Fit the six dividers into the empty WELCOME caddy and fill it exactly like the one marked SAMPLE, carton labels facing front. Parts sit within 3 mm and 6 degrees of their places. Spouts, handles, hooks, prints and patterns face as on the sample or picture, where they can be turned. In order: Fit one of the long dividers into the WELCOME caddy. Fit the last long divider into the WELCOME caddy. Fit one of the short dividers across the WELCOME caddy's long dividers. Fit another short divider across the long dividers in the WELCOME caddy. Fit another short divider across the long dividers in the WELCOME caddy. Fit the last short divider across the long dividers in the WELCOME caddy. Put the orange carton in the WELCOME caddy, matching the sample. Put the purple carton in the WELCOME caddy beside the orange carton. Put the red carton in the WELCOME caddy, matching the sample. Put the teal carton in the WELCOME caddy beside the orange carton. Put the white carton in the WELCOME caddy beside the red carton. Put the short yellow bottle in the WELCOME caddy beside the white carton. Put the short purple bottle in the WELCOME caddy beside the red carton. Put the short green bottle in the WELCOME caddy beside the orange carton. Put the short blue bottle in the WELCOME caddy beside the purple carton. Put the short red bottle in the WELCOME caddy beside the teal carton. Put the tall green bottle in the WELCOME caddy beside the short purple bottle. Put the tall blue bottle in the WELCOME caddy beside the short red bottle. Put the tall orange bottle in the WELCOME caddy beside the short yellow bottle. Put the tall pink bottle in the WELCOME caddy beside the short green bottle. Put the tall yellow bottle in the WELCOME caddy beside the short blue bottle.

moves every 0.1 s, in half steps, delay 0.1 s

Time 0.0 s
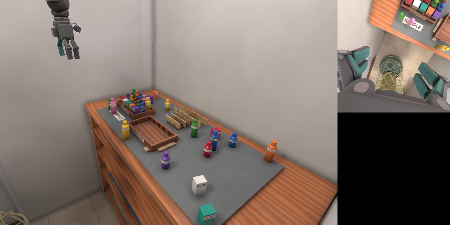C527 R379544475500600500569500428112e368436366

hold
B504500499
B513500496
B525500492
B536500488
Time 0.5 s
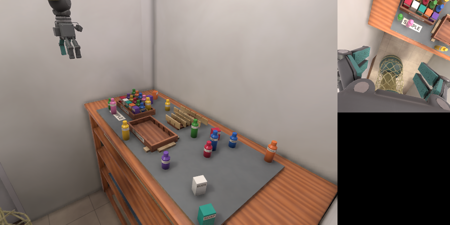C527 R382544477501600500569500427112e370436368

B547499485
B554499483
B560499482
B563499481
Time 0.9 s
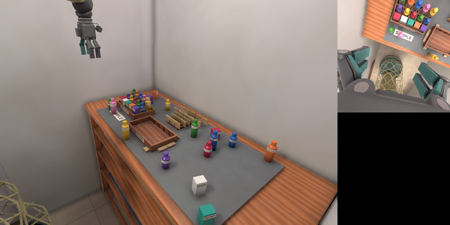C527 R405544486501600500565500424112e385436377

B562499481
B559499482
B553499484
B546499487
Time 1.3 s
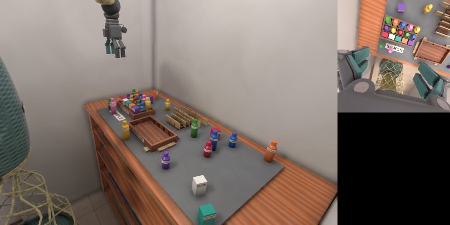C527 R433545497500600500561500421112e407436389

B534500490
B522500494
B510500496
hold
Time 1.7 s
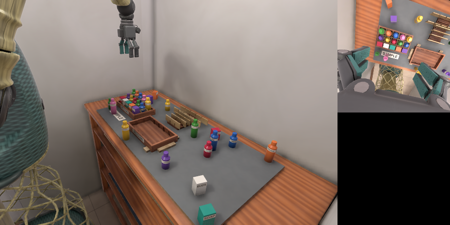C527 R447545502500600500559500419112e420436396

hold
hold
hold
R513508497
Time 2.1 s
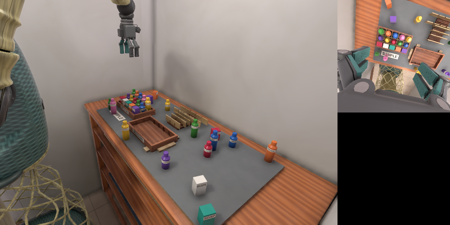C527 R447544502500600500558500419112e420436396

R531516493500496500500
R552526488500488500500
R567536486500478500500
R570538484500470500500
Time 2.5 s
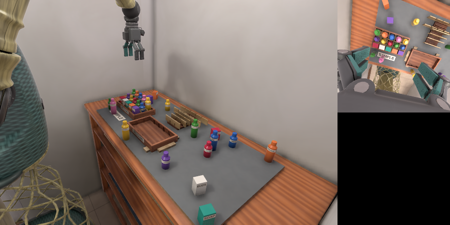C527 R455549500500600500564500423112e425437396

R568536484500466500460
R567536486500466500460
R567536486500466500460
R569536486500464498460
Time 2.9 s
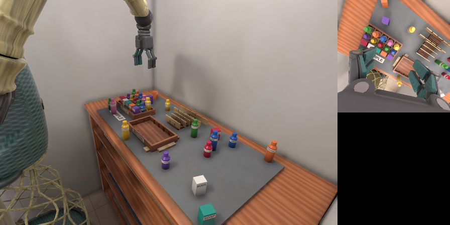C527 R470557497500600500581500442078e440443394

R567536486500464498460
R565536485500466500460e568538482
R565536485500466500483
R568536484500466500500
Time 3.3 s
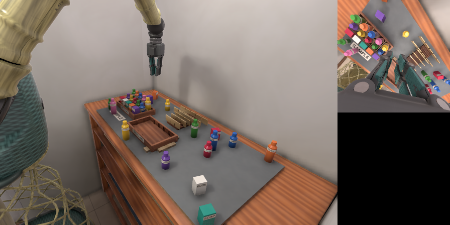C527 R485565494500600500594500465015e455452391

R565536485500464498500
R565534487500464498500
R565534485500466500500
R567536486500466500500
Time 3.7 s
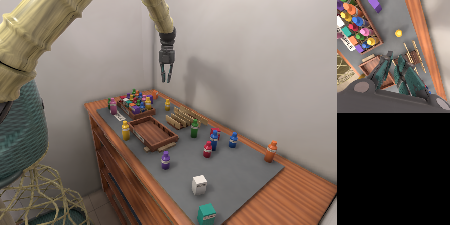C527 R500573490500600500600500492016e467461388

R567536486500464498500
R565536485502464499500
R565536485502466500500e548552481
R567538486500466500500e545554484
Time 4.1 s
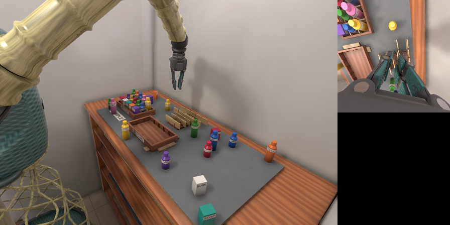C527 R515581487500600500598500519015e478471384

R565540485500464498500e542552490
R561544486500464498500
R557548487500466498500
R554562489500466498500
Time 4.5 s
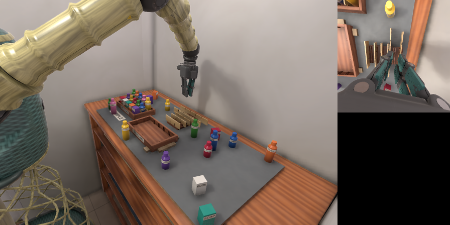C527 R530590484500600500589500545015e488482381

R548570491500470500500
R532572494500482500500
R516566496500492498500e519540507
R502548499
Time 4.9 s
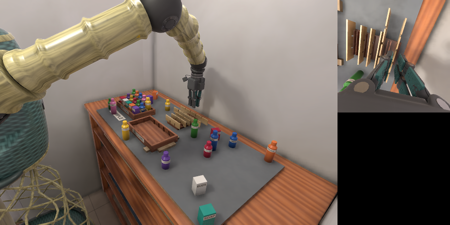C527 R539605482500600500580500560015e494494382

R500532500
R498516500
hold
hold
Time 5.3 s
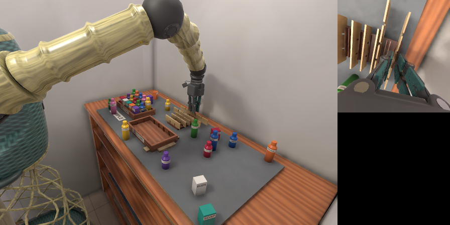C527 R539612482500600500579500561015e496499384

hold
hold
hold
R501514502
R501526502
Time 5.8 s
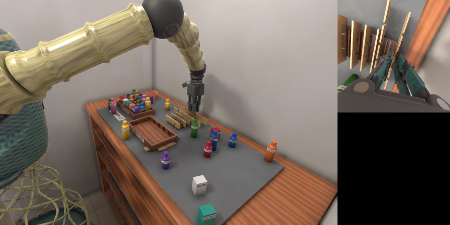C527 R539612482501600500579499561015e496498383

R501532502
R500524500
R498512500
hold
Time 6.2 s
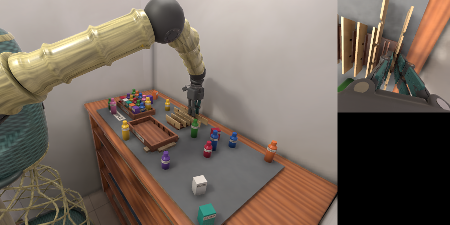C527 R539618482500600500579500561015e497502385

hold
R500500500500500500484
hold
hold
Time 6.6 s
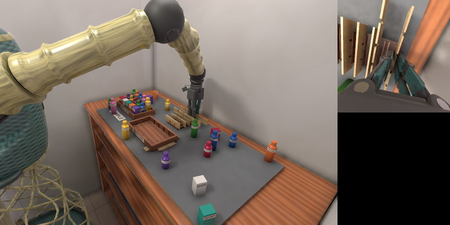C527 R539618482500600500579500561011e497502385

hold
hold
hold
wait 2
R500484502
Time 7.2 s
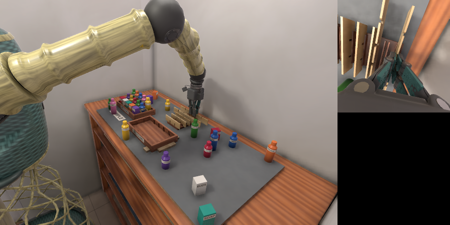C527 R539618482500600500579500561003e497502385

R500464500
R496438499
R489422493e490462475
R470422478
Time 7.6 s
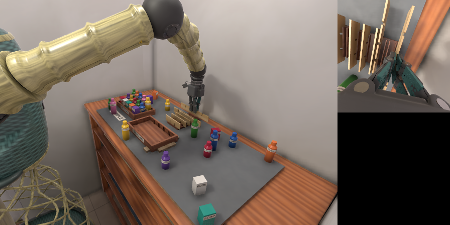C527 R539610482501600500579499561003e495498384

R448434460500500502500
R430452448
R422470440501500502500e484446432
R418486439e486456433
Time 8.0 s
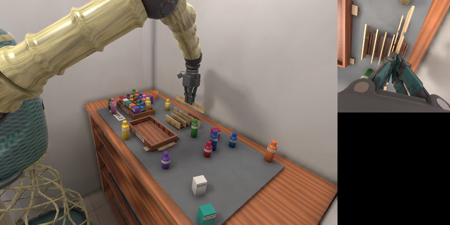C527 R529596474501600501579499561003e491485373

R417496436e484460438
R415500436
R414498438500500502500
R415502436501500502500
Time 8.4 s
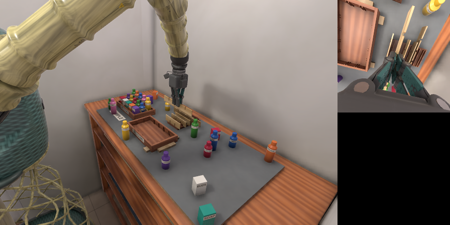C527 R511594461500600502579498561003e487475359

R419510437e482476448
R422524442
R429538445499500504500
R449550463
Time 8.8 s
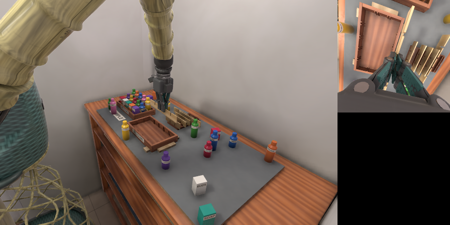C527 R494597447500600503579498561003e482468349

R472556479
R488548491500500500500e512514517
R497532497
R498514500
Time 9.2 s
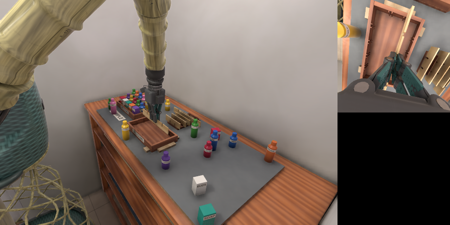C527 R486608442499600503579499561003e483469351

hold
hold
hold
hold
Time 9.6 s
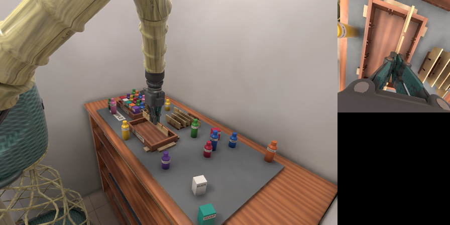C527 R486609441499600503579499561003e484470351

R500500502
hold
hold
hold
R500504500
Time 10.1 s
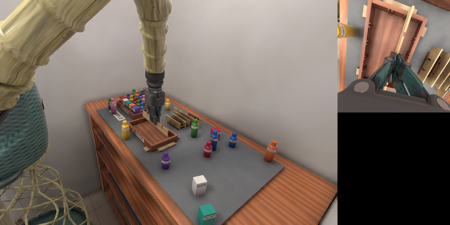C527 R486610442499600503579499561003e484470352

R500508500
R500510498
R500510498
R500508500
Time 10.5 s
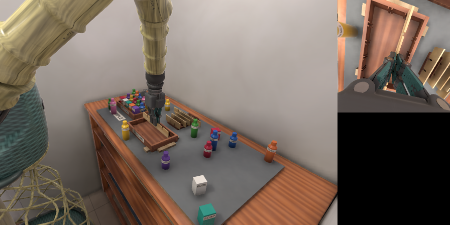C527 R486611441499600503579499561003e484470352

R500508500
R500510500
R500512500
R498516501499500498500
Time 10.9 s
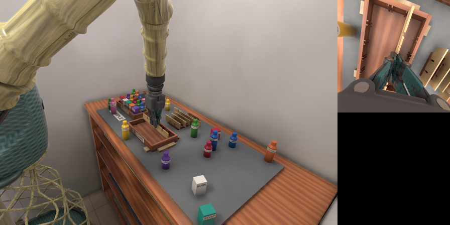C527 R486614441499600503579499561003e485471354

R498520501497500497500
R498520501497500497500
R500518502497500497500
hold
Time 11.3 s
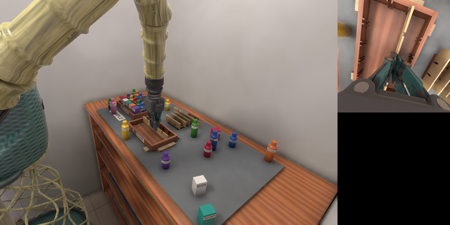C527 R486618441501600501579499561003e485471359

hold
hold
R500502500500500500510
R500500500500500500508
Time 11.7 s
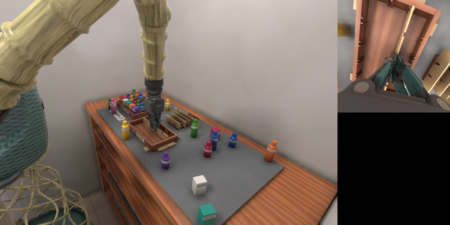C527 R486618442501600501579499561003e485471361

hold
hold
hold
hold
R498482500
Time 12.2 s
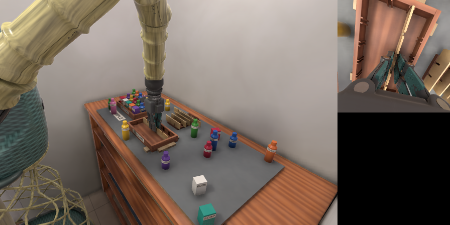C527 R486619442501600501579499561014e485471361

R501464504e496492474
R508446518501500502500
R520438536503500503500
R536448564507500506500
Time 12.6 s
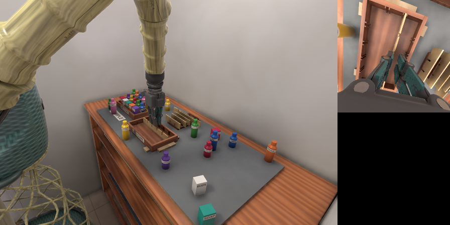C527 R488610444500600501579499561014e484470356

R543470583508500508500
R549490592510500509500e535552525
R551498595512500509500
R551502595512500509500
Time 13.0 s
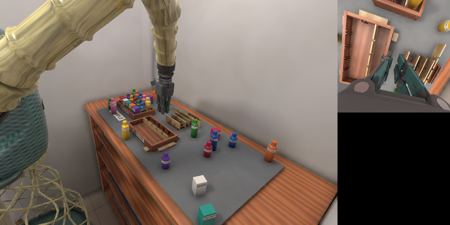C527 R497604462494600508579500561014e488476358

R551504595512500509500
R551508595512500509500
R548512590513500507500e528564544
R541516578511500505500e523560541
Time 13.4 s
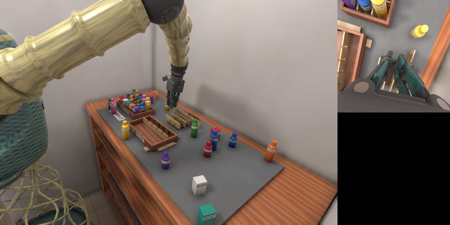C527 R508604483487598516579501561014e495489368

R534518562509500504500
R521522540
R509524521
hold
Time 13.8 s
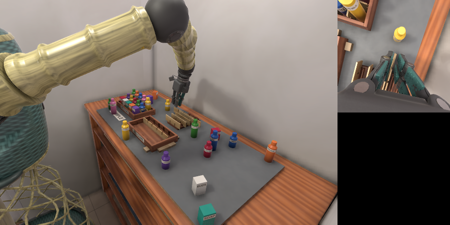C527 R515609494483597520579501562014e499500376

R502504500
hold
hold
R498514501
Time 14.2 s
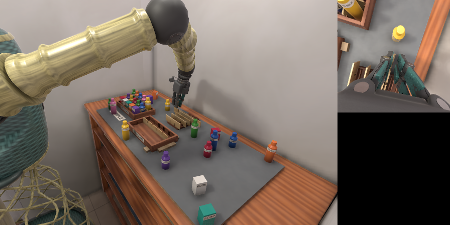C527 R515610495484597521579500561014e499501377

R500526502500502500500
R500530500
R500522500
R498512500
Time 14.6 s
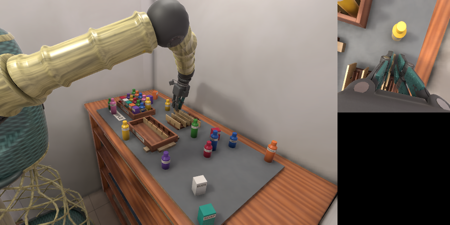C527 R515615495484597521579500561014e499503379

hold
hold
R500500500500500500486
hold
hold
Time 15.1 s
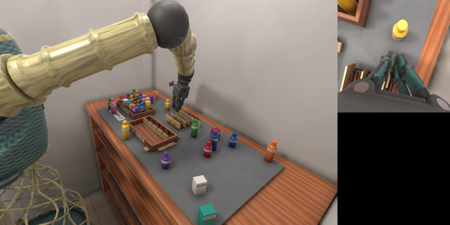C527 R515616495484597521579500561013e500504379

hold
hold
hold
R500484500
R500464500
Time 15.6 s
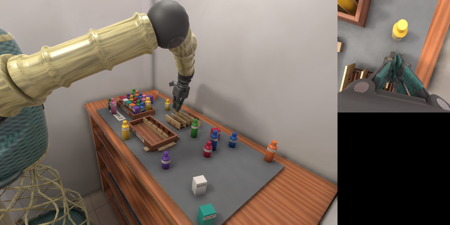C527 R515616495484597521579500561003e500504379

R498440500
R494424499e490466481
R479420485
R459428467
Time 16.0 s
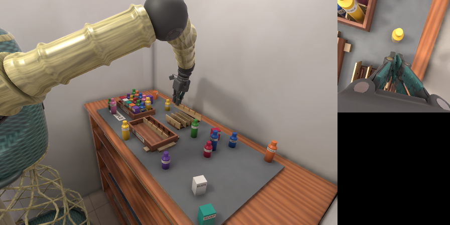C527 R514604495484597521580500561003e498498376

R438448450
R428472441
R423492438501500502500e489466437
R423502438e490472440
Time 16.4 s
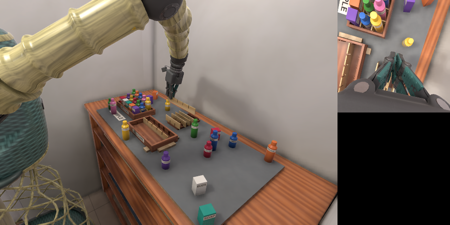C527 R502593485485597521580499560003e494486365

R421506435e489472446
R421506435
R421510437501498502500
R423514438
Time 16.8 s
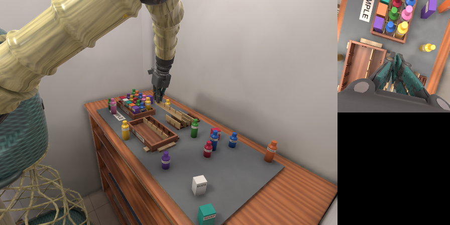C527 R486594471484596522580499560003e491479353

R425520438
R431526444500500500500e485480478
R445536457
R462542470
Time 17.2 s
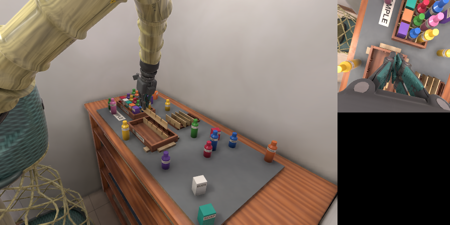C527 R469598457484596524579498561003e487473346

R483538486500500502500
R495530497
R498516500
hold
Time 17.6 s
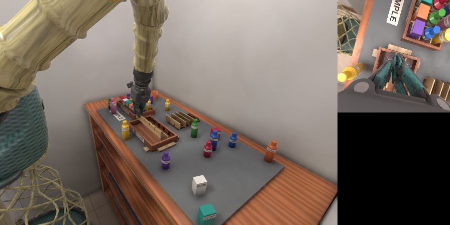C527 R464606453483596524579499561003e487474348

hold
R500504500
R500510500
R500512500
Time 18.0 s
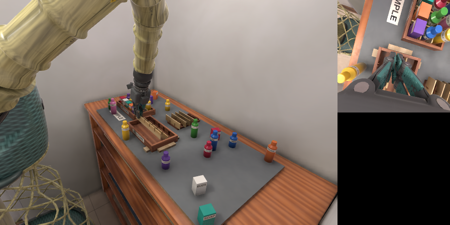C527 R464607453483596524579499561003e487474349

R500510500
R500508498
R500508498
R500510500
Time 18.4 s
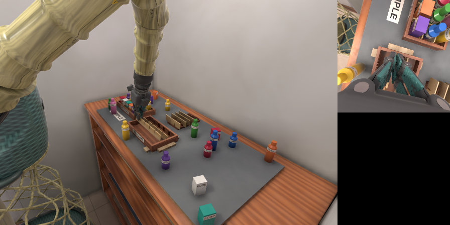C527 R465610453483596524579499561003e488475350

R500512502
R500518502499500498500
R498524501497500495500
R497524503497500497500
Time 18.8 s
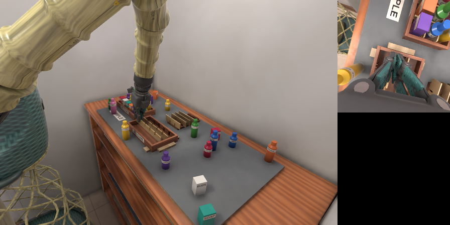C527 R465613453484596523579499561003e488475353

R498520501
R500510500498500500500
hold
hold
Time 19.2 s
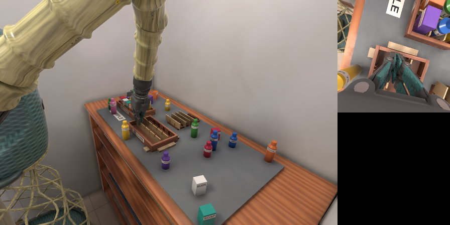C527 R464617453485596521579499561003e487474358

R498502500500500500510
R498502500500500500508
hold
R500498502
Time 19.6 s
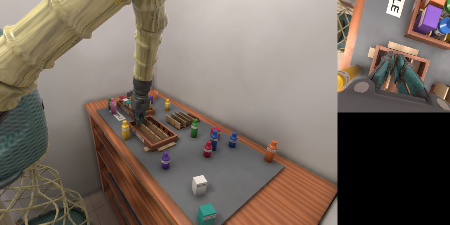C527 R464617453485596522579499561016e487475358

hold
hold
hold
hold
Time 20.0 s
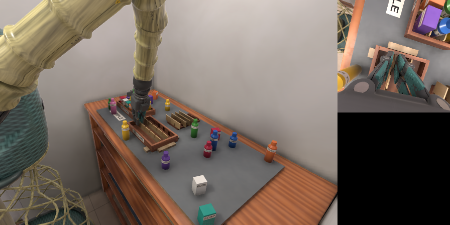C527 R464617453485597521579499561014e487474359

hold
hold
hold
hold
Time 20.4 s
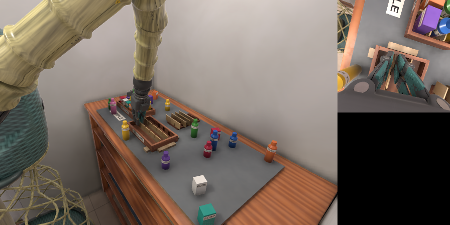C527 R464617453485597521579499561014e487474359

R500484500e499496485
R502466500e497492472
R519450505499500498500e497492462
R541444510497500497500
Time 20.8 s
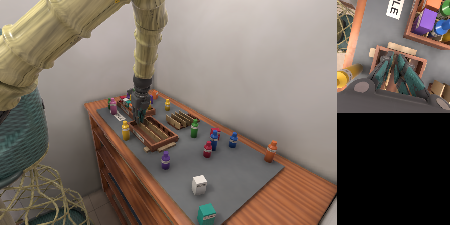C527 R465613453485596522579499561014e487474356

R567454519495500497500
R589474524491500494500
R599492526489500493500
R597500526489500493500e514522526
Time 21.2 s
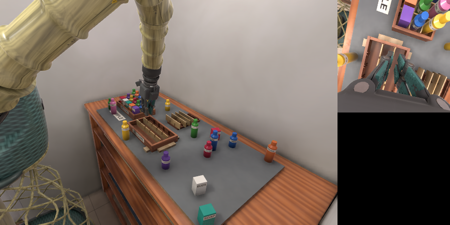C527 R479604457488598517579499561014e487474351

R599504524490500491500e515524531
R599506524490500491500
R599508526490500491500
R599508526490500491500
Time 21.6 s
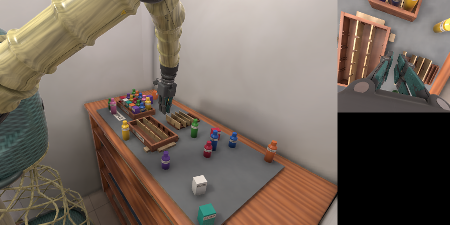C527 R500604462493599510579500561014e491480357

R595510523492500492500
R593512523492500492500e512532542
R582516520494500492500e513534540
R564520518495502495500e510530533
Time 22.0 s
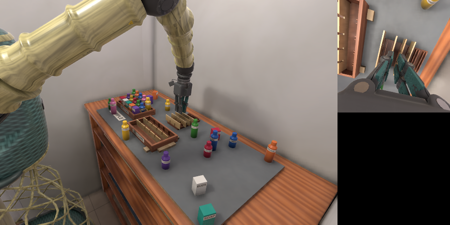C527 R521606467497600502579501561014e493486367

R539522510
R517522504499500498500
R504514501
hold
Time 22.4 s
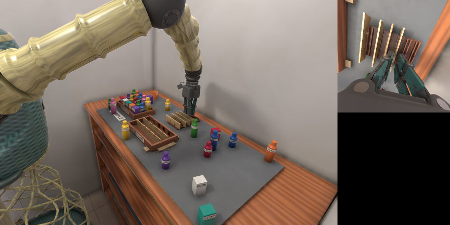C527 R531611470499600500580501560014e496492372

hold
hold
R500510500
R500522502
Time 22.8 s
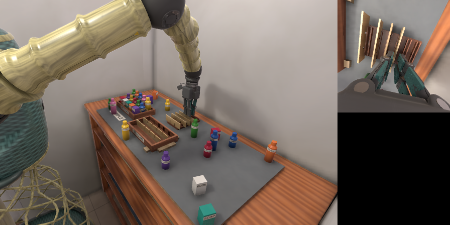C527 R531611470500600500580500560014e496492373

R500524502
R500516500
R500508500
hold
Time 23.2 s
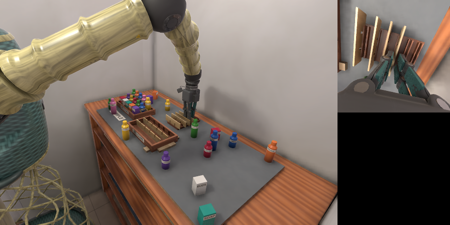C527 R531616470500600500580500560014e496494374

hold
R498500500500500498486
hold
R500498500500500500500
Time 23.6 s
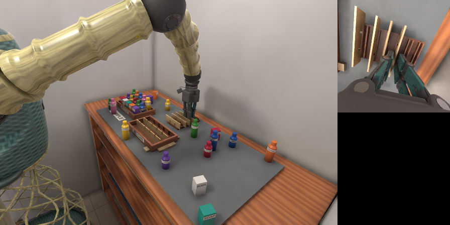C527 R531616470501600500580500561009e496494374

hold
R500500500
hold
hold
R500482500
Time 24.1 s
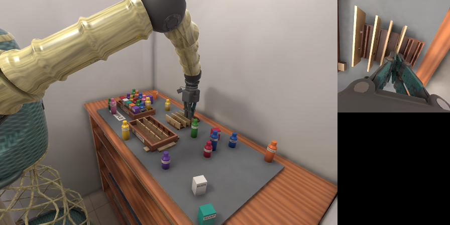C527 R531616470500600500580500561003e496494374

R498462500
R484440496500506500500e486466480
R469432490500514500500e480454474
R460444488500526500500e476450482
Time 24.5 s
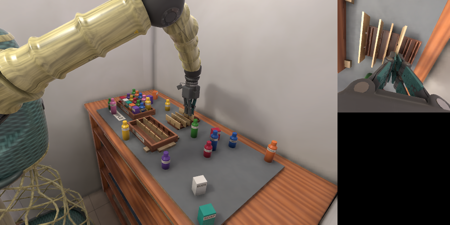C527 R530609469500600500581500559003e494490372

R456464487500534502500
R454482487500536502500
R452488486500536500500
R450490484498536500500
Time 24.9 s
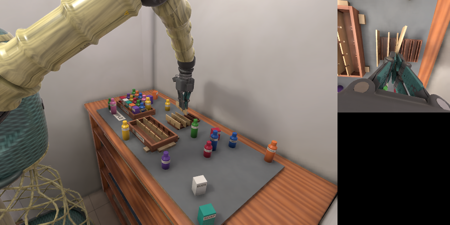C527 R521600466500600501592500539003e489479369

R450492484498538500500
R450498486500538500500
R450498486500536502500e473468502
R450498484500536502500e472468505
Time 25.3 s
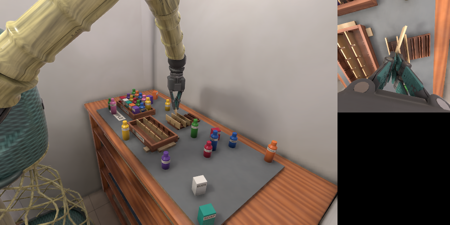C527 R510599463501600500599499511003e481469370

R450500484500536500500e467464510
R450500484500536500500e464464514
R449500483500538500500e461466515
R450500484500538500500
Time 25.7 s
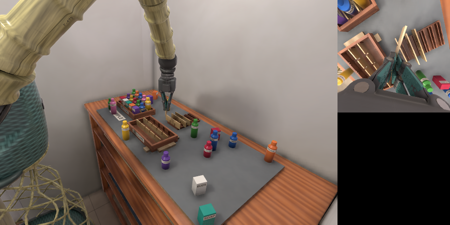C527 R499599459501600500599499483003e474462372

R450500484498536500500
R450500486498536501500
R450500486500538500500
R449504483500538500500
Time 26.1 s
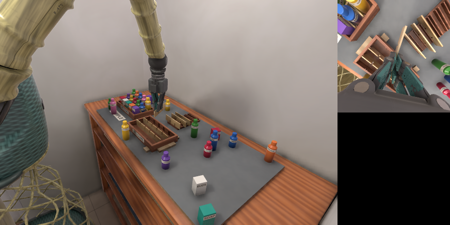C527 R488599456501600500590499456003e464454376

R450504484500536500500
R450506486500536500500
R450508486500536500500
R450516484500530500500
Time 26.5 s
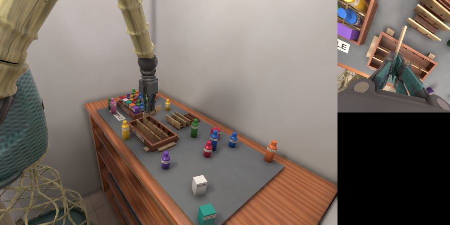C527 R477600452502600500574499432003e453447383

R452524484500522502500e475494527
R469528490500512502500e494504523
R489528495e503510521
R498518500e505510514
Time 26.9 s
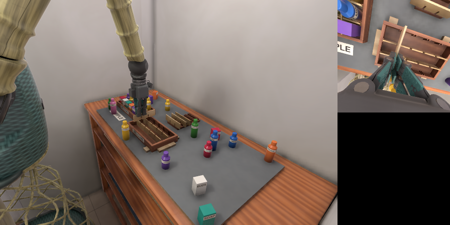C527 R468605449501600500561499421003e446445389

Re503504503
R500498500
hold
hold
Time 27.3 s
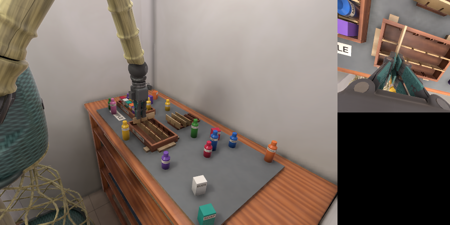C527 R468607449501600500561499421003e447446391

R500504500
R498508500
R498512500498500500500
R500514500
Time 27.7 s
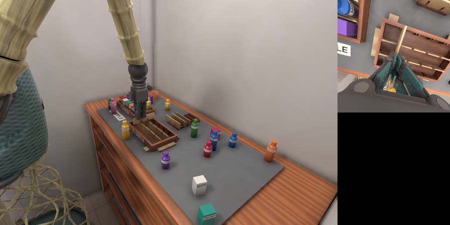C527 R468608449501600500561499421003e447447391

R500518500
R500522500
R500526500
R500528500
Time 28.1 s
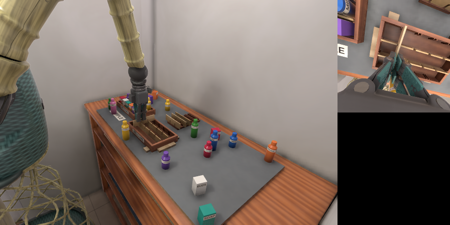C527 R468612449501600499561498421003e448449395

R500530500
R500528500
R500518500
R500510500
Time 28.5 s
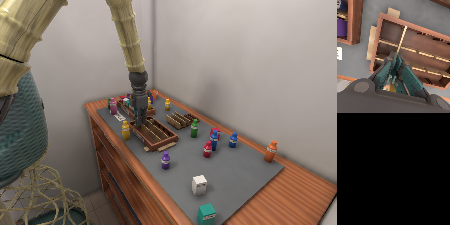C527 R468617449501600499561498421003e449452399

hold
hold
R500506500500500500510
R500502500500500500508
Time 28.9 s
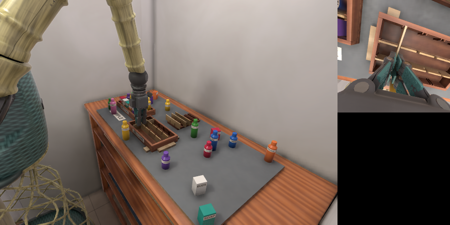C527 R468617449501600499561498421003e449452399

R500500500
hold
hold
hold
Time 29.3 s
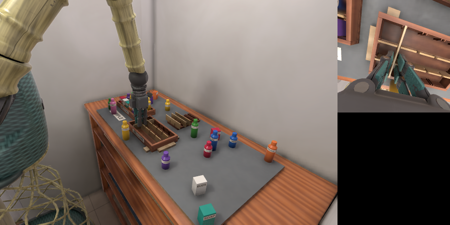C527 R468617449501600499561498421014e449452399

hold
hold
R500482500
R506468501500498500500
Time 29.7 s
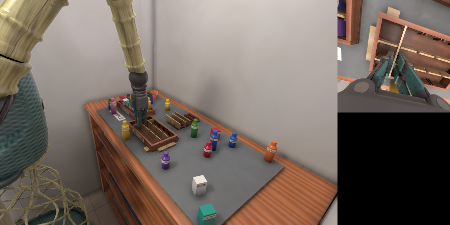C527 R468617449501600499561498421014e449452399

R523464508500488500500
R542470512500478500500e537504451
R550480514500470500500e547514452
R545490511500466500500e546518462
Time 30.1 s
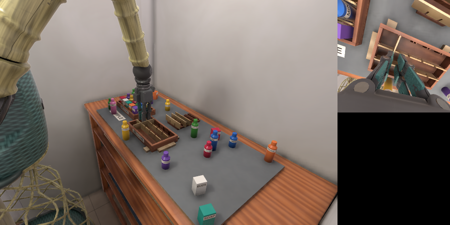C527 R474609451502600499570498428014e452450391

R540492512500464500500e543520469
R540494514500464500500e542522471
R540496512500464500500e542524471
R542498512502464500500e542526471
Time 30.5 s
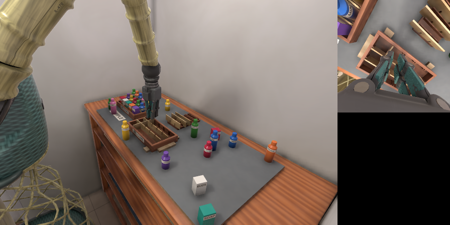C527 R483608453501600499586498450014e462454383

R540498512502464500500
R540498512500466500500
R540498514500464500500
R540498512500464500500
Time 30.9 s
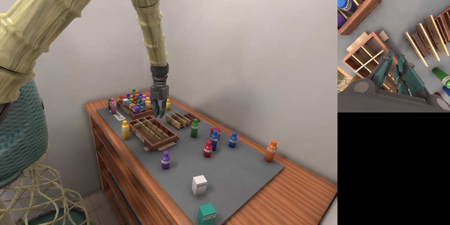C527 R493607456501600500597499475014e471461377

R543498511500466500500
R540498512500466500500
R540500512500464500500
R540500514500464500500e534536480
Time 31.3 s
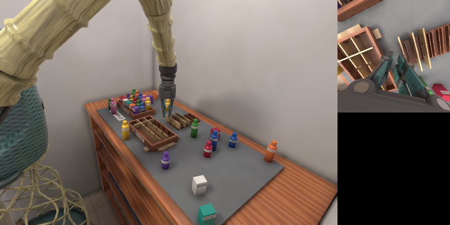C527 R502607458500600500600500502014e479467373

R540500514502464500500
R542500512502464499500
R541500510500466498500
R540500512500464500500
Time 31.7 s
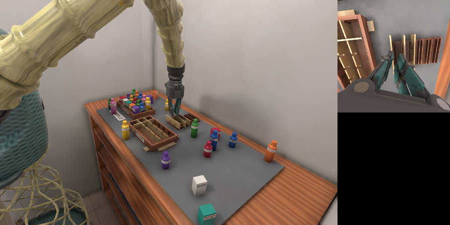C527 R511607461500600500596499529014e486475369

R540502514500464500500
R540506512500468500500
R540506512500472500500
R538510512500476498500
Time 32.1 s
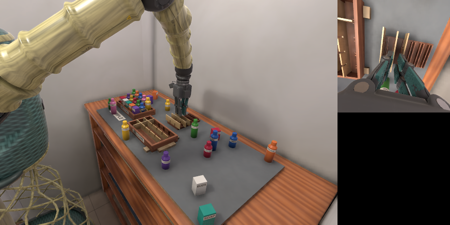C527 R520608464500600500585500553014e491483368

R529516509500486498500e516528502
R517520506500494500500
R508512502
hold
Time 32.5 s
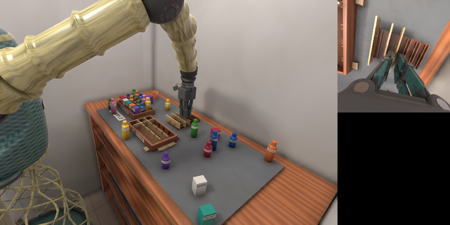C527 R526611466500600500579500561014e495489368

hold
hold
hold
R500512500
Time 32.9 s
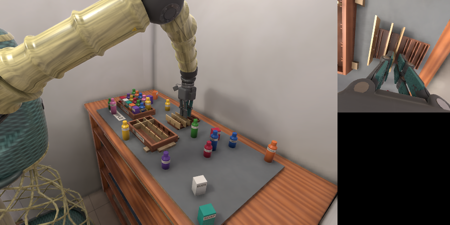C527 R526611465500600500579500561014e495489369

R500522500
R500522500
R500516502
R498510500
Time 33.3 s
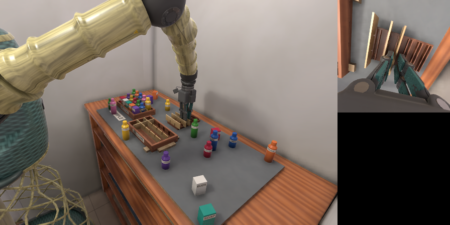C527 R526615466500600500579500561014e496491370

hold
hold
R500498500500502500486
hold
hold
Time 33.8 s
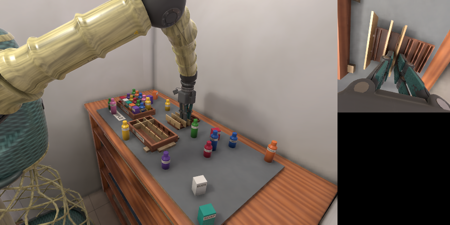C527 R526616465500600500580500560014e496491370

hold
hold
hold
R500482502
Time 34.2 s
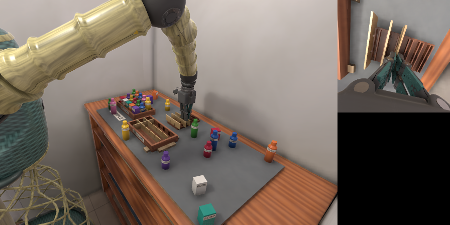C527 R526616465500600500580500560003e496491370

R498464501
R487442495500506500500
R476434488500516500500e480456472
R469446484500526500500
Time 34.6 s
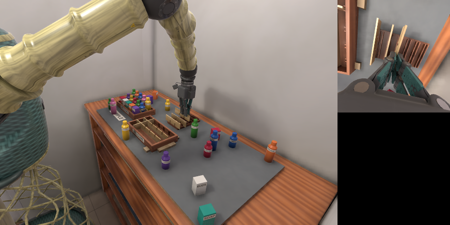C527 R524607465500600500582500557003e494487368

R465466483500534500500
R463480483500536500500
R461484482500536500500
R457488481500536502500
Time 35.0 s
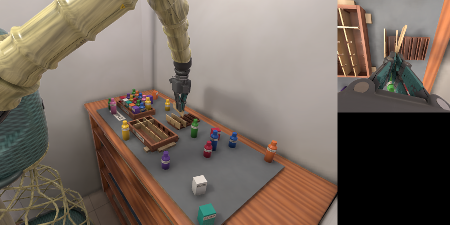C527 R517600461501600501594499535003e488477364

R459492482500536502500
R460496480498538500500e473468500
R460496480498538500500e473468502
R458498479500536502500
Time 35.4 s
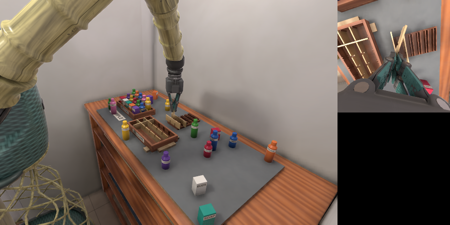C527 R508599456501600500600499507003e482469364

R459498482500536500500
R459500482500536500500
R459500482500536500500
R458500479500538500500
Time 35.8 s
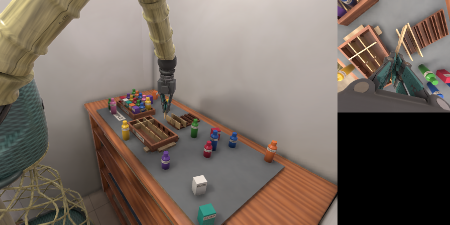C527 R499599452501600501598499479003e475461366

R458500479500536500500
R459500482500536502500
R460502480500538502500
R460504480500536500500e463474518
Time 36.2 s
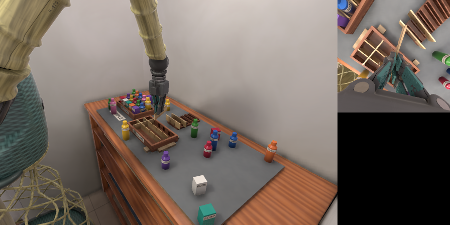C527 R490599448501600501588500452003e466453369

R460504480498536500500e462474520
R460506480498536500500
R461508482500534500500
R459516482500530500500
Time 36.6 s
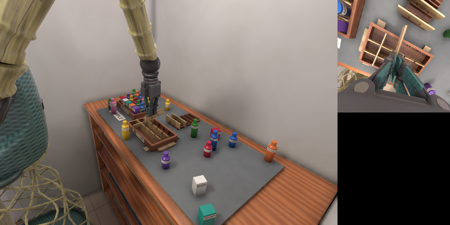C527 R481600443501600500572499430003e457447374

R462524480500524500500
R476528488500512500500
R491526496
R496518499
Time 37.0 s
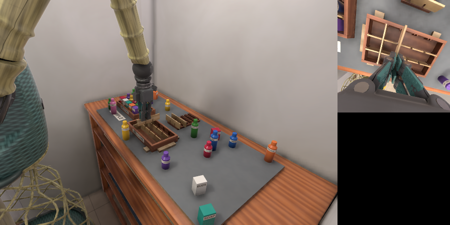C527 R474606440501600500561499421003e451445380

hold
hold
R500498500500502500500
hold
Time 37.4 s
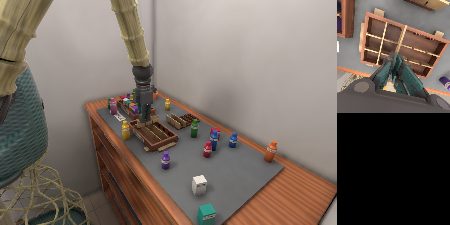C527 R474607440501600500561499421003e452446382

R500502500
R500504500
R500508500498500500500
R500512500
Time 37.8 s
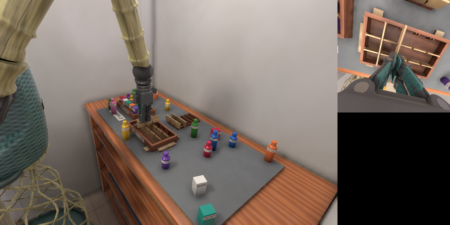C527 R474608440501600500561499420003e452446383

R500516502
R500518500
R500520500
R500524500
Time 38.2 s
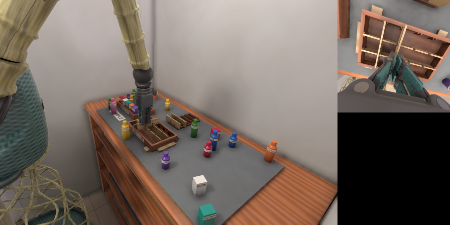C527 R474611440501600499561499420003e453448386

R500530500
R500532500
R500528500
R500518500
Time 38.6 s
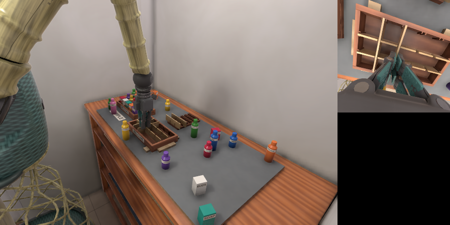C527 R474617440501600499561499420003e454451390

hold
hold
R500506500500500500510
R500502500500500500508
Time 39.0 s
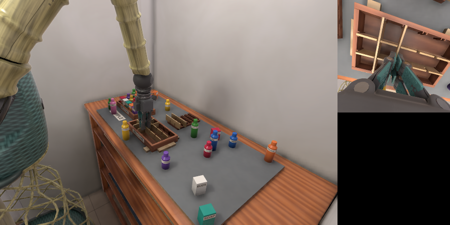C527 R474617440501600499561499420004e454451391

hold
hold
hold
hold
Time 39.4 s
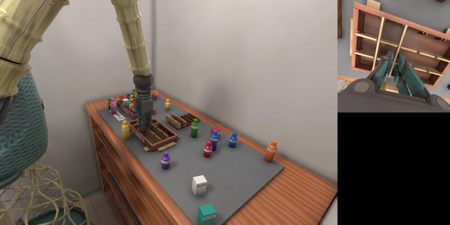C527 R474617440501600499561499420014e454451391

hold
hold
R500482500e500492482
R505468503500498500500e498486467
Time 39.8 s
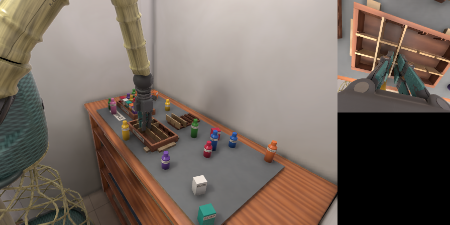C527 R474617440501600499561499420014e454451391

R520464509500488500500e510492459
R534472514500476500500
R538482520500468500500
R533490516500466500500
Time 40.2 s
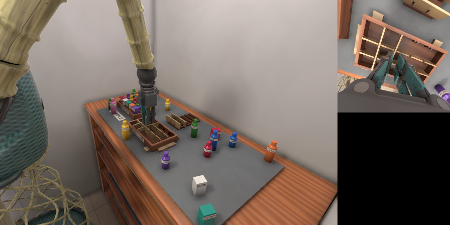C527 R480610442501600499570499428014e457450383

R531492516500466500500
R531494516500464500500
R531496516500464500500
R533496516502464500500
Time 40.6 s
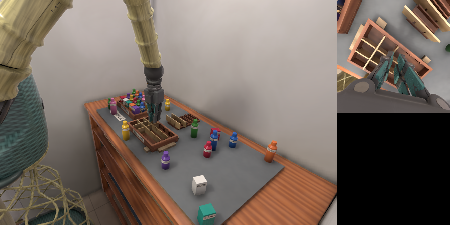C527 R487608446501600499587499450014e464454377

R531498516502466500500e540530471
R534498514500464500500
R534498514500464500500
R531498516500464500500
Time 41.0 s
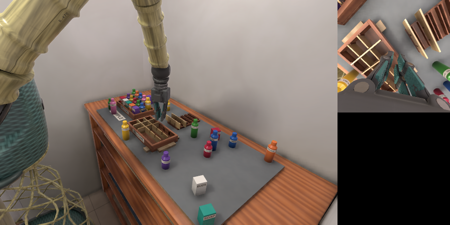C527 R494608449501600500597499475014e473460371

R531498516500466500500
R531498516500466500500
R533498516502464500500
R533500516502464500500
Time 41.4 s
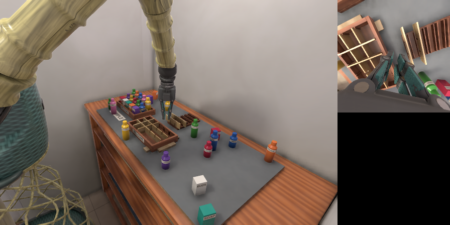C527 R501607452500600500600500502014e479466367

R534500514500466500500e528532486
R531500516500466498500e527532490
R531502516500464498500
R531502516500464500500
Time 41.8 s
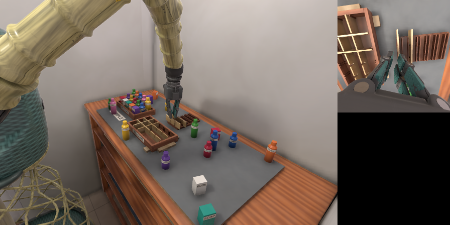C527 R509607456500600500596500529014e486474364

R531502516500466500500
R532504514500466500500
R531506516500470500500
R531510516500476500500
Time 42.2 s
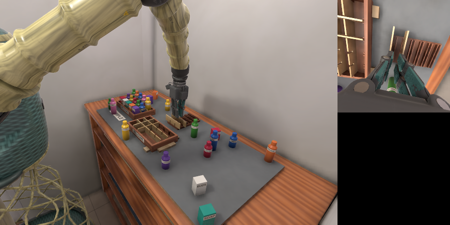C527 R516608459500600500585500553014e491480363

R524516512500486498500
R513518507500494498500
R505510503
hold
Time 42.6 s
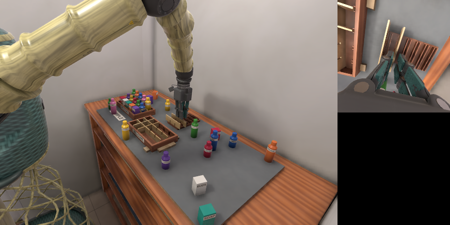C527 R520611461500600500580500560014e493485365

hold
hold
R498510501e507512498
R498520501e508516500
R500524500e507514506
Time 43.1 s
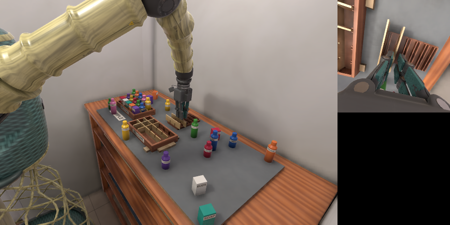C527 R520612461501600500580499560014e494486365

R500518500e503508505
R498510500e501504502
R498502500
hold
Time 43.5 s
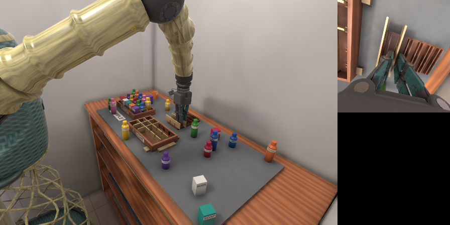C527 R520616461501600500580500560014e495489366

R500500500500500500486
hold
hold
hold
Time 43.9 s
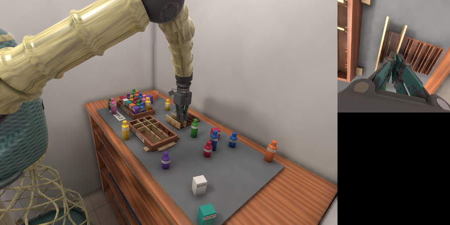C527 R520616461501600500580500560003e495489366

hold
hold
R500482502
R498462500500502500500
R489446493500508500500
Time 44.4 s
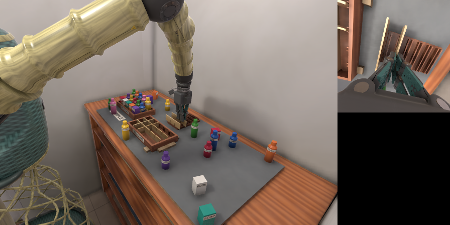C527 R520614461501600500580500560003e495488366

R479440486500516500500
R476452482500526502500
R474470479500534502500
R474484479500536500500
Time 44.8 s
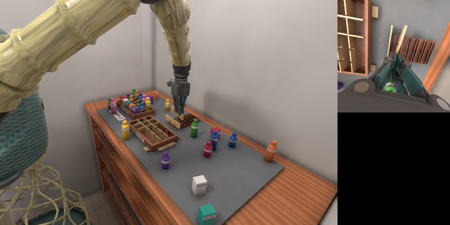C527 R516603458500600500588500547003e490479362

R470488478500536500500e480468491
R468490478498536501500e481472493
R468492478500538502500e476470496
R470494478500538500500e474468498
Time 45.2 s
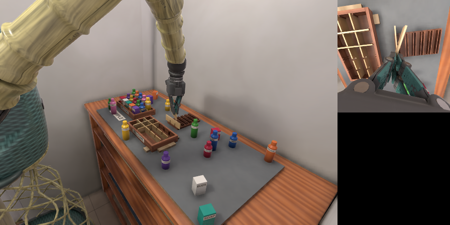C527 R510601453500600500598500521003e485472360

R469494476500536500500
R469496476500536500500
R469498476498536501500
R468498478498536501500
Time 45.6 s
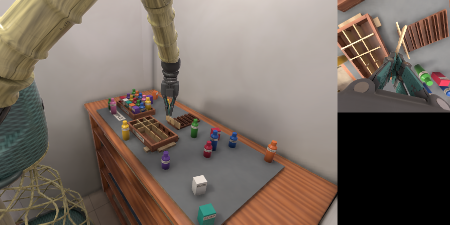C527 R503600448500600501600500492003e479465359

R470498478500536500500
R469500476500536500500
R469500476500536500500e472472505
R468500478500536500500e471474507
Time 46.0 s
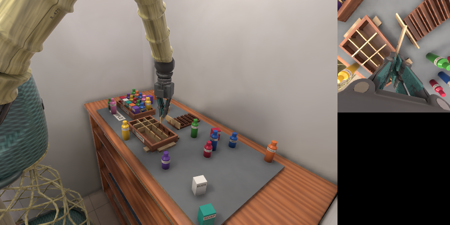C527 R496600443500600501594500465003e472457361

R470500478500536500500
R469502476500536502500
R469504476498536501500
R470506478498536500500
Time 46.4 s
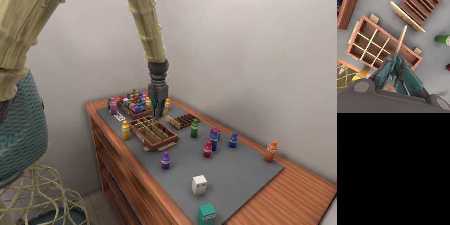C527 R490600437500600501580500441003e465451363

R470508478500534500500
R468512478500530500500
R471520476500524500500
R481526485500512500500
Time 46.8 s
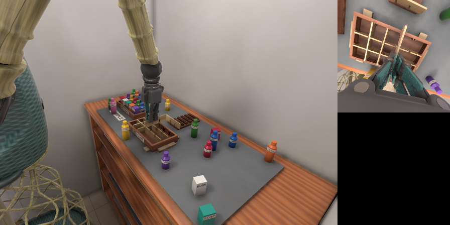C527 R483603432500600500564500423003e458446368

R493526496e508510518
R498518500e510510509
hold
hold
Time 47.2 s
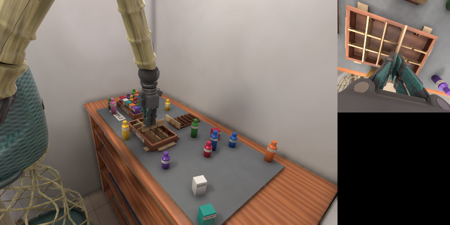C527 R481608431500600500561500421003e457447372

R498498500500502500500
hold
R500500502500500500500
R500502502
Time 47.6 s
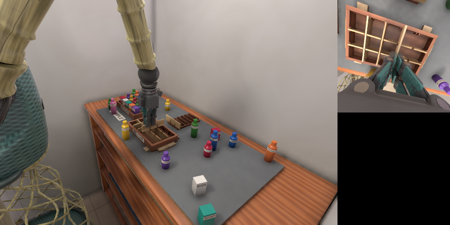C527 R481608431500600500561500420003e457447372

R500508500
R500514500
R500516500
R500516500
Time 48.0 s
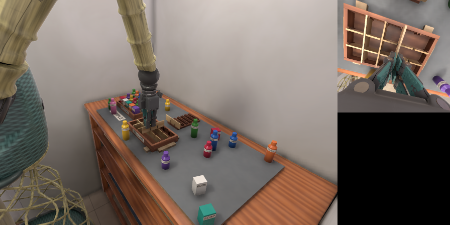C527 R481610431500600500561500421003e458448374

R500520500
R500526500
R500530500
R500528500
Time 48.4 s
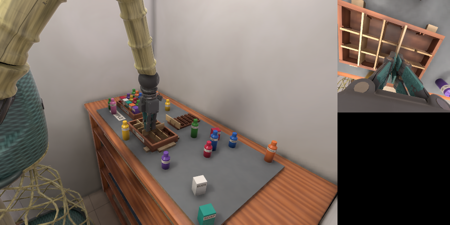C527 R481614431500600501561500421003e460450377

R500526500
R500518500
hold
hold
R500506500500500500510
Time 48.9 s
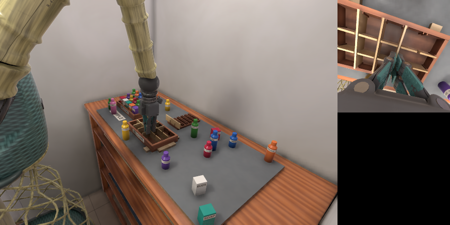C527 R481617431500600500561500421003e461452381

R500502500500500500508
R500500500
hold
hold
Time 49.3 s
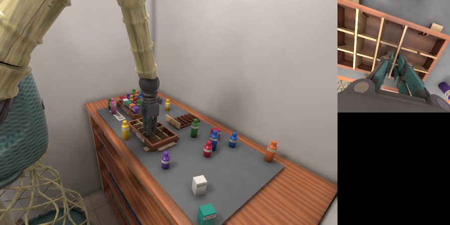C527 R482618431500600500561500420014e461452381

hold
hold
hold
R500482500
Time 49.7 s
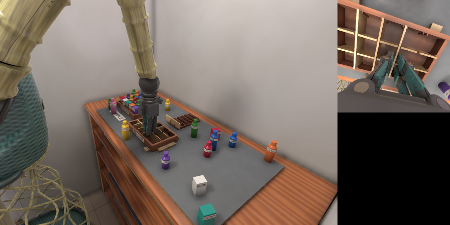C527 R481617431500600500561500421014e461452381

R501468502500498500500
R510466511500488500500
R520472517500478500500e518504461
R526480521500470500500
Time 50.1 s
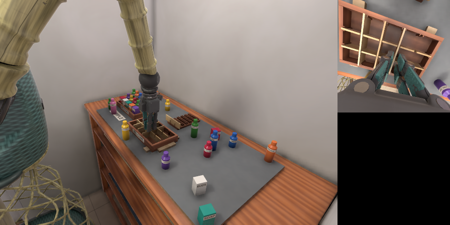C527 R482612432500600500564500423014e460450376

R524488518500466500500
R520492519500464500500
R522494520500464500500
R522496520500464500500
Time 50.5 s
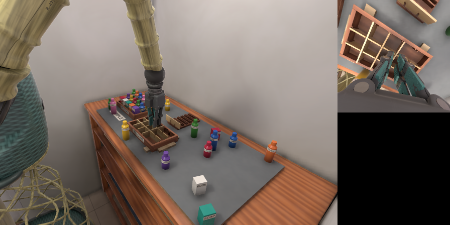C527 R488609436500600500581500441014e466453369

R522496518500464500500
R522496520500464500500
R522498518500466500500e532526479
R522498520500466500500e531528481
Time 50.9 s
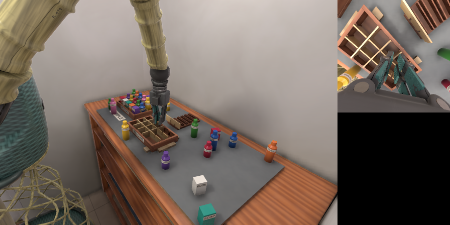C527 R493608440500600500594500465014e472458365

R522498518500466500500
R522498520500464500500
R520498519502464499500
R522500520502464499500
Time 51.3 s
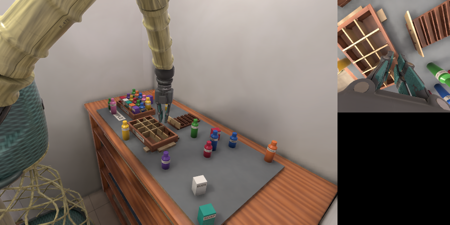C527 R498607444500600499600500491014e478464362

R522500518500466500500
R522500518500464500500
R522500518500464500500e525530490
R522500520500466500500e525530492
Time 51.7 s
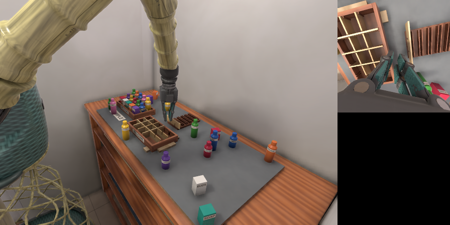C527 R503607448500600500598500519014e483470360

R522502518500466500500
R522502520500466498500
R518504519500468498500
R518506517500472500500
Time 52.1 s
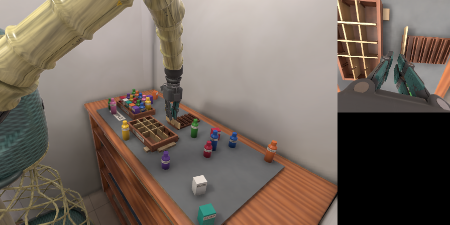C527 R508608452500600500590500544014e488476359

R519510515502476500500
R516516512502484500500
R508518508
R503512505500498500500
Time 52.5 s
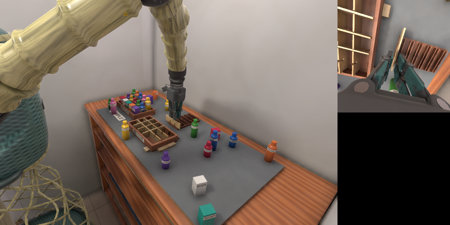C527 R512610456500600500581500559014e491481360

hold
hold
hold
hold
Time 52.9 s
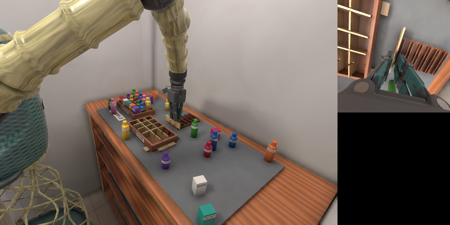C527 R512611456500600500580500560014e492482361

R501510502
R502520500e507512506
R500524500e507514506
R500520500e504510507
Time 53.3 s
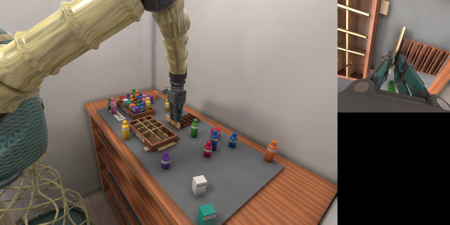C527 R512614456500600500580500560014e493483362

Re501504504
hold
R498500500500500498486
R498500500
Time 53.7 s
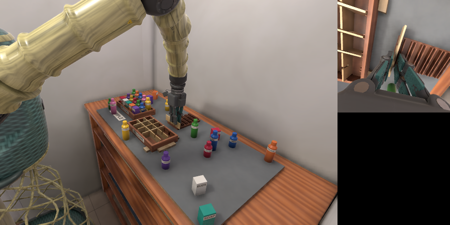C527 R513616456500600500580500560014e493485363

hold
hold
hold
hold
R500482502
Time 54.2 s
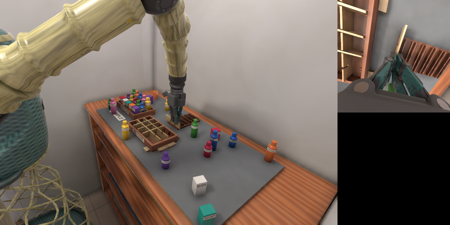C527 R512616456501600500580499560003e493484363

R498466500500502500500
R490456489500510500500e489476477
R483456477500520500500
R482468473500528502500
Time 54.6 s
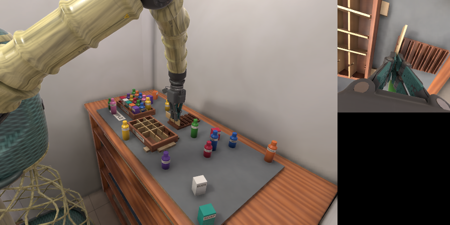C527 R512610456501600500582499557003e491481360

R481482475498534501500
R481490477498536501500
R483492477500536500500
R481492475500536500500e482476489
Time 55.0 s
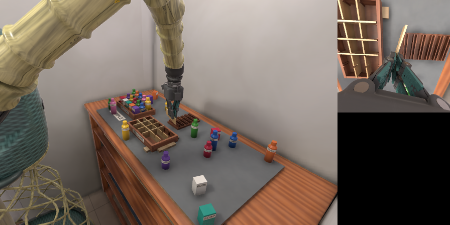C527 R508605450500600500593500536003e487474357

R481492475500536500500
R481494475500536500500
R481494477500534500500
R480496474498536501500
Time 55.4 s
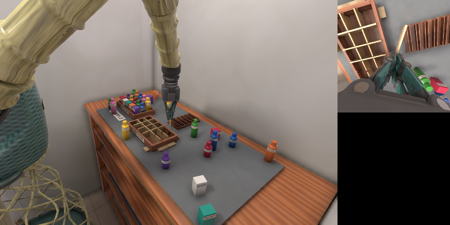C527 R504604444500600501600499509003e482468355

R481496475498536501500
R481496475500536500500e478474497
R481496475500536500500
R481496475500536500500
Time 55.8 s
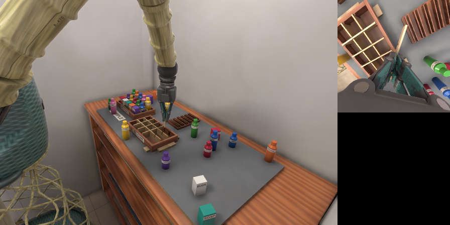C527 R500603439500600500598500482003e477461355

R481496477500534500500
R481496475498534500500
R482498473498536500500
R481498475500536500500
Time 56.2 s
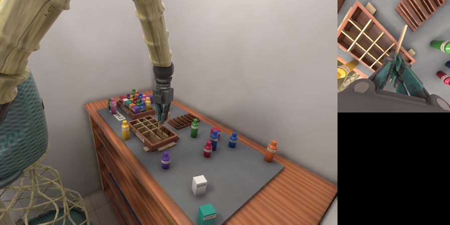C527 R496603433500600500590500456003e470455356

R481500477500536500500e475480502
R481500477500534500500e476482504
R481502475500534502500
R480506472500530502500
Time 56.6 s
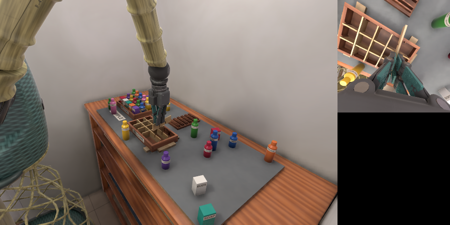C527 R492603427501600501574500433003e464450358

R481512475500524500500
R488518483498514500500
R493522494
R498516500500500500500
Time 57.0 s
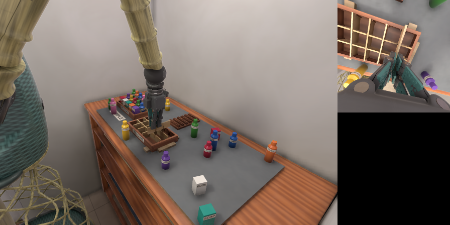C527 R488605422500600500561500421003e461448361

R500506500
hold
hold
R500504500
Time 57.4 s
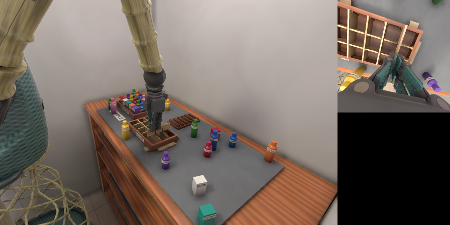C527 R488607422500600500561500421003e461448363

R500508500
R500512500
R500516500
R498518500
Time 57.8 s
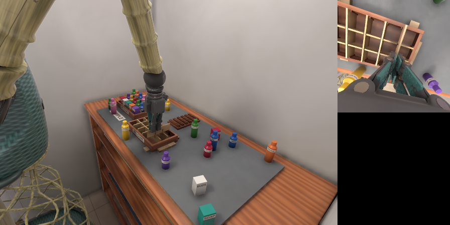C527 R488609422500600500561500421003e462449364

R498522500
R498526500
R500532500
R500534502
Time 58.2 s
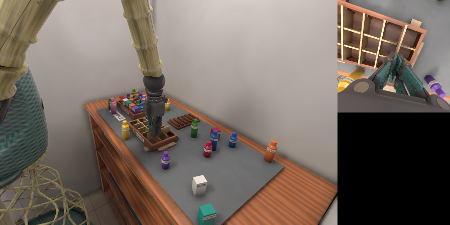C527 R488613422501600501561500421003e463450367

R500532502
R500522500
hold
hold
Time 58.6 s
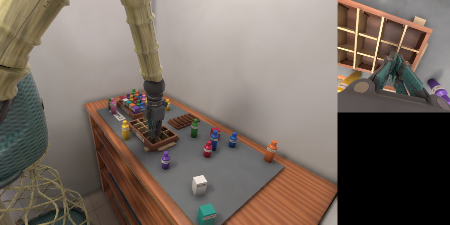C527 R488617422501600500561500421003e465453371

R500506500500500500510
R500502500500500500508
hold
hold
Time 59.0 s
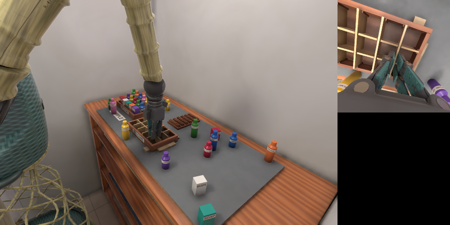C527 R488617422501600500561500421016e465453371

hold
hold
hold
R500482500e497492481
R500462502e488482466
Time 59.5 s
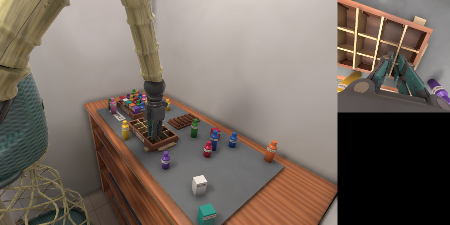C527 R488617422501600500561500421014e465453371

R497438512e478474457
R497424530500498500500e473472458
R496430559500494500500e479482485
R494446585500490500500e490494516
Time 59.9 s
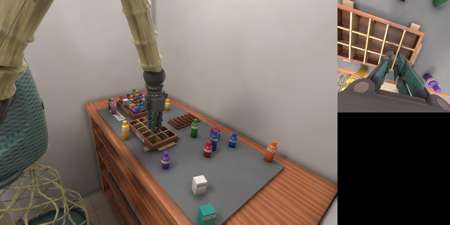C527 R488605425501600501561500421014e461448363

R494468599498488500500e502508542
R492482607500486500537e509518554
R492490607500484500500
R492494607500484500500
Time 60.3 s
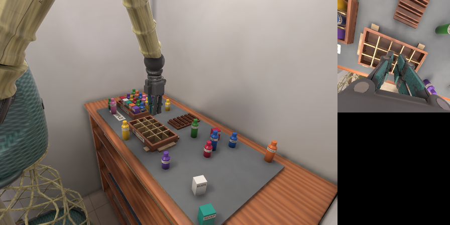C527 R486597446501600500568499427014e460449370

R490496609502484500500
R492496609502484500500
R492494607502484500500
R493496605502484500500e510536560
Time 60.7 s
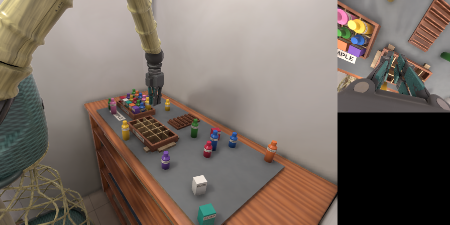C527 R484595469501600500577499436015e461454386

R493496605502484500500e510540560
R492496607502486500500e505540563
R492494609502484500500e502540566
R492494607500484498500e500542568
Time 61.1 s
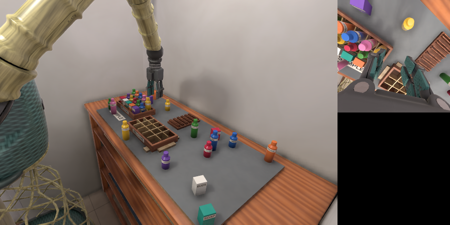C527 R482594493500600500584500445051e463463400

R492496607500484498500
R492496607502484500500
R492496607502484500500
R492496607502486499500
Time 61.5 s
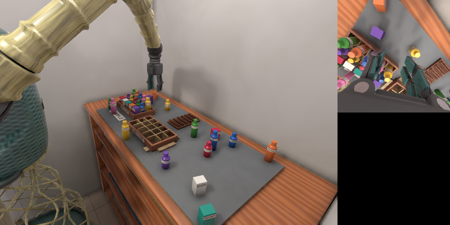C527 R480593517500600500590500456051e462473415

R490498607502486499500
R492504607502484499500e484570574
R494522601500486500500e486584573
R494540591500488500500
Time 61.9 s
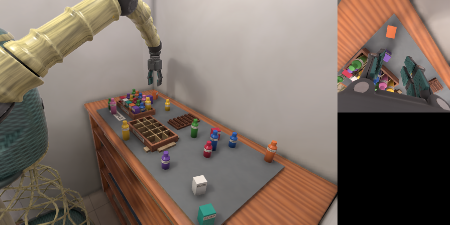C527 R479593540500600500594500467051e458487432

R494556565
R497562536502498499500
R501550513
R502534500
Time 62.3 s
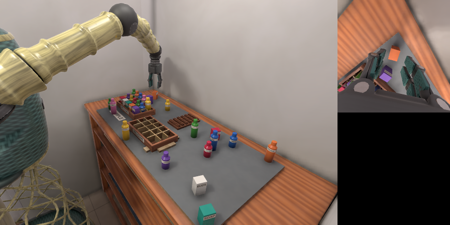C527 R477604555499600499596501472051e455504445

R500516498
R500506500
R500500500
hold
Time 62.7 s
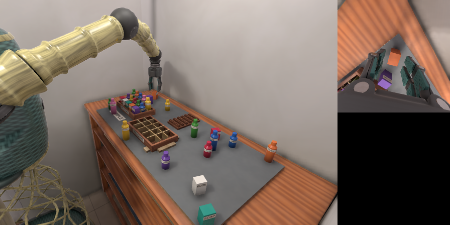C527 R477608556500600500596500472051e456506446

hold
hold
R500514500500498500500
R500528500
R500532500
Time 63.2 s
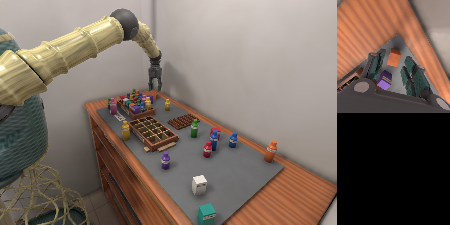C527 R477610555500600500596500473051e456507446

R500524500
R500512500
hold
hold
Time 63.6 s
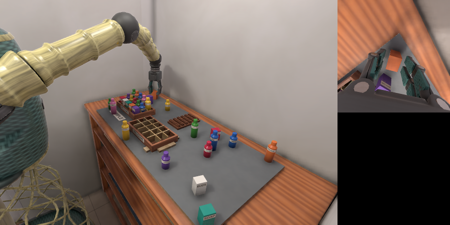C527 R478615555500600500596500473051e456509447

R498500500500500500476
hold
hold
hold
hold
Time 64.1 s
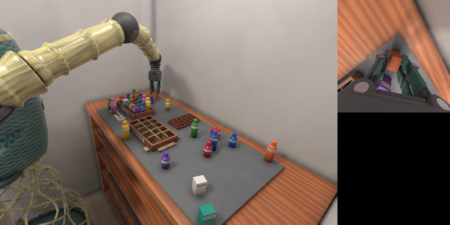C527 R477615555500600500596500473029e456509447

hold
R500482500
R500460500
R500434500e499468485
R499418494e501458480
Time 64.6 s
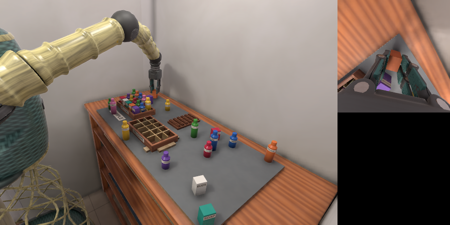C527 R478611556500600500596500473029e456507446

R503412472500498500500e505436464
R501418447500494500500e511422445
R501436422500486500500e522418429
R503458404500480500500e529422416
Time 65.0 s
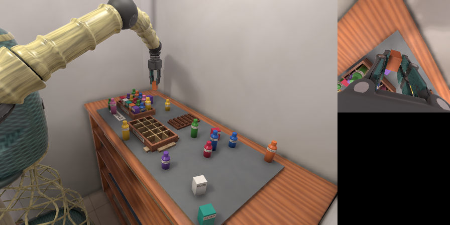C527 R478593550500600501597500475029e457494438

R503478396500478502500e534432414
R502488393498478501500e534444414
R502492391498478501500
R501494389498476501500
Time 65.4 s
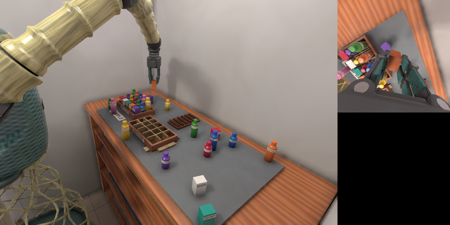C527 R478586528501600501600500490029e463478419

R501494389498476501500
R501494389498476501500e527466408
R502494391498478501500e527472406
R502496391498478501500e525476405
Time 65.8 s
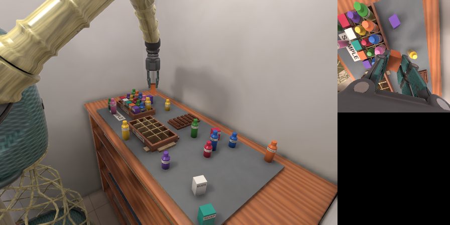C527 R479585504500600501600500508029e469468399

R502494391500476502500e522478402
R502494391500476500500e518480401
R502496391498478500500e516484401
R502496391498478501500e514490401
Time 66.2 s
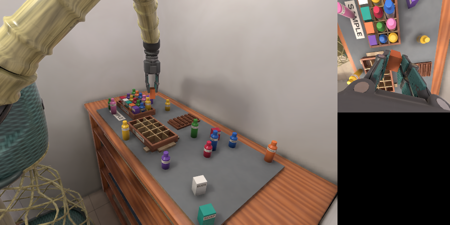C527 R479583480500600501597500525029e473463377

R502494391498476501500e513494396
R502494391498476501500e512498394
R502494391498476500500e508500391
R502498391498476500500
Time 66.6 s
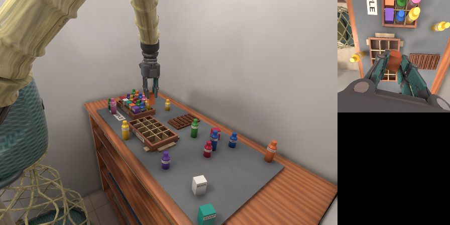C527 R480582457500600501591500542029e476461354

R502506391498478501500
R501518395498480501500
R502542410498484500500e511528422
R501564430498488500500
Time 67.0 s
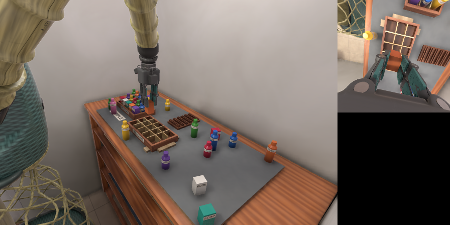C527 R481583433500600500583500556029e477463330

R500574459
R499570487
R498554500
R500536500e514514518
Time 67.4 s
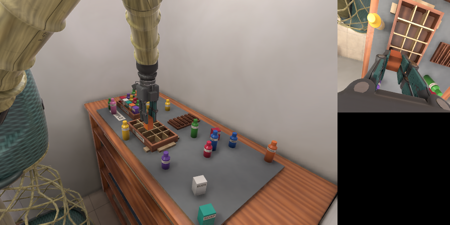C527 R481598423500600500580500560029e481468327

R500516500
hold
hold
hold
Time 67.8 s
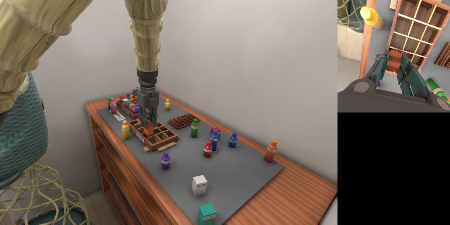C527 R481603423500600500580500560029e483470329

hold
R500504500
R502508500
R500516500
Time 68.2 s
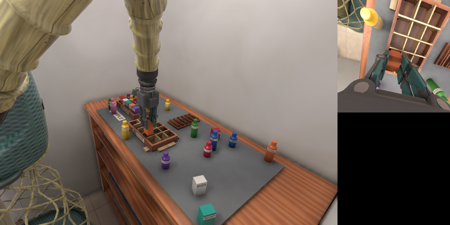C527 R481603423500600500580500560029e483470330

R500524500
R500528500
R500530500
R498526501
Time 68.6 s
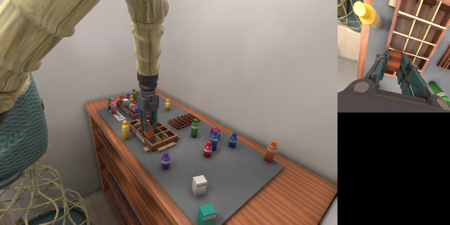C527 R481608423500600499580500560029e484471333

R500520502
R500510500
hold
hold
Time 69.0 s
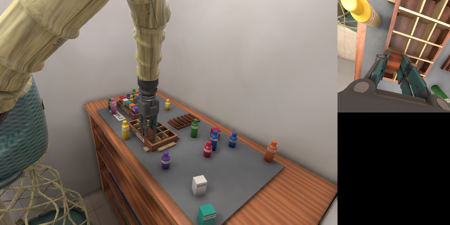C527 R481613423500600499580500560029e486473336

R500500500500500500509
hold
hold
hold
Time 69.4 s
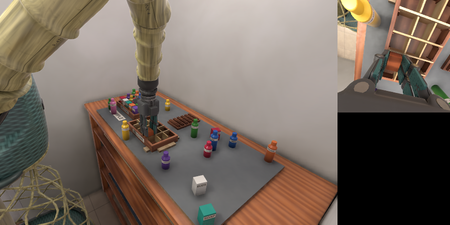C527 R481613423500600499580500560039e486473336

hold
hold
R498482501e499500485
R499462504
R499442514500498500500
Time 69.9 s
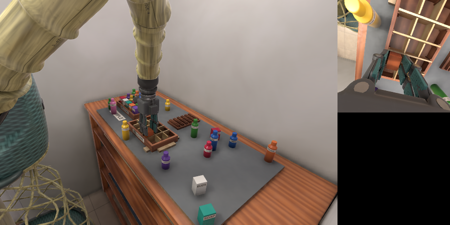C527 R481610423500600500580500560038e486473334

R496430532
R493436562500496500500
R491454586500494500500e495488561
R492476601498494501500e506500584
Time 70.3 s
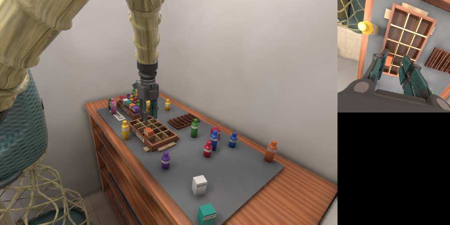C527 R480596433500600500578500562038e482468335

R491488605500494500513e506504594
R490494607502492500500e505508596
R488496606502492500500e503512596
R488500606500494500500e499514597
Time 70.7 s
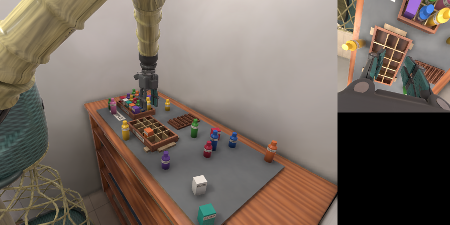C527 R478594456500600499575501566051e482468354

R490500607502494499500e498518592
R490500607502492499500e497522588
R490498607502492500500e493524587
R490500607502492500500e491526586
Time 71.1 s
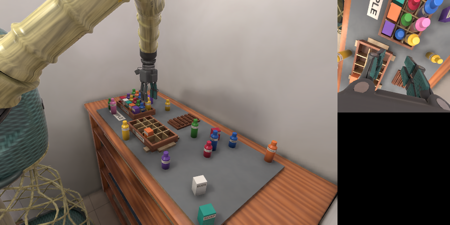C527 R475593479500600499571501570051e482472375

R491500605502492499500e490526584
R489498604502494499500e488530583
R490498607502494499500
R491504605502492499500
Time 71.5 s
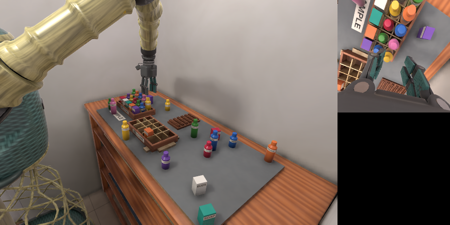C527 R473593503500600499567501574051e480478395

R491508605502492500500
R492520601500494500500e481552584
R494536593500494498500e482558580
R494552566
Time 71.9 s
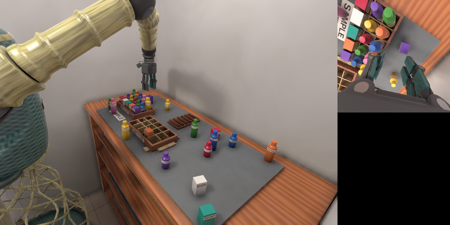C527 R471596525499600499563501578051e475487414

R497556538502498499500
R500546516
R501534504
R502518499
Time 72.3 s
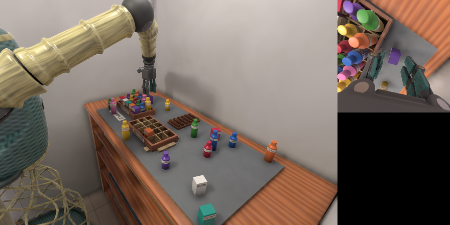C527 R470607533500600499562501579051e473497424

hold
hold
hold
hold
R502514500
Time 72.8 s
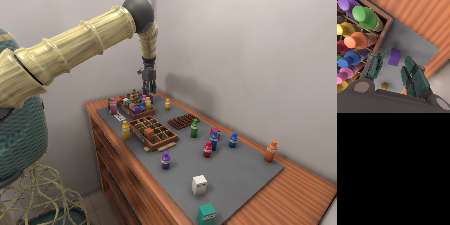C527 R470608533500600500562500579051e473498425

R502528500
R500532502
R500526502
R498514500
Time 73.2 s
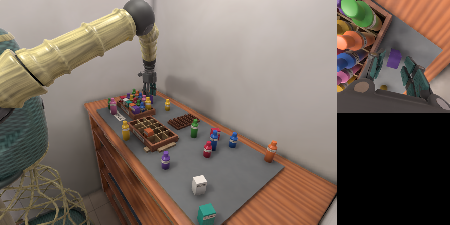C527 R470613533500600500562500579051e473500426

hold
hold
R500500500500502500476
hold
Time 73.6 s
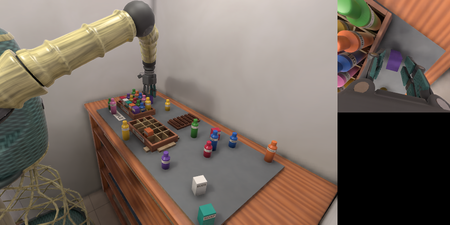C527 R470615533500600500562500579051e473501427

hold
hold
hold
hold
R500482500e504496493
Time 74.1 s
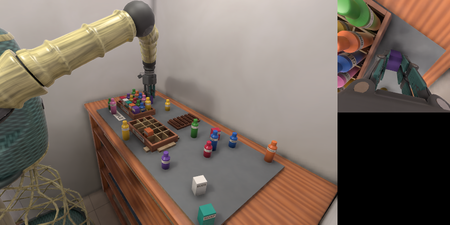C527 R470615533500600500563500578029e473501427

R500460500e501484488
R500432500e496468483
R499412496e494456476
R503404478e497444460
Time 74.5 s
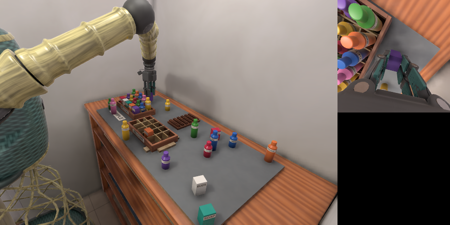C527 R470607533500600500563500578029e473498424

R505410454e506440442
R510430426500504500500e515440423
R515456405500506500500e520444412
R516474395500506502500e523452407
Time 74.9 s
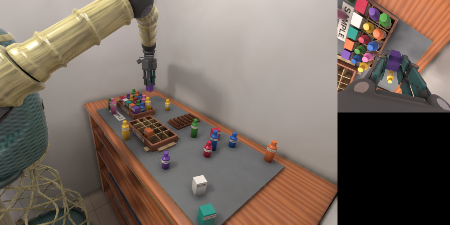C527 R472588524500600501564499577029e474485412

R514484392498506501500e523460407
R515490390498508500500e519464406
R515492390498508500500e517468405
R515494388498506501500
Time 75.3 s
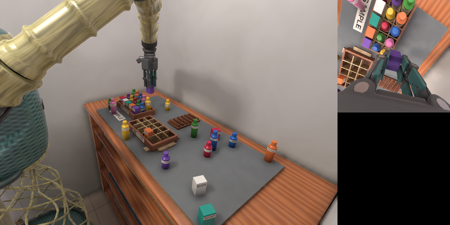C527 R475584501501600501567499574029e479475391

R517494389498506501500
R517494391498508501500
R515492390500508502500e507484397
R515492388500506500500e506488392
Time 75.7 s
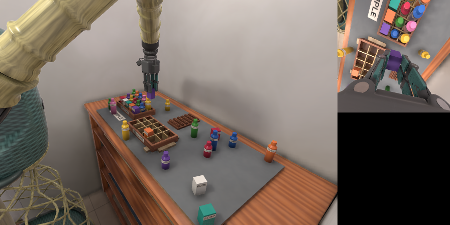C527 R479582477500600500571499570029e481468369

R517494389498506500500e502492393
R515494390498508501500e497494394
R515494390498508501500e494498391
R515492388498506500500e492502391
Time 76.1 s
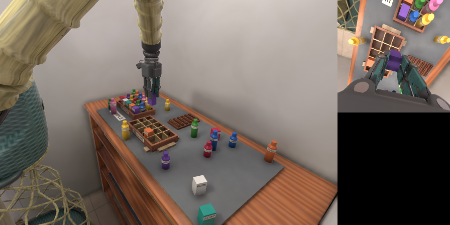C527 R482580452500600501575499566029e481467345

R515496388498506500500e488508390
R517506391498506500500e488514392
R515522397498506500500e491524401
R512550417498506501500e503530431
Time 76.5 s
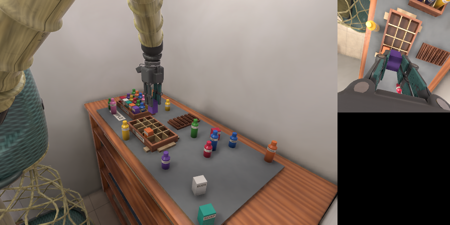C527 R486580428500600501578499563029e479468320

R509574438e512532466
R504582468e520526501
R500574490e523520522
R498556500e520514528
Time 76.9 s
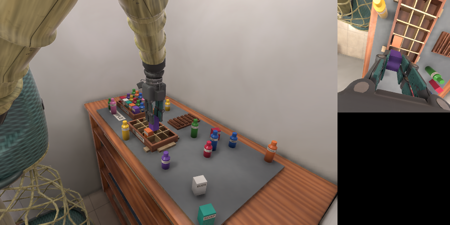C527 R488594414500600501579500561029e481475311

R498536501e514510520
R498518500e506504510
Re501502502
hold
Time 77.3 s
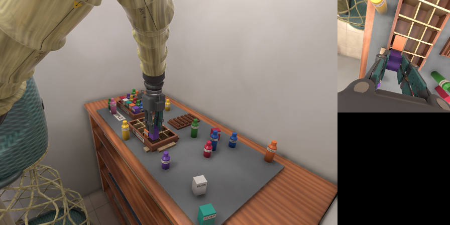C527 R488603414500600500579500561029e484477315

hold
R501502502500500498500
R501508502
R500516502
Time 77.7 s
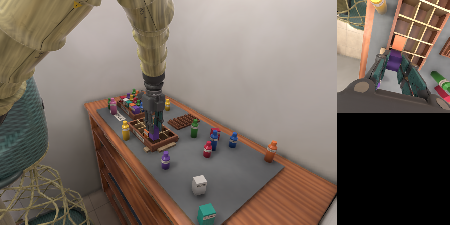C527 R488603414500600500579500561029e484477315

R500522502
R500528500
R500530500e513514514
R498526500e512514511
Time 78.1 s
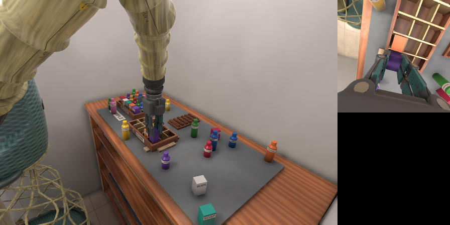C527 R488608414501600500579499561029e486478318

R500520500e508510510
R498512500e505506505
hold
hold
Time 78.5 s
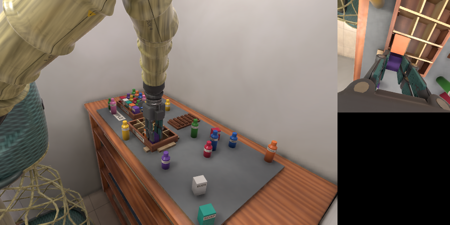C527 R488613414501600500579499561029e488480320

hold
R500500500500500500509
hold
hold
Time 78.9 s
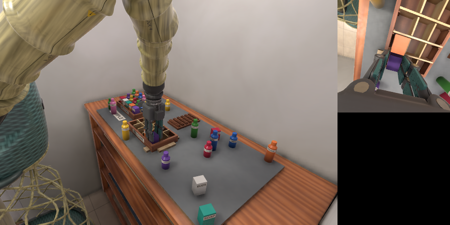C527 R488613414501600500579499561039e488480320

hold
R500498502
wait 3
R500484500
R500466500
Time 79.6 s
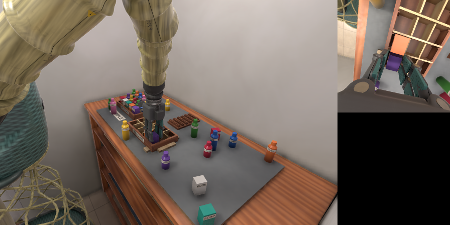C527 R488612414501600500579499561038e488480320

R501442502
R509428504500498500500e477484468
R534430511500488500500e487496470
R560444515498476500500e500508482
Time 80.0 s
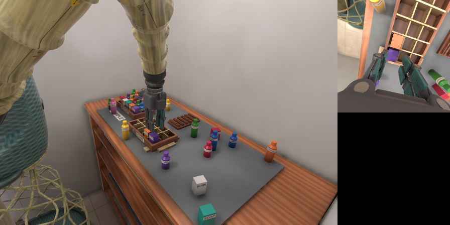C527 R490599415501600501578499562038e484477314

R576464519498470500500
R577484521500466500513
R577494521500464500500
R578500519500466500500e525532516
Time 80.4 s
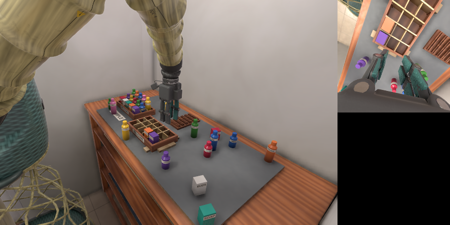C527 R506592419500600500561500579044e485480313

R579506522500466500500e526534519
R580508520500466498500e525530523
R577506521500466498500e523526524
R577506521500464498500e522528526
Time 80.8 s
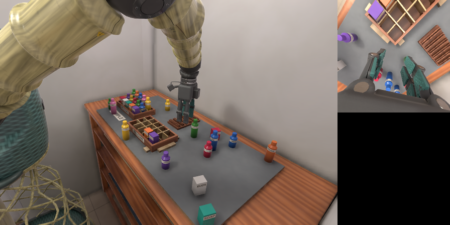C527 R524593423500600500539500592051e491487317

R577506521500464498500e522528528
R580506520500466498500e522530528
R578510519500466498500
R578514519500466498500
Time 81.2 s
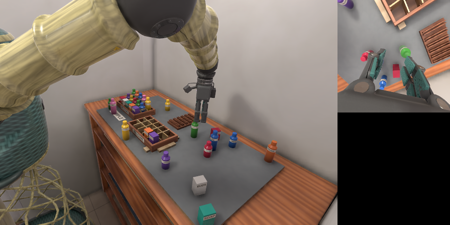C527 R541594428500600500513500599051e496493323

R571520520500466498500
R566530518500468498500
R554540515500476498500
R541546510500484498500e519538523
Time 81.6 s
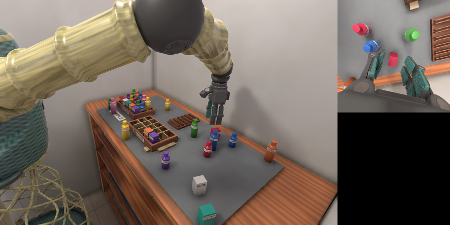C527 R557600432500600500488500599051e501500332

R521540505
R506528501
R498512501
R498502501
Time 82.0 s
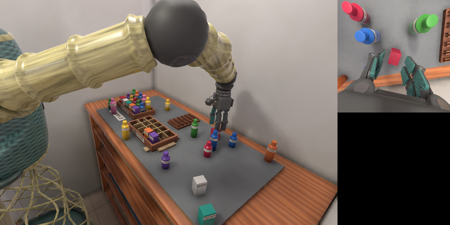C527 R561608432500600500483500599051e504506336

hold
hold
R498514501500498500500
R498528501
R500532502
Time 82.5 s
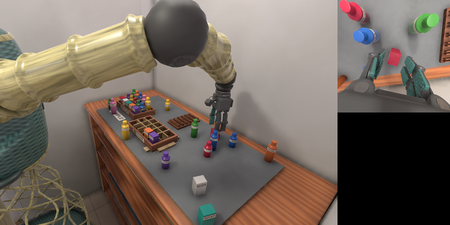C527 R561609433501600500483500599051e504507336

R500526500
R498512500
R498502500
hold
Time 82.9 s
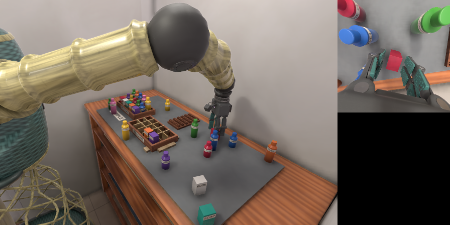C527 R561615433500600500483500598051e505509337

R500498500500500500476
hold
hold
R498500501
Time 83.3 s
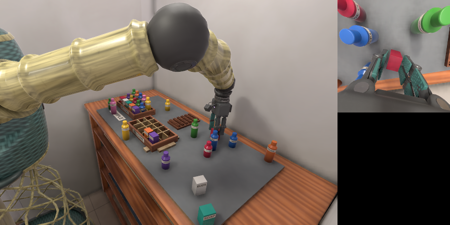C527 R561615433500600500483500598029e505509337

hold
hold
hold
R500484500
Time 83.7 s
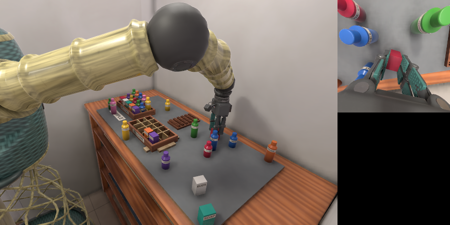C527 R561615433501600500483500598029e505509337

R500464500
R500438502e491480485
R495420503e488474483
R487410503500502500500e483462484
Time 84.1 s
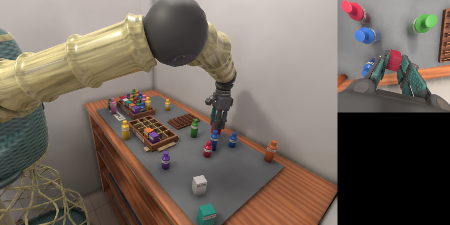C527 R561605433501600500483500598029e504506335

R474406506500504500500e480456483
R446424511500514500500
R420446515500524502500
R405468518498528501500
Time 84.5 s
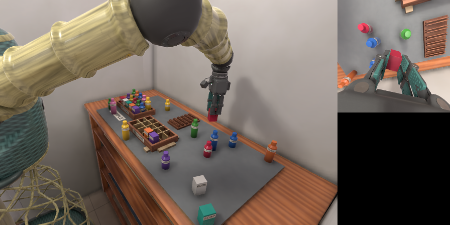C527 R552588434501600501490500600029e500497331

R399482518498532501500
R397492518500534502500e480464497
R397496518500534502500e482468498
R397500518500534500500e480466505
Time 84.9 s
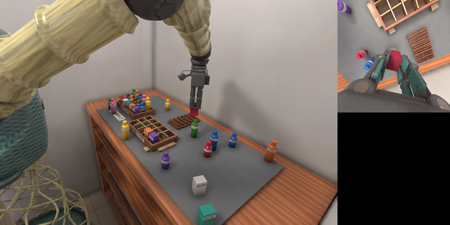C527 R530584438501600500514500599029e494487330

R397500518500534500500
R397498518500532502500
R397498518500532502500
R397498518500534502500
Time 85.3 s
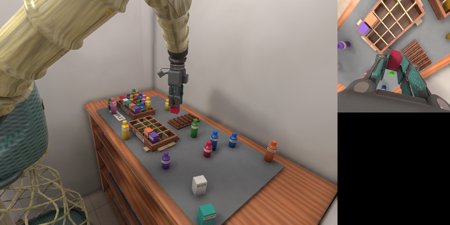C527 R508584442501600500539500592029e489479333

R399498518500534502500e476462529
R396498520500532502500
R397502518500532502500
R399506518501534502500
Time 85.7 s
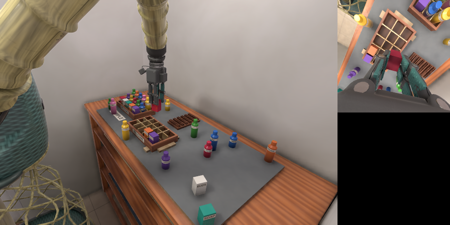C527 R485584445501600499560500580029e483469339

R401516519501534502500e469462550
R411534517500528502500e475474562
R424554514500522500500e481484569
R454562509500512500500
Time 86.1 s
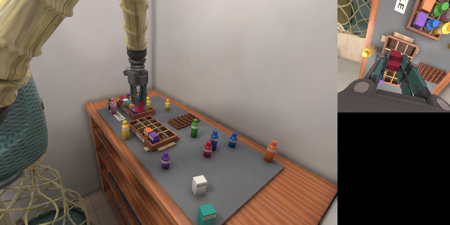C527 R465590449500600500577500563029e475460351

R481560503500504502500
R494548499
R498534500
R500516500
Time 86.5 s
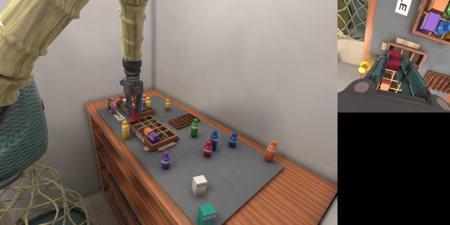C527 R460602450500600499580501561029e475461363

hold
hold
R500504500
R500510502
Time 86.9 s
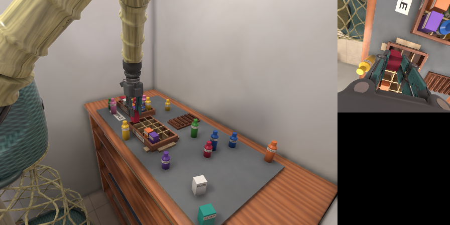C527 R461603450500600499579501561029e476462364

R500518502
R500522502
R500528500e508514516
R500530500e510514519
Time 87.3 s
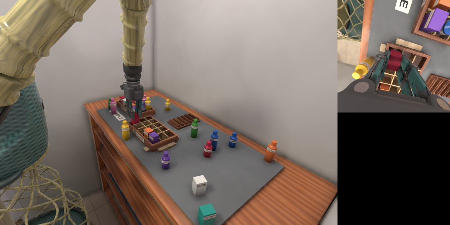C527 R461607450500600499579501561029e476463367

R500526500e506510518
R500520502
R500510500
R500502500
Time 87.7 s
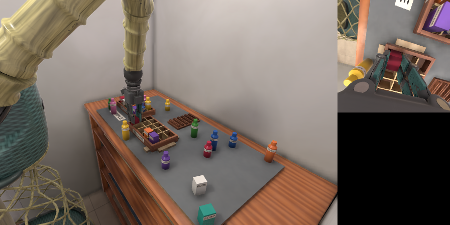C527 R461613450500600499579501561029e478466371

hold
R498500500
hold
hold
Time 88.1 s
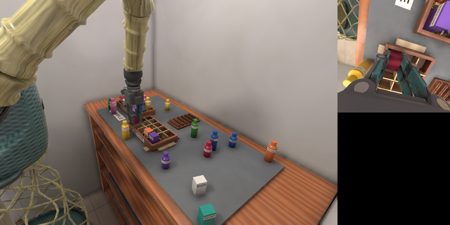C527 R461613450500600499579501561029e478466371

R500500500500500500509
hold
hold
hold
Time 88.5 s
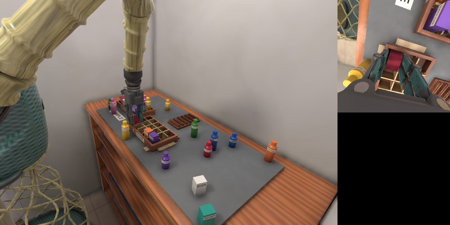C527 R461613450500600499579501561038e478466371

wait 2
R500482502
R500462498
R512446478500504500500
R523440456500510500500e495478412
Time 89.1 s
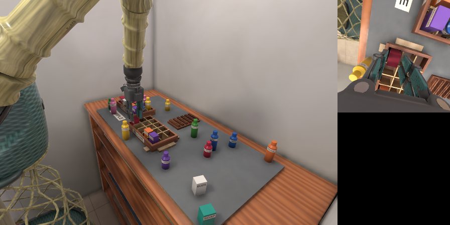C527 R461607449500600499580501560038e477464368

R537452435500520500500e494482400
R546474423500530500500e492486407
R546490423500536500500e489488419
R543498426498538500513e488490431
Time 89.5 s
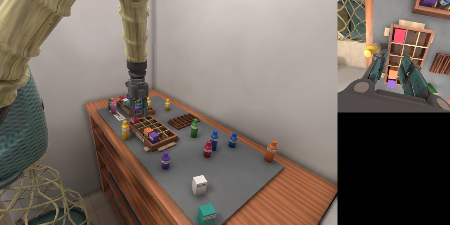C527 R470598435500600501589500545038e475460348

R541502426498538500500
R543504426498538500500
R543504426498538500500
R541504428498536500500e486498441
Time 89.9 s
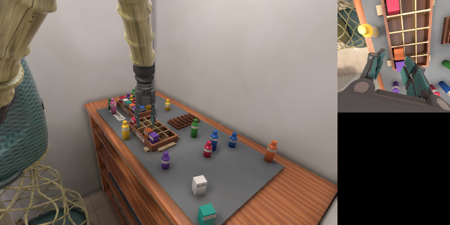C527 R479599418499600500598500518051e472458333

R543502426498538500500
R543504426498538500500
R543504426498538500500e480496448
R542502428499538498500e480500448
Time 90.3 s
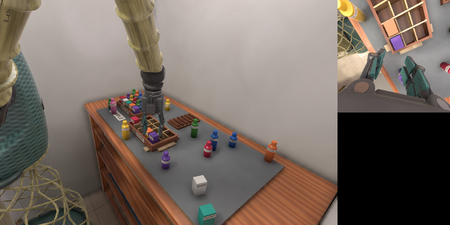C527 R489600402499600501599501490051e469458319

R543502426499538498500e478498454
R543504424498538500500
R543504426498538500500
R542502428498536500500e478498464
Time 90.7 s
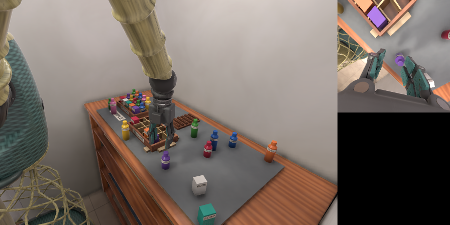C527 R498600385499600501592501462051e465458307

R543502426498536500500e480500464
R545504425498538500500e481500469
R545504427498538500500e483498475
R542502428498538500500e483498477
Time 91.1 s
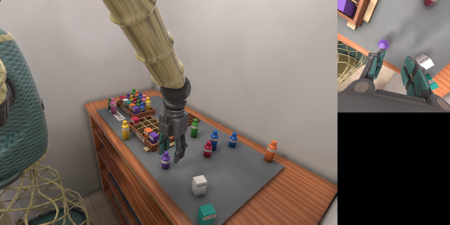C527 R508601369499600501578501437051e460459298

R542500428499538498500e484498480
R540504428497536497500e486496488
R543504426498536500500e488478522
R545504427498538500500e493466552
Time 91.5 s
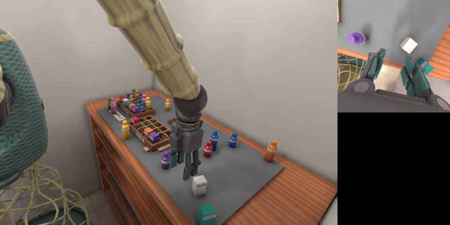C527 R517602353500600501557501418051e457459293

R545502425498538500500e499470553
R543506424498534500500e505486536
R543512426499524498500e510500517
R537518435498516500500e517506514
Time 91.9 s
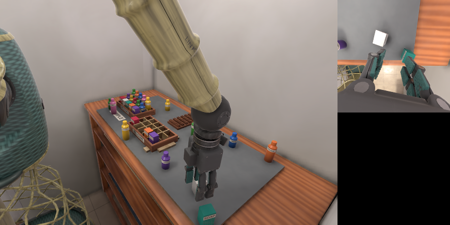C527 R527603336500600501534501406051e456454301

R524520461498508500500e519508515
R513520482
R501514494
hold
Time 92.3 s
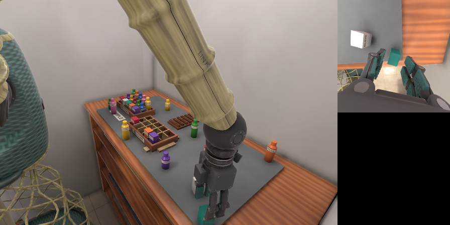C527 R532608328500600500528500404051e460457302

hold
hold
hold
R500512502
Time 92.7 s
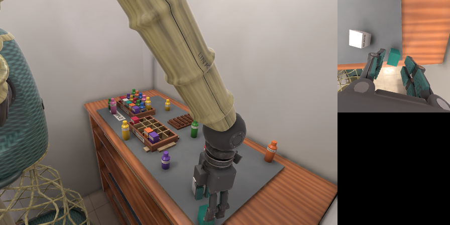C527 R532608328500600500529500404051e460457303

R499528504
R499530504
R500524502
R498512500
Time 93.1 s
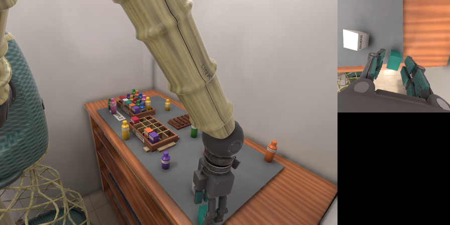C527 R532614328500600500529500404051e463459304

hold
hold
R498498501500500500476
hold
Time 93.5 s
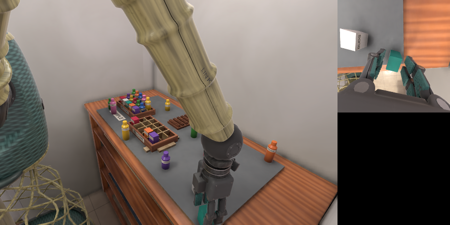C527 R532615328500600500529500404051e465460304

hold
hold
hold
hold
R500482500
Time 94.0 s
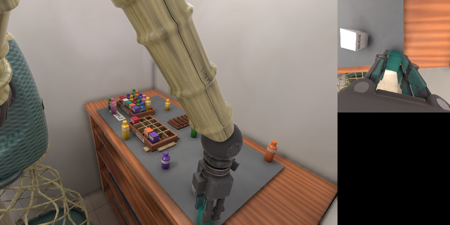C527 R531615328500600500529500404029e465460304

R499460504
R492436517500502500500
R482422533500506500500e451456508
R468428556500514500500
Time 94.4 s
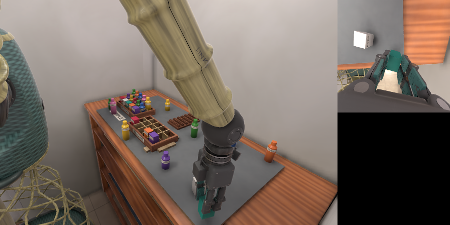C527 R531605330501600500527500404029e460455304

R457444576500524500500
R451462591500530500500
R447472596500534502500e473458584
R447478596500534502500
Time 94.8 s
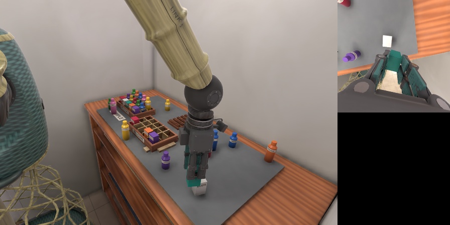C527 R521593347501600500509500400029e450444317

R447482596502534500500
R447486596502534500500
R447484596502534500500
R447482596502534500500
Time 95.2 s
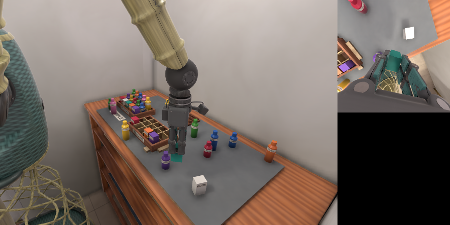C527 R509590368501600500483500401029e444436338

R446484596502534500500e460482579
R447484598502534500500e459484576
R447484598502534500500e454486577
R447484598502534500500
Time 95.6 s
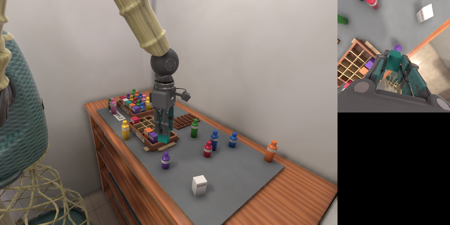C527 R498586389501600500458500409029e434432357

R447484596502534500500
R447484598502534500500
R447486598502534500500
R447492596502532500500
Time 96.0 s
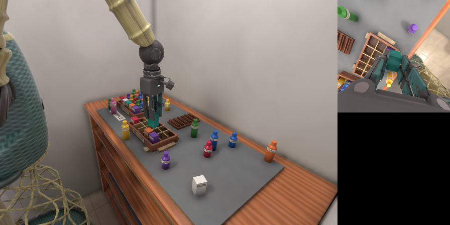C527 R486583411502600500436501423029e421430376

R448506594502532500500
R455534584501526502500
R467562568501516502500
R484576539502508500500e545532544
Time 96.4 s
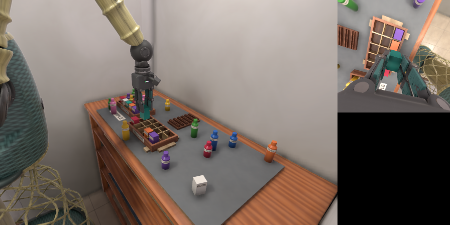C527 R475587429502600499422501438029e411432395

R495574513e559530527
R498556500e551524517
R500536500e534516511
R500518502e517508504
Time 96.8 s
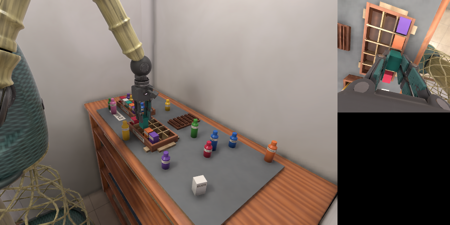C527 R474601432501600500420501440029e420439403

Re506502499
hold
hold
R500504500
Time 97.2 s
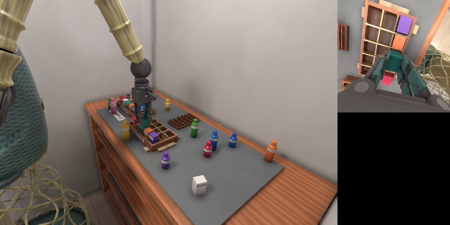C527 R474603433501600500420501439029e422440404

R500510500
R500518500
R500524500
R500528500
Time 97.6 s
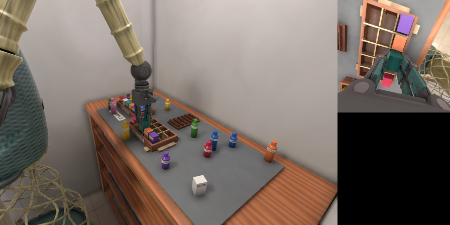C527 R474606433501600500420501439029e424441405

R500530500
R500526500
R500520500
hold
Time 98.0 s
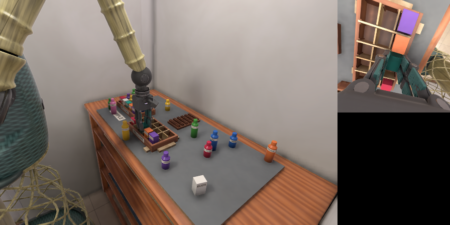C527 R474612433501600500420501439029e429445407

R500502500
hold
hold
R500500500500500500509
hold
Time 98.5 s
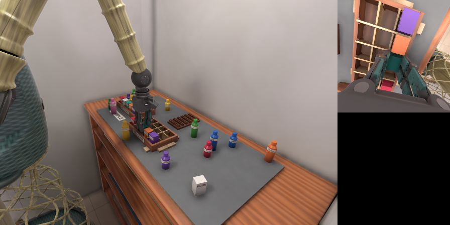C527 R474613433501600500420501439030e430446408

hold
hold
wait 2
R498482500
R501464496
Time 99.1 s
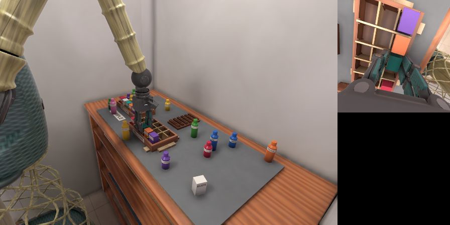C527 R474612433501600500420501439038e430446408

R516454475500494500500
R534454453500488500500
R547468435502478500500
R551484428500468500513
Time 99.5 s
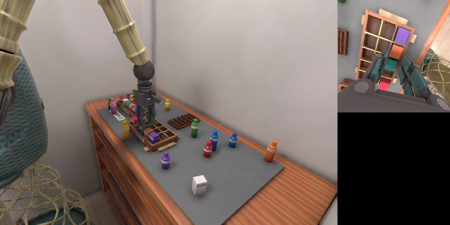C527 R479603426502600501425502434038e427440400

R551496426498464500500
R550500430498464500500
R553502429498462500500
R553502429500462500500
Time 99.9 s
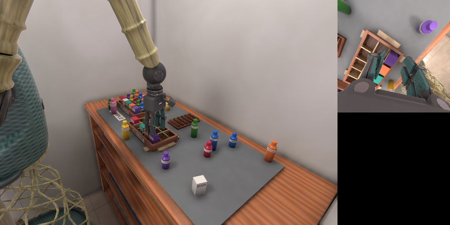C527 R491602410501600501445501416051e438438384

R553502429500464500500
R551502428498464500500
R551502428498464500500e539510425
R550502430498464500500e536512420
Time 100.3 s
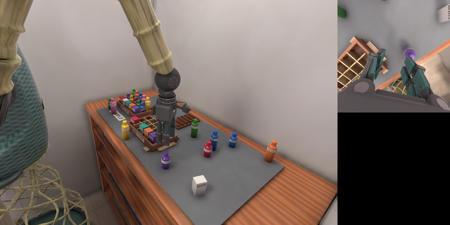C527 R502602393500600501471501404051e448440367

R553502427498462500500
R551502428498464500500
R550502432499464498500
R550502430499464498500
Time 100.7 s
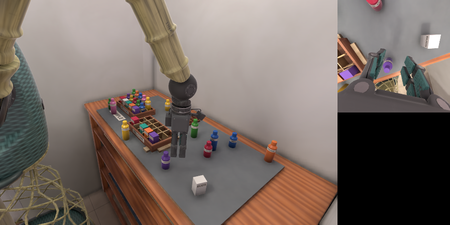C527 R514603377500600501498501400051e456443348

R553504429500464500500
R550506430500466500500
R545512435499474498500
R540516446499482498500e521528448
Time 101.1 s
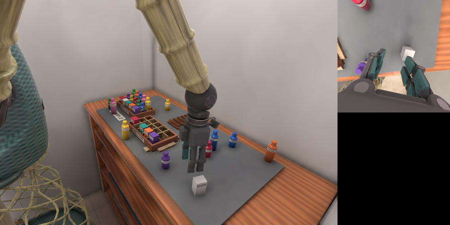C527 R525604361500600501525501403051e461449330

R525518465498490500500
R513520482
R505512495
R500502502
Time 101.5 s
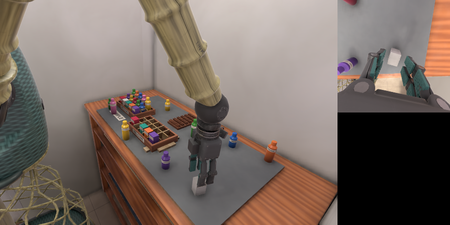C527 R530608354500600500531500405051e466454322

hold
hold
R500514500
R500528500500502500500
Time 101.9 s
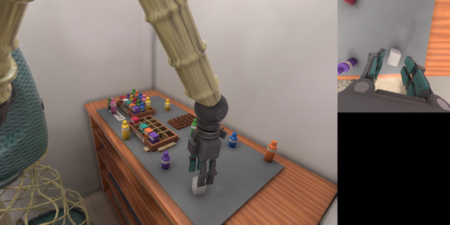C527 R530609354500600500531500405051e466454323

R498530500
R498522500
R498512501
hold
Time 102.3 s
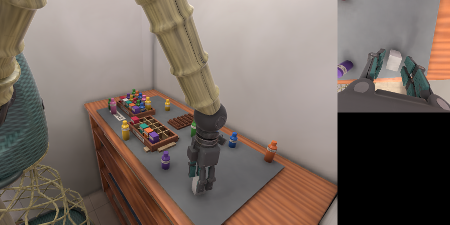C527 R530615354500600500530500405051e469457324

hold
R500498500500502500476
hold
hold
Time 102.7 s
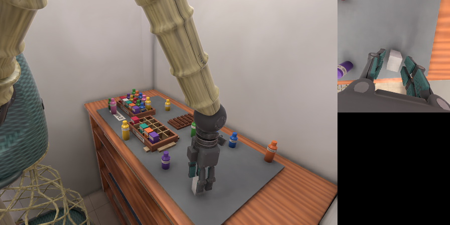C527 R530615354500600500529500404045e470457325

hold
hold
hold
R498480500
R498460501
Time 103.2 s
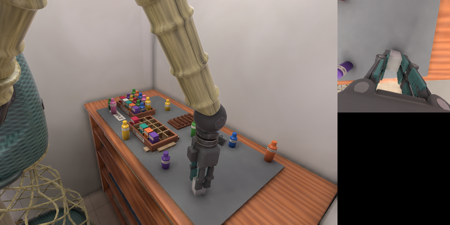C527 R530614354500600500529500404029e470457325

R491436510
R484420525500504500500
R468424548500516500500e443450523
R450438568500526500500e446450551
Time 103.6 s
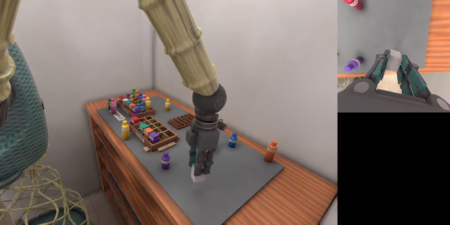C527 R528600358500600500526500404029e461450324

R441456582500534500500e451454574
R437470588500536500500e455460584
R437480589500538502500e458468588
R437486589500538502500e458474586
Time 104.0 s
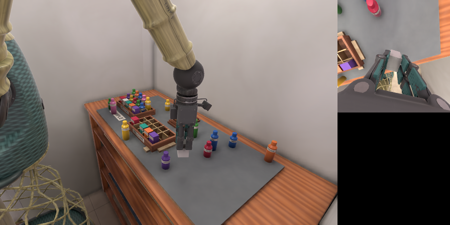C527 R515591376501600500501500400029e450440339

R435486589502538500500e454476586
R435486589502538500500e451478583
R435484589502538500500
R435486589502536500500
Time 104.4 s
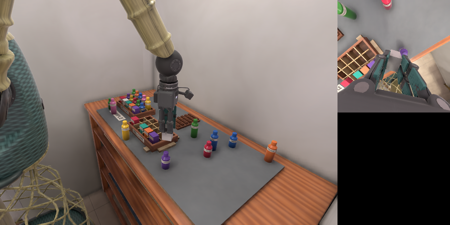C527 R500588395501600500473500404029e439434359

R437486589502536500500
R434486591501538502500
R434484591501538502500
R437486589502538500500
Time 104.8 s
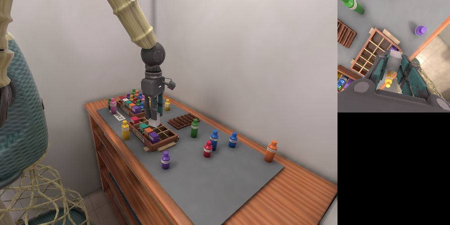C527 R486585415501600500447500415029e425431378

R437494589502538500500e435504571
R437504589502536500500e444510569
R443528583502530500500
R453552567502522500500
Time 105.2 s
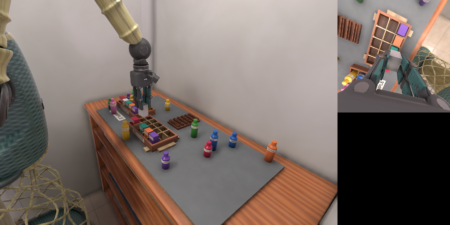C527 R472585434502600500426501433029e409432394

R473570541501514502500
R490572514
R499558504
R500538500
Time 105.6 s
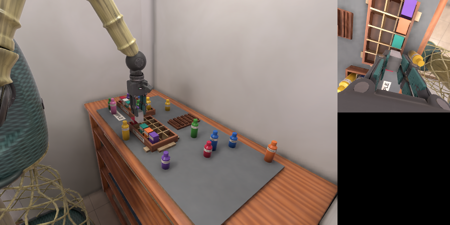C527 R467600441500600500420500440029e411439408

R498516500
R498504500
hold
hold
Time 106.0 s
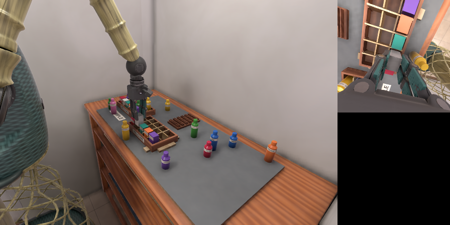C527 R467603441500600500420501439029e416441410

R500504500
R500510500
R500518500
R500524500
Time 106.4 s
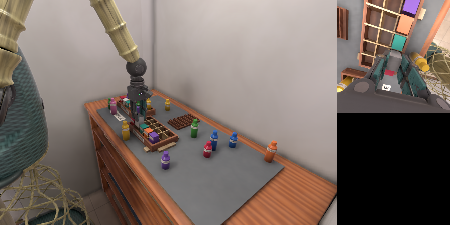C527 R467604441501600501420501439029e417441410

R500528500
R500530502
R500526500
R500520500
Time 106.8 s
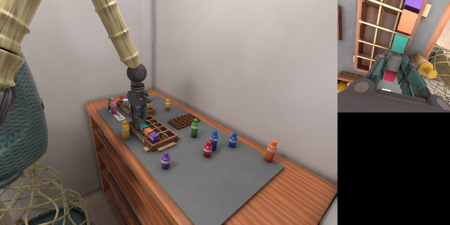C527 R467611441500600500420500439029e421445413

R500510500
hold
hold
R498500500500500500509
hold
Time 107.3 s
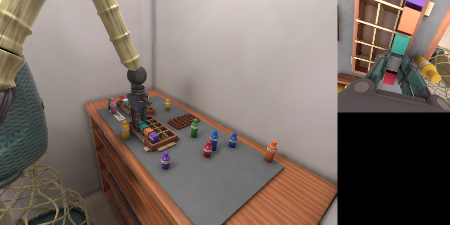C527 R467613441500600501420501439029e423446414

R500500500
hold
hold
hold
R500484500
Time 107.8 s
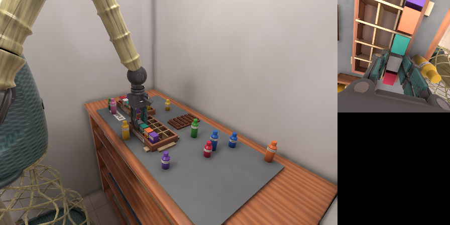C527 R467613441500600501420501439038e424446414

R500466502
R504444509
R511432523500498500500
R523440549500496500500e477484484
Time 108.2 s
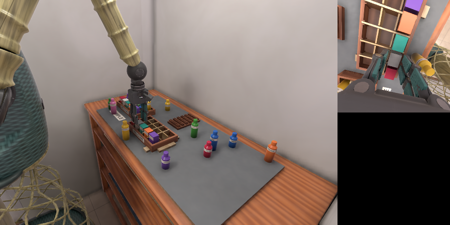C527 R468606442500600501420501439038e418443412

R535458575500494500503e507502496
R546478588500494500503e523518516
R547492592500492500500e542526523
R543500591500492500500e547532528
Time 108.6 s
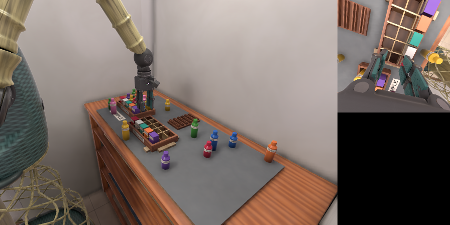C527 R475596456501600500423501436041e417443411

R545506592500492500500
R545508592500492500500e543542535
R545508592502492499500e553542526
R546508590502492499500e546544530
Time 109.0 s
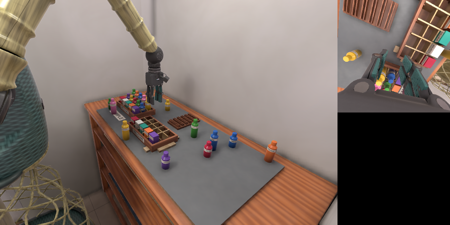C527 R484597477500600499427500432041e426451419

R544508589502492500500e538550536
R542510589502492500500e551554527
R541514586500494498500e552556525
R538518571500496498500e536552529
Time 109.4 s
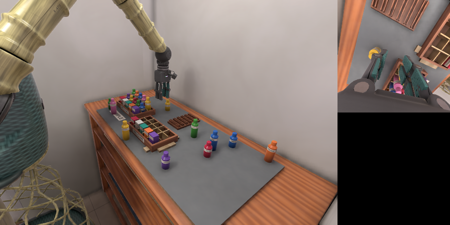C527 R494598497500600500431500427041e437462426

R527520556502496499500
R516522537
R506522516
R503512505
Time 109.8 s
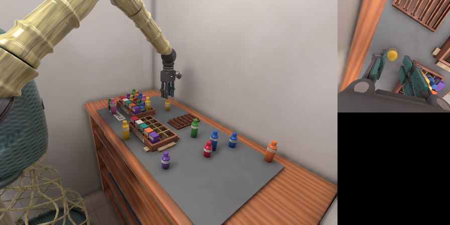C527 R500603509500600500433500426041e443472432

R500502500
hold
hold
R500512500
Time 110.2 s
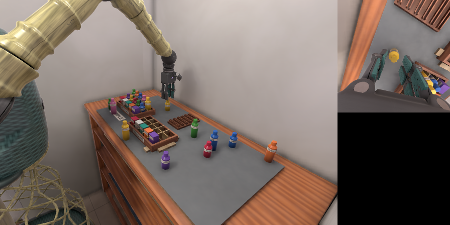C527 R501604510501600500433501426041e444473433

R500524500
R500526500
R500522500
hold
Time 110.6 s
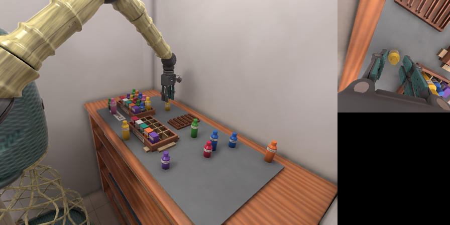C527 R501608510500600500433501426041e445476434

R498502500
R498500500500500500471
hold
R500500500
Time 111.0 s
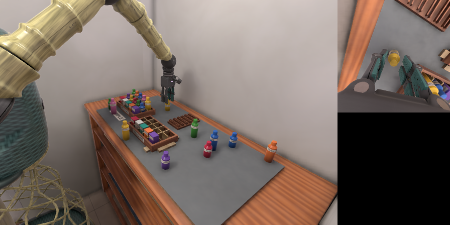C527 R501610510501600501433501426041e445476434

hold
hold
hold
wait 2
R497482495
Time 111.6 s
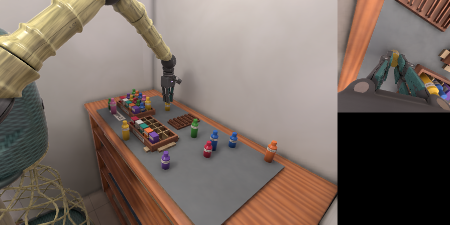C527 R501610510501600501433501426015e445476434

R493466486
R483458459500494500500
R470460431500490500500
R462464412500486500500
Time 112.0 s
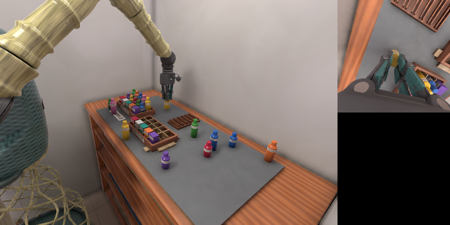C527 R499604506501600501435501424015e443470431

R458472403500484502500
R459478399500482502500e493440426
R458482401498482501500e493444426
R457482399498482501500
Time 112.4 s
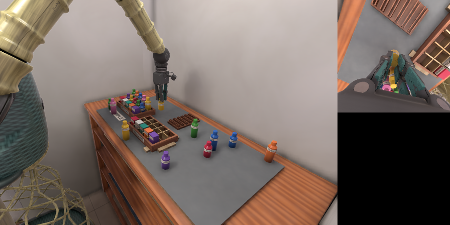C527 R491598485501600502444502417015e439455416

R457482399498482501500
R458486401500482502500
R460490404500484500500
R464496413498488500500
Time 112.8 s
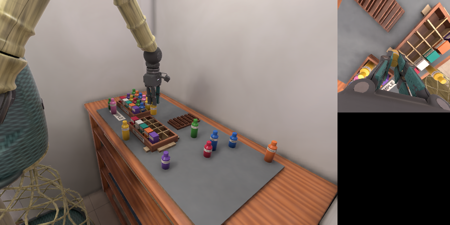C527 R481595463501600501456501410015e436444400

R468504428498490501500
R481518458
R496524484
R500518498
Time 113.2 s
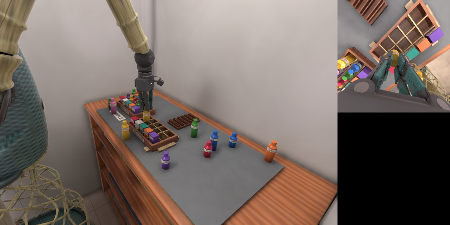C527 R475596448500600501462501407015e434440391

hold
hold
hold
R500504498500508500500
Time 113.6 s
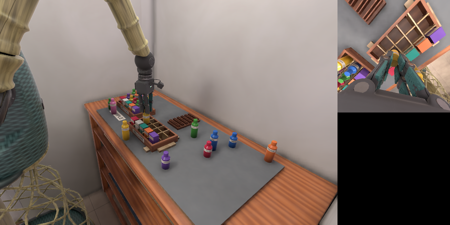C527 R475598448500600501462501407015e435441393

R500510498501516502500e508504502
R500516500501512502500e515510506
R500522500e514512512
R500528500e512514517
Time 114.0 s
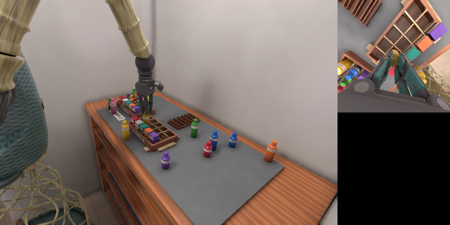C527 R475600447499600501455501411015e437442394

R500530502e514516518
R498526501e514516518
R500520500e509510513
Re504506507
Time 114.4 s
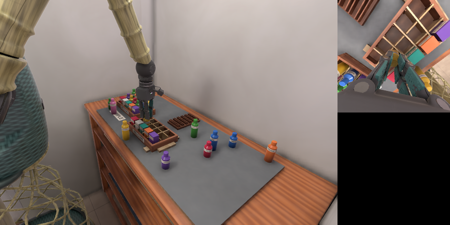C527 R475606448499600501455501411015e440445397

R498502500
hold
R500500500
R500500500500500500510
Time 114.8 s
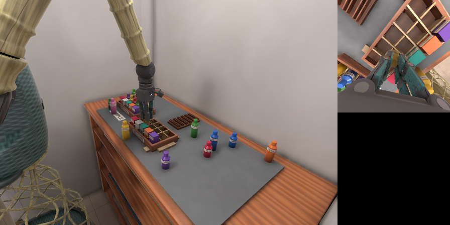C527 R475608447499600502455501411015e440446398

hold
hold
hold
hold
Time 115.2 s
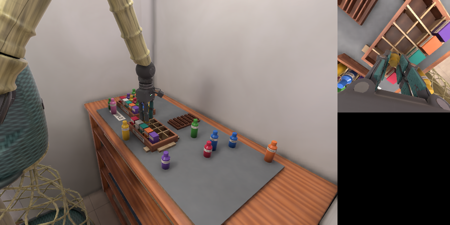C527 R475608447499600502455501411026e440446398

hold
R500484500
R500464498
R506444485e480470454
R512434466500498500500e481464436
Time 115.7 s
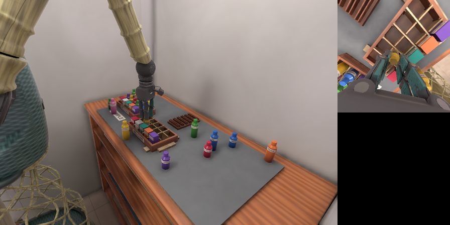C527 R475604447499600502455501411026e438444396

R525446438500496500500e491468426
R536468414498494500514e507478421
R538492402498492500500
R538506402498492500500
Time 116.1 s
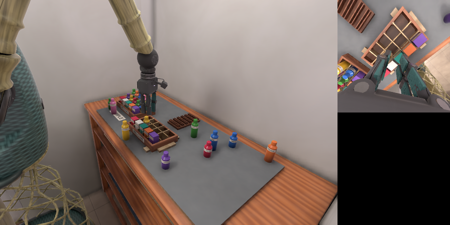C527 R480593435499600501458501409026e437437380

R538512404498492500500
R538512404499492498500
R538514402499492498500e526504436
R538516402498492500500
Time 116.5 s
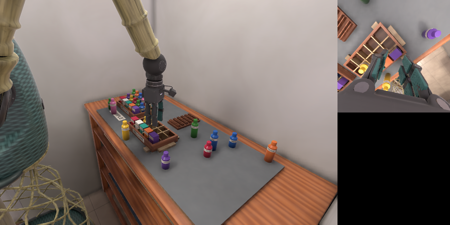C527 R489595413500600501463501407040e442437366

R540518405498494500500
R537520408499494498500
R530522421499494498500
R524524436498496500500
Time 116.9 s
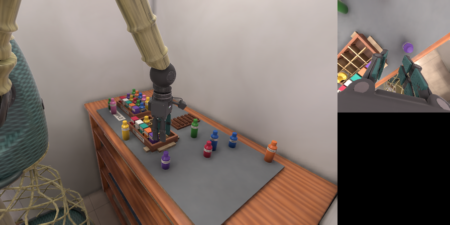C527 R498598392500600501469501405040e449439351

R518526459498498500500e522514485
R509524482e518512500
R501514494e510506509
R500502500e502500509
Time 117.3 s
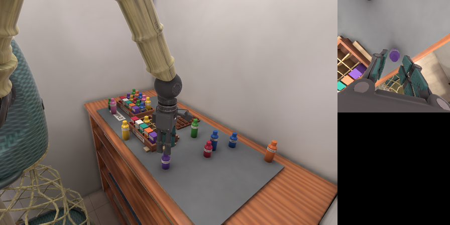C527 R502604382500600501471501404040e454442346

Re499500506
hold
R500502500
R500512500
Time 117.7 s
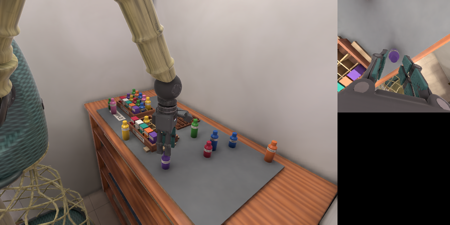C527 R502604382500600501471501404040e454442347

R498522500
R500524500
R500522500
hold
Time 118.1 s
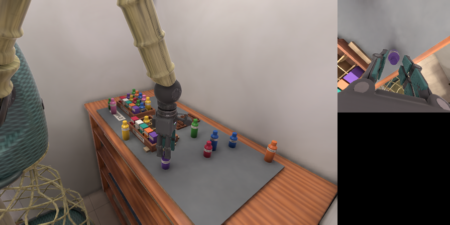C527 R502608382500600501470501404040e457444349

R498502501
R498500501500500500473
R500500500
hold
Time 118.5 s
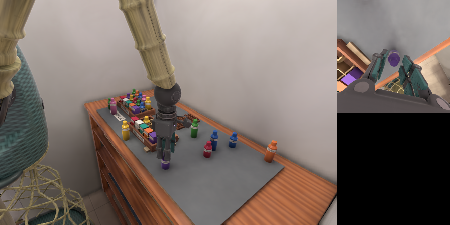C527 R502610382500600501470501404039e458445350

hold
hold
hold
R500482502500500500496
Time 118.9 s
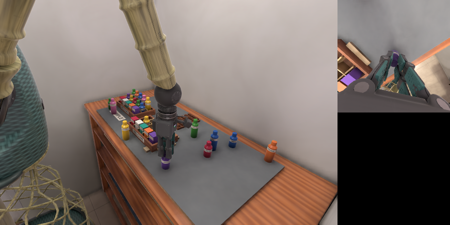C527 R502610382500600501470501404015e458445350

R497462503
R493440513500498500500e457472473
R487426528500494500500e447466473
R477428550500484500500e450470488
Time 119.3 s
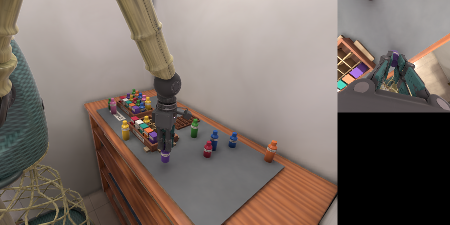C527 R501600384501600501472501404015e452441346

R468440572500474500500e461478501
R462456587500470500500e476486515
R459470593500470500500e486494523
R458478597501470502500
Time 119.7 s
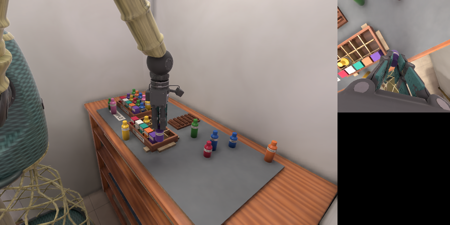C527 R494588400501600500490500400015e443435347

R457480599501468502500
R458482597502468500500
R456484596502468500500
R456482596502468500500e508506533
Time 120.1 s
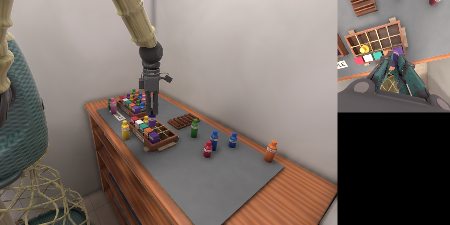C527 R484584421501600500514500401015e441435355

R457484599501468502500e512508536
R457490599501468502500e512512544
R458500597502470500500e514516551
R460522589502472500500
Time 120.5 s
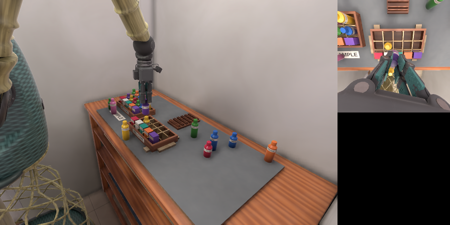C527 R475581442500600500537500407015e441436365

R466544578502476500500
R480562549502486500500
R491566520
R497554503
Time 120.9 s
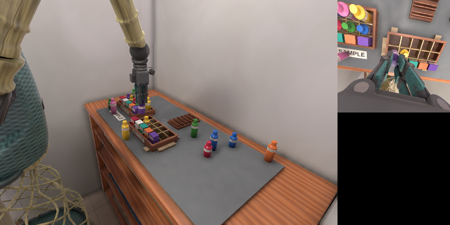C527 R468591456500600500550500413015e445441380

R500534500
R500518500
hold
hold
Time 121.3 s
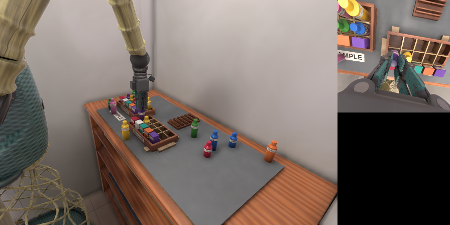C527 R468598456500600501550500413015e447444386

hold
R500504500
R502510500500500502500
R502518500
R500524500
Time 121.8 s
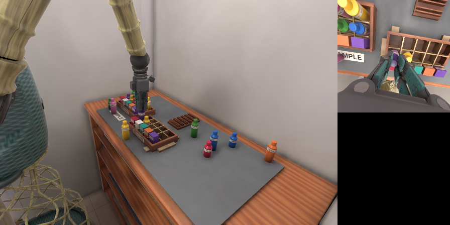C527 R468599456499600500550501413015e448445387

R498528500
R498530500e512516517
R500526500
R502520500
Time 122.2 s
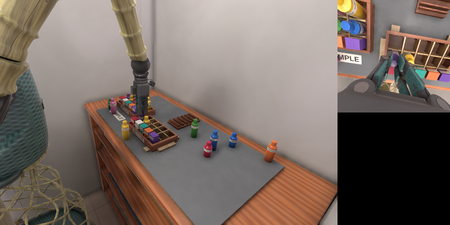C527 R468605456499600500550501413015e450448390

R500510500
hold
hold
hold
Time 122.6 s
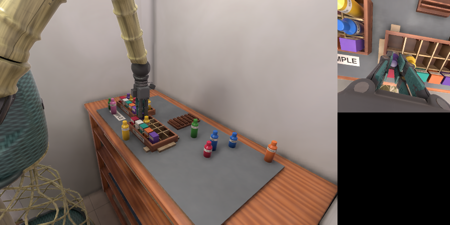C527 R469608456499600500550501413015e451450392

R500500500500500500511
hold
hold
hold
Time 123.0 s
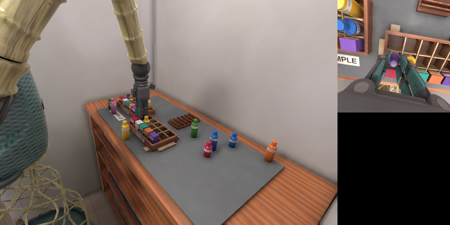C527 R469608456499600500550501413027e451450392

hold
hold
R500484502
R497464503
R487442509
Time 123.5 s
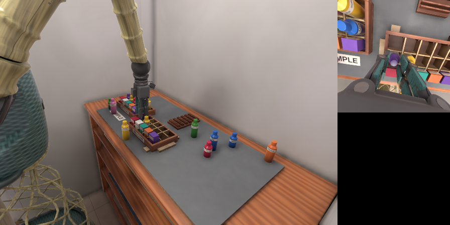C527 R469605457499600500550501413026e451449391

R474432522
R453442542500498500500
R434460558500498500514e460486521
R425478570500498500500e459494541
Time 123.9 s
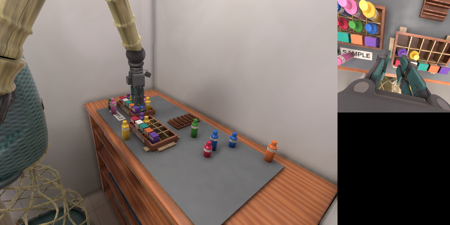C527 R461593463500600501551501414026e444443387

R423492572e460500554
R423500570500498500500e459506558
R421504569e459508558
R421504571e459510558
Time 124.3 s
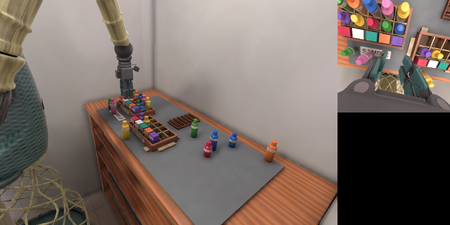C527 R444591479500600500552500414040e434442398

R421504571e459512556
R423506570502498500500e458514555
R424508568e458518555
R426516568500498500500e476526556
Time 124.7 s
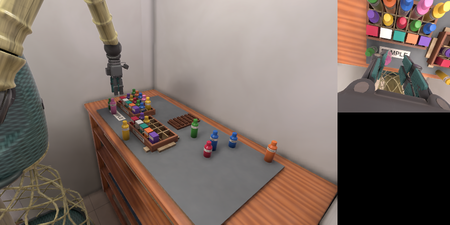C527 R427592494500600500552500415040e424445411

R428528565e508540551
R444540550e532546545
R465546533e538544538
R481540518e528534529
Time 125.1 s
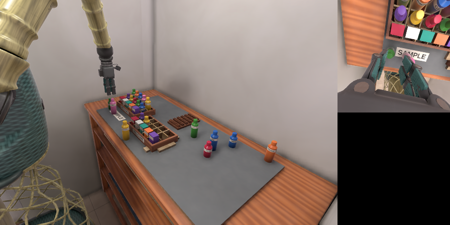C527 R413599506500600500553499415040e423453423

R492530506e521524515
R498516500e515514506
Re508504500
hold
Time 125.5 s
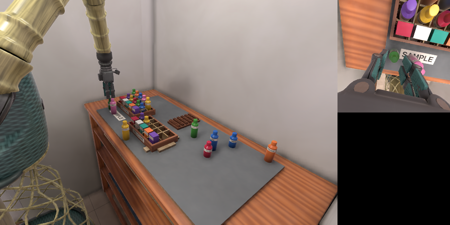C527 R411605508500600500553500415040e428458428

R498500500
hold
hold
R500512500
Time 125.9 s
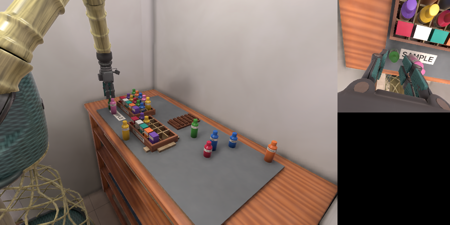C527 R411605508500600500553500415040e428458428

R500524500
R500526500e507516512
R500522500e515516508
Re511508505
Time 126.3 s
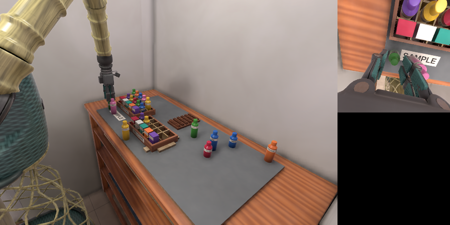C527 R411609508500600500553500415040e428461430

hold
R500500500
R500502500500498500472
hold
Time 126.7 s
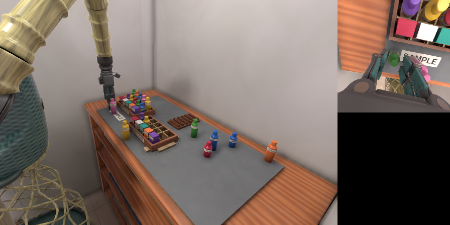C527 R411610508500600500553500415040e430462430

hold
hold
hold
R500498500500500500496
hold
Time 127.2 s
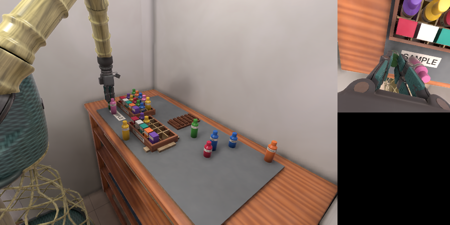C527 R411610508500600500554500416015e430462430

hold
hold
R500484500
R500466500
R498440500
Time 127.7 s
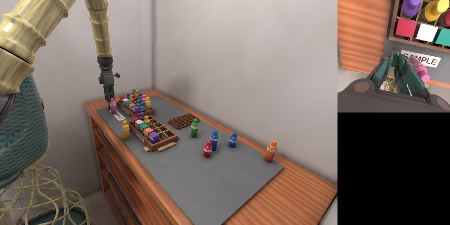C527 R411609508500600500554500416015e430461430

R500420498e503464453
R506406493e510460443
R514406487e516462436
R533420467500496500500e528466429
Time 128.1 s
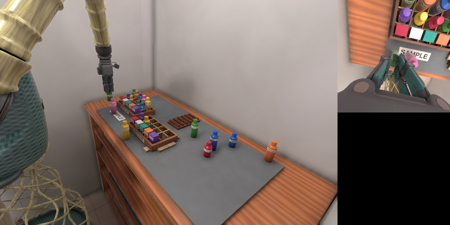C527 R411593507500600501554501416015e431454420

R552442447500492500500e540472421
R566462434500490500500e549480419
R571480429498488501500
R572490427498486500500
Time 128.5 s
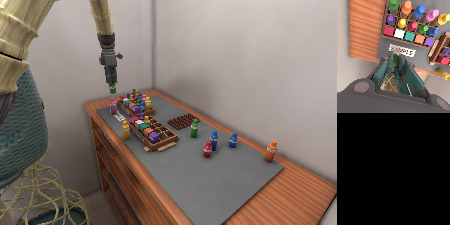C527 R422579497500600501558501418015e439447403

R572498427498486500500e551498426
R572500425498486500500e554502423
R574500426498486500500e550504422
R574498426500486500500e547506419
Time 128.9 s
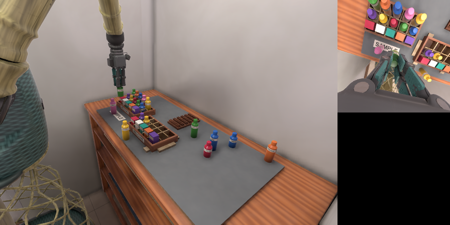C527 R438578481500600501566501425015e450446386

R572498427500486500500e542508420
R572498427498486500500e541512417
R572500427498488500500e539516417
R573500427498488500500e535518416
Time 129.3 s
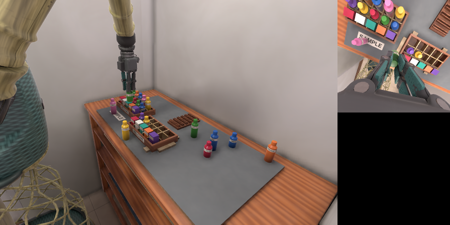C527 R454577464499600501574501433015e461449367

R573498427499486498500e531518415
R571498429499486498500
R572500427500486500500
R572510427500486500500e528530418
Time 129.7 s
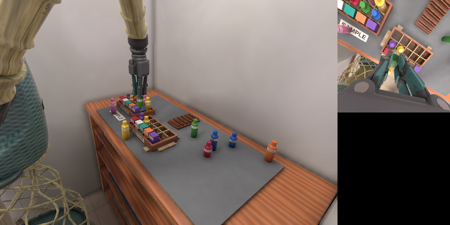C527 R470577448499600500580501440015e468453347

R571520431498488500500e528534429
R562542441498490500500e528536451
R546562454499492498500e527534476
R525570473499496498500e526526502
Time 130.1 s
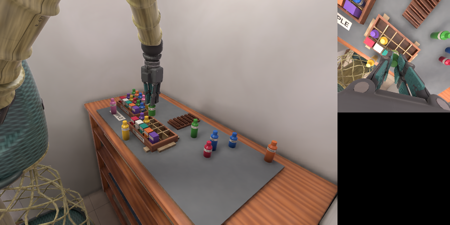C527 R485582433499600500585502448015e475461331

R508564492e521518522
R500550500
R498530501
R498514500
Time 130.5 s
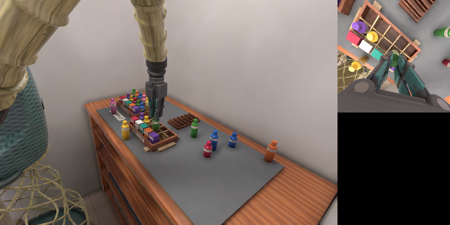C527 R489596430499600500586500450015e480466334

R500504500
hold
hold
R500504502
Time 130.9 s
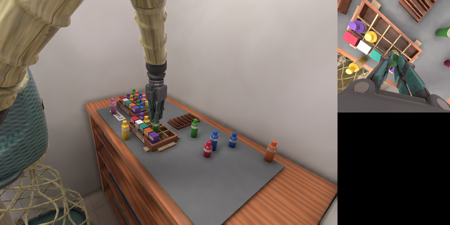C527 R489598429500600500586500450015e480466335

R500510502
R501518502
R500522502
R500528500
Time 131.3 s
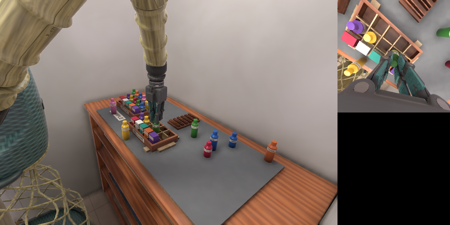C527 R489600430499600500586500450015e481467337

R498530500e514514512
R500526502e512514509
R500520502
R498510500
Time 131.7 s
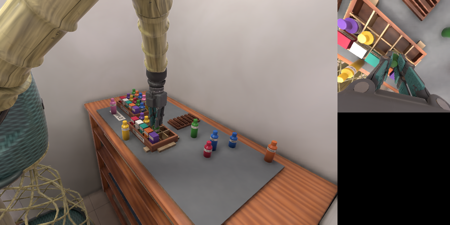C527 R489606430499600500586500450015e483469340

R498502500
hold
hold
R500500500500500500511
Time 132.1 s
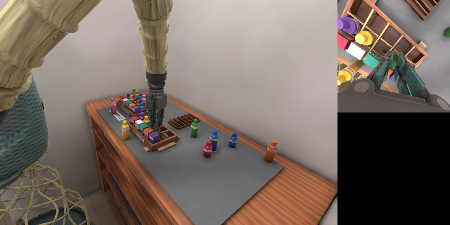C527 R489608430500600500586500450015e484469341

hold
hold
hold
hold
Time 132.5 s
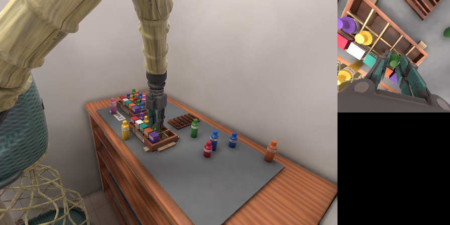C527 R489608430499600500586500450026e484470341

hold
R500482502
R502462500
R511440499
R525428498500498500500e487490453
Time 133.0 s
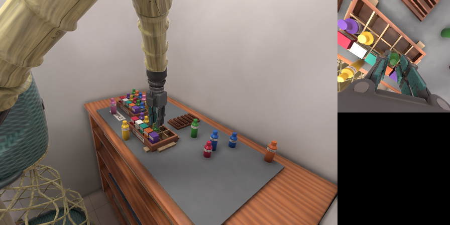C527 R489604430500600500586500450026e482468339

R555438495e497506452
R585460490500498500514e510518461
R602480488500496500500e519528474
R604496488500496500500e522532485
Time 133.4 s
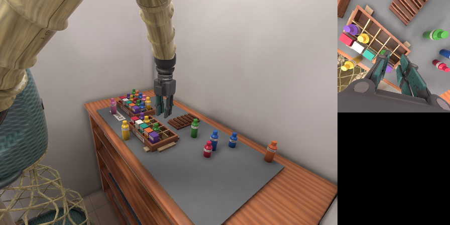C527 R501591428500600500587500451033e481468329

R604504488500496500500e525536492
R602508488499496498500e525536498
R604510487500496498500
R604510487500496498500
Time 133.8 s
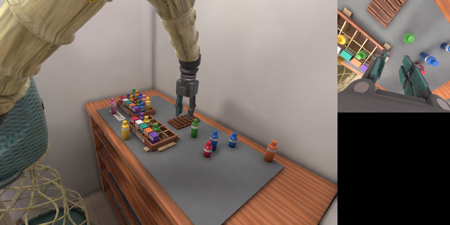C527 R524591426499600500589501454040e487476326

R604508488500496498500
R601508490499496498500e526536513
R601510490499496498500
R604512488500496498500
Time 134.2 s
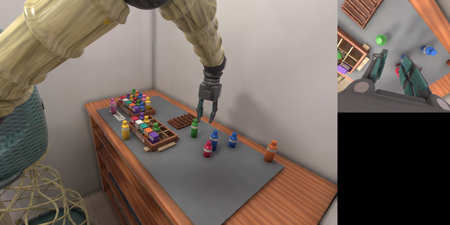C527 R547593423499600500590501456040e492485328

R602516488501496496500
R597522489501496496500
R580530493e525546525
R559536494e521542522
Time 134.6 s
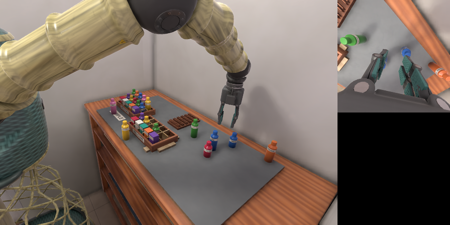C527 R569596420499600501591501459040e498493334

R534534496e515530514
R512526501
R501514502
hold
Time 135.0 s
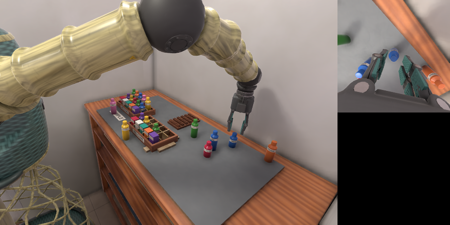C527 R578603419500600501591501459040e502501337

hold
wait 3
R498498501
R496498501
hold
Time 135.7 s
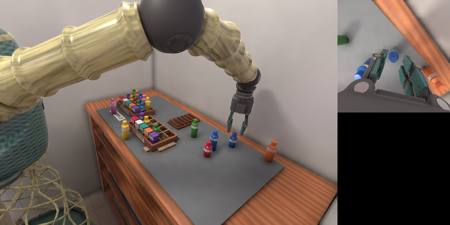C527 R578604419500600501591500459040e502501337

hold
hold
R500512500
R500524500
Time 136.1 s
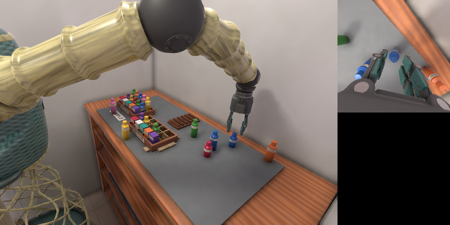C527 R578604419500600501591500459040e502501337

R500526500
R500520500
R500510502
hold
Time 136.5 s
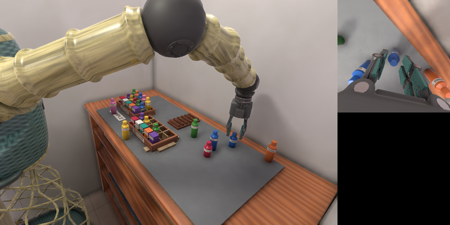C527 R578609419500600501591500459040e503503338

hold
R498498500500500500472
hold
hold
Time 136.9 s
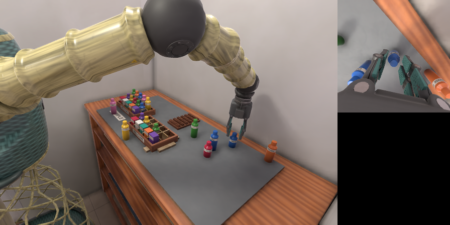C527 R578609419500600501591500459031e503503338

hold
hold
hold
R500482500500500500496
R500462500
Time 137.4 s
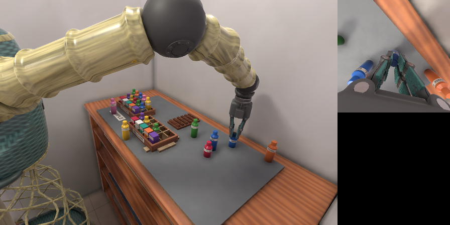C527 R578609419500600501591500459015e503503338

R498434501e490476491
R493416502e484468488
R479406501500504500500e478454482
R458410502498510500500e473446477
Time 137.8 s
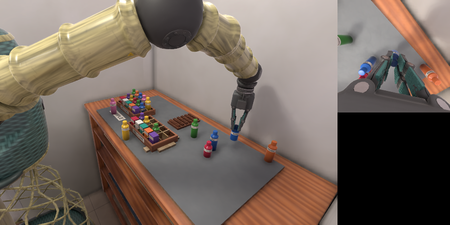C527 R578597419500600501591500459015e500498336

R431430504498520501500
R411454503500530502500
R401476502500536502500
R396486503500538502500e463452474
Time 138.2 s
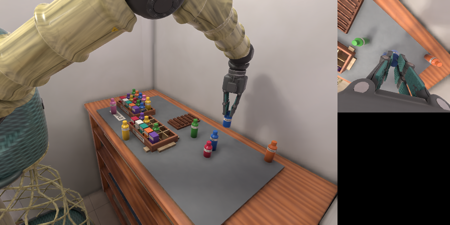C527 R564582419501600500584499446015e493485330

R396492505500536502500e465456477
R396496503500536502500e465454483
R396496503500536502500e461450490
R394498503500536502500e460452494
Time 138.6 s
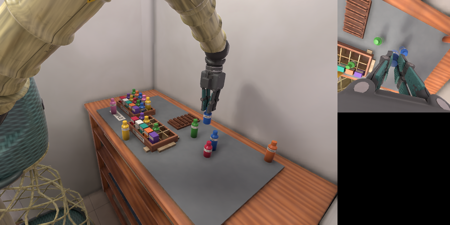C527 R542580420501600500566500425015e485474325

R396496503500538502500e459452498
R396498503500538502500e458452504
R396504503500536502500
R398512504501536502500
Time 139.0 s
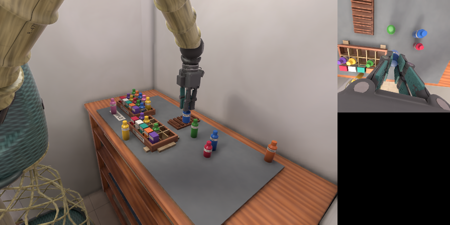C527 R519579420501600500543500410015e475463324

R404528503501534502500
R417546502500528502500e480474538
R446562501500518502500e500492541
R475564502500508502500e515508539
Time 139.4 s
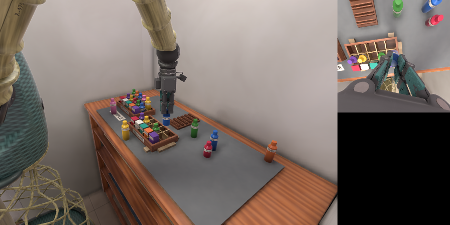C527 R499585421501600501520500402015e467454331

R492552500e518512529
R498534500e514510518
R498514500e506504508
Re501500502
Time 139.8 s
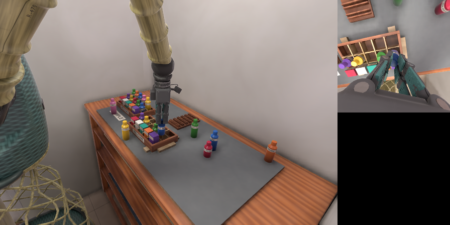C527 R496597421500600500516500401015e471456337

R500500502
hold
hold
R500498500
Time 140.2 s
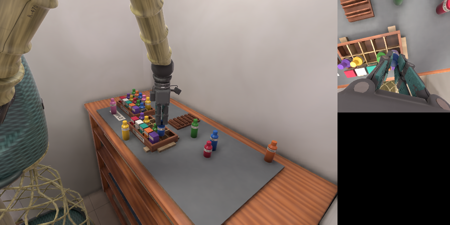C527 R495598421500600500516500401015e471456338

hold
R500498498
hold
hold
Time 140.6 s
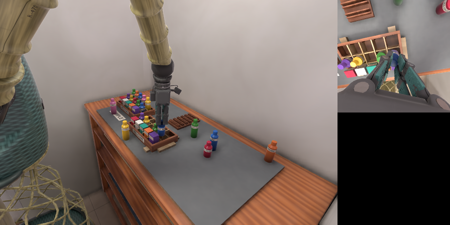C527 R496597421500600500516500401015e471456338

hold
R500504502
R500510502
R500518502
R500522502
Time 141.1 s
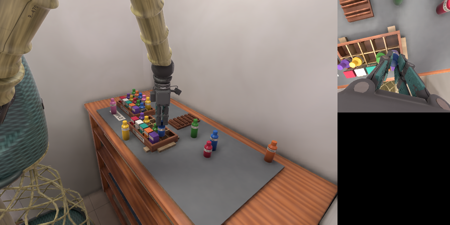C527 R496599421500600500516500401015e471456339

R500528500e511510513
R500530500e513512514
R500526500e511510515
R500520500e507506512
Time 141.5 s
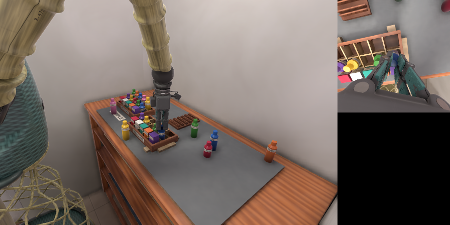C527 R496605421500600500516500401015e474458342

R498510500500500498500e502504507
Re500500502
hold
hold
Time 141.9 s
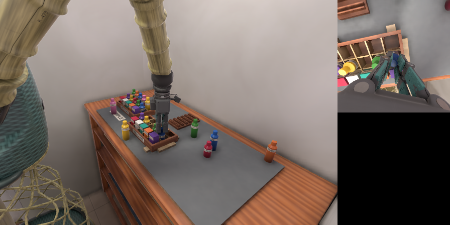C527 R496607421501600501516501401015e475459344

R500500502
hold
hold
R500500502
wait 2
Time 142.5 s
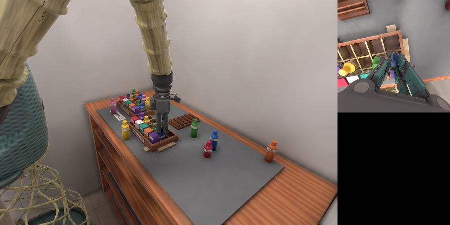C527 R496607421500600501516501401015e475459344

R500500500500500500510
hold
hold
hold
R498500501
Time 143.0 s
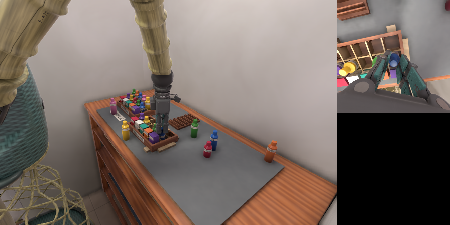C527 R496608421500600501516501401026e475459344

hold
hold
hold
R500484500
R502464499
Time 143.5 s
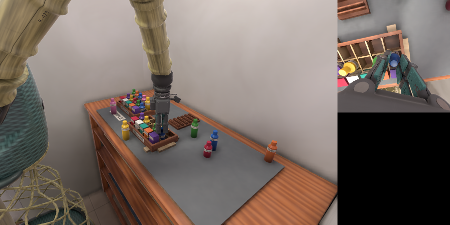C527 R496608421500600501516501401026e475459344

R514444495500496500500
R532436487500488500500e493500436
R557452477500478500500e510520426
R580472468500470500514e524538430
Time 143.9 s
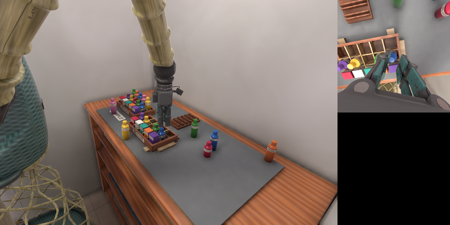C527 R499597420501600501520501402026e472457335

R587494466500466502500e533548442
R589506466498464500500e534552453
R589514464499464498500
R587518464500464498500
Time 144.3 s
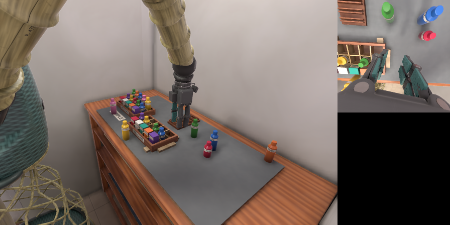C527 R518594413500600501544501410040e478467322

R587520466500466498500
R582522467499468498500e530550477
R571524472499472498500
R557526479500480498500
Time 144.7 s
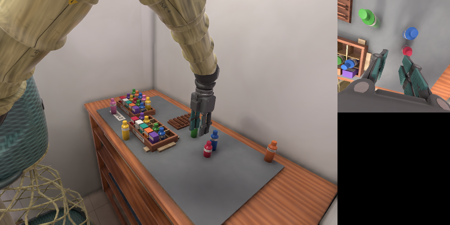C527 R537598404500600500566500425040e485479314

R534526486
R516522496
R504512499498498500500
hold
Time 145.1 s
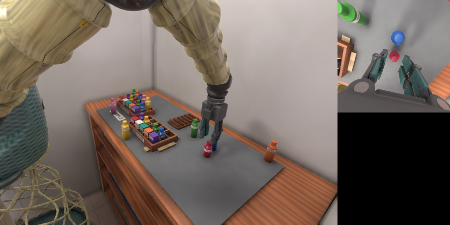C527 R546604401500600501572500431040e489485314

R498498501500500498500
hold
hold
R500512500
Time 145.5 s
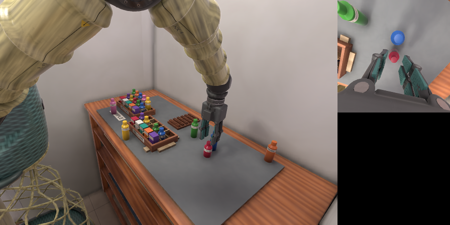C527 R546604401501600500573500431040e489484314

R500524500
R500526500
R500520500e508514502
R498510500
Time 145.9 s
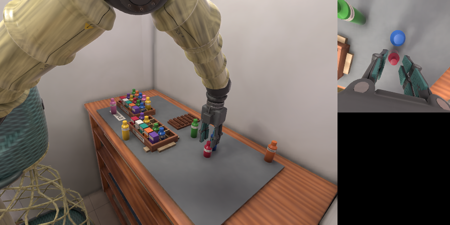C527 R546608401501600500573500431040e490486315

hold
R500498502
R500500502500500500473
hold
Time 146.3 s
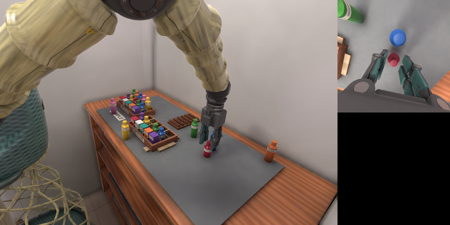C527 R546610401501600500573500431040e491487315

hold
hold
R498498501
R498498501500500500496
hold
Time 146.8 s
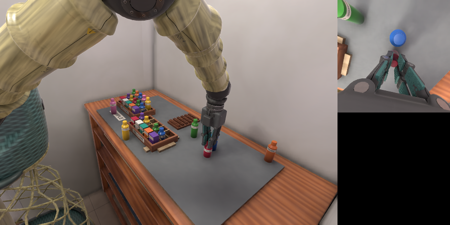C527 R546610401501600500573500431015e491487315

hold
R500482502
R495464505
R478444513500492500500
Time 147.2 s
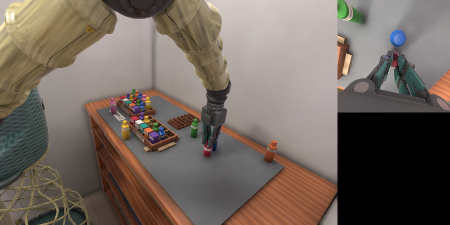C527 R546607401501600501573500431015e490487315

R460434521498484500500e480472489
R444438534498474500500
R435450540500468500500
R427462544500464502500
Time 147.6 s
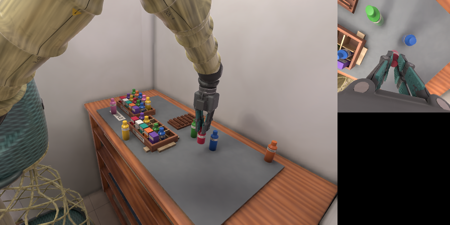C527 R536595406501600500582499443015e486480313

R423468545500464502500e490484506
R423476545500464502500e494488509
R423478547502464500500e495486513
R423478547500464500500e496484517
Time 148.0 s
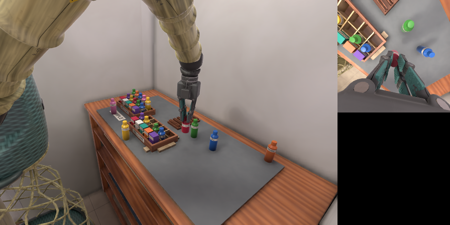C527 R520588416501600500595499467015e483476315

R423478545500464502500e495486521
R423478547500464502500e494486523
R423478547500464500500e495486528
R421484546502464500500e498486533
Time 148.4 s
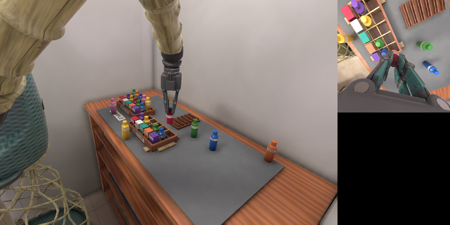C527 R503583426501600500600499494015e482472320

R421494546501466502500e501490537
R425516545500468502500e507496547
R434540541500470500500e513504555
R458556527502482500500
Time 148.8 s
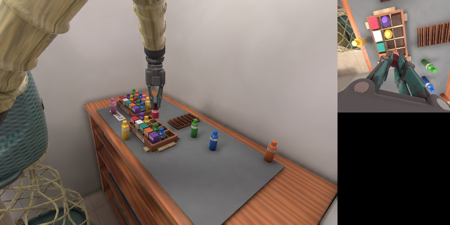C527 R486585436501600500598499520015e482469329

R481562510
R496552499
R500534500500500500500
R500516502
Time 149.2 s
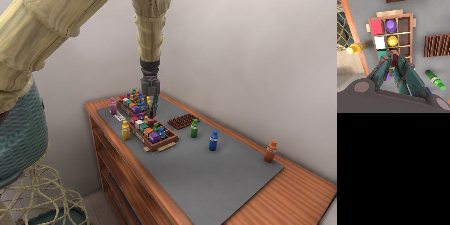C527 R482597438501600500597499525015e485472338

hold
hold
hold
hold
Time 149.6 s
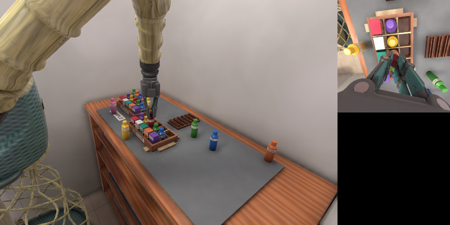C527 R482598439501600500597499525015e485472339

hold
R500504500
R500510500500498500500e506510501
R500518500e509512504
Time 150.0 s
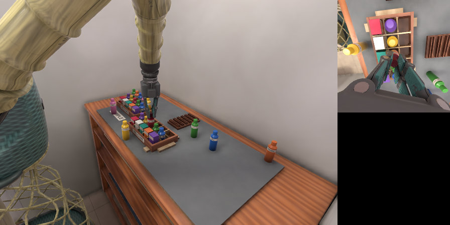C527 R482599439501600500597499526015e486472340

R500522500e508510510
R500528502e509508515
R498530501e508510516
R500526500e507510512
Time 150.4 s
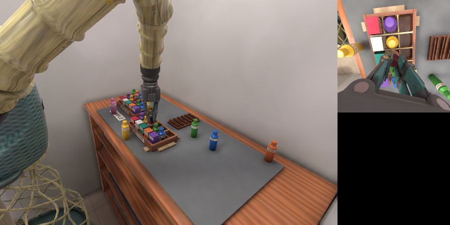C527 R482604439501600500596499526015e488475342

R500520500e506508510
hold
hold
R498500500
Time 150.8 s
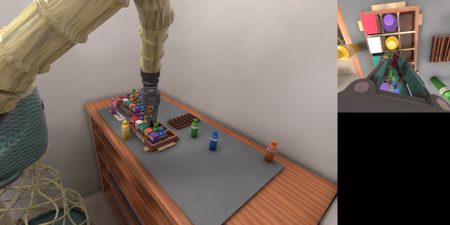C527 R482608439501600500597499526015e489476344

hold
hold
hold
R500500500500500500510
hold
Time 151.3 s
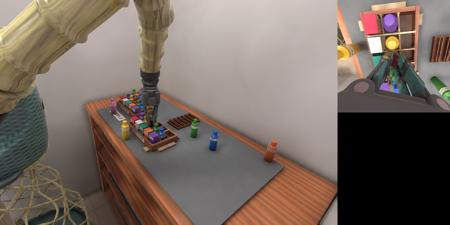C527 R482608439501600500596499526015e489476344

hold
hold
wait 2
R500484502
R500464500
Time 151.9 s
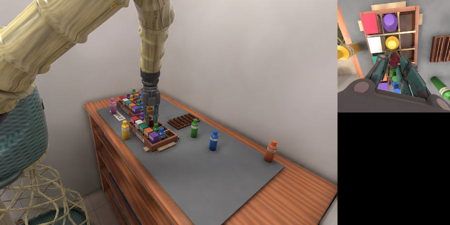C527 R482608439501600500596499526025e489476344

R506440499e485482469
R516426500e483484461
R548432499e492494459
R577450498500500500515e502508466
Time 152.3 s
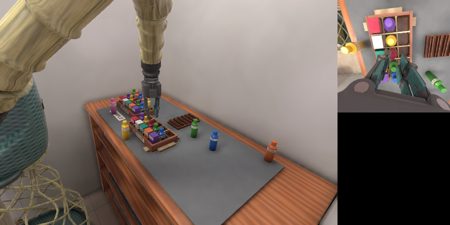C527 R484596438501600500597499526025e486473337

R595476499e512522476
R599496498e517530488
R602506496e521532497
R604510497500502500500e522532501
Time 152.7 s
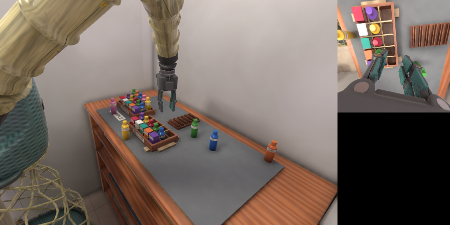C527 R503589438500600501597500526040e488477331

R600516496e523532508
R596520497e522532510
R583522498e519530513
R564524499e516526512
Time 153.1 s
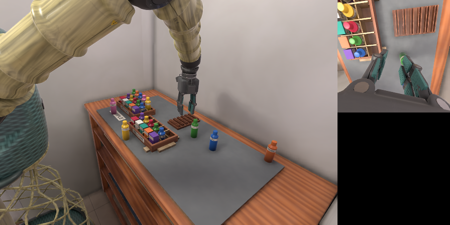C527 R526592437499600500597500525040e493484332

R539524499e512520511
R518522500e508512508
R504512499e503504505
R500504500e501502502
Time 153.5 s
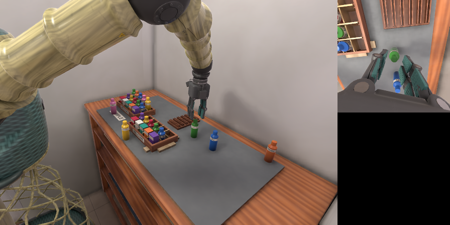C527 R535597437500600500597500525040e496489335

Re500502500
hold
R498502500
R498512501
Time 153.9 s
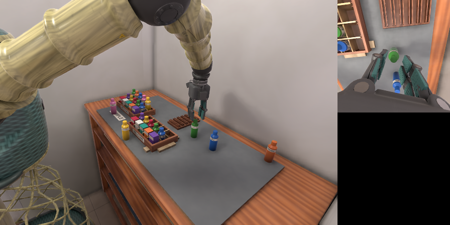C527 R536598437500600501597500525040e496489335

R500522502
R500526502
R500522500
R500512500
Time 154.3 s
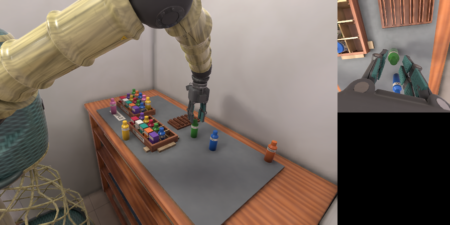C527 R536602437500600500597500525040e497491336

hold
hold
R498498501500500500472
hold
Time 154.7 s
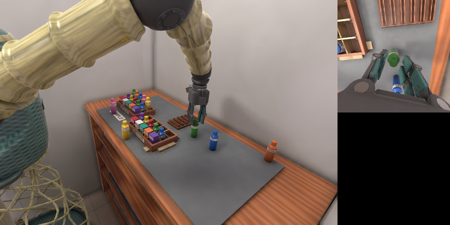C527 R536604437500600501597500525040e497491336

hold
hold
hold
hold
R496484501500500500496
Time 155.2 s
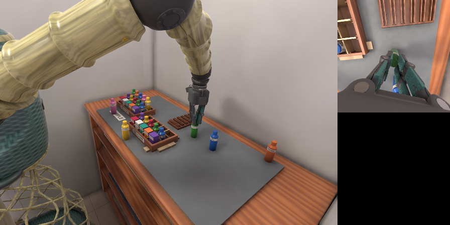C527 R536604437500600501597500525016e497491336

R486468505
R461458517e488476499
R433458529e485470509
R416466539e483464520
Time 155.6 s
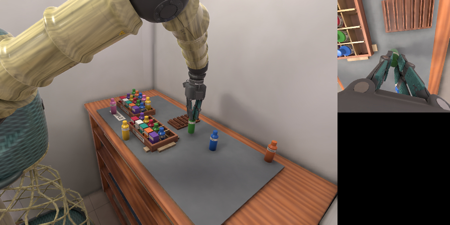C527 R530597439500600501597500525016e495488336

R407472541e481464526
R403478542e480468530
R403480542e481468535
R403482542e480468538
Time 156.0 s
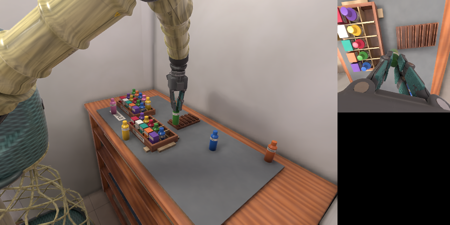C527 R510592448501600500597499525016e491480341

R403482544e477468542
R403484542e477470544
R406488541e478472546
R419496536e483480545
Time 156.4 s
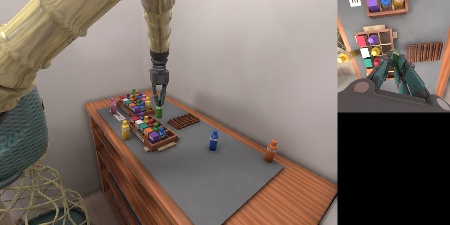C527 R488588457501600500597499525016e486472351

R435506529e486488540
R463516518e495498528
R486520507e502506517
R498514501e504506507
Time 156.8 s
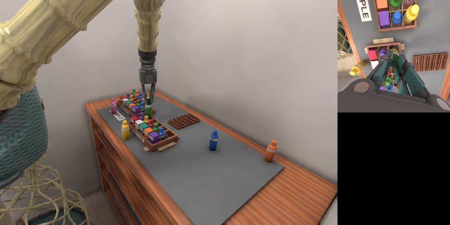C527 R476590463500600500597499525016e483469360

R498506500e502502500
R498500500
hold
hold
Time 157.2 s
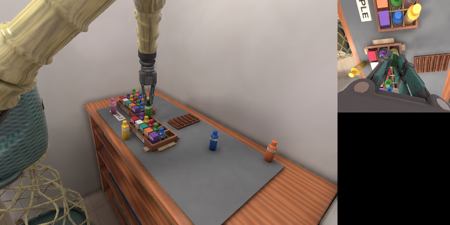C527 R476592463500600501597500525016e483470361

R500504500
R500510500500498498500
R500516500
R500522500
R500528500
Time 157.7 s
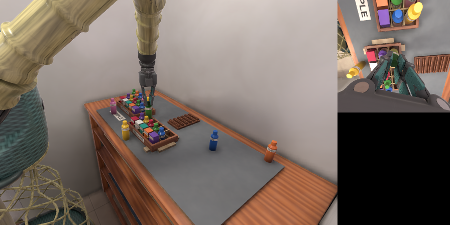C527 R476594463501600501596499526016e483470362

R500530500e511516513
R500526502
R500520500
hold
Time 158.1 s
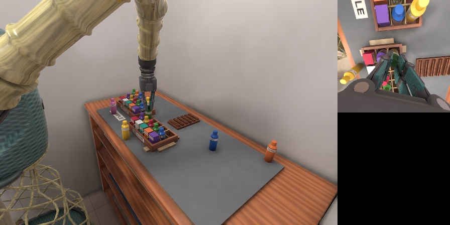C527 R476600463501600501597499526016e485473364

hold
hold
R500500502500500500510
hold
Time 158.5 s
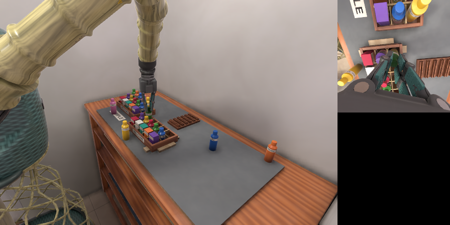C527 R477602462501600501596499526016e485473365

hold
R498500500
hold
hold
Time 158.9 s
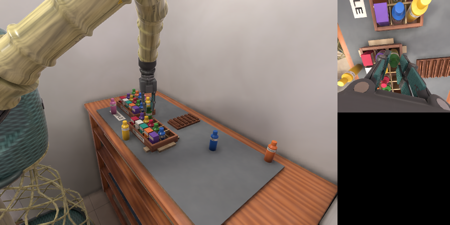C527 R476602463501600501596499526026e485473365

hold
R500482500
R502464499
R512444493
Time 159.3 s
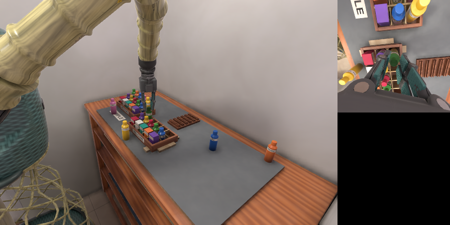C527 R477599463501600501597499526026e485473364

R527434482e496488448
R554444466500498502500e505500429
R574466450500496502514e512512427
R586486445e518522428
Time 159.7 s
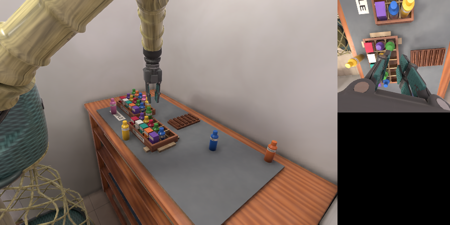C527 R485587457500600501596499527026e484470354

R588500443498498500500e518526436
R586508445498498500500e516528442
R586510445e515530446
R586510443499498498500e515528448
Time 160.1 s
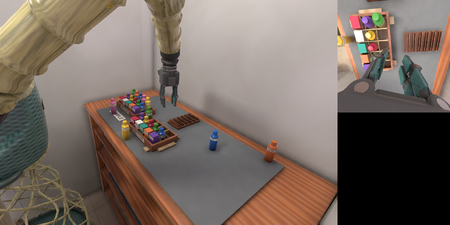C527 R504587445500600501596500529040e488476338

R588510443499496498500e512528450
R586510445e511530455
R586510445500498500500
R588510445500498500500
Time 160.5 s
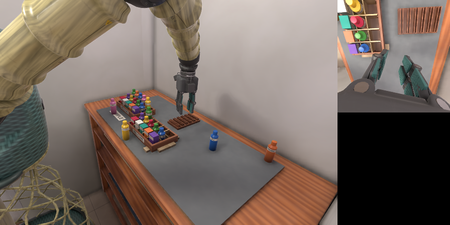C527 R524589432500600501595500531040e491483327

R586512445
R586514445499498498500e512532470
R581516448499496498500e511534472
R569518455e511528482
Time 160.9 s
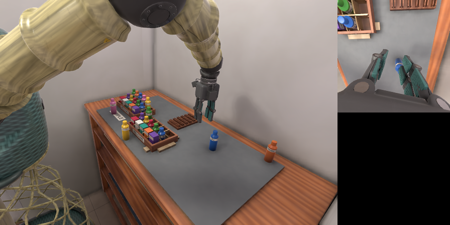C527 R543592420500600500595500532040e493490319

R554522466
R534522480
R515520491
R505512497
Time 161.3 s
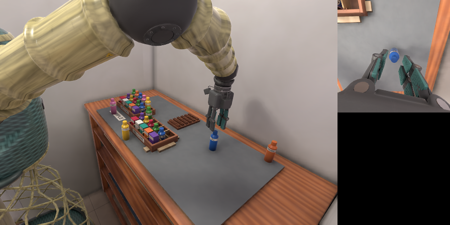C527 R554597413500600500594500533040e495495316

hold
R498498501
hold
hold
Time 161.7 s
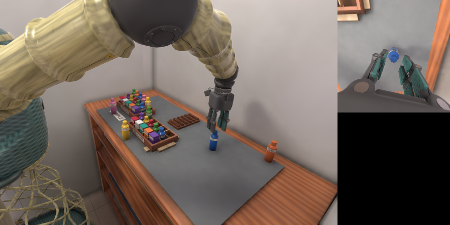C527 R554598412500600500594500533040e496495317

hold
R500512502
R500524500
R500528500
R498522501
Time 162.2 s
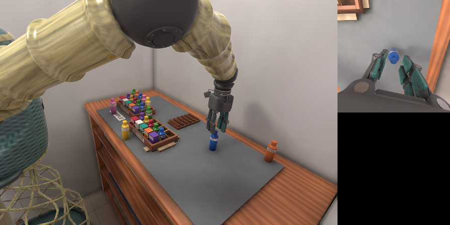C527 R554601412500600500594500533040e496496317

R498512501
hold
hold
R498498500500500500473
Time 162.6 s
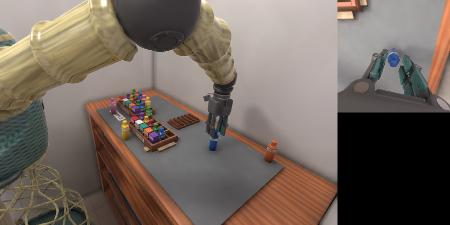C527 R554604413500600500594500533040e497497318

hold
hold
hold
hold
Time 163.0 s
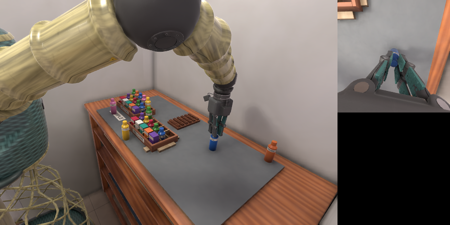C527 R554604412500600500594500533016e497497318

hold
R497484503500500500496
R490470508e494492492
R465462518500502500500
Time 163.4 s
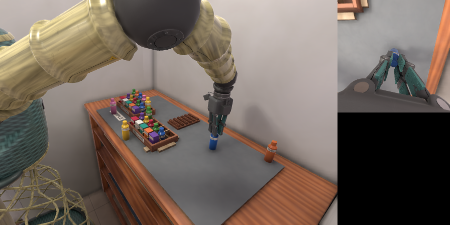C527 R554602413500600500594500533016e497497318

R441460529500504500500
R422464541500506500500
R413472544500508500500e486466515
R411480544500510502500e487470518
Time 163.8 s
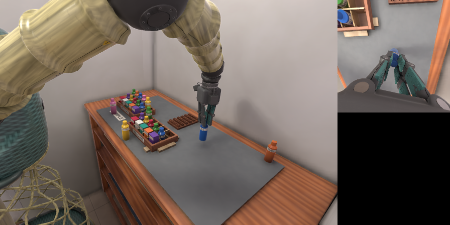C527 R540594420501600500596499530016e494490318

R409482543500510502500e487468526
R408484545500510502500e487466530
R410482548500510500500e486466534
R410482548500510500500e485466537
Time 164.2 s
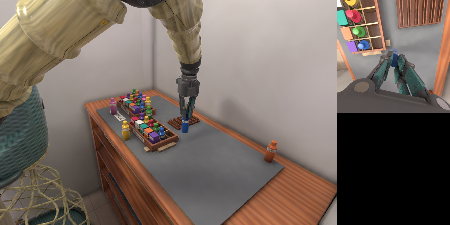C527 R520591429501600500598499522016e491483324

R410486546500508502500e484466539
R411488544500508502500e485468544
R415492543500508502500e485470544
R425500537500506502500e488476542
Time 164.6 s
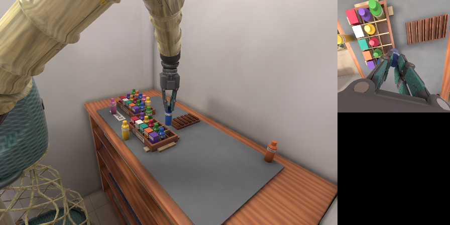C527 R501588439501600499599499516016e487475333

R441508531502504500500e493486537
R467518517502502500500e500496525
R488522505e505506514
R498514501
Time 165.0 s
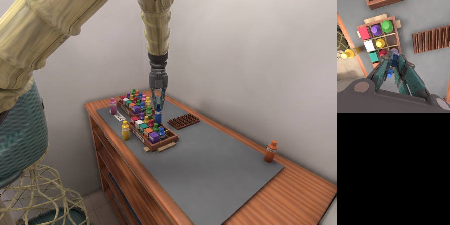C527 R490591445501600500599499513016e485471341

hold
hold
R498498500
R500500500
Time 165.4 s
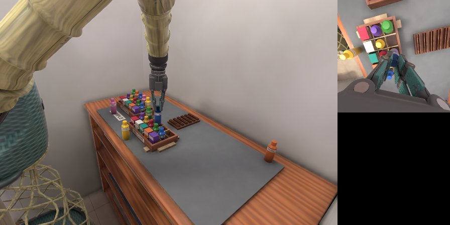C527 R490592445500600500599500513016e486472342

hold
R500500500
R500500500
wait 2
R500504500
R500510500
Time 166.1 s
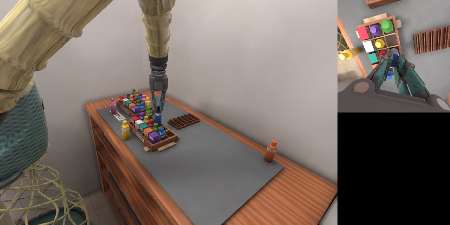C527 R490592445500600500599500513016e486472342

R500516502
R500522502
R500528500
R499530498
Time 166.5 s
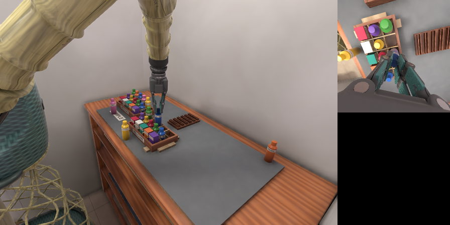C527 R490596445500600500599500513016e486473343

R498526500e510514509
R500520500
R500510500
hold
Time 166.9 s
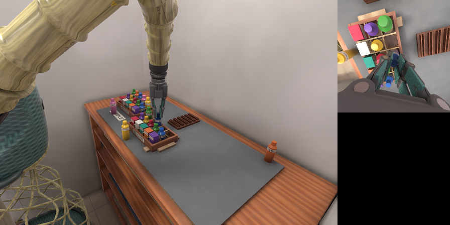C527 R490602445500600500599500513016e488475346

hold
R500502502500498500510
hold
hold
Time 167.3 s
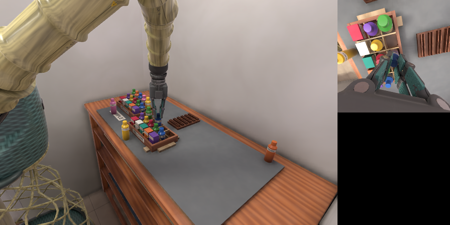C527 R490602445500600500599500514019e488476346

hold
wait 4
R498498500
hold
hold
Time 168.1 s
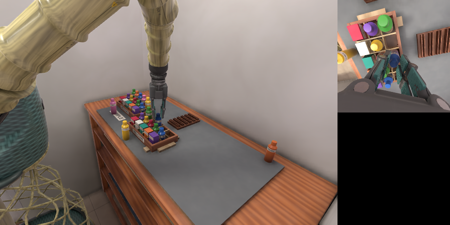C527 R490602445500600500599500514026e488476346

hold
R500482500
R502464500
R514442495500502500500
R530432487500504500500e488488456
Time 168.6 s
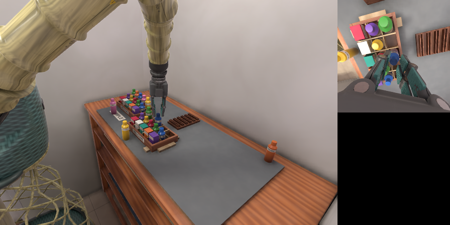C527 R491598445500600500599500514026e487474344

R558442475500508500500e496500450
R583464465500512500500e502510451
R596484462498516500500e508518461
R598498462498518500514
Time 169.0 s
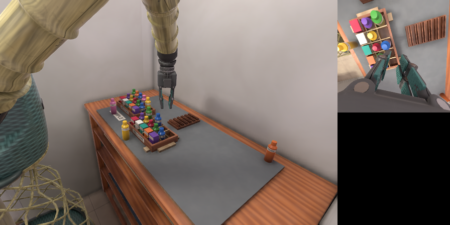C527 R502586439500600500600500508026e486473333

R596504462500518500500
R596506462500518500500
R598508460500518500500e515526481
R596510460499518498500e514528483
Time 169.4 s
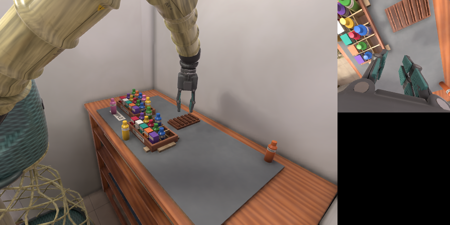C527 R524586431499600500600501494040e488478327

R596508462499518498500e513526489
R596506462500518498500e514526493
R596506462500518498500e515524498
R598508460499518498500e516526502
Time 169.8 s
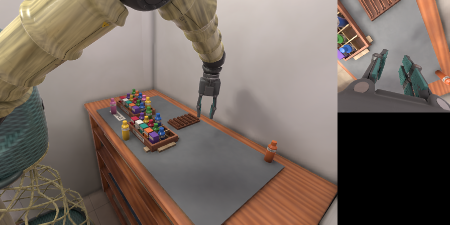C527 R545588422499600500598501480040e492485324

R596508462499518498500
R596506462500518498500
R596506462500518498500
R598506460500518498500e520534517
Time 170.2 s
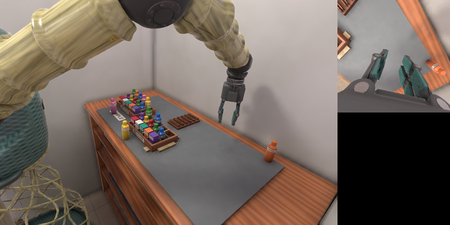C527 R567590413499600500594501467040e495491326

R596508462499518498500e522538520
R596510462499518498500
R595510464500518498500
R591510465500516498500
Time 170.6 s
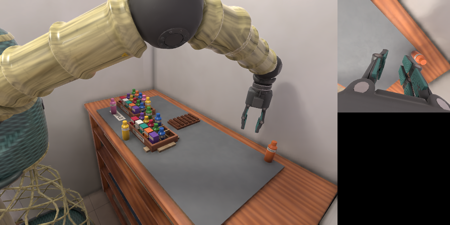C527 R589591404499600500589501454040e500499330

R579514470499510498500
R563520476499506498500
R539522485
R518520494
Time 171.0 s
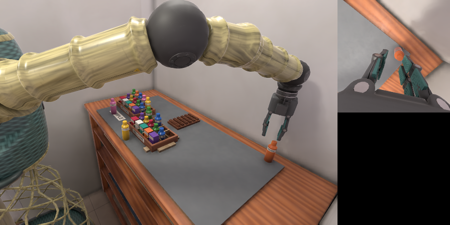C527 R606595397499600500585501447040e505509338

R504512501
hold
hold
hold
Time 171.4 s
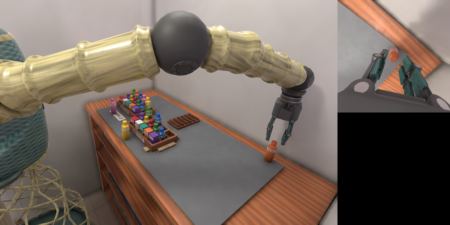C527 R609598396500600500585500447040e506512340

R500498500
hold
R500506502
R500518502e504514499
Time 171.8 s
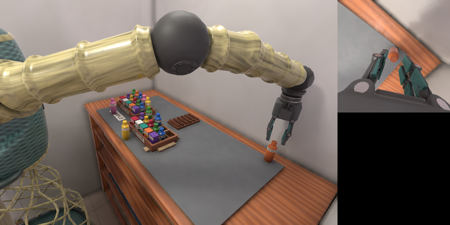C527 R609598396500600500585500447040e506512340

R500524502e505518497
R500524500
R498518500
hold
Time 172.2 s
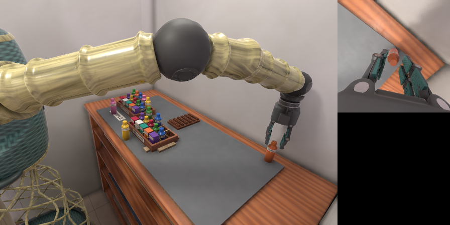C527 R609603396500600500585500447040e507515340

R498498501
R498496501500500500473
hold
hold
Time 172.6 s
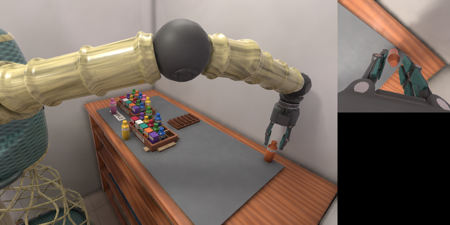C527 R609604396500600500585500447035e507515340

hold
hold
hold
R500498500500500500496
R500496500
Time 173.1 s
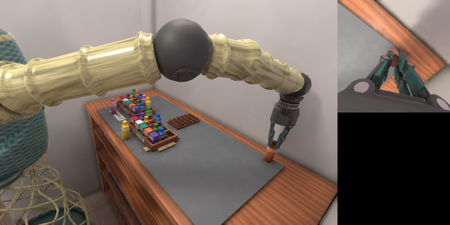C527 R609604396500600500585500447016e507515340

R498482501
R490464506
R469448515
R447440524
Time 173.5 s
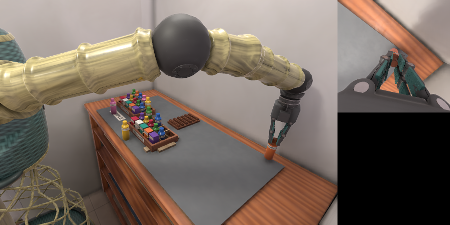C527 R608599397500600500585500447016e506513339

R425444535500502500500
R410456540e473440467
R405468543500504502500e473448469
R405474544e475452475
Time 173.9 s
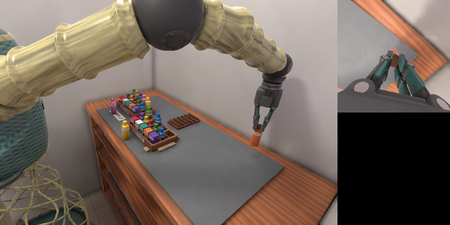C527 R591588404501600500584499446016e501499333

R403478544500502502500
R403478544500502502500
R403478544500504502500
R402478546e475462494
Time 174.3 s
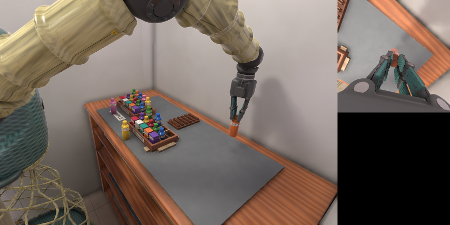C527 R570584414501600500583499444016e495488329

R402478546500502502500
R405478544501504502500
R402476546e476460506
R400476545500502502500e475464508
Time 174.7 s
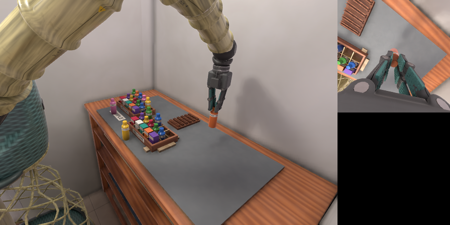C527 R549579423501600500581499442016e489479329

R402478546500502502500e476464515
R405478544500504502500e475464519
R405478544e474462522
R402476546500502500500e473462524
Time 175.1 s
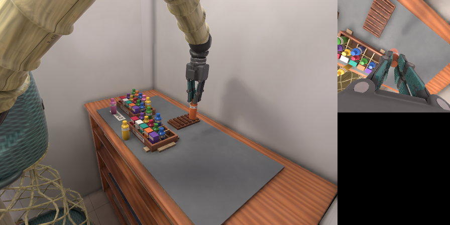C527 R528575433501600500580499440016e483470332

R402476546500504500500e473464526
R405478544
R405482544500502502500
R405484544
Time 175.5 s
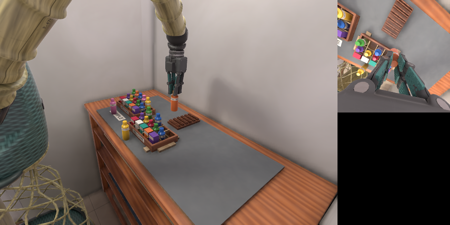C527 R507570443501600500579499438016e476461338

R405498544500502502500e476474539
R409516542e483484543
R435550531502502500500e496496549
R458578521e510510550
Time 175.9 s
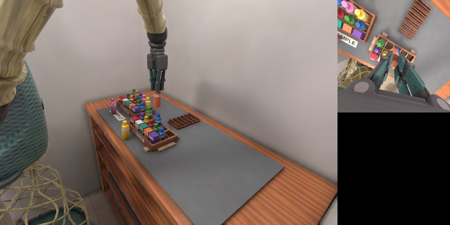C527 R487572452501600499578499437016e470455347

R481584510e520520544
R495574503e520522536
R500552500
R500534498
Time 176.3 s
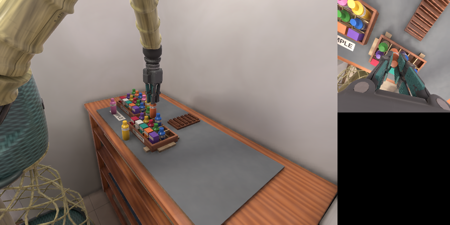C527 R483589454500600500578500437016e473458357

R500516498
hold
hold
hold
R500504502500498500500
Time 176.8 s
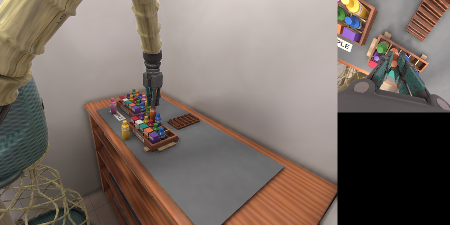C527 R483592453501600500578500437016e474459360

R500510502498494500500
R500518502
R500522502500498500500
R500528500
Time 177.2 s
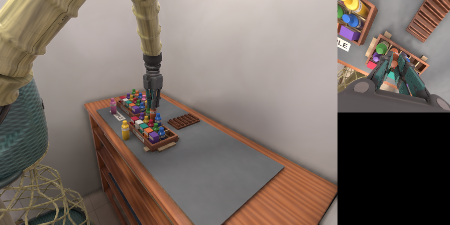C527 R483595454501600499579499439016e475460361

R500530498e512516511
R500526500
R498520500
R498510500
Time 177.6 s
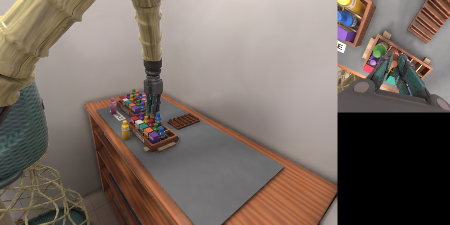C527 R484601454500600499579499439016e477463364

hold
hold
hold
R500502500500500500510
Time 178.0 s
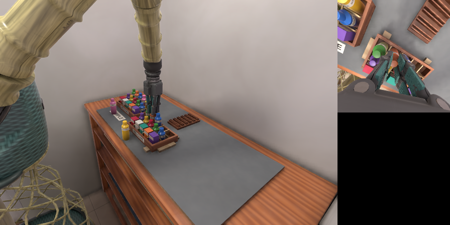C527 R483602454500600500580499439016e477463365

hold
hold
hold
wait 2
R500484502
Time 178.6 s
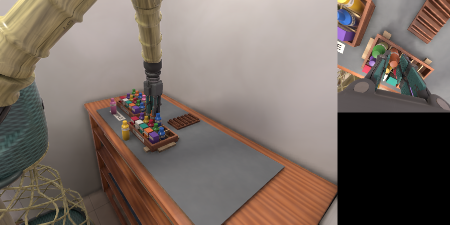C527 R483602454500600500580499439026e477464365

R498466501
R491444504
R481430510e479474476
R456438528e474474498
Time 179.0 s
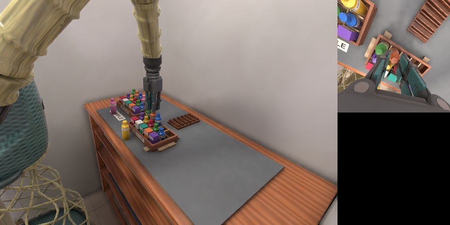C527 R483595454500600500579499439026e475461362

R432458543500500500514e469474527
R420480550e467478550
R415496553e468484562
R413508553e469490568
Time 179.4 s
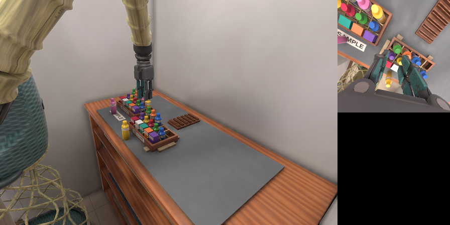C527 R470585462501600500580499439040e468455366

R415514553
R415514553
R415514551
R415514551e467500568
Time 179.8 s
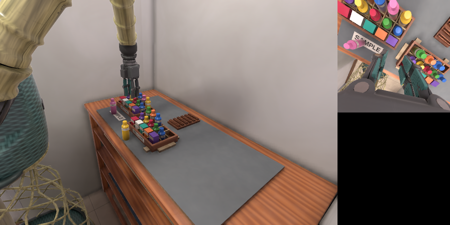C527 R451588474501600499580499439040e460452382

R415516551501498502500e469506567
R417518552e462506569
R420520548502500500500e459506566
R432522541e465508559
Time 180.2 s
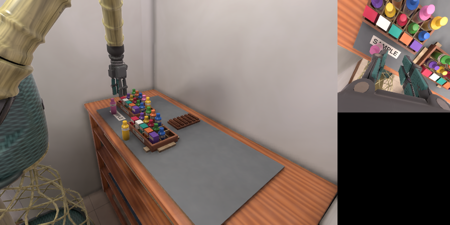C527 R432592485500600500580500440040e451452398

R449524533e473510549
R469524519
R484522508
R495514503
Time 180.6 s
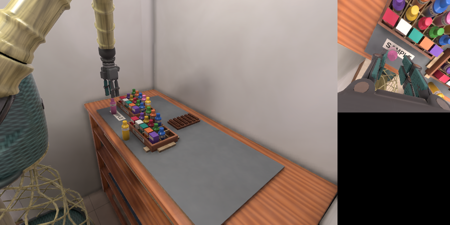C527 R420597492501600500580500440040e444454410

hold
hold
hold
R500512498
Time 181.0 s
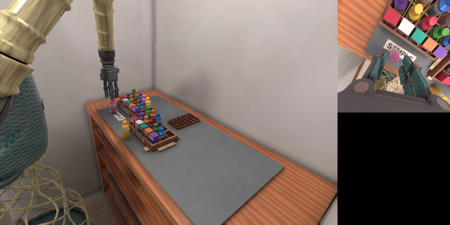C527 R420599493500600500580500440040e444455411

R500524498
R500528500
R500522500
hold
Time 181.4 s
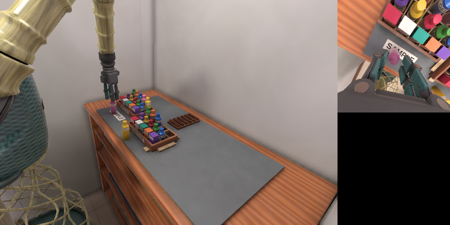C527 R420603492500600500580500440040e444457414

hold
R500500500
R500502500500500500473
hold
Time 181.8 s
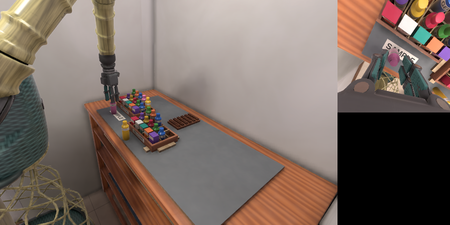C527 R420604492500600500580500440040e443457415

hold
hold
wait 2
R500498500500500500496
hold
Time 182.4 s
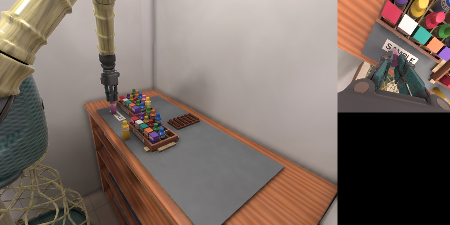C527 R420604492500600500580500440016e444457415

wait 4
R500484502
R500464500e508488475
R506438493500498500500e513478454
R518422486500496500500e518472436
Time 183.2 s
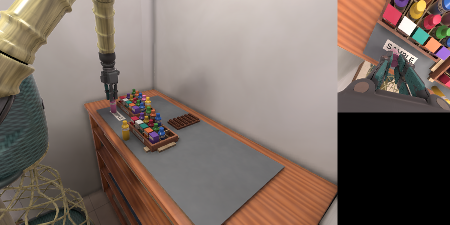C527 R420601492500600500580500440016e444456412

R538422470500488500500e536478420
R558434457500480500500
R573450448500474502500
R580464442498472501500
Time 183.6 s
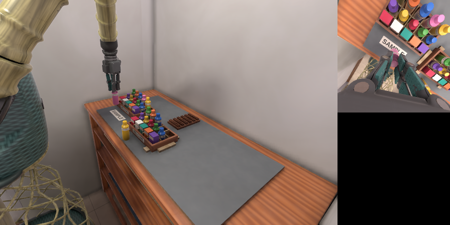C527 R428584486500600501585500447016e451451395

R581474440498472500500e562516408
R583478438499470498500e560520406
R583480438498470500500e554522408
R583480438498472500500e547524409
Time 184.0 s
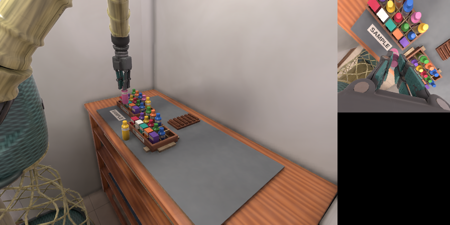C527 R446578473500600501594500467016e465454374

R583478438500472500500e544526406
R583478438500470500500e539528409
R585480439499470498500e535532410
R583480440499470498500e529534415
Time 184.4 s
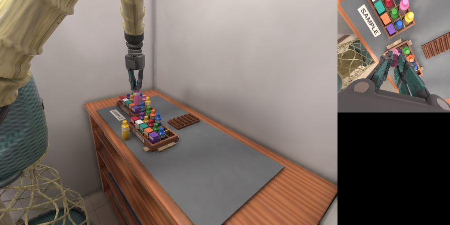C527 R465573459499600501599501489016e475460352

R583482440498470500500e525534414
R585486439498472500500e524536419
R585500439498474500500e522540427
R580518443500474498500e524544436
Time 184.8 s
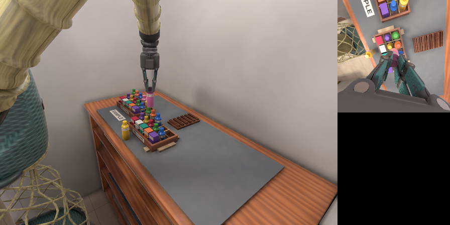C527 R483569446500600500599500511016e481468333

R558552459500482498500e526542463
R535578476499490498500e524536494
R515582491e522530512
R502570499
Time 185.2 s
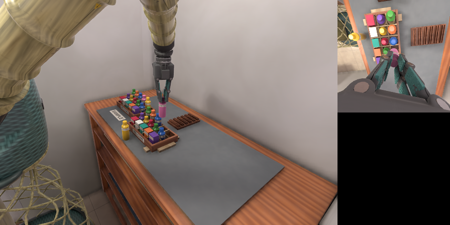C527 R496579436500600500597500525016e487477324

R498552500
R498534500
R498516501
R498504501
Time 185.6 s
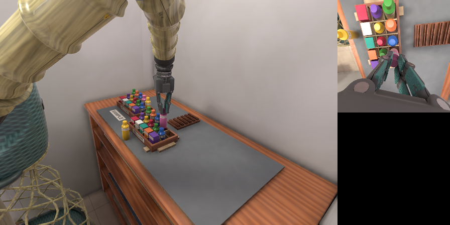C527 R497591435501600500597499525016e490481328

hold
hold
R500504502500510500500
R500510502500518500500
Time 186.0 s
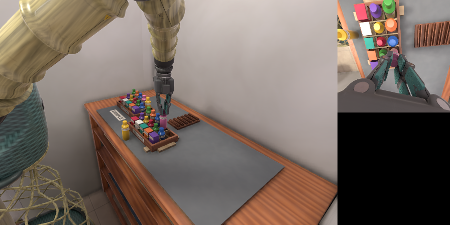C527 R497592435501600500597499525016e490481328

R500516502500512500500e504506507
R500522500
R500528500
R500530500
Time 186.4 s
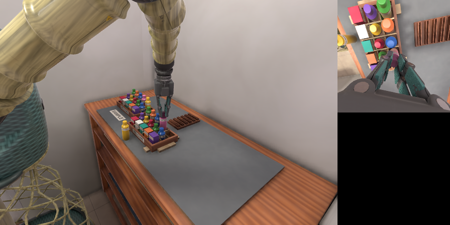C527 R497596436501600500599499517016e491481330

R498526501
R498518500
R500510500
hold
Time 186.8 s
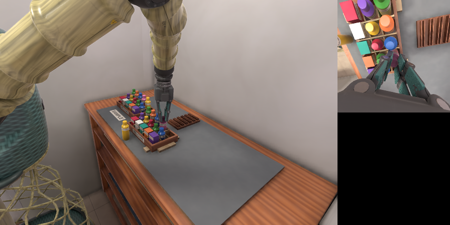C527 R497602436501600500599499517016e492483332

hold
R500500502500500500510
hold
hold
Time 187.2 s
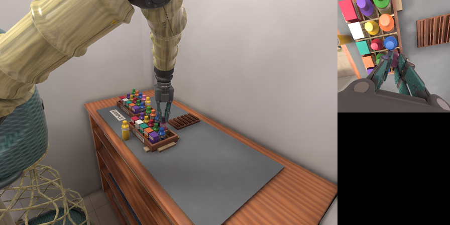C527 R497602436501600500599499517017e492483332

hold
hold
hold
R498482500
R496462499e492490484
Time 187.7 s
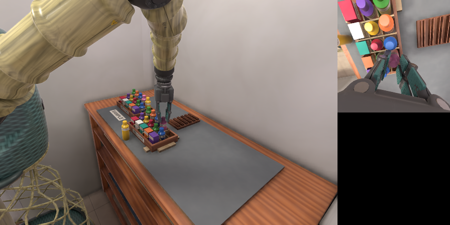C527 R497602436500600500599500517026e492483332

R488440499e485482476
R474430496e480474474
R443444490500498500500e475470477
R411470484500496500514e475470484
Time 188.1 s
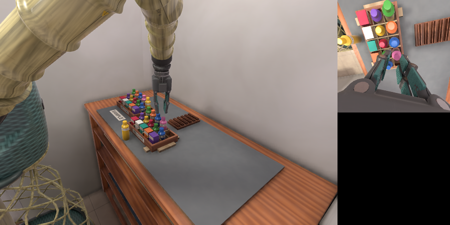C527 R493589435501600500599499517026e489479327

R400496481500496500500e481476495
R398514481500496502500e486480505
R398526479500494502500e490484514
R403530482e493486521
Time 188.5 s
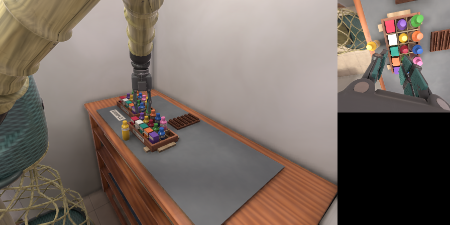C527 R471589431501600500598499520040e484473326

R417532484500496502500e497490528
R433532488e501494529
R459530492
R480526497
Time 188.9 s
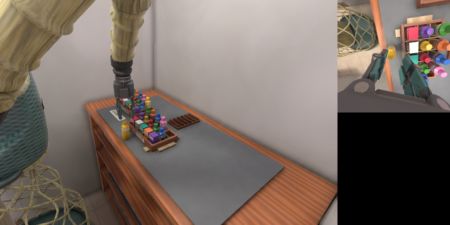C527 R455596428501600500597499523040e483470332

R494514499
R498506500
hold
hold
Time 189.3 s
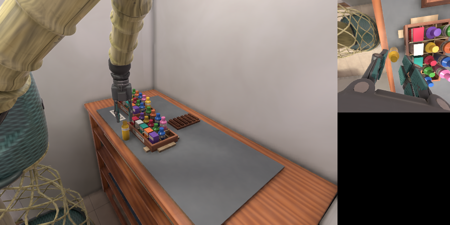C527 R453598427500600500597500523040e484470334

R500512502
R500524502
R500528502
R500522500
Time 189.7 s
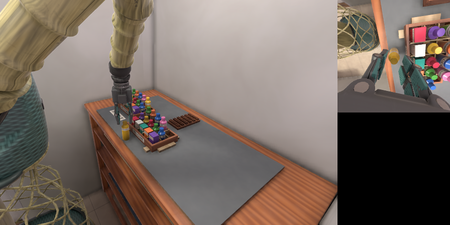C527 R453602427500600500597500523040e484471336

R498512500
hold
hold
R500500500500500500473
hold
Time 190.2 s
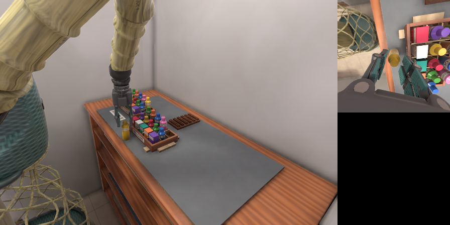C527 R453604427500600500597500523040e485472339

hold
R500498502
hold
hold
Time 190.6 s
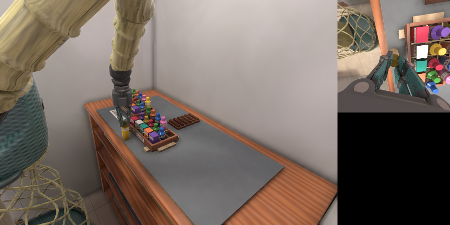C527 R453604427500600500597500523016e485472338

R500500500500500500496
Re503506497
hold
hold
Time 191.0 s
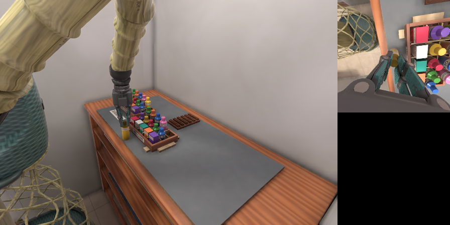C527 R453604427500600500597500523016e486472338

hold
R498484501
R500464500
R504440499e483484461
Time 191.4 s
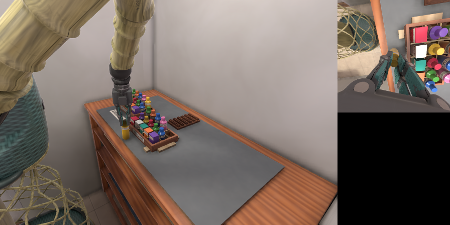C527 R453602428500600500597500523016e485472337

R510424500500504500500e479482450
R527424500500516500500e478484449
R543434500500528500500e478488454
R555448501498532500500e482492463
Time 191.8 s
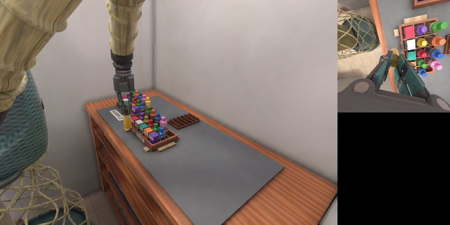C527 R457586427500600501599500515016e481468327

R564458501498534500500e486494472
R568466500498536500500e491496477
R568470500500536500500
R568476500500534498500
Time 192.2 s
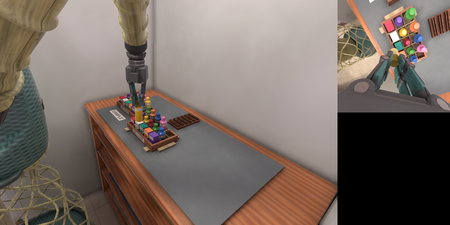C527 R472578427499600500599501488016e478467320

R570480499499534498500
R570484499498534500500e499500498
R572488501500534500500e502504499
R574496500500536498500e505504505
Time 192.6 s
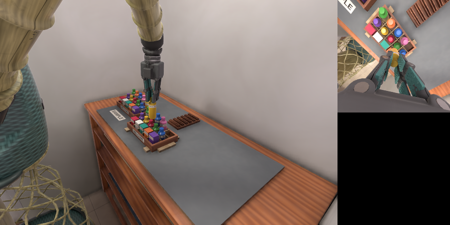C527 R487573427499600500593501463016e477467318

R572508499499534498500e507504512
R560534500499530498500
R545558501500524500500
R522568501500512500500
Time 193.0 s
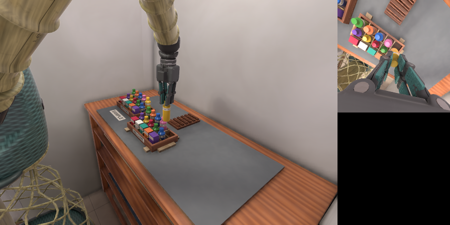C527 R502578427500600499581500441016e479468320

R506564499e521520522
R498550500e518518513
R496532501
R498514501
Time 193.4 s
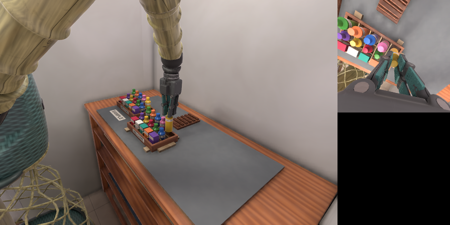C527 R504591427500600499579500439016e483472325

R498504500
hold
hold
R498504501500498500500
R500510502
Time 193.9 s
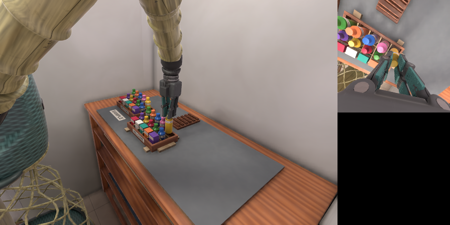C527 R504592427500600499579500439016e484473326

R500516502500498500500
R500522500
R500528500
R500530500e512512511
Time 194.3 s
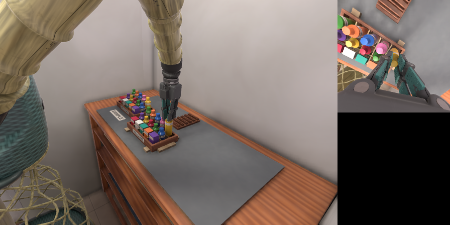C527 R504596427499600499580500440016e485474327

R498526501e510512509
R498518501e506508508
R498508500e503504505
Re500500502
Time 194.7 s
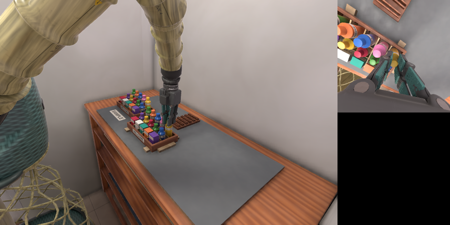C527 R504602427499600499580500440016e487476329

R500500500
hold
R500500502500500500510
hold
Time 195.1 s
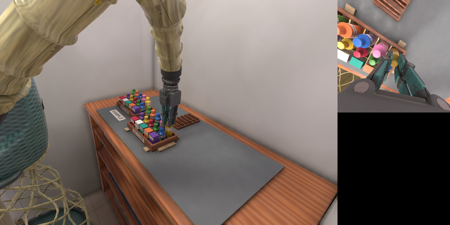C527 R504602427499600500580500440016e487476329

hold
hold
hold
hold
R500484500
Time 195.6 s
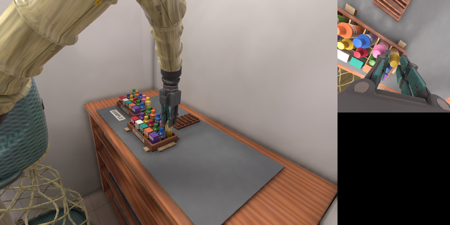C527 R504602427500600500580500440026e487476330

R500466500
R500446498e485486476
R504432493e481486467
R515428479e478486455
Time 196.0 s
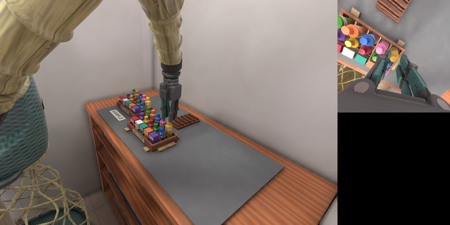C527 R504593426500600500580500440026e485474327

R527434465e480492446
R536444453e484502440
R540458446e486508441
R537468449e488510448
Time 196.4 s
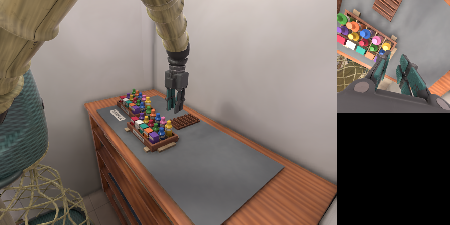C527 R511580418500600500580500440026e480472315

R530476460e491508461
R524482471498500500500e492506473
R515488481e496504484
R506494491
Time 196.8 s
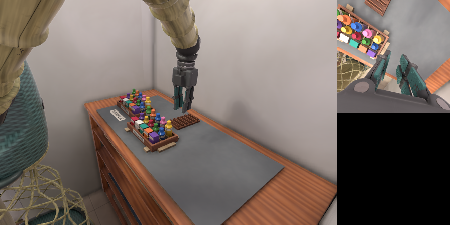C527 R517575410499600500580500440026e478474305

hold
hold
hold
hold
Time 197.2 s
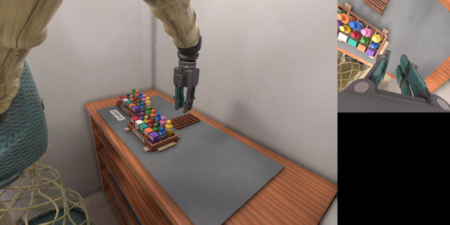C527 R517574409500600499580500440026e478474304

R500500500500500500540
R500500500500500500540
R498498501500500500540
R498498501500500500540
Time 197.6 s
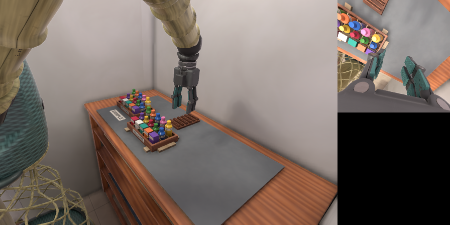C527 R518574409499600499580500440065e478474304

R498498501500500500540
R500500500
hold
hold
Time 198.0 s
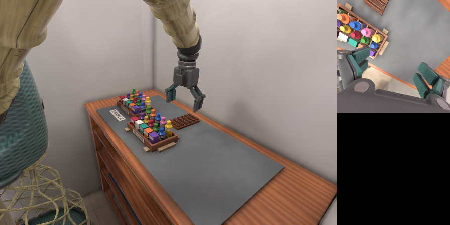C527 R517574409499600499580500440111e478474304

hold
hold
hold
hold
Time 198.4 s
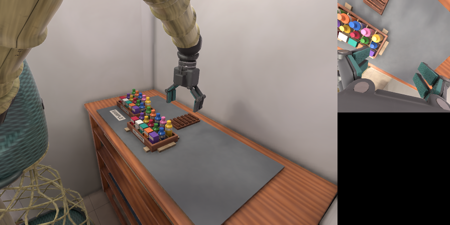C527 R517574409499600499580500440111e478474304

hold
hold
hold
hold
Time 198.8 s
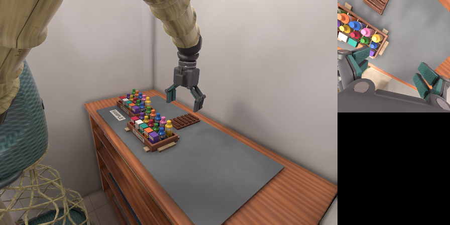C527 R518574409499600499580500440111e478474304

done
